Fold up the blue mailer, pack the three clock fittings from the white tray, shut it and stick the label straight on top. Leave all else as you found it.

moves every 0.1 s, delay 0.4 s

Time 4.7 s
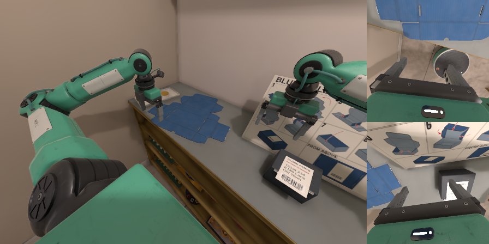C541 R584578327500600500575500434110e628536247 L466582358500600501576500435110e381560336 E541540

R500499499 L500499499
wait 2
R500500498e500499501 L500499498e500497500
Re501498501 Le499495499
hold
Re501497501 Le499493498
Re501495501 L500500499e498491498
Re501494501 Le498488497
Re501495501 Le498489497
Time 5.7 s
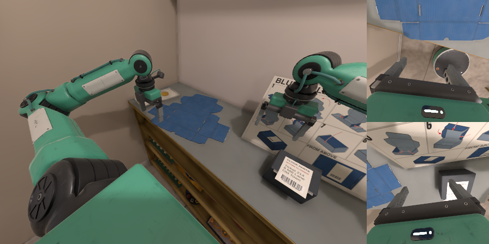C541 R584579327500600500575500434110e628537247 L466584358500600501576500435110e381561336 E541540

Re501494501 Le498488497
Re501493501 Le498487497
Re501492501 Le498485497
Re501492501 Le498484497
Re501492501 Le498485497
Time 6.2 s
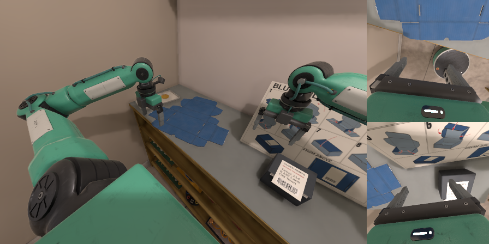C541 R584585327500600500575500434110e629540247 L466590358500600500576500435110e380562334 E541540

Re501493501 Le498485497
Re501493501 Le498484498
Re501493501 Le499484498
Re501492501 Le499483498
Re501490501 L500499498e499480498
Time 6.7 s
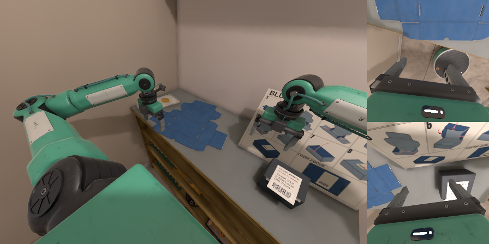C541 R583594327500600500575500434110e630544247 L466598358500600500576500435110e378564333 E541540

Re500489501 Le499477498
Re500490501 Le499478499
Re500492501 L500499499e500481500
Re500493501 Le501483501
Re500493501 Le501483501
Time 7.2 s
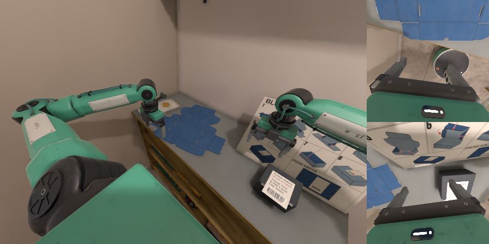C541 R584604327500600500575500434110e631550247 L466609358500600501576500435110e377565331 E541540

Re500493501 Le501482501
Re499491502 Le501480501
Re499490502 Le502477502
Re499490502 Le502476503
Re499490501 Le502477503
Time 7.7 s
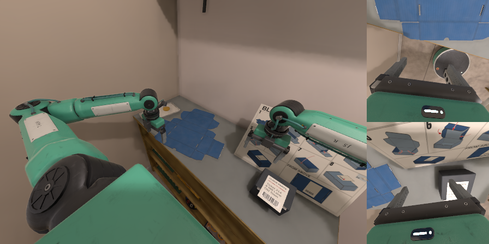C541 R584614327500600500575500434110e631555247 L466619358500600500576500435110e376565330 E541540

Re499491501 Le503478504
Re498491502 L500498499e503479504
Re498491502 Le504479505
Re498491501 Le504478505
Re498491501 Le505476507
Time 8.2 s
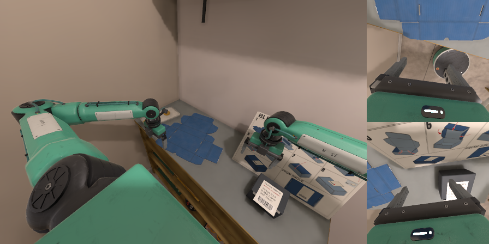C541 R584625327500600500575500434110e631561248 L466630358500600500576500435110e377565331 E541540

R500499498e498491502 L500498498501500500500e506476507
Re498493502 Le505480506
Re498494502 Le505485506
R500498499e498495502 Le505487506
Re498496501 Le504489505
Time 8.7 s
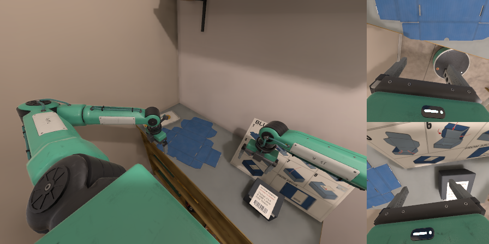C541 R584636327500600500575500434110e630567248 L466641358500600500576500435110e378565332 E541540

hold
Re499498501 Le504492504
R500498498
hold
hold
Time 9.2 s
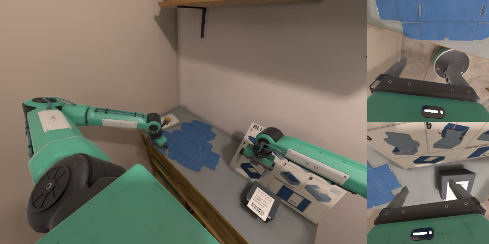C541 R584644327500600500575500434110e629571248 L466649358500600501576500435110e380564335 E541540

hold
hold
hold
hold
hold
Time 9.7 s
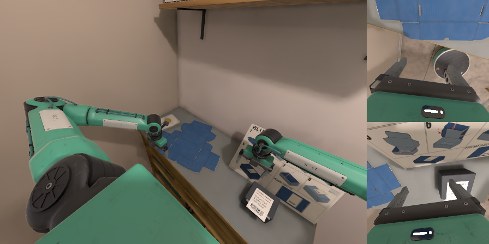C541 R583645327500600500575500434110e629571248 L466650358500600501576500435110e380564335 E541540

Re498501501 Le501503501
hold
Re498501501 L501498499e501506500
Le501507499
Le500509498
L500499498e499511497
Le498516495
L500499498e498522493
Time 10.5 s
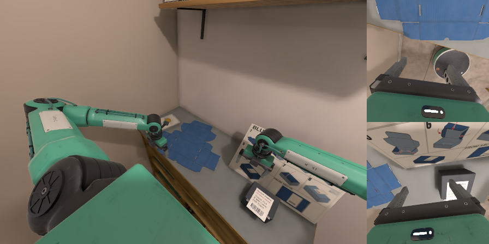C541 R583644327500600500575500434110e629571248 L466649358500600501576501435110e380566334 E541540

Le498529490
Le499535487
L499498498500500500500e501539485
Le504541484
L500499498e505535487
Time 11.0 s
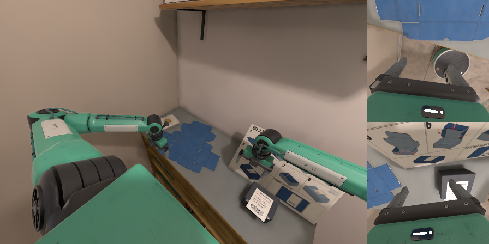C541 R584645327500600500575500434110e629572248 L466650358500600501576501435110e378576331 E541540

L500499499500500500500e505518495
hold
hold
L500499498
hold
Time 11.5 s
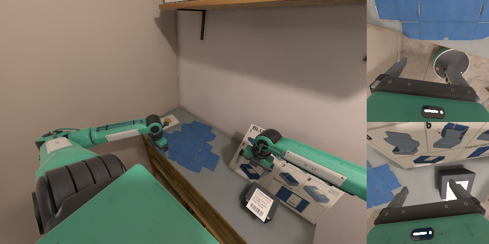C541 R584645327500600500575500434110e629571248 L466650358500600501576500435110e379595323 E541540

hold
R501499498 L501499498 B500501500
R502499496 L503499497 B500502501
R504499495 L504499496 B500504502
R505499494 L505499496 B500505502
R506499493 L506498495500501500500 B501506502
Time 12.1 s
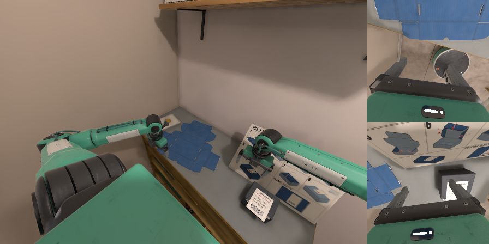C541 R584645327500600500575500434110e629571248 L466650358500600501576500435110e379596322 E541540

R507499492500501500500 L507498494 B501507503
R509499491 L509499493 B501508503
R510499490500501500500 L510499493500501500500 B500509503
R510499488 L511499492 B500510504
R511499487500501500500 L512499491500501500500 B501512505
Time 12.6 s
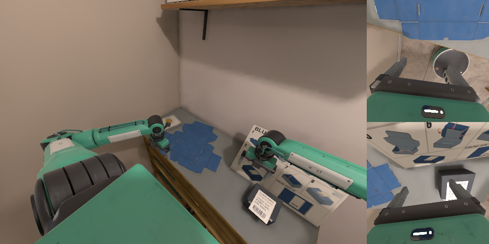C541 R586645325500600500575500434110e632571246 L469650356500600501575501434110e381597325 E541540

R512499487 L513499490 B501513505
R513499487500501500500 L515499491500501500500 B501513505
R514499485 L516499490 B501514505
R515499483501501500500 L516498488500502500500 B501515506
R516499483500502500500 L517499488 B501516506
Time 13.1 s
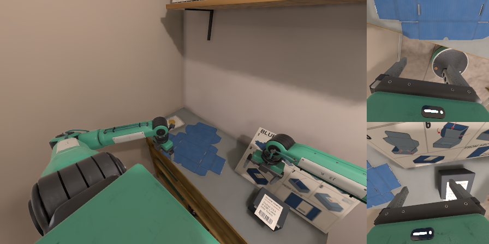C541 R591645320500600500574500433110e635571240 L474650353500600501574501433110e385599327 E541540

R515499483 L516499488500501499500 B501516506
R515499483500501500500 L517499488500501499500 B501516506
R516500482500501500500 L518499487500502500500 B501517507
R516499481500502500500 L519499486 B501517507
R517499481 L518499486500501500500 B501517507
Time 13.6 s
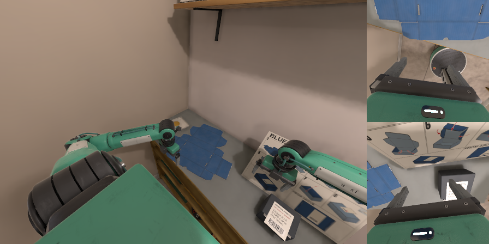C541 R599645312500600500572500431110e640570231 L483650348500600501573501432110e392607330 E541540

R516499481500501500500 L518499487500501500500 B501517506
R516499481500501500500 L518499486500502500500 B501518506
R516499481500502500500 L518499487 B501518507
R516499482 L517499487500501500500 B501517507
R515500482500501500500e505497481 L517499487500501500500 B501517507
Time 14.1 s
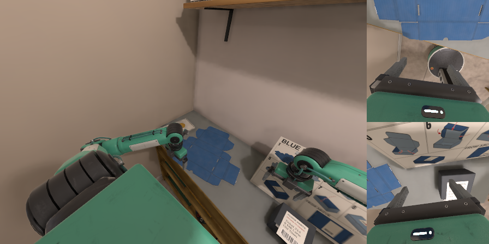C541 R607645303500600500571500429110e645569220 L492650341500600501571500430110e402616331 E541540

R515500481500501500500e505496481 L517499486500502500500e523516499 B501517506
R514499482500501500500e504497482 L516499487 B501516506
R514499483500501500500 L515500488 B501515506
R514499483500502500500 L515499488500501500500 B501515506
R512500484 L514499488 B501514505
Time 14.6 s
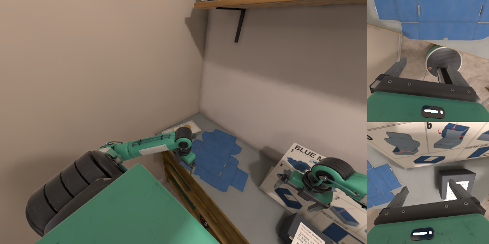C541 R616645294500600500569500428110e648569209 L501650335500600501570501428110e413624333 E541540

R511500485500501500500 L513499490500501500500 B501513505
R511499486500501500500 L512499490500501500500e516505503 B501513505
R510499487 L512499490e514501506 B500512505
R508499488500501500500 L510499491500501499500e513500506 B500511504
R507499489 L509499492e511500505 B501509504
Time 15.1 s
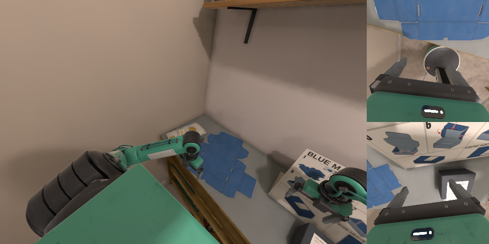C541 R623645286500600500567500426110e650568199 L510650329500600501568501427110e424631332 E541540

R507499490 L508499492500501500500e511500504 B501508503
R507499492 L507499494e510500503 B500507503
R505500492500501500500 L506499495500501500500e508500503 B500507502
R503499494 L504499495e506500502 B501505502
R502499496 L502499496e505500502 B501504502
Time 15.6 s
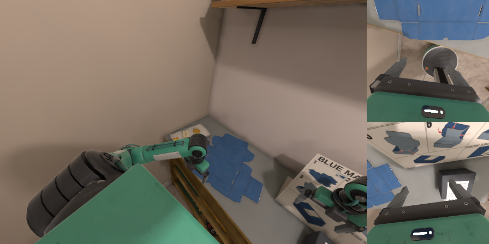C541 R628645280500600500566500425110e650567192 L515650325500600501567500426110e430632335 E541540

R502499497 L502500498
hold
hold
L499499498
hold
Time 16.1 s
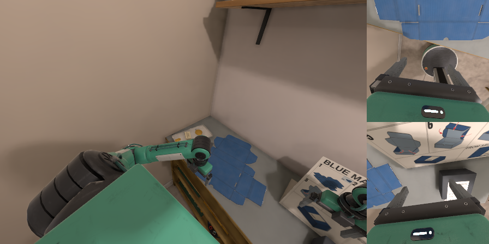C541 R630645277500600500566500425110e650567189 L518650323500600501566501425110e434632336 E541540

hold
hold
E488506
E462519
E430535
E407546
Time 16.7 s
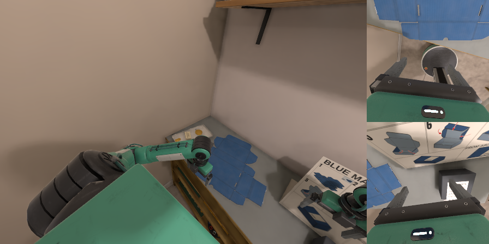C541 R630645277500600500566500425110e650567189 L518650323500600501566500425110e434632336 E541540

E403548
E421539
hold
hold
hold
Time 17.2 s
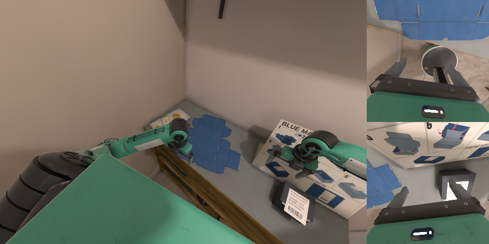C549 R611642312500600500584500446110e654563234 L490647325500600501585500447110e406629315 E525548

hold
hold
hold
hold
R499499499
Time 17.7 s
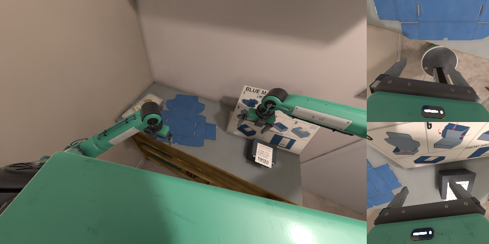C555 R590640336500600500594500465110e649561268 L469644323500600501594500466110e389626294 E512554

R496499499500501501500
R489500500501503504500
R481500502501505507500
R472500503501507510500e496506506
R464499505501509514500e495504508
R455498506500512518500e494507509
R447495507499515520500e493511510
R441491507498518523500e491514511
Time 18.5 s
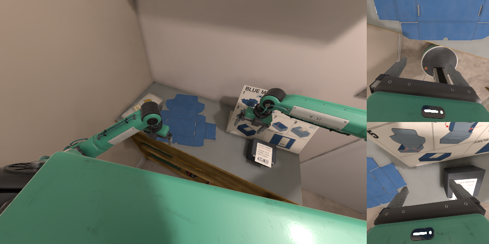C555 R584640337492600501592507461110e649562269 L469644323500600501594500466110e389626294 E512554

R436485508496520527500e491512511
R432479510493523530500e489516512
R430473512490525533500e488519512
R431467514486527535500e487520512
R434460517482529538500e486523511
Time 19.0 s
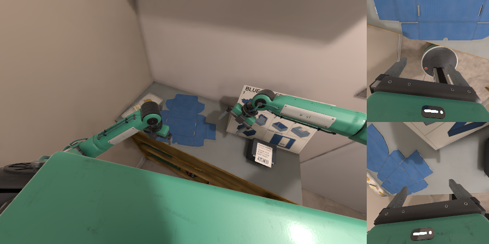C555 R558637341459591506570536438110e646566274 L469644323500600501594500466110e389626294 E512554

R440454521478530540500e485523511
R449451525474530541500
R458449530470531543500
R469451534467531545500
R482455538464531546500
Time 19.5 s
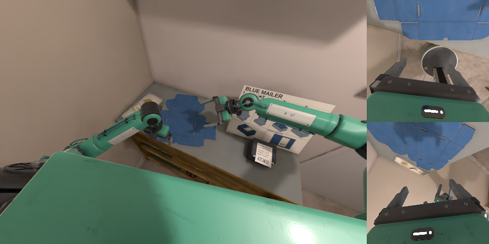C555 R523621349418554519505540408110e640575280 L469644323500600501594500466110e389626293 E512554

R496462541462530547500
R508471544460530549500
R518484544459529550500e477532503
R527495541459529550500e479526503
R533507536460530549500e479524502
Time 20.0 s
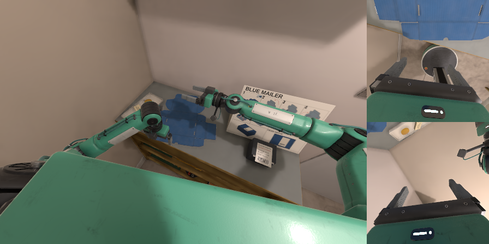C555 R506597367415505552450463421110e630587286 L469644322500600501594500466110e389626293 E512554

R536519529460530548500e479523502
R536529521461530547500e480521501
R534537511463530544500e481519501
R530542501465531541500e481517501
R525546492467531538500e481516501
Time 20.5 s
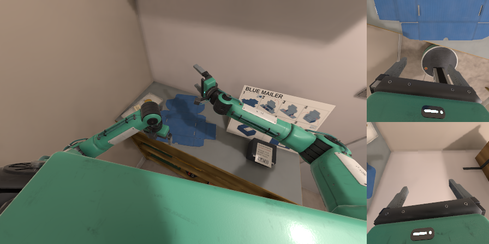C555 R520595390461502592505400504110e618603287 L469644322500600501594500466110e389626293 E512554

R519546483468530533500e482515500
R515544476470529529500e483514500
R510539471472527525500e484512500
R506535469474525521500e485511500
R503529468476523517500e486509500
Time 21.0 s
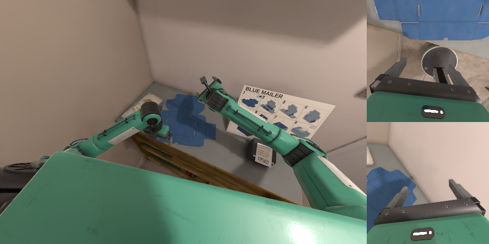C555 R534615391494542591574441532110e611610287 L469644322500600501594500466110e389626293 E512554

R501524467478521513500e487509500
R500518469481518510500e489507500
R500514473483515508500e491506499
R499511477486512506500e492505499
R499508481489509505500e494504499
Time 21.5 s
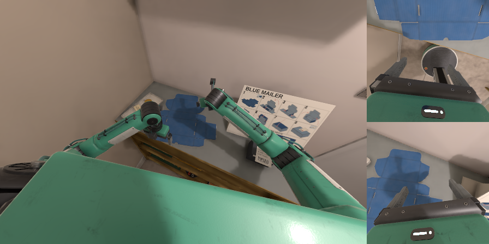C555 R537635374506582557599490504110e602618286 L470644323500600501594500466110e389626293 E512554

R500505486492506503500
R500502491496504501500
hold
R500499498
hold
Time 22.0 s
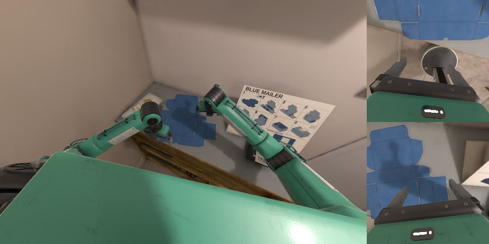C555 R537641364506593536599500485110e599621286 L470644323500600501594500466110e389626293 E512554

hold
hold
hold
R501498498
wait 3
R502503506499500501460 L499503519503499501460e493484516
R504507514499500501460 L498506539505499502460e487468530
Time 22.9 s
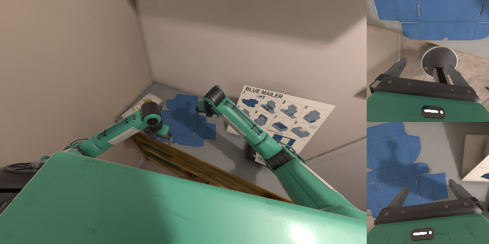C555 R537641363506594534598500483110e598621285 L470644323500600501594500466110e389626293 E512554

R505510521500500500460 L497508552506498502460e488463533
R505512525501500500460 L496509556507498502460e497475525
R505513526501500500460 L496509556507497502460e505488517
R506512526500500500460 L496509555507498502460
R506513526 L497509556508498502475
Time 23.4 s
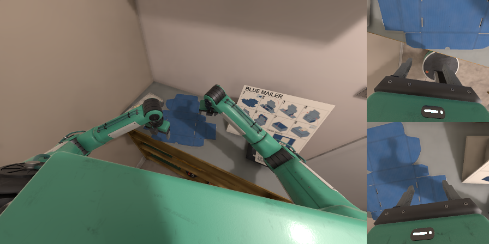C555 R538643367506594533598500482070e598621286 L469646333498600505594504467072e387620300 E512554

R506513527 L496509557508498502500
R507513527501500500500 L497509556508498502500
R506513527 L497509556508498502500
R506513526 L497509556508498502500
R506512525 L496509556508498502500
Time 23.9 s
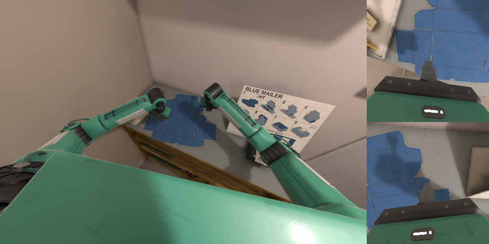C555 R541651381506594533598500482000e594618290 L467652363494598517596511473000e389613309 E512554

R506513522 L497509556508498502500
R505514519 L497510554508498503500
R505514516 L498512550507498502500
R505514512 L498515544505498501500
R505512508 L499518531503499501500
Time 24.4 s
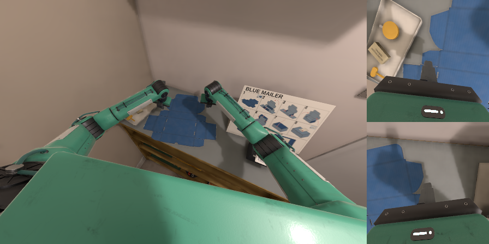C555 R544659395506594533598500482000e587614296 L464657394489595529596518478000e398611316 E512554

R504509505 L500518519
R502504502 L501512508
hold
R500498499 L501499499501500500500
hold
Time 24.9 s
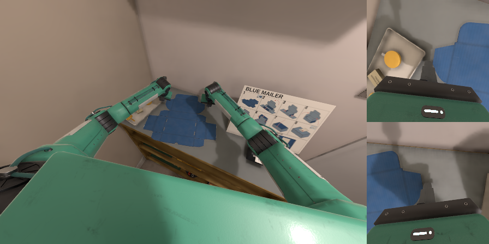C555 R546666403506594533598500482000e581612299 L462665416485592536596522483000e411610323 E512554

R500500499 L501500499
R501506499 L499504500
R501512500 L498509502
R501514499 L498511501
R501512499 L500510499
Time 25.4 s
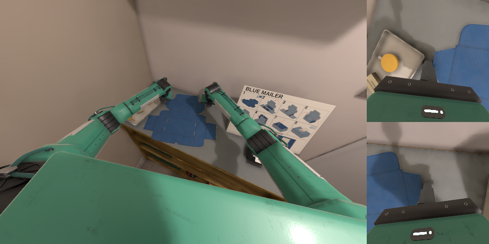C555 R546667404506594534598500482000e581612299 L463667418485592537596522483000e413611324 E512554

R501507498
hold
L501505499
hold
hold
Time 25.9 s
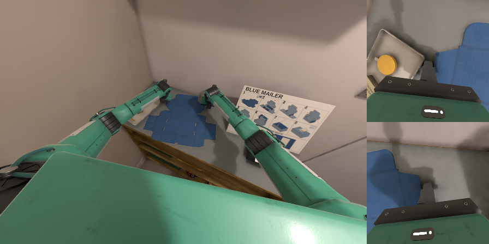C555 R546672404506594534598500482000e579613300 L462671420485591538596522483000e415612324 E512554

R495502499 L504503498498500492500
R490500499 L508501497497500485500
R488499500 L508501497498500488500
R492498500 L505500497499500495500
R497494499e500495504
R497490499
R496486499
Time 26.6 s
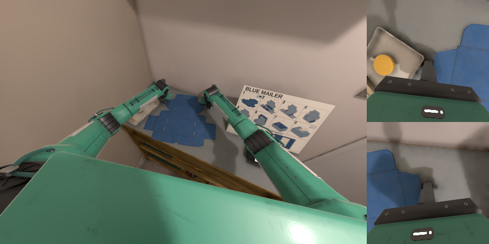C555 R545672404506594534598500482000e577612300 L463671420494593536598512483000e413612323 E512554

R494484500501500502500
R491484500502499508500
R488485500503499515500
R484488501503500518500
R481490502503500516500
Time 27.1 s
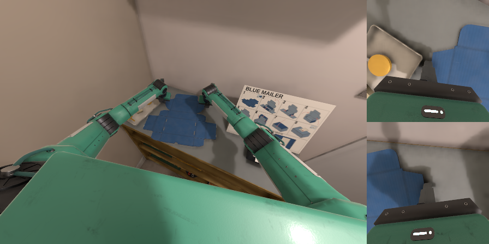C555 R543669404507594533598499482000e578611301 L463671419498594535598509483000e412613322 E512554

R477496503502500510500
R475501503
R478502503
R480505502
R483510501499499497500
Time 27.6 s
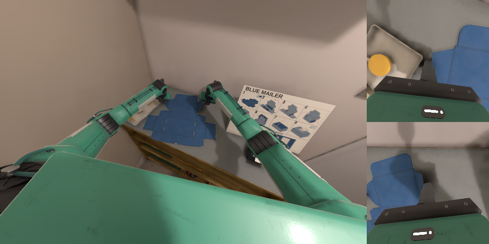C555 R538663405487592537596520483000e581613299 L463671419498594535598509483000e412613322 E512554

R486513501499499494500
R489515501499500494500
R493516500499500496500
R498511499 L503499499
L504498498500500499500
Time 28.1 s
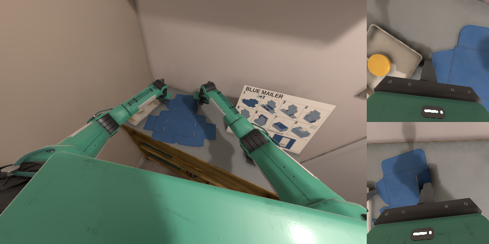C555 R527665407486592537596522483000e572612301 L464671419498594535598508483000e412613322 E512554

R502502498500500500500 L505495498500500498500
L506491498499500496500
L507487498499500494500
L508485498499500492500
L510485498498501488500
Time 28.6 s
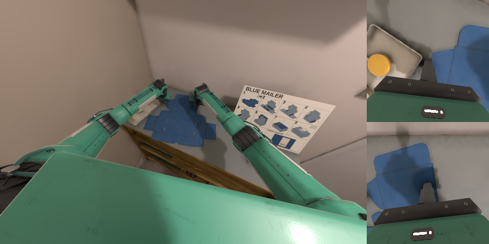C555 R523671408491593536597516483000e566610303 L464671419498594535598508483000e413613322 E512554

L512485497497501484500
L516487497497500483500
L520491496498500484500
L525496495499500490500
L526501494499500496500
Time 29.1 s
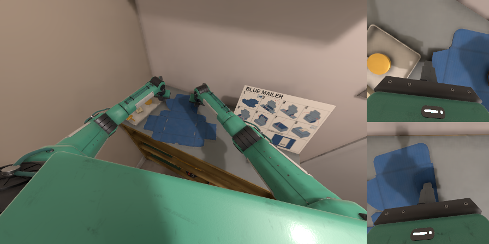C555 R524671408491593536597516483000e566610303 L466666419509594533598496483000e410612322 E512554

L524503495
L520506496500500500500
L518509496501500503500
L516512496501500506500
L512516496501500507500
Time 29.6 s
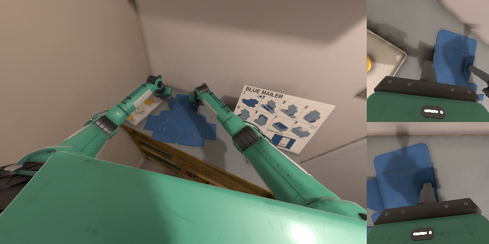C555 R524671408491593536597516483000e566610303 L475662417528591530596476483000e411615320 E512554

L508518497500500505500
L503512497
L500505498500500501500
hold
hold
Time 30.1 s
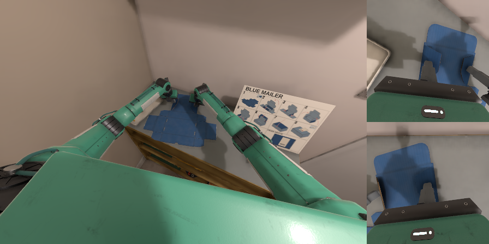C555 R523671408491593536597516483000e565610303 L483667416523592531597482483000e418616321 E512554

R501497498 L499497498
R503491497 L499492497
R506486497500500497500 L496487498500500503500e497492506
R509485496499501494500 L493485499501500506500
R511486496499501492500 L490485501502500508500
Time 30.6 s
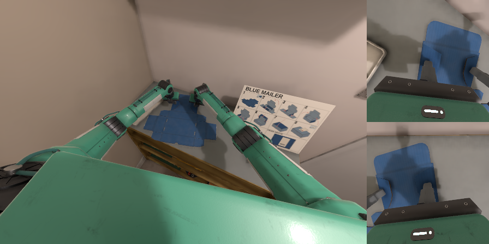C555 R523671408491593536597516483000e565610303 L484670416521593532597484483000e419617321 E512554

R513489497499500492500 L488488501502500509500
R515492497499500493500 L487492502501500508500
R515495495499500495500 L486495500501501506500
R516498483499500497500e519505494 L481498490
R518500471 L474500479
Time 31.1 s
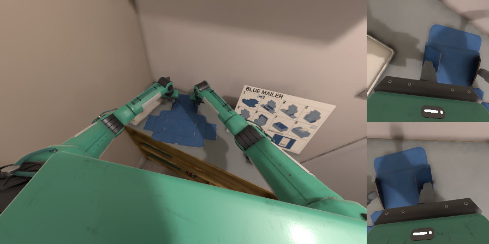C555 R526665407498594535598508482000e568609303 L481664415514594532598491483000e417614323 E512554

R523501460 L467500471
R524502455 L464501466
R524503456 L464502467
R522505461 L467504471
R516511471 L476510478
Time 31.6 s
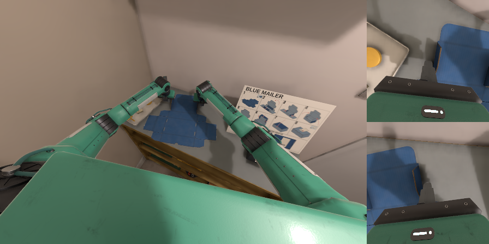C555 R534664400506594534598500482000e577612300 L472663412506594534598500482000e409613320 E512554

R510516482 L486516486
R504518491 L495518493
R501516497 L500516497
R499510498 L502509498
L501502498
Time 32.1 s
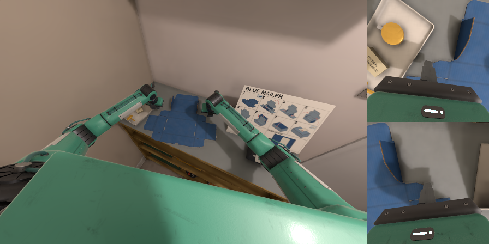C555 R545666381506594534598500482000e595622286 L454665397506594534598500482000e390615308 E512554

R500502499
hold
R499502499 L502502498
R495501499 L506501497
R490500499 L511500495
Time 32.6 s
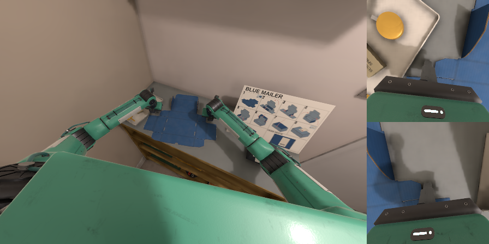C555 R546672379506594534598500482000e595625283 L453672396506594534598500482000e389616306 E512554

R490500499 L512500495
L507499497
L505494498
L505489498
L507484499e501495506
L508483498500500498500e501495506
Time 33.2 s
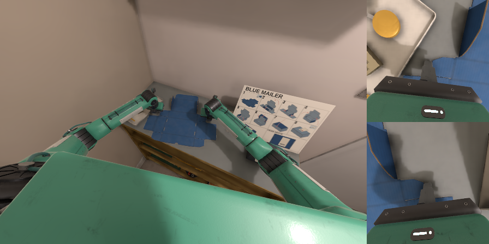C555 R544672378507594533598499482000e593625284 L455671395506594534598501482000e390617306 E512554

L511482498499500492500e498497502
Re501498502 L513483497497500485500
L518486496497500483500
L522490495497500485500
L527494494498500490500
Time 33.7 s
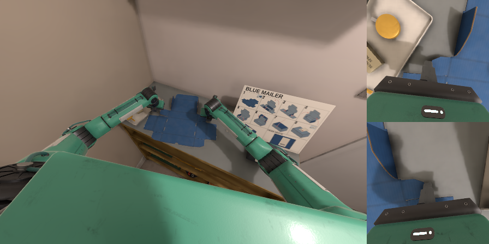C555 R544672378507594533598499482000e594625284 L457666394506594534598500482000e390615308 E512554

L527497495
L526502495
L525506495501501501500
L522511495501500504500
L519515495501500506500
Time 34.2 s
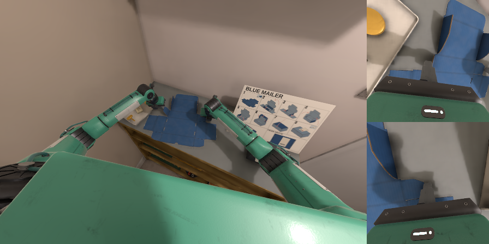C555 R544672378507594533598499482000e594624284 L466660393528591529596476483000e390616306 E512554

L515519496501500506500
L510520497501500504500
R499499499 L505513498
R498498500 L501504499500500501500
R497494500
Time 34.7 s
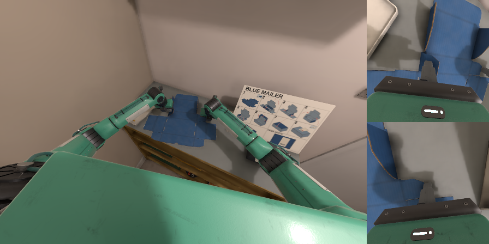C555 R543672378506594533598500482000e594624284 L479666390523592530597481483000e400621309 E512554

R496489500
R494485500
R492483501501500502500
R489482501502500509500
R487483502503500515500
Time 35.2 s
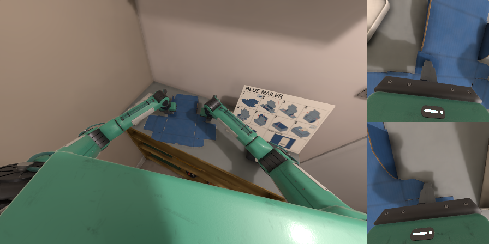C555 R543671379507594533598499482000e594624285 L480670390520593531597485483000e402622309 E512554

R483487502503499517500
R478490503503499515500
R473495504502500510500
R473497505
R475502504
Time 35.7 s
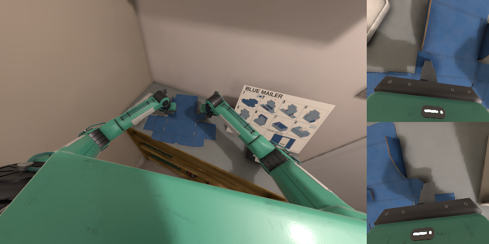C555 R540663379497594535598510482000e595624285 L480670390520593531597485483000e401622309 E512554

R477506504500500499500
R479511503500500497500
R481515502499500494500
R486519501499500494500e483496509
R491519501499500496500
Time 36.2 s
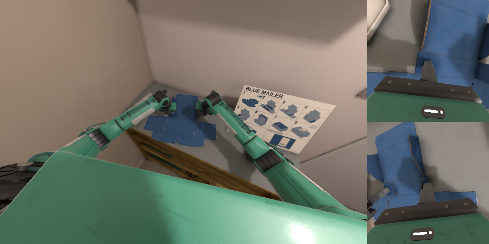C555 R527662382484591538596524483000e587626286 L481670390521593531597484483000e402622309 E512554

R497513500500500498500
hold
hold
R501496499 L500496499
R503489499 L498489499
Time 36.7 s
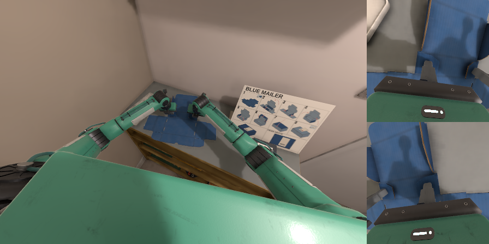C555 R519670383491593536597516482000e580625289 L481670390521593531597484483000e402622309 E512554

R507482498499500497500 L494483500501500503500
R510481496499500494500 L490481500501500506500
R514483496499500492500 L487483500501500508500
R517487496499500492500 L484486502502500508500
R518491496499500493500 L484491502502500507500
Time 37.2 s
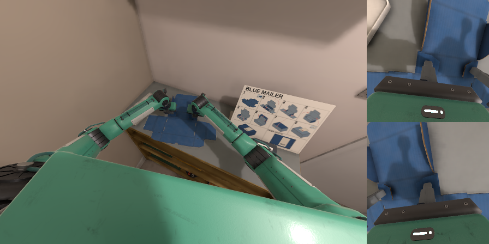C555 R519669383492593536597515482000e580625289 L480668390520593531597484483000e401621309 E512554

R518495495499500495500 L483495501501500506500
R522498491499500497500 L478498499
R525501485 L473501495
R522503475 L472502484e474494486
R515503467 L476502473e471494482
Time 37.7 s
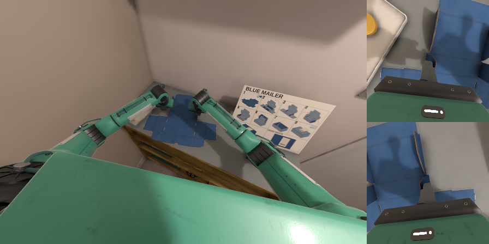C555 R526662381504594534598503482000e583621291 L473661391509594533598497482000e398617311 E512554

R508501466 L482501470
R504501472e514506486 L489500475
R502501484 L495500486
L499500495
hold
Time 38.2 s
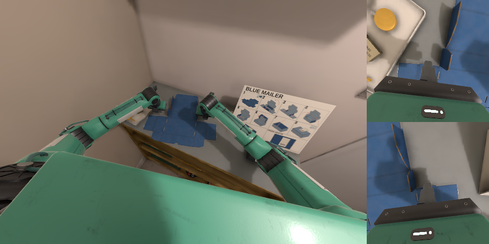C555 R536662371506594534598500482000e593625283 L460662385506594534598500483000e387614305 E512554

hold
hold
hold
L501498498
R500499499 L501498498
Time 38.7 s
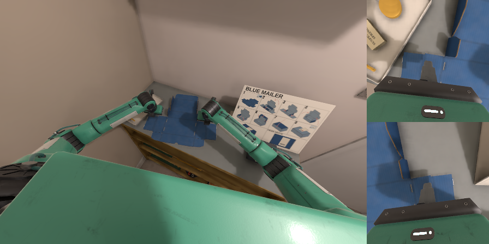C555 R537663364506594534598500482000e597627280 L457662379506594533598500482000e382614301 E512554

L501498498
hold
hold
hold
Le508511495
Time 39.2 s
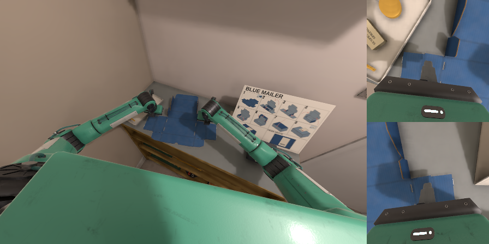C555 R537663364506594533598500482000e597627280 L457662379506594533598500482000e382614301 E512554

Le515523489
Le520529485
Le522530484
Le525529484
R501499499 L500500499e528528484
Le525523487
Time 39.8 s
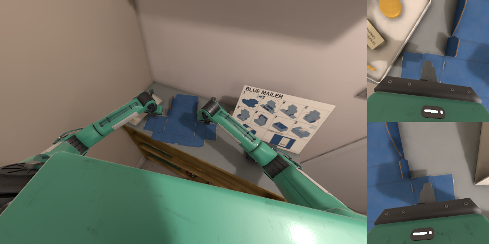C555 R537663364506594533598500482000e597626280 L457662379506594533598500482000e384618299 E512554

L500500498
hold
hold
hold
R501500484 L495500485
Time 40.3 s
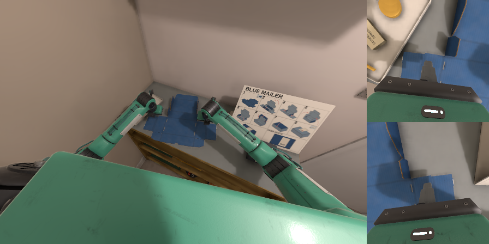C555 R537663364506594533598500482000e597626280 L457662379507594533598499482000e396633290 E512554

R502502468 L488501470
R503503454 L483501458
R503502450 L482502454
R503504451 L482504456
R502506456e515507475 L484506460
R501512468 L489510471
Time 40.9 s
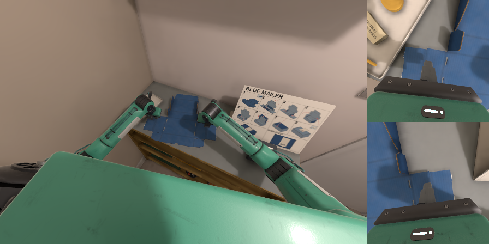C555 R537663358506594533598500482000e599628275 L454662373506594534598500482000e393633284 E512554

R500516481 L494516482
R500518491 L498517492
R499516497 L501515496
R499509499 L502509498
R500502499
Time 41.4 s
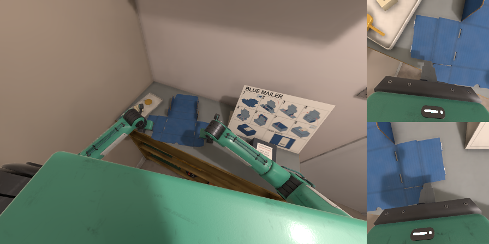C555 R538666336506594534598500482000e607633262 L446666353507594534598500482000e380631267 E512554

R500502499
hold
R499502499
R495501499 L506500497
R491500499 L511499496
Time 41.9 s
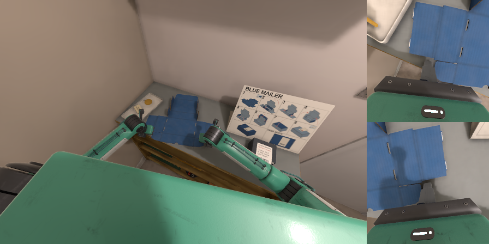C555 R538672334506594534598500482000e607635260 L446672351506594534598500482000e379632264 E512554

R491499499 L511498496
L505497498
L503493499
L504488498
L506485498
L507483498500500498500
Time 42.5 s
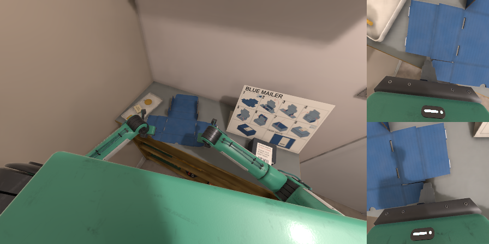C555 R536672334507594533598499482000e605636260 L449671350506594534598500482000e381633264 E512554

L510483498499500492500
L512483498498500485500
R498499500 L516486497497500483500
L520490496497500485500
L525494495498500491500
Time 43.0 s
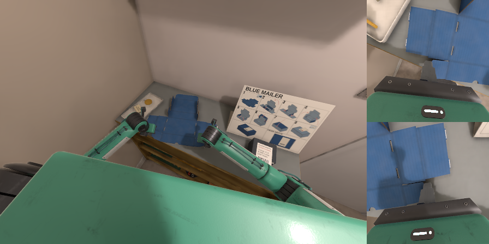C555 R536672334507594533598499482000e605636260 L450665349507594533598499482000e382633266 E512554

L527496495
L527502494
L525507494
L522511495501500503500
L520515495501500506500
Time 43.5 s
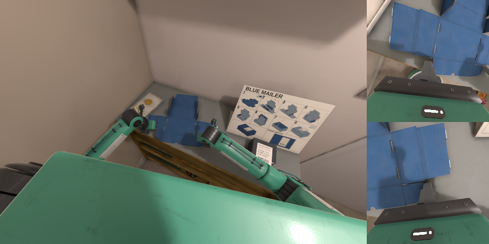C555 R535672334506594533598500482000e605636260 L460660348528591529596476483000e383635264 E512554

L515519496501500506500
L510520497501500504500
R499499499 L504513498
R498498499 L501505498500500501500
R497494499
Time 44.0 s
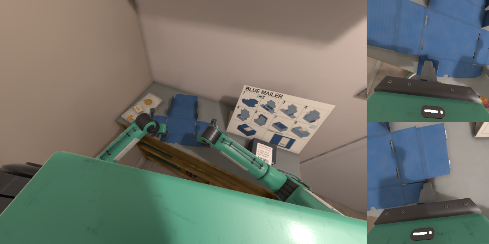C555 R535672334506594533598500482000e605636260 L472666345523592530597481483000e393640267 E512554

R497489500
R495485500
R493483500501499502500 L500501499
R490483501502499508500
R488484502503500515500
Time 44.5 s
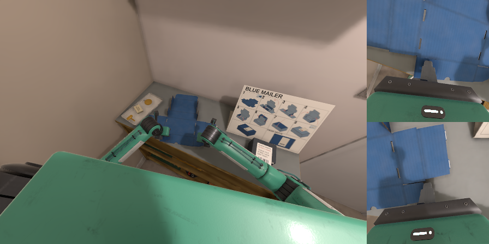C555 R535671334507594533598499482000e604636261 L473670345520593531597485483000e395642267 E512554

R484486502503500517500
R479490503503500515500e499503494
R474495504502500510500
R474497504
R474502503
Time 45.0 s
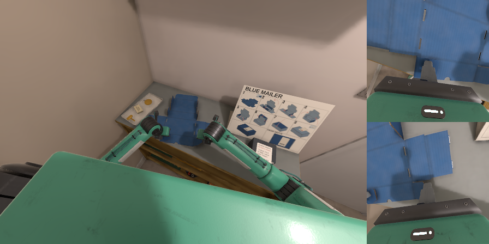C555 R531663335494593536598513482000e605636261 L473670346520593531597485483000e395642267 E512554

R476507503500500499500
R479512503499499496500
R482514503499500494500
R486518502499500494500
R490520500499500496500
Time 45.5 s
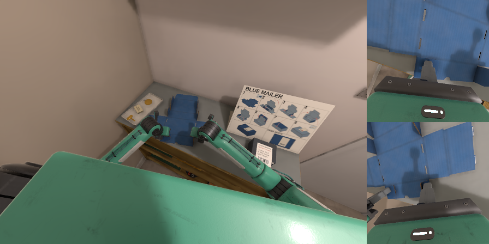C555 R519662337484591538595524483000e599638262 L473670345520593531597484483000e396642267 E512554

R496514499
R499505499
hold
hold
R501495499 L498495500
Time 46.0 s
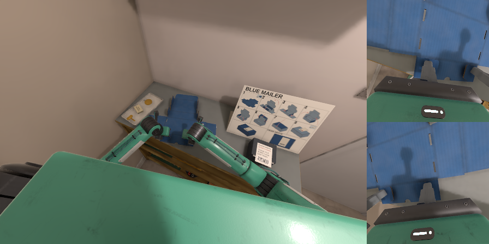C555 R511671338492593536597516483000e589640266 L473670345521593531597484483000e396642267 E512554

R503488499 L495488501
R507483499500500497500 L492482502501500503500
R511482498499500494500e505492512 L490482501501500506500
R514484497499500492500 L487484502501500508500
R517487497499500492500 L484487503502500508500
R517491496499500493500 L484491502502501507500
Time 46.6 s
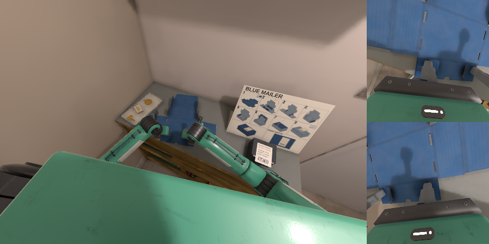C555 R511669338492593536597516483000e589639266 L472668346520593531597484483000e395641267 E512554

R518494497499500494500 L483494503501501506500
R522498501 L480497511501500506500
R528501507 L477500520501499506500
R535503512 L475501525501500507500
R540504514 L472501527501500507500
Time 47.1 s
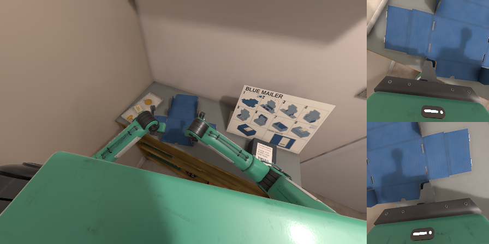C555 R518662337503594534598503482000e592636270 L465661347509594533598497482000e392638272 E512554

R541504514e528489494 L471501528501500507500
R541504514 L471501528502500507500
R541503514 L471501528502500508500
R539504513 L472503526502500507500
R535506511 L475507520501500505500
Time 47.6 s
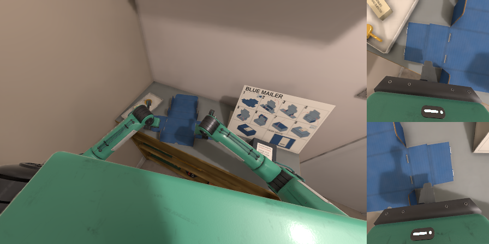C555 R534662342506594534598500483000e602633268 L452661358498594535598509482000e387633277 E512554

R529508509 L478511513501500503500
R519512506 L483514507
R508514503 L488515502
R502515500 L494515499
R499513499 L499513498
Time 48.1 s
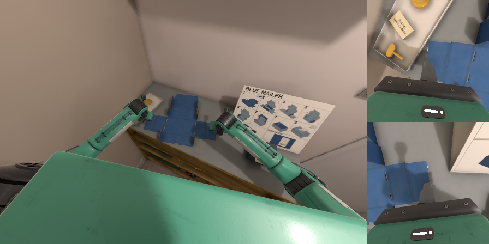C555 R554665349506594534598500483000e614628264 L437663372487592537596521483000e383628282 E512554

R500507499 L501507499
R500502499
hold
hold
R495501500 L505501499498500492500
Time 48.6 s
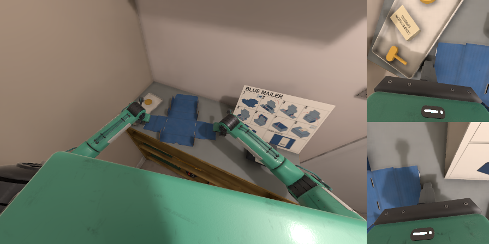C555 R559672351506594534598500483000e615629261 L432671374486592537596522483000e382628280 E512554

R491500501 L509500498497500486500
R490499501 L508499498498500488500
R493498500
R496493499 L501498499
R496488499
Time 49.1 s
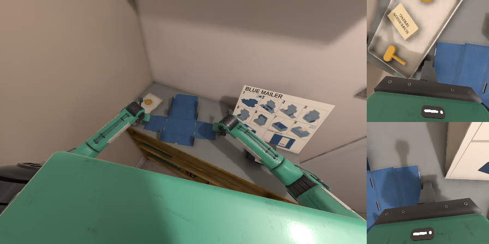C555 R558672352506594534598500482000e615629262 L433671374492593536597515483000e382629280 E512554

R495484500e500495508
R494483500500500502500
R491482501501500508500
R487483501503500515500
R483485501504500519500
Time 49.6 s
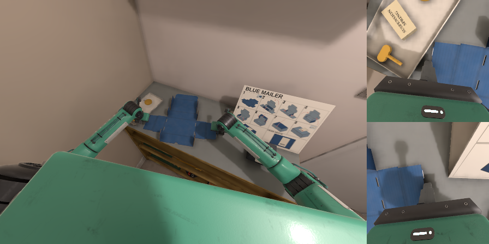C555 R556669352507594534598499482000e613629263 L434671374498594535598508483000e381629278 E512554

R479489502504499519500
R475493503502499513500
R473497503500500505500
R475499503499500494500
R484500502498500486500
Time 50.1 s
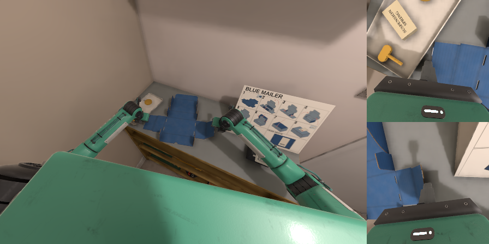C555 R551661353488592537596519482000e615629262 L433671374498594535598509483000e381629278 E512554

R503502499498500485500
R522504496498500487500
R533505495498500491500
R534503495499500494500e519491495
R526496496500500496500
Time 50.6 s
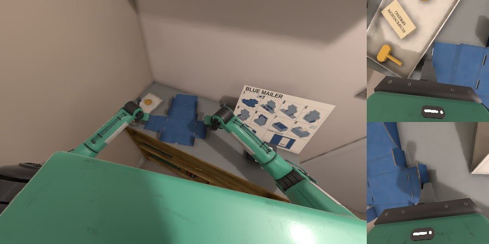C555 R541660354493593536597514483000e607630267 L434671374499594535598508483000e382629278 E512554

R515487498500500497500
R502481499
R492480501
R482487503
R474498504
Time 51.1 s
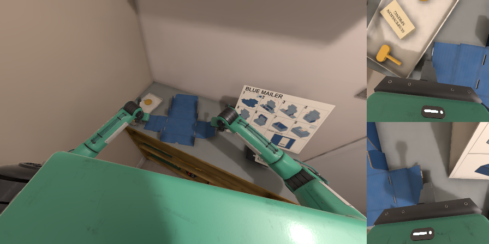C555 R555661353505594534598501482000e613626267 L434671374499594535598508482000e381629278 E512554

R466511504
R462519505
R466527505
R474530503e478508505
R484529501e486506501
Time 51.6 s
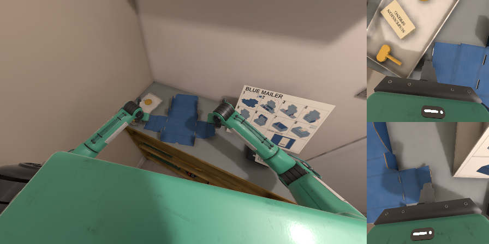C555 R547656354506594534598500482000e609626272 L434671374499594535598508482000e381629278 E512554

R491523500
R497513499
hold
hold
hold
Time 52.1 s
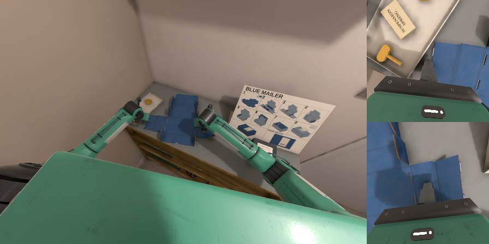C555 R533670357507594534598500482000e597630275 L434671373499594535598508483000e382629278 E512554

hold
hold
L500500500
hold
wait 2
R498503499 L502499499499500496500
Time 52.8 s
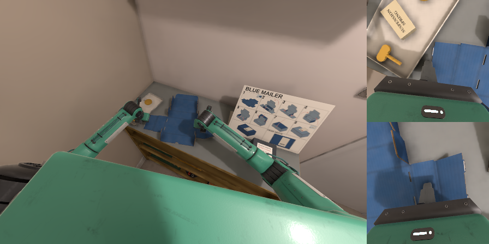C555 R532672357507594534598500482000e596631275 L434671374499594535598508482000e382629278 E512554

R497503499 L504498499499499492500
L504494499499499494500
L504489499
L506485499
L508483499500500498500
L511482498499500491500
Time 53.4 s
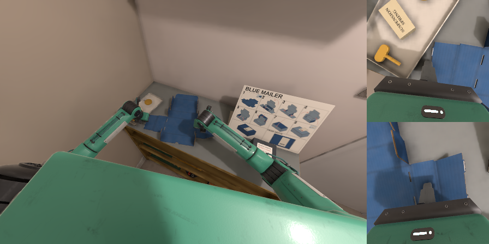C555 R532672357507594534598499482000e595631276 L434671374504594534599502483000e381629278 E512554

L514483497498500484500
L518486497497501481500
L523489496497501481500
L527494495498500488500
L528498495
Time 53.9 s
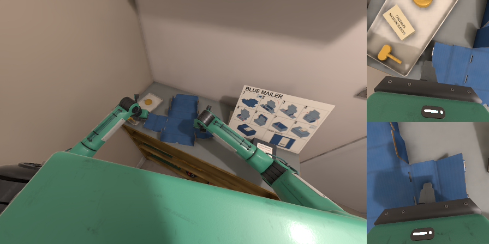C555 R532672357507594534598499482000e595631276 L436664374509594533599496484000e381628279 E512554

L525499495501500506500
L519500496503500513500
L512500497502500511500
hold
hold
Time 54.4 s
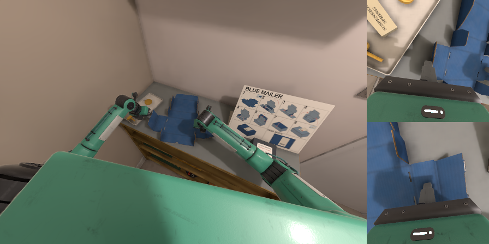C555 R532672357507594534598499482000e595631276 L447659372531591529595473484000e384631278 E512554

hold
L489503502498501505500
L478506505496501509500
L471506507492501510500
L470505507488501508500
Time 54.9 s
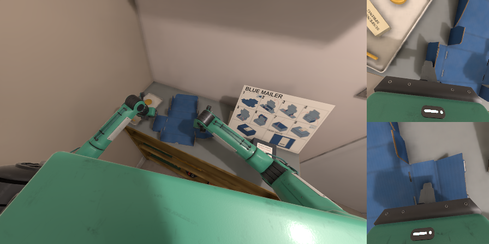C555 R532672357507594534598499482000e595631276 L452659371518593532598486484000e387632282 E512554

L475498506489501506500
R497501499 L484489504492501504528
R497487500505499500500 L496481503495500503500
R498470500511499499500 L506477504497500502500
R500458500515500498500 L519482507495500501500
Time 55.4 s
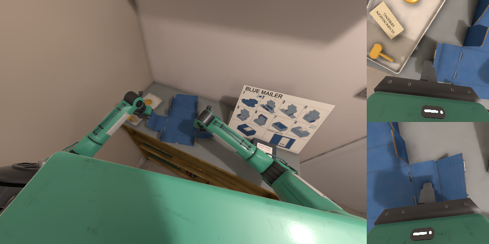C555 R532672357507594534598499482000e595631276 L441662374507598521599497483000e385627287 E512554

R500457498516500498528 L530490511492500501500
R498467493518500498500e510498496 L540496517489500502500e535488545
R495479488519500497500 L546498521487501503500e535475553
R492490484520500496500 L548497523485501503500e539467556
R490495482520500497500 L547497522486500502500e544466551
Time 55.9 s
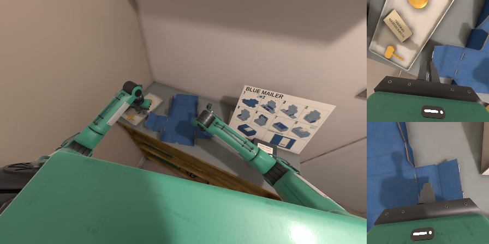C555 R531661357509589546599499483000e598630275 L440654377502599510599500483019e389624296 E512554

R490498479520500497500 L543497520487500502500e549472541
R490497478520500497500 L537499516489500502500
R490498479519500496500 L527505511493500501500
R489497479519500496500 L517512506496500500500
R489497479520500497500 L506520502498500500500
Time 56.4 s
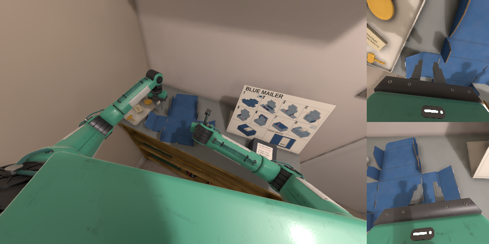C555 R528651351513567573598500483028e601632269 L463653388497599485598500483028e408612321 E512554

R489498479520500497500e497507487 L501525500
R491504481517500497500e497505490 L499525499
R492510485514500498500 L500522499
R496518491508500499500 L500514499
R499524496503500499490 L500504499501500500490
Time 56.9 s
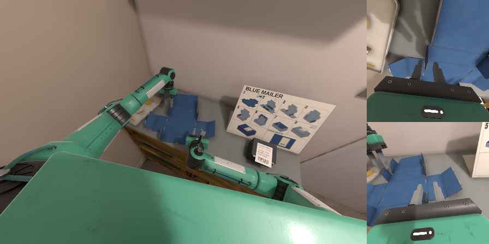C555 R522650340516537592598500483028e600638259 L475658394495596472599500483028e426607330 E512554

R500525499
R500524499e498502499
R500514499
R500505499
hold
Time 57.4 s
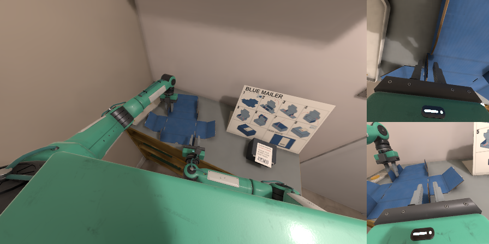C555 R519657334517517597598500483019e598641254 L474667394495596473599500483020e428609329 E512554

hold
hold
hold
L498499500
R500499499500500500494 L497499500500500500494
L498499500
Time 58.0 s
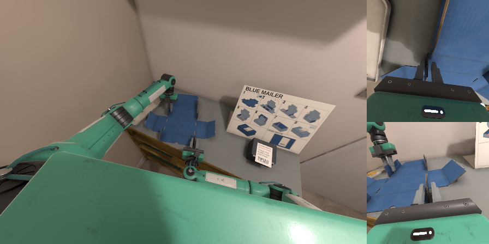C555 R518664334517517597599500483018e597642254 L474667394496596473599500483018e428609329 E512554

L499499499500500500496
R500499499500500500496 L500499499
L500499499500500500497
R500499500500500500497
hold
hold
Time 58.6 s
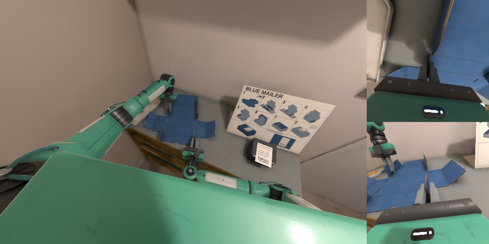C555 R518664334517517597598500483012e597642254 L473667394496596473599500483006e428609329 E512554

R501499499 L500498499501500500500
R501498500495500501500 L500497498505500500500
R501497502489500502500 L499496498510500499500
R501496504484500503500 L499495497513500498500
R501496505482500503500e502495509 L499494497514500498500
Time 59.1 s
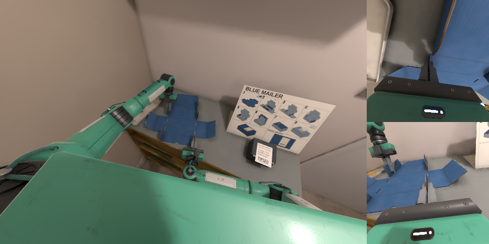C555 R518664335517518597599500483003e596642254 L474667394496596473599499483002e428609329 E512554

R501496505480500503500e501494512 L499494496515500497500
R502497506480500503500e498495513 L499494496516500497500
R502497506480500503504e497496514 L499494495517500497500
R501497506480500503500e495495515 L499494495517501497500
R501498507479501503500e493495516 L499495494517501497500
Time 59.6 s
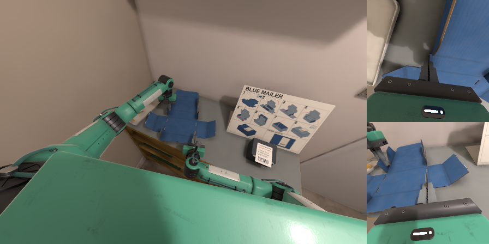C555 R519663337515541590599500483003e597641256 L474665394498600492599500483002e419613325 E512554

R502499507480501504500e492494517 L499496494516501497500
R502500507480501504500 L500496493516500497500
R502500508480501503500 L500496493516500498500
R502501508480501503500 L500497493517501498500
R502501508481501503500 L499497493516501497500
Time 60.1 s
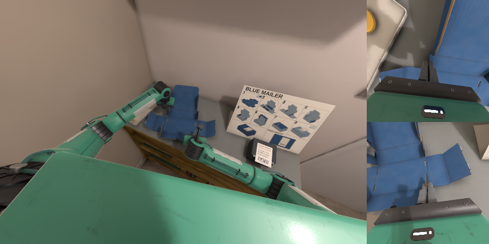C555 R519662340511571569599500484003e596638263 L473663391504597522599500484003e405617316 E512554

R502502508481501503500 L499498492516501497500
R502503508480501503500 L500499492516501498500e485505482
R502504507480501503500 L500500492516500498500
R502505507481501503500 L499500492516500497500
R502507507481501503500 L499501492517501497500
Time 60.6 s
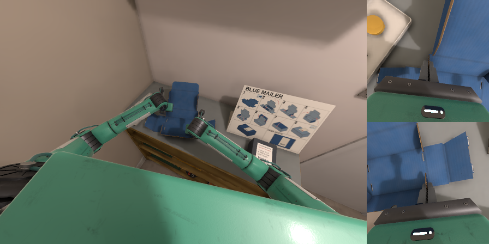C555 R520662344506592539599500484003e591636271 L472661388509586550599500484002e395621305 E512554

R502508507481501503500 L499502492517500498500
R502509506481500502500e486488519 L498503492517500498500
R502510505483500502500e491485520 L498504492517500498500
R502508503489501501500e498487514 L498506491513500498500
R501507501496501500500e502492508 L498508490507499499500
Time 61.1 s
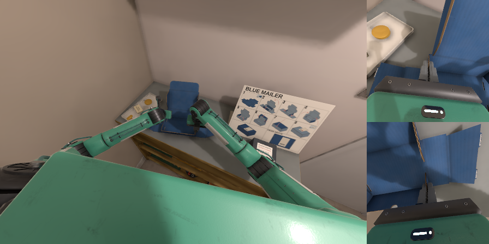C555 R520663348500600502599501484003e583632280 L472660385513566574599499483003e388625294 E512554

L498511489502499500500
L498513488
L498512491
L499512492497500501504
hold
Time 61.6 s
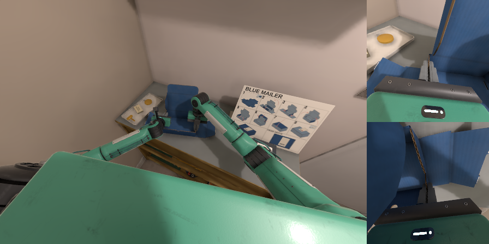C555 R521665351496598480599500484003e579625289 L472661381516543589599499483003e386631281 E512554

hold
hold
hold
R501505500498501500500 L499504496
R501505501495501500500e499493507 L500499498
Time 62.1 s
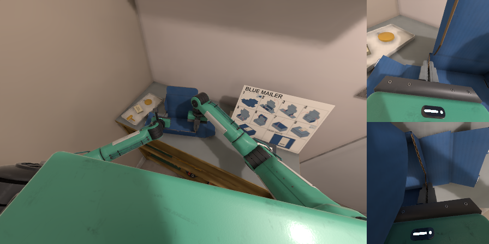C555 R520665351497598481599500484003e579625289 L471661381515544588599499483003e386631281 E512554

R501504501492501501500e500487513 L501498499
R500503501492501501500e500485514 L501499499
R501502500494501500500 L501501498
L500504496
L500508495
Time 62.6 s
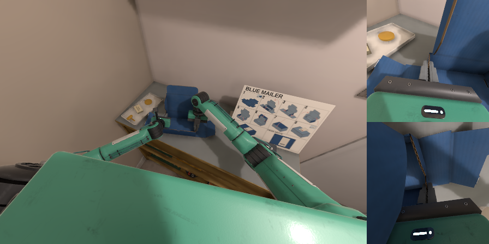C555 R521665351496597476599500484003e579624290 L471661380515546587599500483003e386631281 E512554

R500502499 L500510494
L500511494
hold
hold
L500506496495501501500
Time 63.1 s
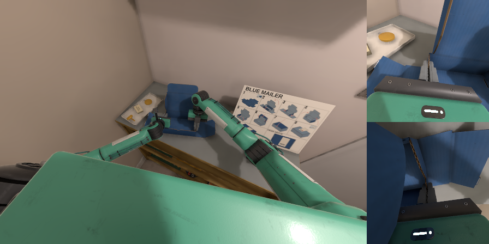C555 R521665351495596471599500484003e580620294 L471661380515544589599500483002e386631280 E512554

L500502496491501501500
L500504493490500502500e496492512
L500506490492500502500
L501507490498501501500
L501508491502501500500
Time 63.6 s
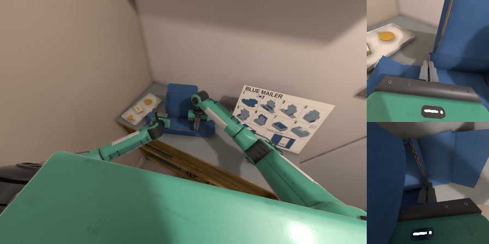C555 R521665351495596472599500484003e580620294 L471661380515547587599499483003e385631280 E512554

L501509493
L502511495
hold
hold
hold
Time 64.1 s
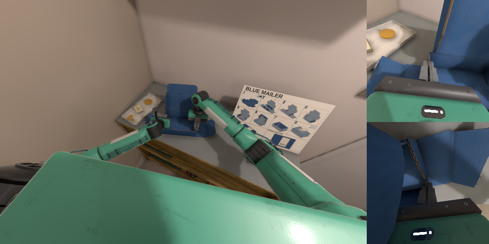C555 R521665351496596471599500484003e580620294 L470662378515548586599500483003e384630281 E512554

L501511494498501500500
L501511492499501500500
L500511492500501500500
L500511492500500500500
L500510492501500500500
R499501500497502500517 L500510492
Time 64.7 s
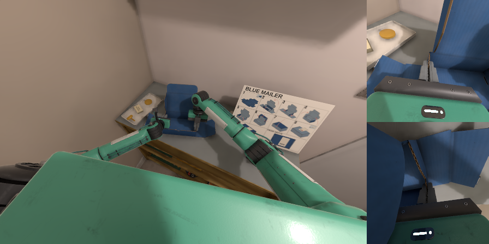C555 R521665351496596472599500485003e580620294 L471662378515548587599500483003e384630281 E512554

hold
hold
L500510492500501501500
R502501499498501500500
R503497499503500499500e508494503
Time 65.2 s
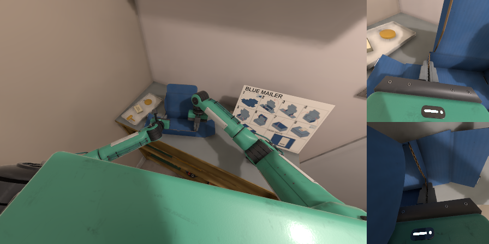C555 R521665351496596472599500484003e580620294 L470662378515546587599499484002e384631279 E512554

R503491500508499498500e517490504
R502485500513499498500e520492501
R502482500517499498500
R502481500519498497500
R502480500519498497500
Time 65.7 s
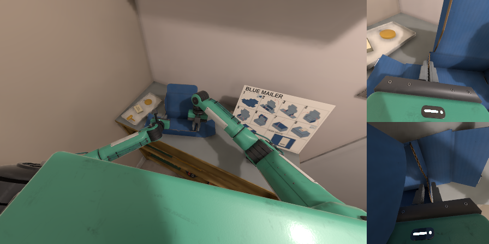C555 R521665351495596474599500484020e581620293 L470662377515546588599499483002e384631279 E512554

R502481501519498498500
R506483501518498498500
R515490502516499498500
R526498505514500498500
R540504508515500498500
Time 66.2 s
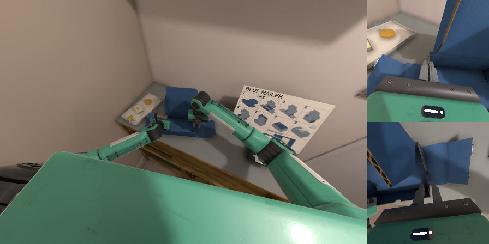C555 R521656352500600504599500487020e592618292 L470662377515547587599499483003e384630279 E512554

R550506510517500498500
R556507510518500498500e544503463
R555507510518500498500e541501461
R548507509517500498500
R539506508514500499500
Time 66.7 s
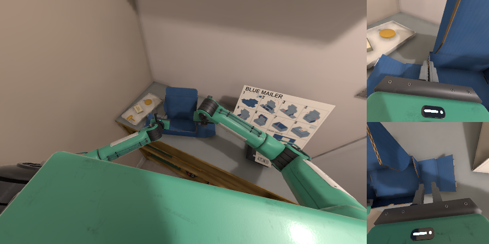C555 R532652354504594533599500489020e605618285 L471662377515547587599499483002e384631279 E512554

R525511505510500499500
R512516503506500499500
R500521502
R495522502501500500500
R495514501
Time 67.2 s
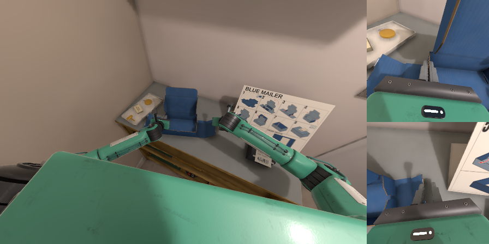C555 R558656359506580559599500489020e624618266 L470662377515547587599499483002e384630279 E512554

R498505499
hold
hold
R488494499
R475489499e486503514
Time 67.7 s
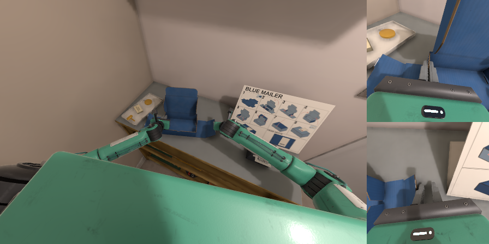C555 R560666361507577564599500489020e624621262 L470662377515547587599500483002e384630279 E512554

R466488500e480505519
R464492500500500500522e477506519
R475489502
R488486500499500500531
R492482500
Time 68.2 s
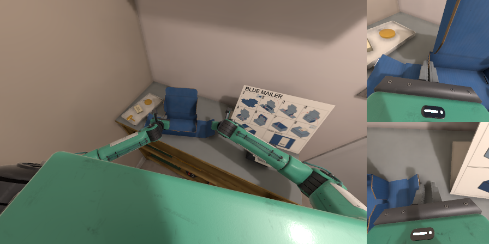C555 R554662361507576564599500489019e619623267 L470662377515547587599500483002e383631279 E512554

R487481501
R479483502
R474486502
R471492502
R471497502e478502515
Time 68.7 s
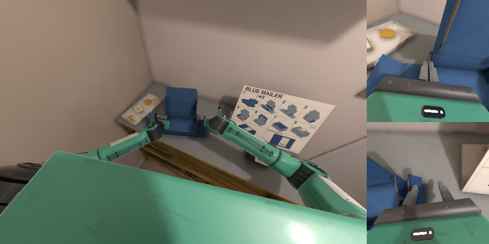C555 R545657362507577564599500489055e614623271 L470662377515547587599500483002e384630279 E512554

R474503502
R477507502
R482510501
R488511500
R494510499
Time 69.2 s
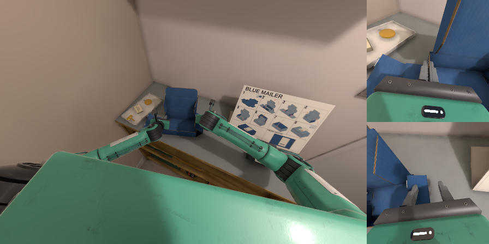C555 R532651363508577564599500488054e605624278 L470662377515547587599500483002e384630279 E512554

R497510499
R498509499
R497509499500499500491
R497509499
R498511499499500499479
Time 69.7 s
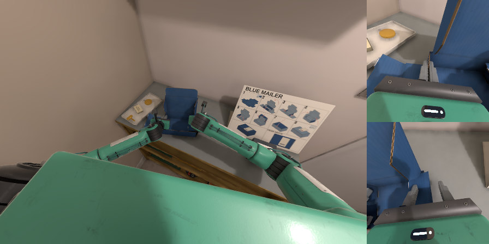C555 R524656364507576564599500488055e598626280 L471662377515547587599499483002e384631279 E512554

R501512499
R504514500498500499486
R505518502498500499500
R506520506498500498489
R505513507
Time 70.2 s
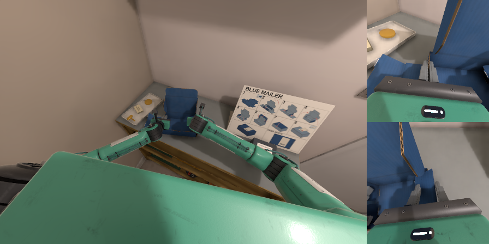C555 R521658365506576565599501489036e596627280 L471662377515547587599499483002e384631279 E512554

R506513507499501499491e499498502
R506514506e500499502
R506515506
R506516506
hold
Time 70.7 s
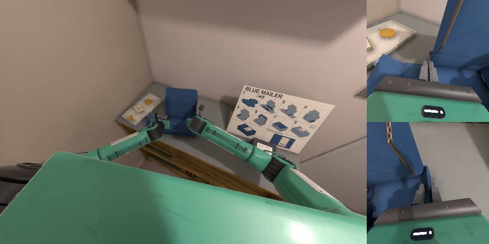C555 R522663366506576564599501490019e596628280 L471662378515547587599499483002e384631280 E512554

hold
hold
hold
R504512504499500498490
hold
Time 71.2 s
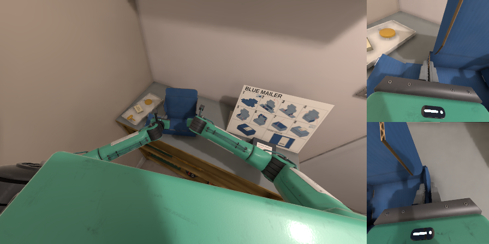C555 R522664367506576564599502489016e596628281 L471662378515547587599499483002e385631281 E512554

R504510504500500499493
R503510504500500500493
R503510504499500499494
hold
R503509504
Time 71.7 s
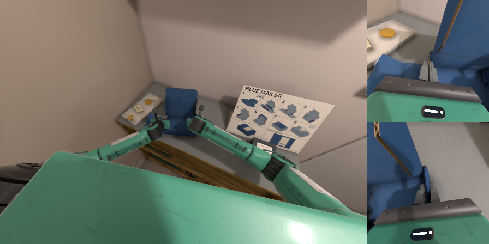C555 R522664367507576564599500489013e596628281 L471662378515548587599499483002e384631281 E512554

R503509504499501499504
hold
hold
hold
hold
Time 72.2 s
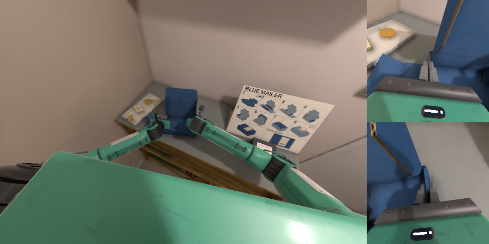C555 R522665367506576564599501490012e596628281 L470662378515547587599499483002e384631281 E512554

hold
R502508503500500500504
hold
hold
hold
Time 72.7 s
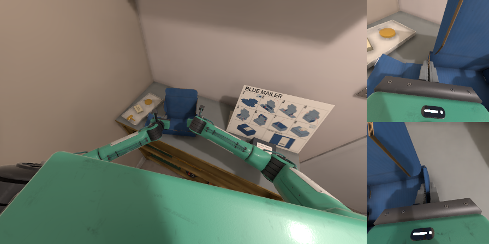C555 R522665367507577564599500489011e595628281 L470662378515547587599499483002e384631280 E512554

hold
hold
hold
hold
hold
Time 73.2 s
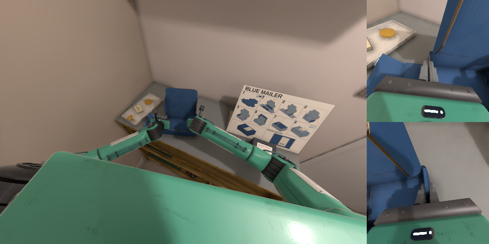C555 R522665367507577564599501489010e596628280 L470662378515547587599499483002e384630280 E512554

hold
hold
R501506503500500499507
hold
hold
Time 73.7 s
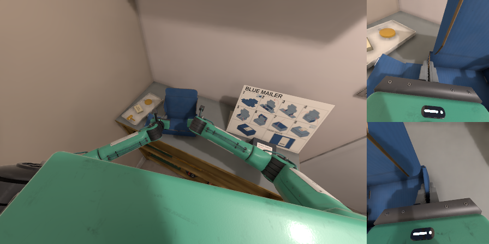C555 R523665367507577564599500489009e596628280 L470662378515547587599499483002e384630280 E512554

hold
hold
R499506502500500500510
R498508502500500500497
R499507500500500500489
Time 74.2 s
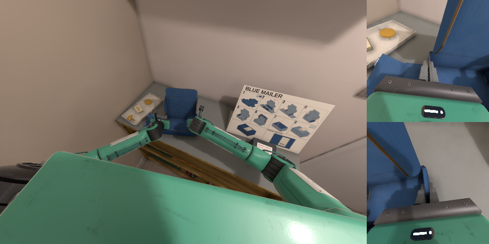C555 R523666367507576564599500489010e595628280 L470662377515548587599499483002e384630280 E512554

R500509498
R499513498
R499518498
R499521498499500500495
R499522498
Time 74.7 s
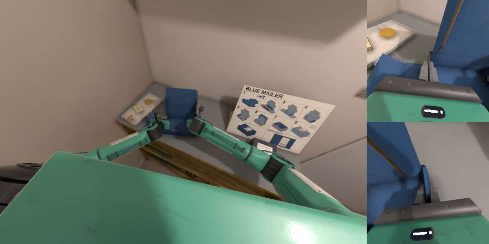C555 R522668367507576564599500489012e595628279 L470662377515548587599499483002e384630279 E512554

R498522498499499500504
R498521498500499500500
hold
hold
R498519499
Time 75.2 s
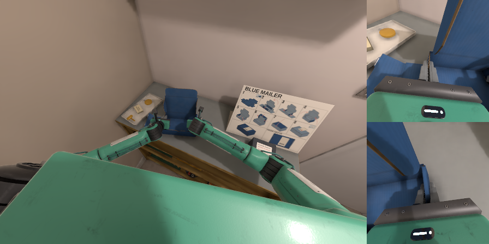C555 R522669368508576564599500488011e594629280 L470663378515548587599500483002e384631281 E512554

hold
hold
hold
R499507500503499500490
R500499499e504499499
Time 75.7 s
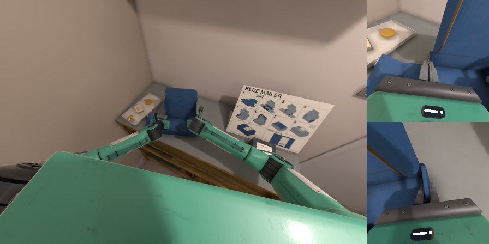C555 R522669368508578562599500488011e593629280 L470662378515548587599500483002e384631281 E512554

R500497499
hold
R499503499
R499510499
R499515499
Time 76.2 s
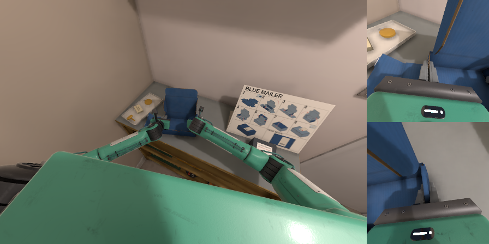C555 R523669367507578562599500488010e594629279 L470662377515548587599499483002e384630280 E512554

R499518499
R499519499
hold
hold
R499520499503499500508
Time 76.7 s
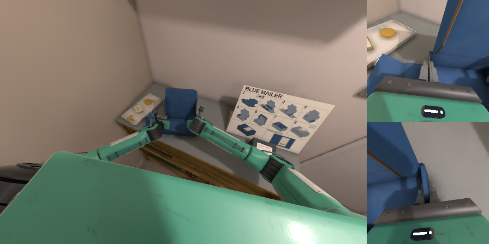C555 R523670367507578562599500489009e594629280 L470663377515548587599500483002e384631280 E512554

hold
R498520499
R499519499
hold
R499520500
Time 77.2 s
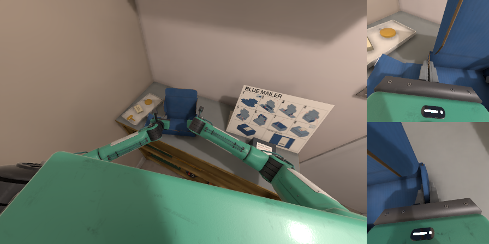C555 R522670368507579561599500489010e594629281 L470663378515548587599500483002e384631281 E512554

hold
hold
hold
L500505498
R499519500 L500501499502501500517
R500513500 L500500499
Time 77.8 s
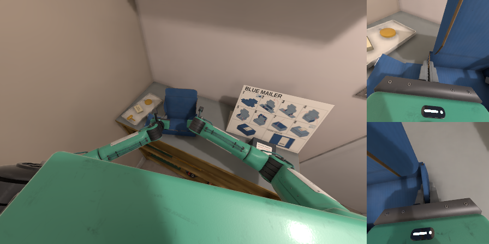C555 R522670368507579561599500489010e594629281 L470663378515548587599500483002e384631281 E512554

R501507500 L500499498501500500500
R501506500 L498491492497498501500
L497480485493497501500
L497473481491497502500e493489510
L496475481490497502500
L489482488491497502500
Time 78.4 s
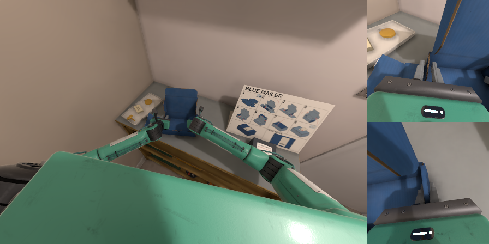C555 R523670367507579561599500489010e594629280 L470662377515548587599499483019e384630280 E512554

L479491495492498503500
L466500502493499505500
L454504506493499506500
L447506508492499506500e468466498
L446506508492499506500e469464498
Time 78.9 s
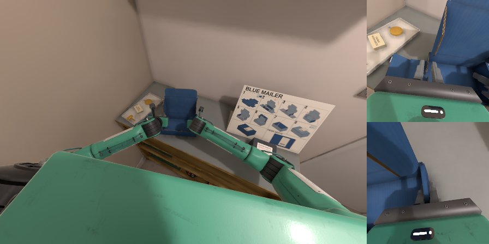C555 R522670367506579561600500490010e594629279 L467651369509561579599500489019e380626283 E512554

L451505507493500506500e474467498
L461506505494500505500e482476498
L475511504496500504500e491488499
L487517502
R502506500 L498522501499499501500
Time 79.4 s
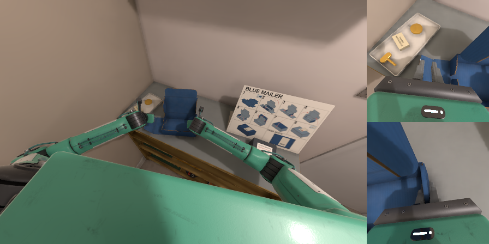C555 R523670367506579561600500490010e595629279 L444652372501571570599509490019e366611282 E512554

L504523500
L505515500
hold
hold
hold
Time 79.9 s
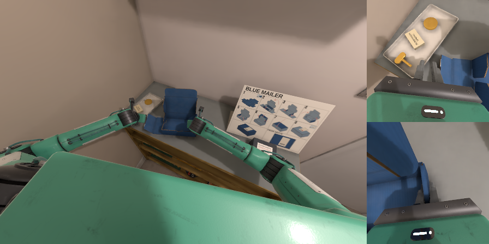C555 R523670367506579561600500490010e595629279 L432659374497576565599513490019e361605281 E512554

L512497495499499493500
L524494491499499486500
L532493492499499489500
L535494493499500496522
L525489497
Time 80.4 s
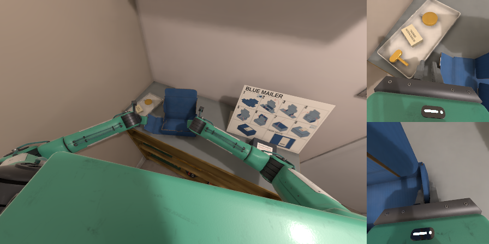C555 R523670367506579561600500490010e595629279 L433663374497576565599513490019e363608281 E512554

L512486498499500500534
L509482499
L513482499
L521484498e512506512
L527487497
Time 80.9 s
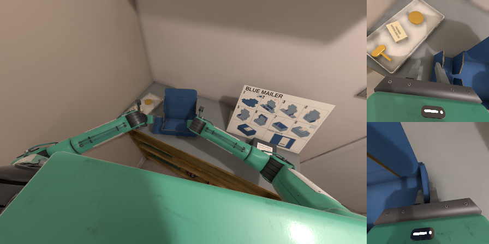C555 R522670367506579561600500490010e594629279 L446658371505577564600500491050e367613282 E512554

L530493497
L530497497
L527503497
L524508497
L518511497
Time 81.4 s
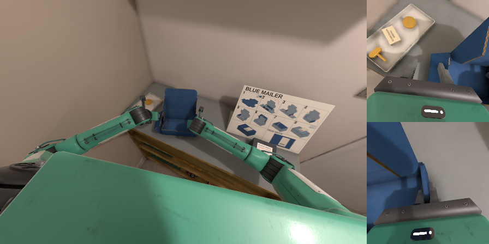C555 R523670367506579561600500490010e595629279 L455651370505577564600500492056e372616287 E512554

L512511498
L506510498
L503510499
L503510499
L503510499500501501490
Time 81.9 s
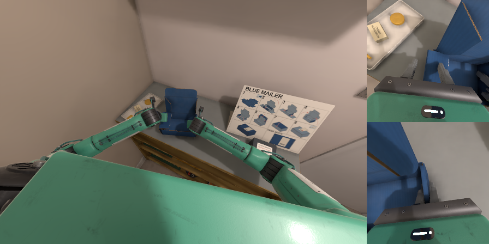C555 R522670367506579561599500490010e594629279 L467653369505577564600500492056e382623290 E512554

L504510499
L503509499500500500478
L501511499
L497512500498499502488
L497516503498500502500
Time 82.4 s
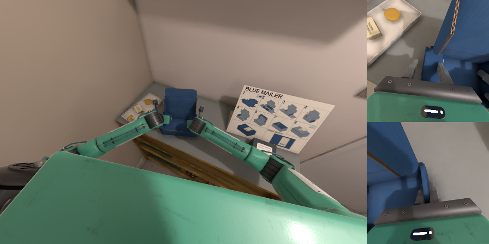C555 R522670367506579561599500490010e594629279 L469657369506576565600499491047e385626290 E512554

L499518506499500502497
L499515507e504501503
L500514505500500501489
L498510503
L497510502499499500490
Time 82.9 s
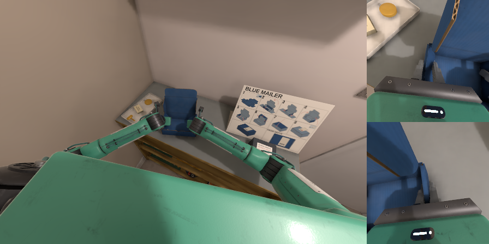C555 R522670367506579561599500490010e594629279 L470662370507576564600499491023e386627289 E512554

L497509502499499501490
L496509502499500501491
hold
hold
L497508502499499501500
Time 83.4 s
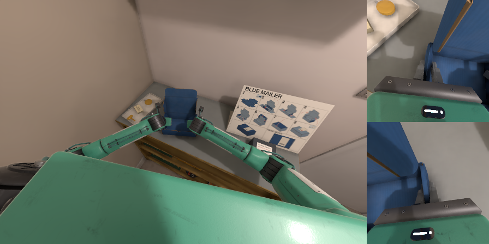C555 R522670368506579561599500490010e594629280 L471665372507576564600499491018e387628290 E512554

hold
hold
hold
hold
L498507502500500501490
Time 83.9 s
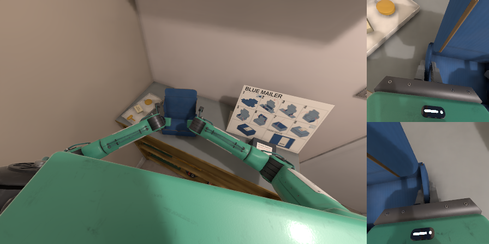C555 R522670368506579561599500490010e594629280 L470665372507576564600499491015e387628290 E512554

hold
hold
L499506502499499501494
L499506502499499501494
L500506502499500500494
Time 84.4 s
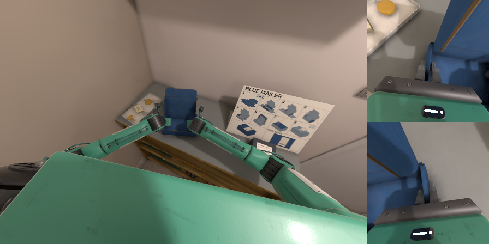C555 R522670368506579561599500490010e594629280 L470665372506576565600499491012e386628289 E512554

L500506502500500500500
hold
hold
hold
hold
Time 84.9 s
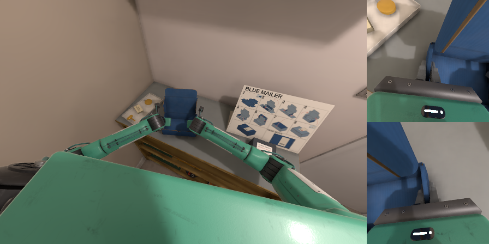C555 R523670368506579561599500490010e594629280 L470666372506576564600499491010e387628289 E512554

hold
hold
hold
hold
hold
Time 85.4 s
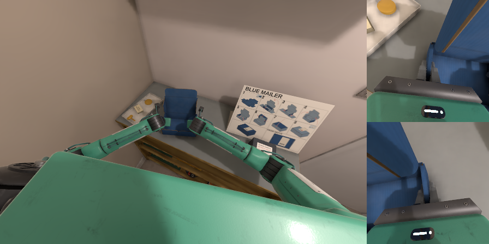C555 R523670368506579561599500490010e594629280 L470666372506576564600500491009e387628289 E512554

L501505502
hold
hold
L502506502500500500510
L502508502500500500507
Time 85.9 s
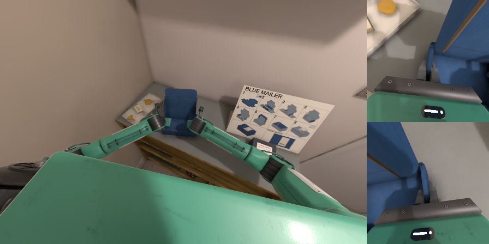C555 R523670368506579561599500490010e594629280 L470666372506576564600500491008e387628289 E512554

hold
L500502500
L499501500
L499501500500500500484
hold
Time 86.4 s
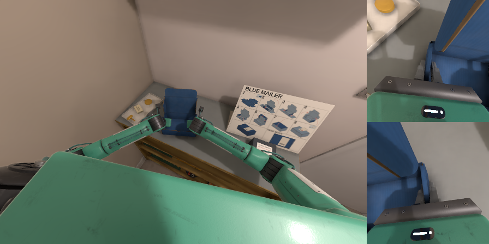C555 R522670367506579561599500490010e594629279 L470668372506577564600500491016e387628289 E512554

hold
hold
hold
L502500499
L502504499
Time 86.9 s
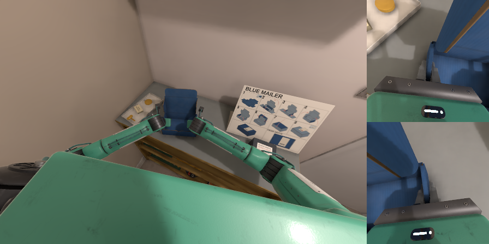C555 R523670367506579561599500490010e595629279 L470668372506577564600500491009e387628289 E512554

L502510499
L502516499500500500508
L502521499
L501523499
L501521500
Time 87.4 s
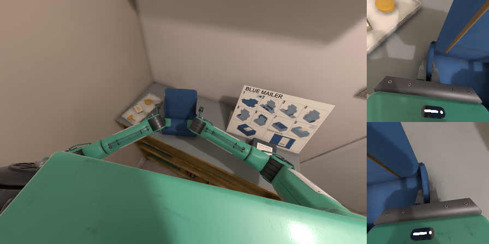C555 R523670367506579561599500490010e595629280 L470668372506577564600500491008e387628289 E512554

L501519500503500499500
L501519501
hold
hold
hold
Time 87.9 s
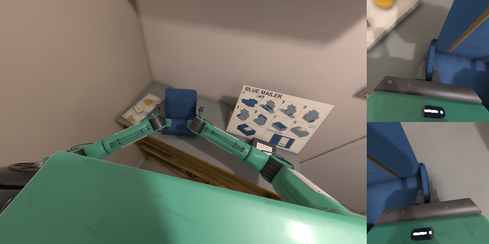C555 R523670368506579561599500490010e594629281 L470670372505579561600500491010e388629290 E512554

R501506500 L501517501
R501502499502500500500 L501508500502500500500
R501498499501500500516 L500499499500500500516
R501497499501500500500 L501497499
Re502497502 L501496500
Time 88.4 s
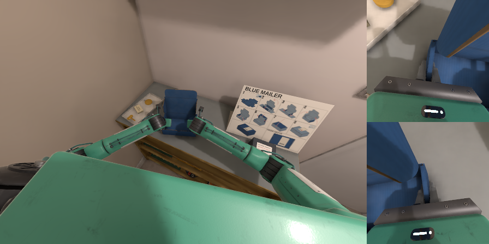C555 R523670368506579561599500490010e594629281 L470670373505579561600500492010e388629290 E512554

hold
R501497498 L499496498
R500487493499500500500 L499487494500500500500e495493503
R500476488498500500500 L499475489498500500500
R500467484497499500500 L498465485497500500500
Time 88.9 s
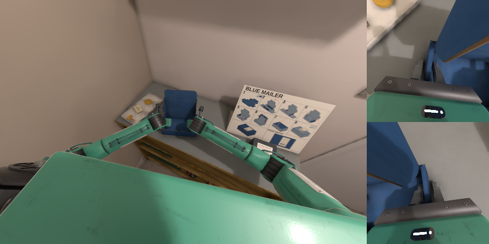C555 R522669366506579561600500490026e595628279 L470669371505580560600500492026e388628288 E512554

R500464481496499500540 L498462482497501500500
R502464482496498500540 L497463483496501501500
R504469484496497499540e509490508 L495469483494500501500
R511475489496493496522e515486508 L488478482490500501500
R516481492496488494500e520483505 L480487481486499501540
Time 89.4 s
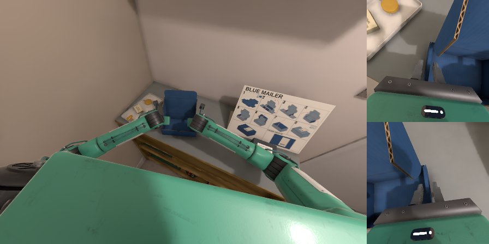C555 R522659361506581559600500491026e597627280 L469658366505581558600500492026e385626290 E512554

R520485493496485493500 L471491491485495501500
R521486492495484492500 L464493504486491501500
R522487493495484492500 L462495521491487500500
R522487493495484492500 L462497534497483500500e495490507
R522486493496484492500 L463498539499482501500
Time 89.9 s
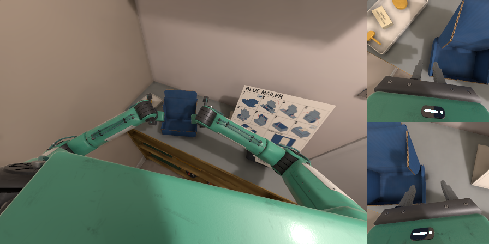C555 R527645355503585553600494504068e603621283 L462646357504590544600500492038e380620292 E512554

R522486493496484492500 L464498540500482501500
R522486493495484493500 L465498540500482500500
R522486493495484493500 L465499540501482500500
R522486493495484492500 L466505537501483501500
R522486493495484492500 L469513534501484501500
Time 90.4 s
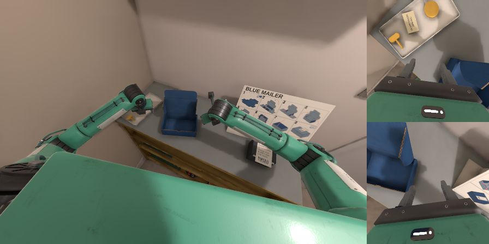C555 R538638352501588547592481534068e616611283 L442644372494594533598500519066e376614294 E512554

R522485493496484492500 L475524528500487501500
R522486493496484492500 L481531521500490501500
R521488493496486493500 L486532515501492500500
R517489494496488494500 L490526511501494500500
R510493496498493496500 L495515505
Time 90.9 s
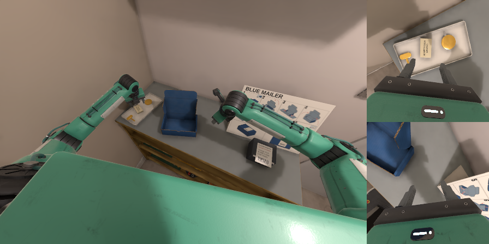C555 R549631348501592539574473562068e627600282 L424647392484594529587500549066e380613300 E512554

L499505501
R501500498500500500500
hold
R500499499 L500501499
L499509500
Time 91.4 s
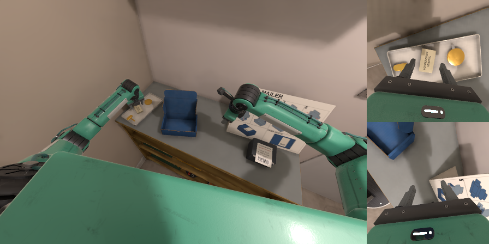C555 R557626346503594534557470577068e633592280 L418660399481594527582500558066e384616301 E512554

L498518502
L498522501
L499519500e504503501
L500510499
L500502499
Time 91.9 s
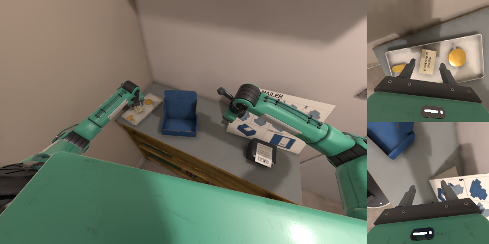C555 R557625346503594534557470577068e633592280 L417663399481594528582500558066e385617301 E512554

hold
L501499499500499500496
hold
hold
L500498499501500500496
hold
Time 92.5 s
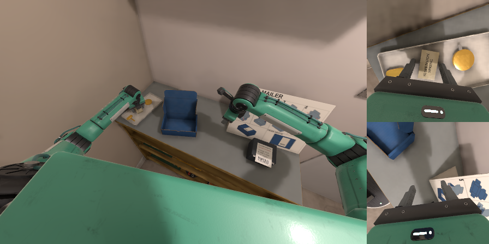C555 R557625346503594534557470577068e633592280 L417670400481594528582500558066e386618301 E512554

L500499499500500500496
hold
L501499499500501500496
hold
L500498498500500500496
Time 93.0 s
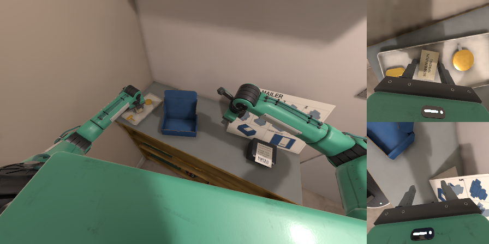C555 R557625346503594534557470577068e633592280 L417670400481594528581499558058e386618301 E512554

hold
L500499499500500500496
hold
L501499499500500500496
hold
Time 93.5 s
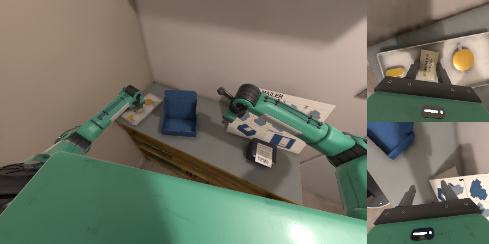C555 R557625346503594534557470577068e633592280 L417670400481594528582500558046e386618301 E512554

hold
L500499499
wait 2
L500488499
L501476499
L504464495500502500500
L509459489500504500500
L515456482500507500500
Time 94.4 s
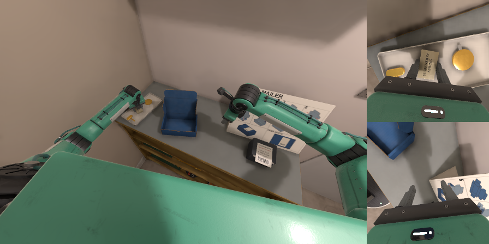C555 R557625346503594534557470577068e633592280 L417670400481594528582500558043e386618301 E512554

L521458476500510500500
L527469468500513500500
L533482462500516500500e490497492
Re501497501 L536493459500518500500
L537498458500518500500
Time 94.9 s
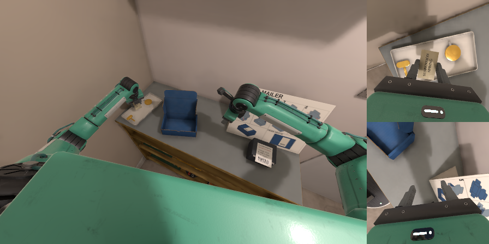C555 R557625346503594534557470577068e633592280 L420652396482594529585500553043e382614301 E512554

L537501457500518500500
L538502457500518500500
L538502458499518500500
L539502460499517499500
L544501467500514499500
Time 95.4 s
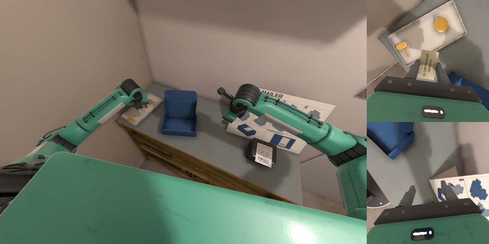C555 R557625346503594534557470577068e633591280 L437643377491594533596500527043e376613296 E512554

L549501477500510500500
L554502489500506500500
L555502498
L556502502
L555501503
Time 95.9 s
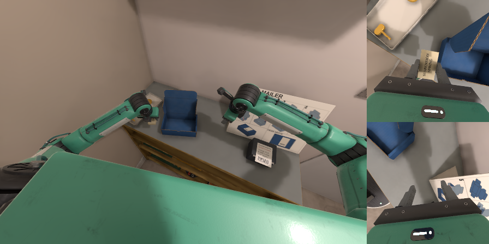C555 R557625346503594534557470577068e633591280 L458645356501594534600500497043e379617294 E512554

L554501503e550508521
L551503503
L543510505
L533518506
L518528507
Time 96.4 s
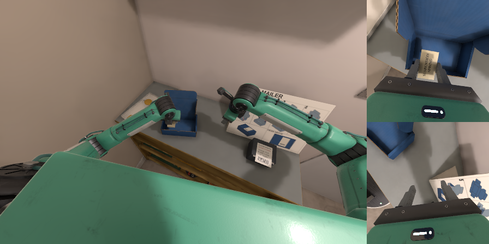C555 R557625346503594534557470577068e633591280 L486646355503594534600500491043e404627304 E512554

L506536508
L500536507
L499530505
L499522502
L499517499
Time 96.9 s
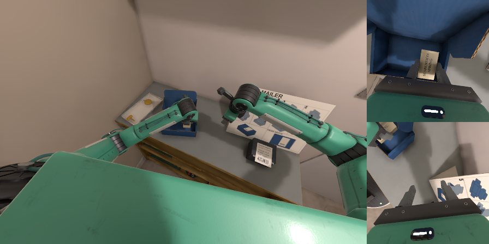C555 R557625346503594534557470577068e633591280 L506654358503594534600500492043e421630308 E512554

L499508499500500500500
L499502499
hold
L500499499
L500499499500500500510
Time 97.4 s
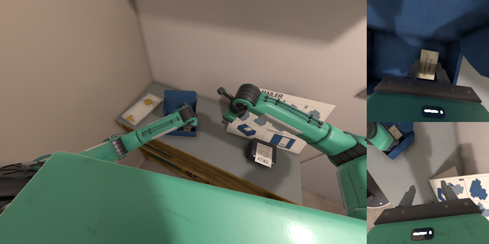C555 R557625346503594534557470577068e633591280 L507669361503594534600500491043e421634304 E512554

hold
hold
hold
L499497499
L499485496e499495506
L499472492
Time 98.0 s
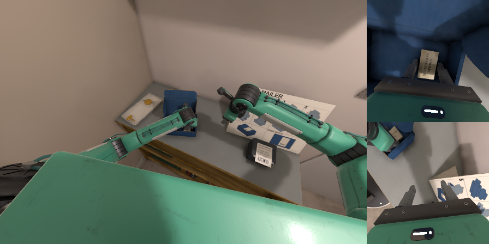C555 R557625346503594534557470577068e633591280 L507670361503594534600500491053e421634304 E512554

L499462489
L496458488
L489460489
L478468491
L463481493
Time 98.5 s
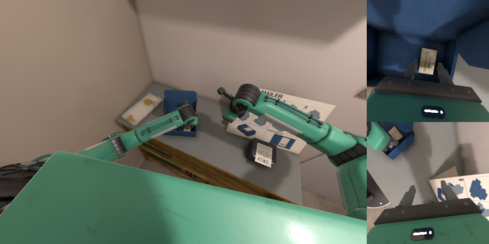C555 R557626346503594534557470577068e633591280 L507662359503594534600500491053e421632306 E512554

R499499499 L452491496e456491491
L445496497e448488487
L442497497
L442497497
L443497498500499500496
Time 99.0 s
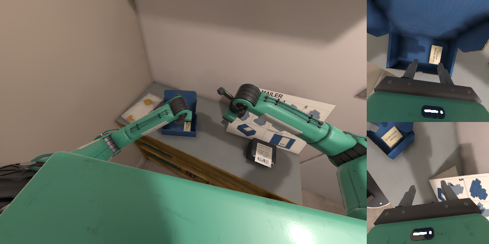C555 R557626346503594534557470577068e633591280 L495647354503594534600500491053e414629307 E512554

L444497502500494500500
L446497508500488501496
L453497512500484501500
L461498515500481500496
L467498516500480500500e492493498
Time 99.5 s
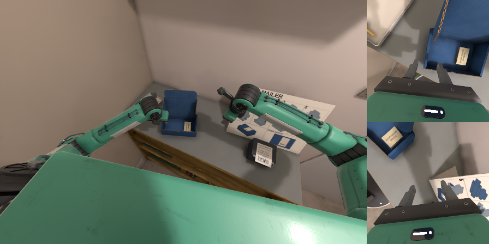C555 R557625346503594534557470577068e633591280 L465645353503594534600499493049e386622297 E512554

L468498516500480501496
L469497515500480501500
L469498514500480501496
L469499515500481501500
L468500515500480500496
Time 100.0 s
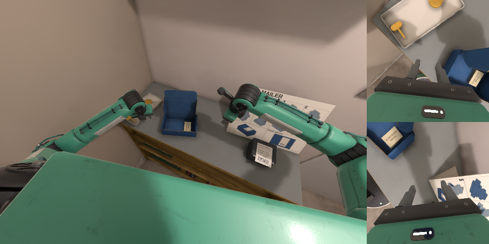C555 R557626346503594534557470577068e633591280 L443644361493594533597499524038e374615290 E512554

L469505515500480500500
L470511514500481501496
L472521513500482501500
L474529512500483500495
L479531509501486500500
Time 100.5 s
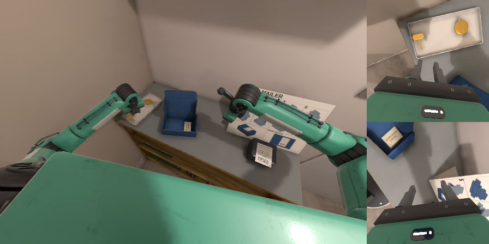C555 R557626346503594534557470577068e633591280 L426644370481594528582500557030e373614290 E512554

L485527506501490501500
L492516503500495501500
hold
hold
L501498498501500500500
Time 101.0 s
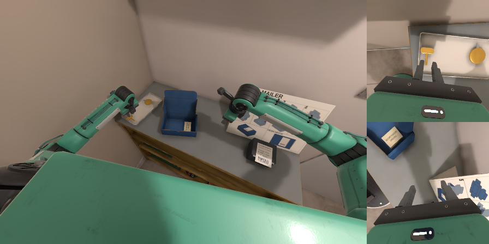C555 R557626346503594534557470577068e634591280 L413657376474594521562500579021e375617288 E512554

hold
hold
L500506499500499500500
L499513499500497500500
L500516498500497500500e504504501
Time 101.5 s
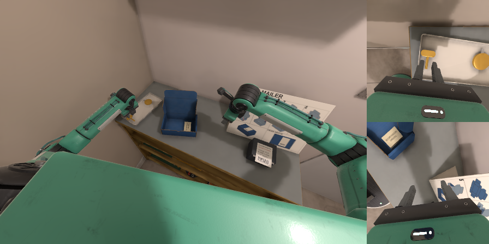C555 R557626346503594534557470577068e634591280 L411660377472594520559500581021e376618288 E512554

L500515498500498500500
L499514499
L500512499
L500507498
hold
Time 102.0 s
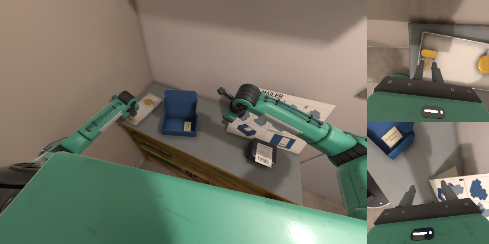C555 R557625346503594534557470577068e634591280 L411666377472594519556500583021e376619287 E512554

L501499499
L501499499500500500486
hold
hold
L500499499500500500497
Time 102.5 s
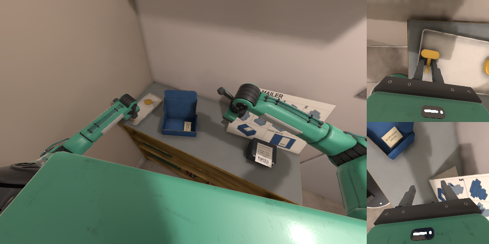C555 R557625346503594534557470577068e634591280 L411670377472594519556500583021e377621287 E512554

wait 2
L500487499
L501474499500501500500
L506462497500504500500
L512456494500508500500
L520455490501513500500
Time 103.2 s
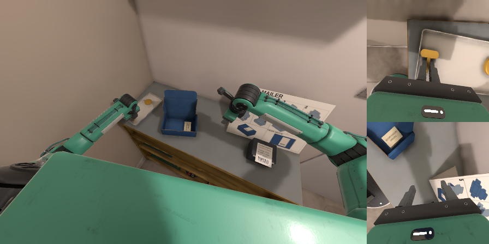C555 R557625346503594534557470577068e633591280 L411670377472594519556500583008e377621287 E512554

L526459487501517500500
L530471484500518500500e497491506
L531482484500519500500
L531491484500520500500
L531497484500520500500
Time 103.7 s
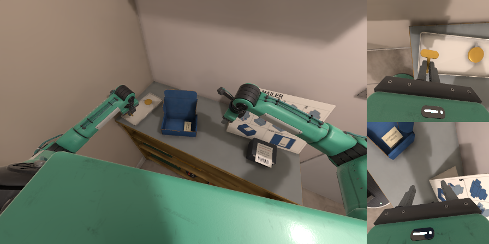C555 R557625346503594534557470577068e634591280 L416652375474594522565500576008e374616289 E512554

L531499484500520500500
L531500483500520499500
L532500483500520499500
L531501483500519500500
L532501483500519500500
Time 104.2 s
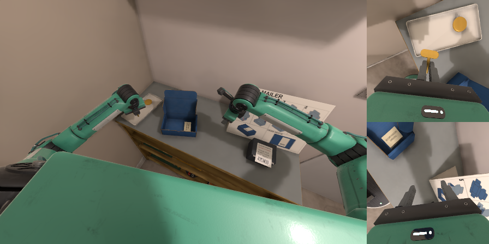C555 R557626346503594534557470577068e633591280 L432644367483594530587500549008e373614290 E512554

L535500484500520500500
L542500486500519499500
L549501489500516499500
L555503495500510500500
L557503502500504500500
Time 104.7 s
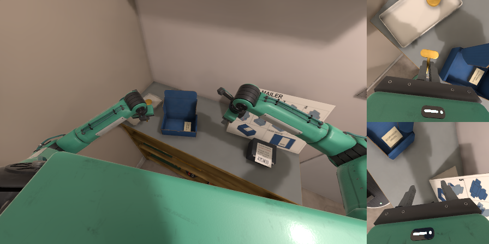C555 R557626346503594534557470577068e633591280 L448645358495594534599500515008e375616291 E512554

L557503506
L554504507e551512524
L544511510e541508518
L532520514
L518530517
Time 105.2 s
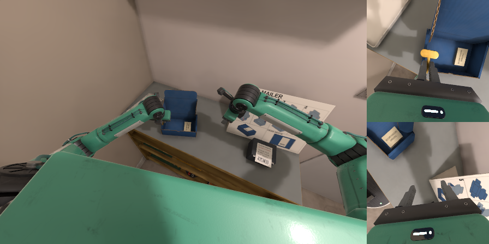C555 R557626346503594534557470577068e633591280 L474646355503594534600500491008e392624300 E512554

L506535519
L500535515
L499530510
L499524504
L499517501
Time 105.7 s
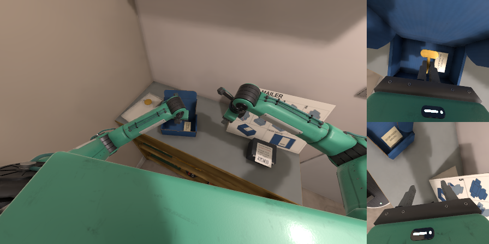C555 R557625346503594534557470577068e633591280 L494655362503594534600500491008e411629307 E512554

L499509499
hold
hold
L499499499
hold
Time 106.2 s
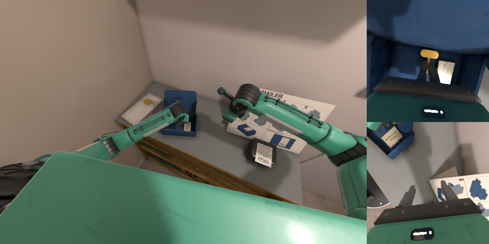C555 R557625346503594534557470577068e633591280 L495670367503594534600500491008e412631304 E512554

L499499499
L498499499
hold
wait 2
L500499499500500500510
hold
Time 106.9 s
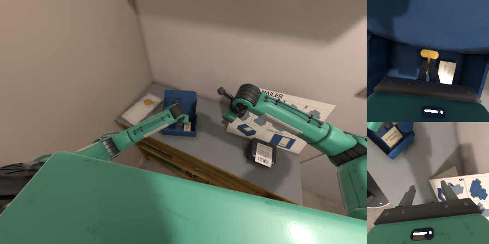C555 R557625346503594534557470577068e633591280 L495670367503594534600500491008e412631303 E512554

hold
hold
L499492496
L499480490
L498469485e495494505
L498462482
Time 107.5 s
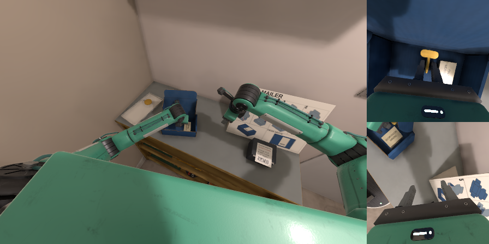C555 R557625346503594534557470577068e633591280 L494670367503594534600500491018e412631303 E512554

L495460481
L490462481
L479470484
L464482489
L452491493
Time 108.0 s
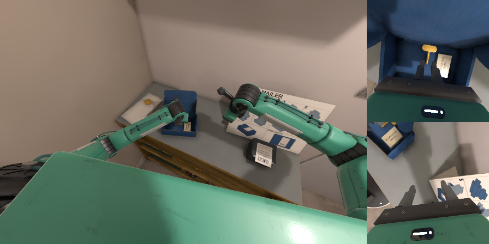C555 R557625346503594534557470577068e633591280 L494659361503594534600500491018e410630305 E512554

L446495494e450483482
L445496499500499500540
L446496507500498500540
L454496520500495501540
L465497536500492501527
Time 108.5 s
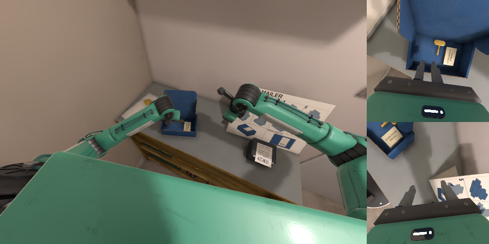C555 R557626346503594534557470577068e633591280 L480646354503594534600500491018e397626302 E512554

L474498547500490500500
L478497550500490500500
L480497550500490500500
L480497551501489500500
L481498550501489501500
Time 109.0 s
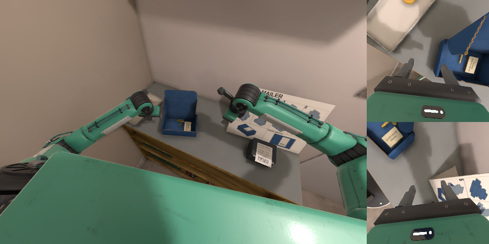C555 R557625346503594534557470576068e634591280 L455645363501594534600500498074e379616295 E512554

L480497550501489501500
L481501550500490500500
L483508547500490500500
L485518540501492501500e521495519
L488527532501493501500
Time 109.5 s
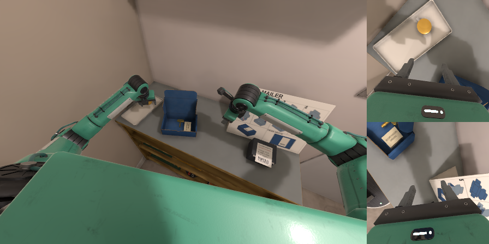C555 R557625346503594534557470577068e633591280 L443644390494594533598500517074e385614304 E512554

L491531524501495500500
L495531517501496500500
L497522511
L499510504
hold
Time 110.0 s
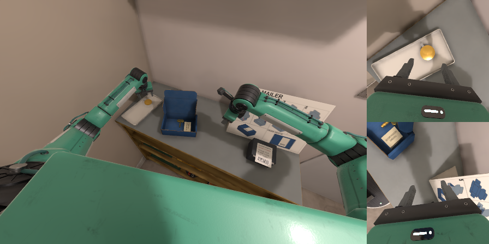C555 R557626346503594534557470576068e633591280 L434651413489594531594500533074e395612314 E512554

hold
hold
hold
hold
L502499499
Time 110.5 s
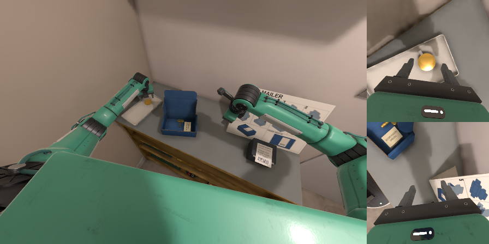C555 R557626346503594534557470577068e633591280 L432660419488594532593500537074e400613316 E512554

L502498499
hold
hold
hold
L499506499
L498513500
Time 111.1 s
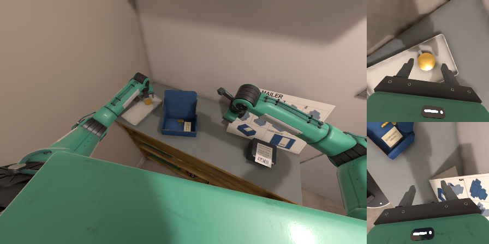C555 R557626346503594534557470577068e633591280 L432660419488594532593500537074e400613316 E512554

L498516500
L498515500
L499514498500499500500
L500512498
L500507498
hold
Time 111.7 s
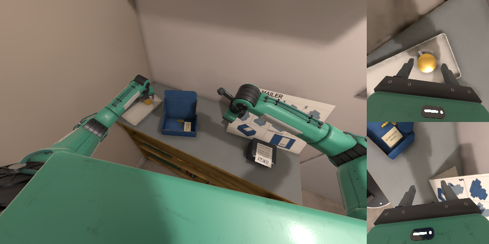C555 R557626346503594534557470577068e633591280 L432666419488594532593500537074e401615315 E512554

hold
L501499499500500500477
hold
hold
hold
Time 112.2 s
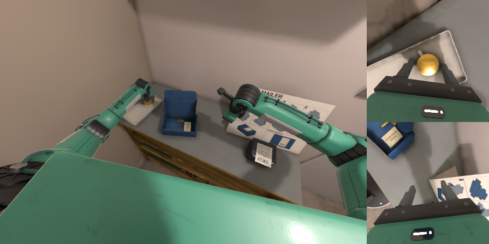C555 R557626346503594534557470577068e633591280 L431670419487594532593500537074e402616315 E512554

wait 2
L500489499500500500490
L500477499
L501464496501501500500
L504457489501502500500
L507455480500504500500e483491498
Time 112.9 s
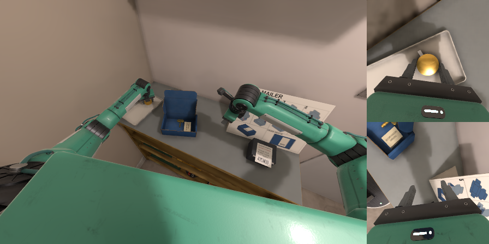C555 R557626346503594534557470577068e633591280 L432670419487594531593500537057e402616315 E512554

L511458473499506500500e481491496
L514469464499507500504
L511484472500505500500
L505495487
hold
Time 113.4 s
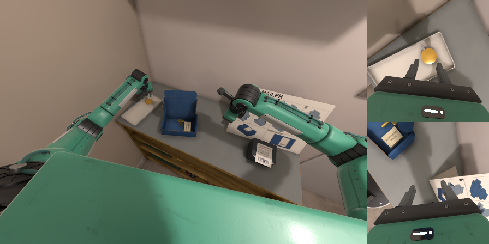C555 R557626346503594534557470577068e633591280 L434650413489594533594500533047e396612315 E512554

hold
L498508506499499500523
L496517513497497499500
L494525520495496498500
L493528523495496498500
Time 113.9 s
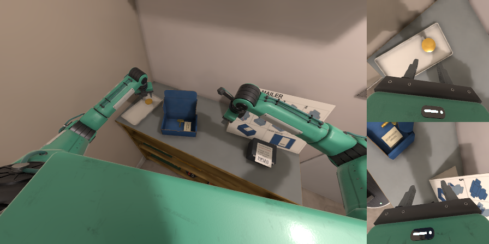C555 R557625346503594534557470577068e633591280 L437644405490594533596500528051e390612311 E512554

L493529523495496498500
L494529521495496498500
L496526515497497499500
L498523508499498500500
L499519502500499500500
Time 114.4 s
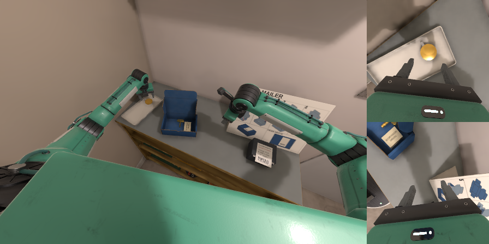C555 R557625346503594534557470577068e633591280 L434656414491596526594500533074e397612315 E512554

L499515500
L500509499
hold
hold
L500501498500500500475
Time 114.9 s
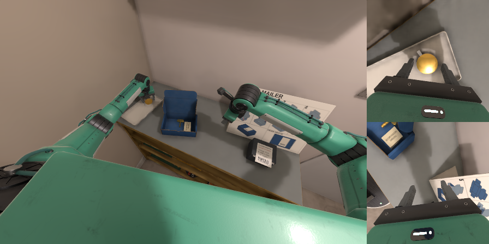C555 R557625346503594534557470577068e633591280 L433669420492597521593500537074e406612320 E512554

hold
hold
hold
hold
hold
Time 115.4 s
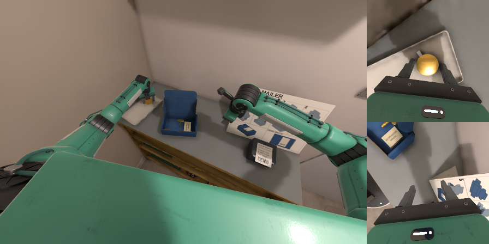C555 R557625346503594534557470577068e633591280 L433670421491597521593500537059e407613320 E512554

L500490499500500500490
L500478498
L502464495500501500500
L504456489500502500500
L507452481501504500500e481492496
L510455472502505500500
L513466462502507500500
L516478455502509500500
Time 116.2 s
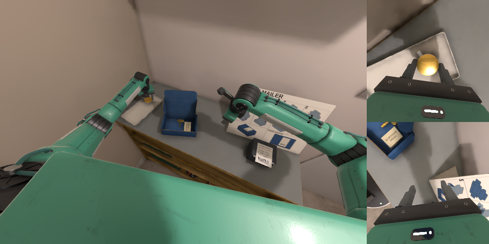C555 R557625346503594534557470577068e633591279 L433661419492597521593500536057e403611319 E512554

L518489450502510500500
L519496449502510500500
L520499448502510500500
L520500448502510501500
L519500448503510501500e484504480
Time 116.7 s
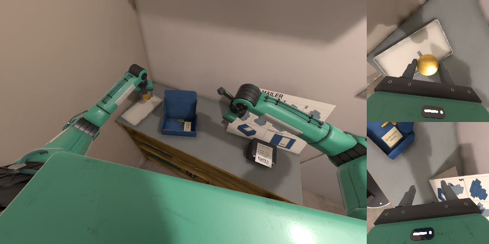C555 R557625346503594534557470577068e634591280 L440644401494596526597499524057e390612310 E512554

L519500448503510500500e485503480
L520500448502510500500e488504482
L523501451502510500500
L532502461502508500500
L542503474501506500500
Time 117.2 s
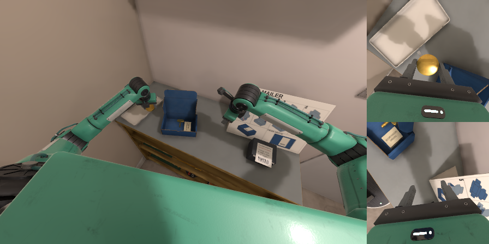C555 R557625346503594534557470577068e633591280 L449644377498595530600500508057e383615301 E512554

L549503490501504500500
L550505503500502500500
L541513507498500500500
L529522505496500500500
L515532500494500500500
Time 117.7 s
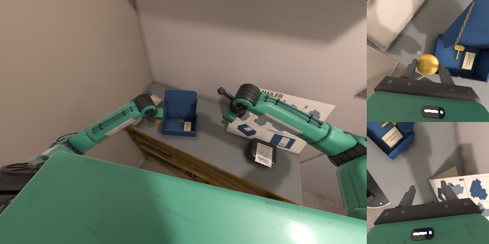C555 R557625346503594534557470577068e634591280 L467646356503594534600500492057e388622298 E512554

L505536497493500500500
L500534496494500500500
L499528498496500500500
L499521499
L500515498
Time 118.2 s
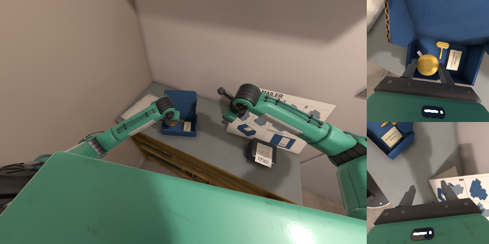C555 R557625346503594534557470577068e633591280 L482656358502596528600500491057e401628301 E512554

L500507498
L500501499
hold
hold
hold
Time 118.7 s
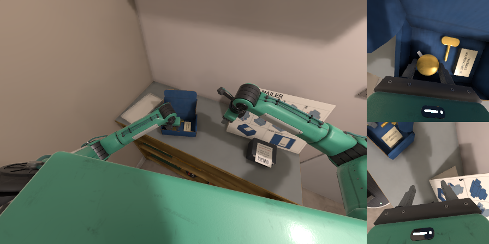C555 R557625346503594534557470577068e633591280 L482671357502597522600500491057e402631298 E512554

hold
hold
L499498499
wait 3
L500499499500500500510
L500499499500500500509
hold
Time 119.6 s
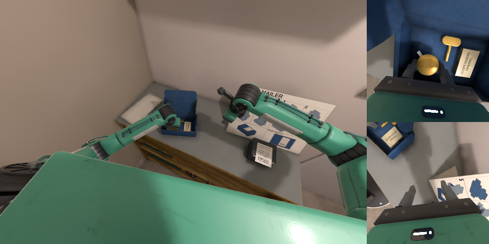C555 R557625346503594534557470577068e633591280 L482671358502597522600500491057e402631298 E512554

hold
R503502493503500498468 L500492498501500500500
R510506481507501496500 L500480498503500500500e497494506
R516511469511501493500 L499467498505500500500
R521514462514501491500 L499459498506500500500
R523515460515501490500 L500455498506503500503
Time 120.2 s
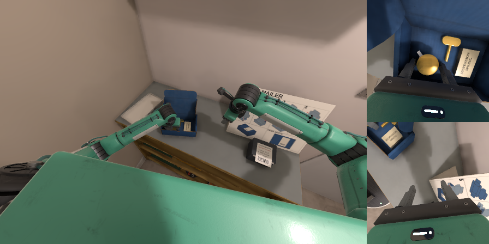C555 R557625346503594534557470577068e633591280 L482671358502597522600500491066e402631298 E512554

R523515459515501490500 L501455500505507501500
R522515459515501490500 L502461502503512503500
R521514459515502489500 L502469503502516504500
R522514459515502489500 L502475503500518505500
R522514459515501490500 L502478503499518505500
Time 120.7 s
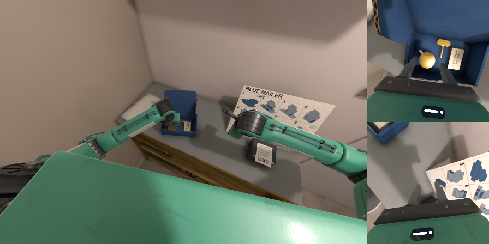C555 R566631331515584552553448567036e642594266 L482654357503595530599500490069e400627302 E512554

R522513459516501490500e510501461 L503479503499518505500
R521513459516501490500 L503480502499518505500
R521513461515501489500 L503480503499518505500e500479519
R522514464515501488500 L503479503499518505500e496472521
R522514472514500487500 L502479503499518505500e494469521
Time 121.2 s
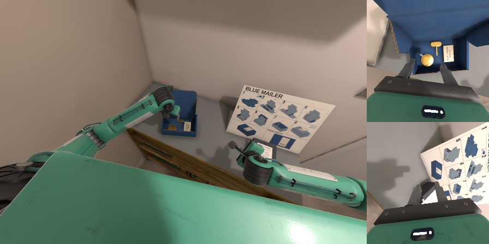C555 R578640310531563572542424549036e649598244 L483638359505595531593508463069e400620310 E512554

R522516483512498486500 L502479503499518505500e494468520
R520516493509498486500 L502480503499518505500e497471518
R517513498506498489500 L502479503499518505500e500473516
R511508500504499492500 L502479503499519505500e499472515
R505503500 L502479502500519505500e500472514
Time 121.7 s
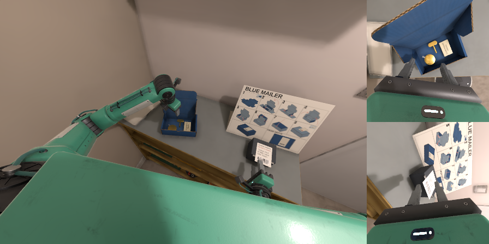C555 R589648291541534585525407525036e652598227 L485628361505596528574515435069e398607321 E512554

L502479502500518504500e501474512
R499499499 L502479502499518504500e502471512
L502479503499518505500e502473511
L502479503499518505500e504475510
L502480503499518505500e505472510
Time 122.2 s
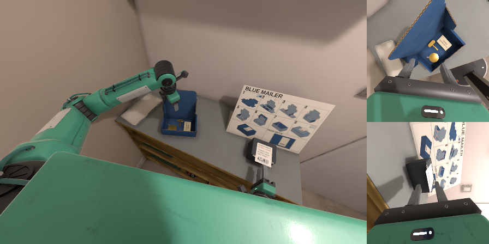C555 R597653289543517589508401515036e652598225 L486617363505597525546520414069e397592329 E512554

L503480505499518505500e504474509
L505483513499516505500e509481509
L508487524499514504500
L512495536500510502500
L515503544500505501500
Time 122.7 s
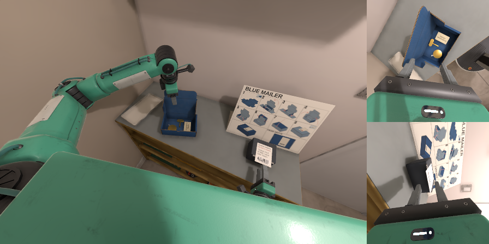C555 R597654289543517588508402515036e652599225 L488607364503598522514521403069e398578334 E512554

L514506544
L512506538
L507504525
L503502511
hold
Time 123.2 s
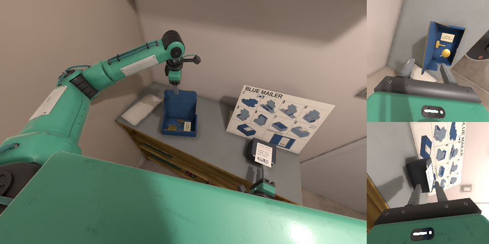C555 R597654289543517588508402516036e652599225 L493602379502598519491520402069e407571340 E512554

hold
hold
hold
hold
R498499500
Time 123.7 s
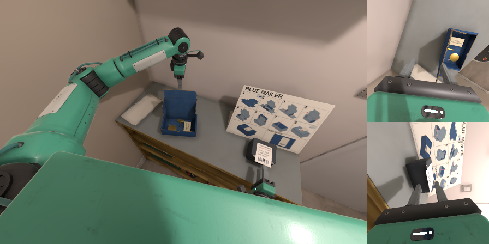C555 R597654289543517588508402516036e652599225 L497604391502598520491520402069e414571342 E512554

L498499499
hold
hold
hold
L499505500
L499510501
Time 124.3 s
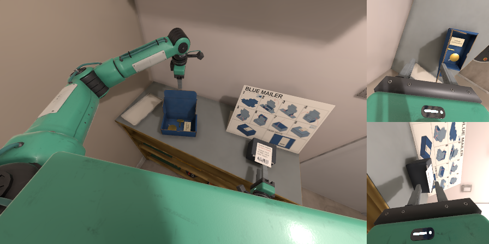C555 R596654289543517588508402516036e651599225 L496604391502598520491520402069e414571342 E512554

L498510500
L499506497
L499503492
L498503485499500500500
L497505477498500500500
L497507471496500500500
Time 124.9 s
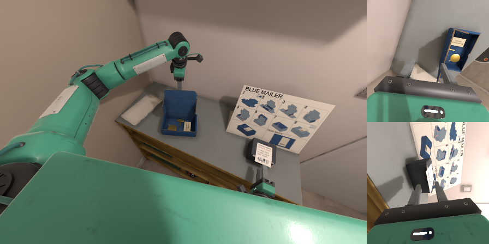C555 R596654289543517588508402516036e651599225 L496608392502598520491520402069e413573341 E512554

L497510474493500500500e494505497
L498514481491500500500
L498517485491500501500
L498520486491500501500
L498523488491500501500
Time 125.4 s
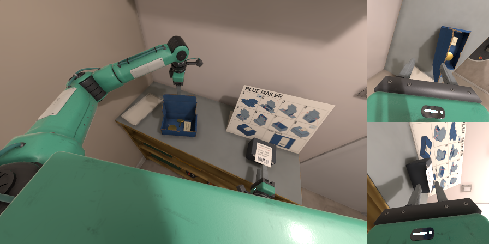C555 R596654289543517588508402515036e652599226 L495609382501599515491515402068e411575340 E512554

L498527489491500500500
L499531492491500500500
L499530494491500500500
R499499499 L499526494492500501500
L499522494493500501481
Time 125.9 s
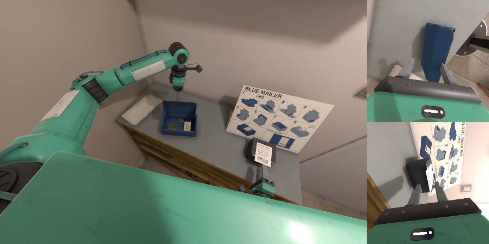C555 R597654290543517588508401515036e651599226 L495616374499600496491496400070e411578341 E512554

L499514493494500500500
L499506493495500500483
L499504496496500500500
L500505499
L499509495
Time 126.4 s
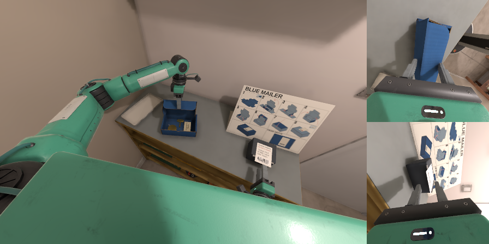C555 R596654289543517588508402516036e651599225 L494629371498598479491479403051e414584338 E512554

L499513490502500500500
L498512489506500500500
L499508490509500499500
L499507491511500499500
L498507491512500499500
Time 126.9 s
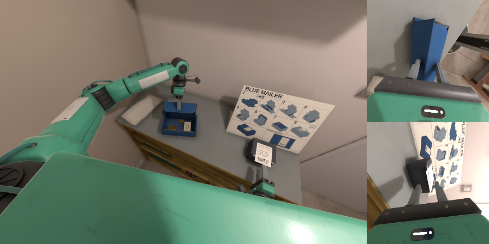C555 R596654289543517588508402515036e651599225 L494631369498597475492475404041e415586338 E512554

L498509489515500498500
L498512488517500498500
L498511490516500498500
L499509493514500499497e490503495
L499508495513500499496e492501496
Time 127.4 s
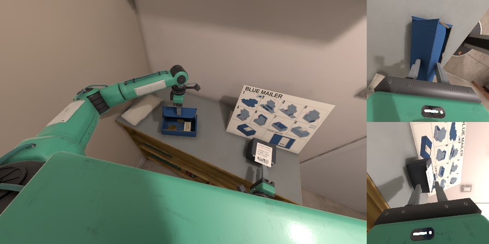C555 R596654289543517588508402515036e651599226 L494635364499600492491492401040e409589336 E512554

L499508495512500499500
L499509495512500499500
L499509495513500499500
L499509496513500499500
L498509497513500499497
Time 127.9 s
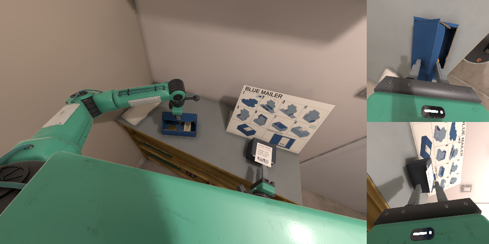C555 R596654290543517588508402515036e652599226 L494640360502598519492519402038e402590332 E512554

L498509498512500499500
L498509497511500499500
L499509498510500499500
L499506499506500499500
hold
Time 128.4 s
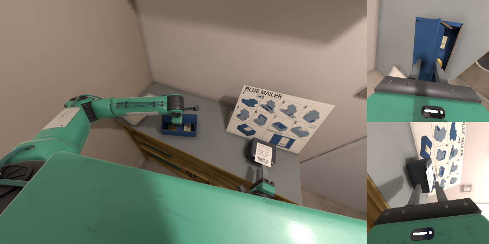C555 R596654290543517588508402515036e651599226 L493644358503591541492541409035e399594330 E512554

L499501501501500500500
hold
hold
L499499499
hold
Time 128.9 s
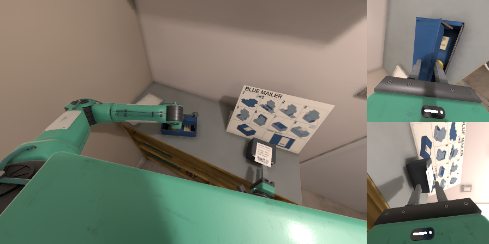C555 R596654290543517588508402515036e651599226 L493646357505586551493551414035e398597328 E512554

hold
hold
L499500500
L499501499501500500504
L499505499505500500500
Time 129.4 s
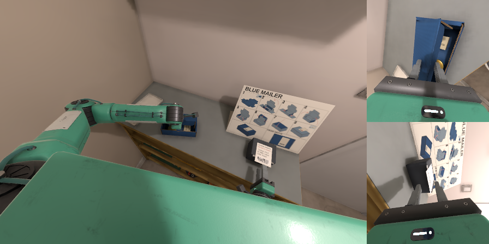C555 R596654289543517588508402516036e651599225 L493646356505586551493551414035e398597327 E512554

L499510497509500499500
L499513496510500499497
L499513496509500499500
L499513496506500500500
L499511496501500500505
L500506496493500500500
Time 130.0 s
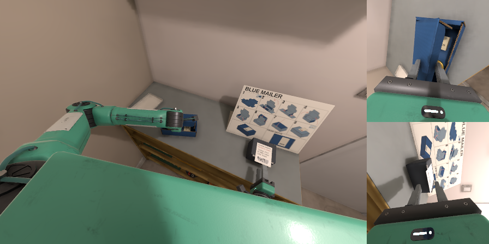C555 R596654290543517588508402515036e651599226 L493648356505581558493558419041e398598327 E512554

L500501496488500501500
L499499496485500501500
L499499495484500501512
L499500492482500501500
L499502491481501502504
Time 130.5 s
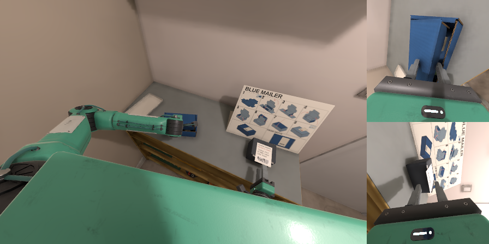C555 R597654290543517588508402516036e652599226 L493653354505581559493559420045e398602324 E512554

L499506490481501502500
L499509492482500501500e505497504
L499510494485500501500
L499510496490500501500
L499510497
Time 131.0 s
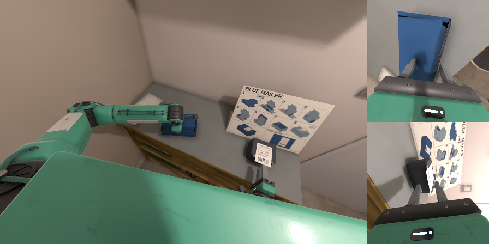C555 R596654289543517588508402516036e651599225 L493653351503595532492532406063e399599326 E512554

L499509498
hold
hold
L500503499499500500500
hold
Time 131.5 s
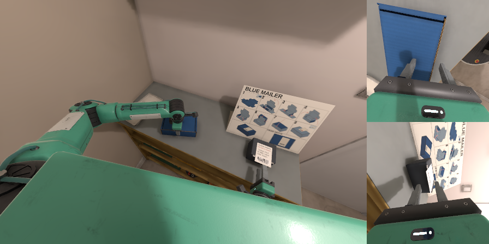C555 R596654289543517588508402516036e651599225 L493658349501599514492514401063e401599327 E512554

hold
R505500507500500500488 L499489499499500500507
R509500515 L499475500499500500487
R510500518 L496466504499497499500
R508501515 L492467508499492499500
R504500509 L487475514499487499500
L483485520499483498500
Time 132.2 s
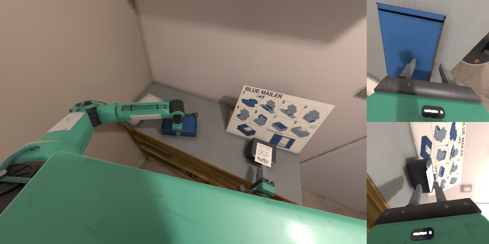C555 R597654291543517588508402516025e652599226 L493657349501599514492514401063e401599327 E512554

L481491522499481497500
R499500499 L481492522499480498500
L481492522499480498500
L482492522499480498500
L484494519499483498500
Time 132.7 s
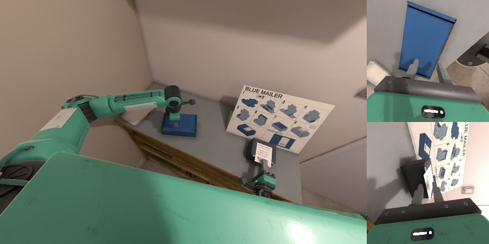C555 R601655297543517588508402515024e652597227 L488644355501599513509513401049e397593328 E512554

R499499499 L487494515499486498500
L492496509499492499500
L496498503
hold
R500499499500500500476
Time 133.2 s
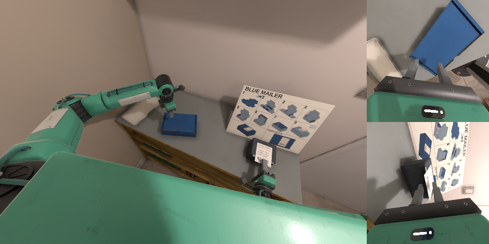C555 R601655297543517588508402516024e653597226 L479640366501599511543509410049e392592326 E512554

hold
hold
hold
R499503499
hold
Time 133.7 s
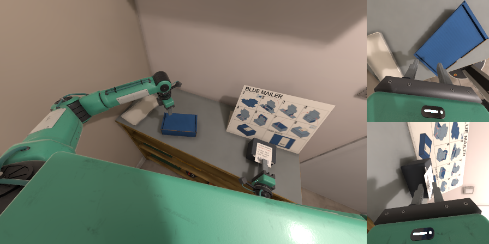C555 R601655297543517588508402516019e653597226 L477639369501599510550508414049e392591326 E512554

hold
hold
R498497498 L498500501500493500490e500498501
R498489496 L497501502500487499500
R497480494 L495501503499483499500
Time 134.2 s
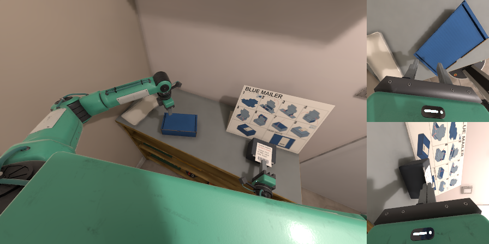C555 R601654297544515589507401514000e653597227 L477639369501599510550508414049e392591326 E512554

R496476493 L494500502499481499500
R496475493 L494501502499480499500
R496475494e505489498 L494502503499480498500
R494476496 L494501504499480498500
R489480500501499499500 L494501503499481499500
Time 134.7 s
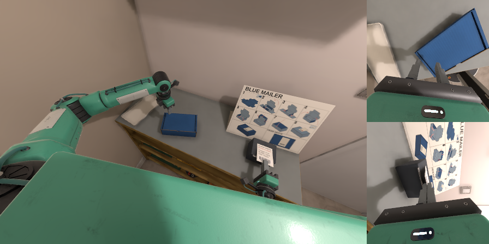C555 R600648296543517588508402516000e654594225 L476640370500600509565507425039e391592326 E512554

R479488508501497500500 L495502503499480499500
R468496517500496500500 L495502503499480499500
R459500524500496500500e481532536 L494502503498480499500
R454500528500495500500e476534540 L494501503499481498500
R452501529500495500500e473533541 L495501503499483498500
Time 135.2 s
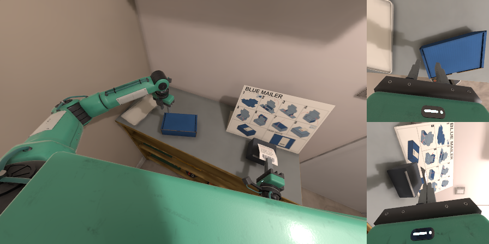C555 R596637295542517589507401515000e655591224 L473641372500600508588503453039e391594325 E512554

R451501528500495500500e470531540 L496501502499485499500
R451500528500495500500e468528539 L497500501500491500500
R452500528500495500500e467524537 L499499500500497500500
R452501528500494500500e466520536
R452501529500494500500e465517535
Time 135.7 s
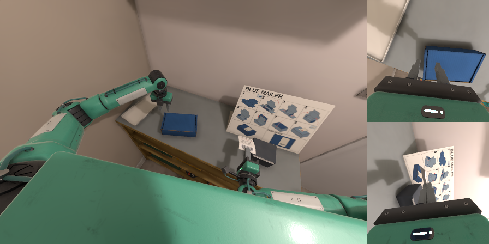C555 R574637308535518592506402516000e646606240 L471642374501600505599500486039e391596323 E512554

R453501528500495500500e465515533
R452500528500495500500e464513531
R452500528500494500500e463510530
R452500528500494500500e464507528
R453501527500495500500e463505526
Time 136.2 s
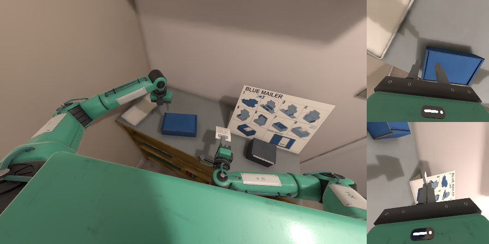C555 R549638324527518595504402517000e628619260 L470642374501600505600500491039e391596323 E512554

R453501528500495500500e462504525
R453501528500494500500e463502524
R453501527500494501500e464500522
R456500525500495501500e465499519
R461500523500495500500e468498516
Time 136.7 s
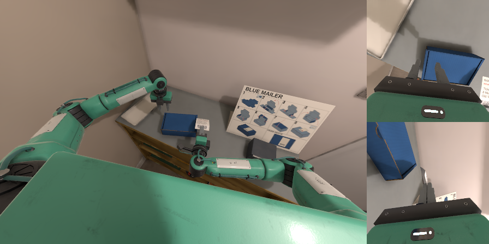C555 R521639341517517597502401517000e603625278 L470642374501600505600500491039e391596323 E512554

R476500514e481498510
hold
hold
hold
hold
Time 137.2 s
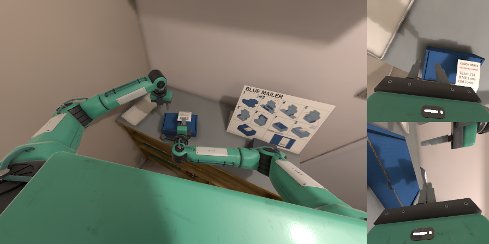C555 R501639354509517598501401517000e588625286 L470642374501600505600500491039e392596323 E512554

hold
hold
R502499498 L501499498
hold
hold
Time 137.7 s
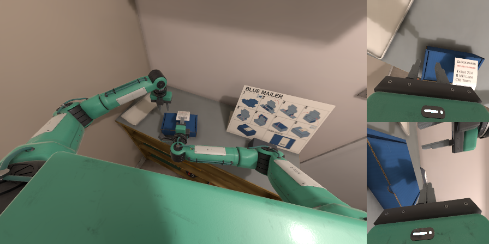C555 R500640354509517598501402517000e587624287 L470642374501600505600500491039e392596323 E512554

hold
L501499499
R500503498 L506500498
R499510496 L516501497
R499515494500501500500 L524502496
R500516494 L528503495
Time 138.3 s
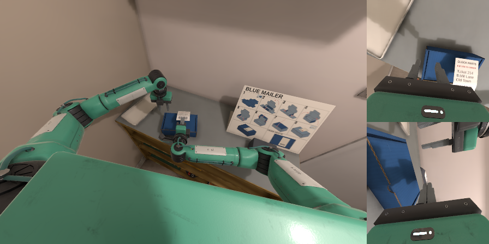C555 R500640354509517598501402517000e587624287 L470642374501600505600500491039e392596323 E512554

R500515494 L528503494e522504509
R500513495 L528503495e522503509
R499511496 L528503495
R500509497 L528504494
R501509497 L527504495
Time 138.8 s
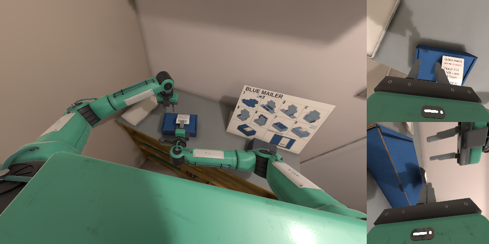C555 R500646352510517598501402517000e586627285 L480644373501600505600500491039e398599325 E512554

R501509497 L526506495
R500507497 L522509495
L515513496
L509514498
L504515499
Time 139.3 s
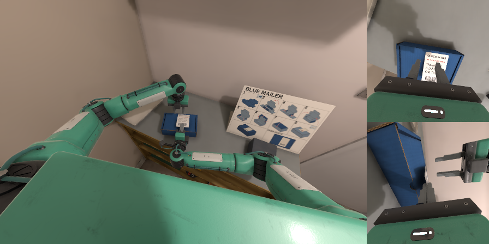C555 R500652351510517598501402517000e585629283 L494646371501600505600500491039e409601329 E512554

L502515498
L501515498
L500511499
L500505499
hold
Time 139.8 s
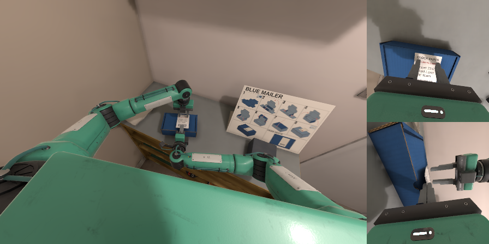C555 R499654350510517598501402517000e584630282 L500654370501600505600500491039e416605329 E512554

hold
R501499499500500500510
R501499499500500500508
hold
hold
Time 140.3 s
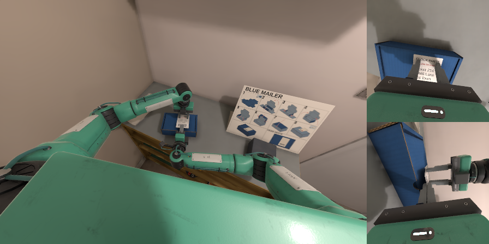C555 R499654351510517598501402517000e584630282 L500657370500600505600500491040e416606328 E512554

R500498495
R500496489e500500500
R499493480e501501498
R498490474e501503496
R502488469500500501540e505504493
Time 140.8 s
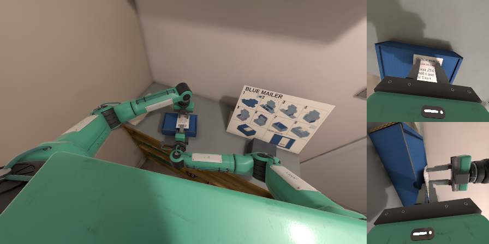C555 R499654351510517598501402517006e584630282 L500657370500600505600500491039e416606329 E512554

R511486468499501501540e513503492
R524485469497501500540 L500500499
R536485473495500500534 L500493498
R545485475495500500500e545490487 L499489491
R548484475495500501500e548486485 L498491479e491498498
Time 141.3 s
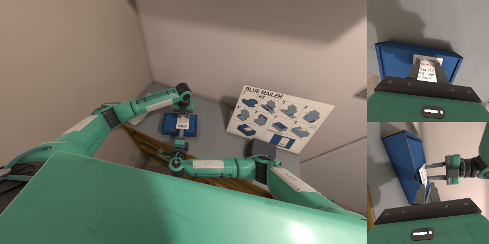C555 R500649338509518598502402518025e586631281 L501657370500600505600500491039e416606329 E512554

R544485477495500501500e545485484 L498500475
R538487481495501500500e538486485 L499510483
R527491487497501500500e526489489 L500512493
R512496494 L500507498
R502499498500500500500 L499499499
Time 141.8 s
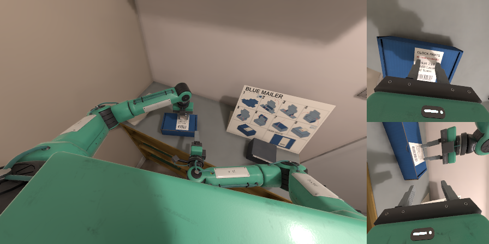C555 R522641323509528596503404528070e609626271 L500654364501600505600500491039e413606327 E512554

L499492498
L499489489
R500499499 L498491473
L497501470
L498511481
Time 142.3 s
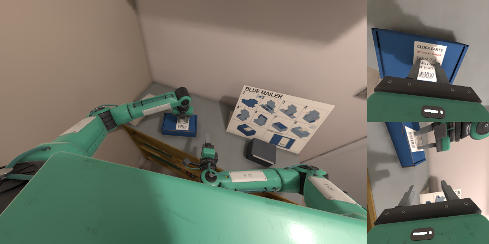C555 R529639320509531595503405531070e616624268 L499657362500600505600500491039e412607327 E512554

L499513492
hold
L500503499
hold
hold
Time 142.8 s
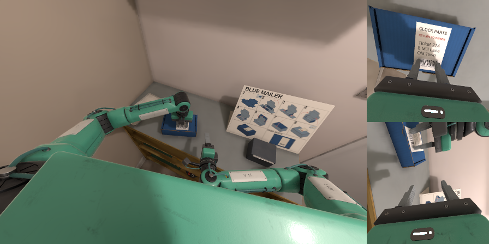C555 R529638320509531595503405530070e616624269 L499657352501600505600500491040e409610324 E512554

L500490499
L499475500501500500530
L494460502504499499500
L487454502507499499500
L477454504513500499500e475478503
L470459506517500499500e467477498
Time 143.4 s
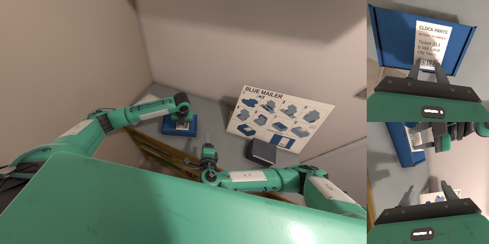C555 R529639320509531595503405531070e616624268 L499655352500600505600500491039e410609324 E512554

L471466506516500499500
L478474504512500499500
L488485502507500499500
L497494500503500500500
hold
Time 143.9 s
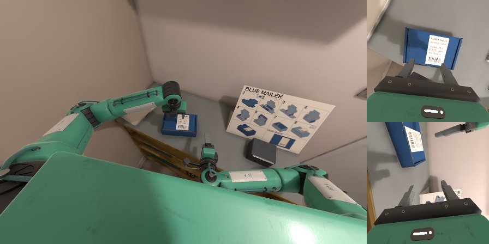C555 R529638320509531595503405530070e616624269 L488633354502597526600500491070e399600326 E512554

L501500499
hold
hold
hold
L500500499
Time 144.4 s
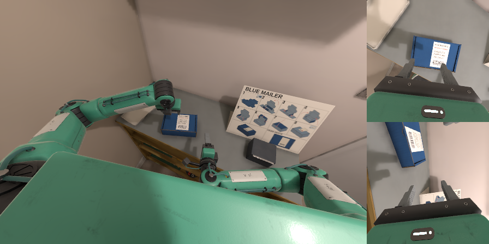C555 R529639320509531595503405531070e616624268 L484628355503594534600500491070e393597324 E512554

hold
hold
hold
hold
hold
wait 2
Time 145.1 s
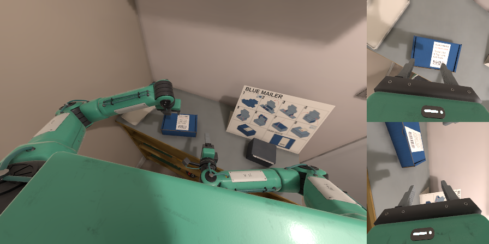C555 R529639320510531595503405531070e616624268 L484628355503594534600500491070e393597324 E512554

hold
hold
hold
hold
hold
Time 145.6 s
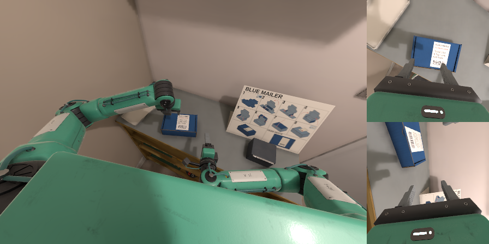C555 R529639320510531595503405531070e616624268 L484628355503594534600500491070e393597324 E512554

done
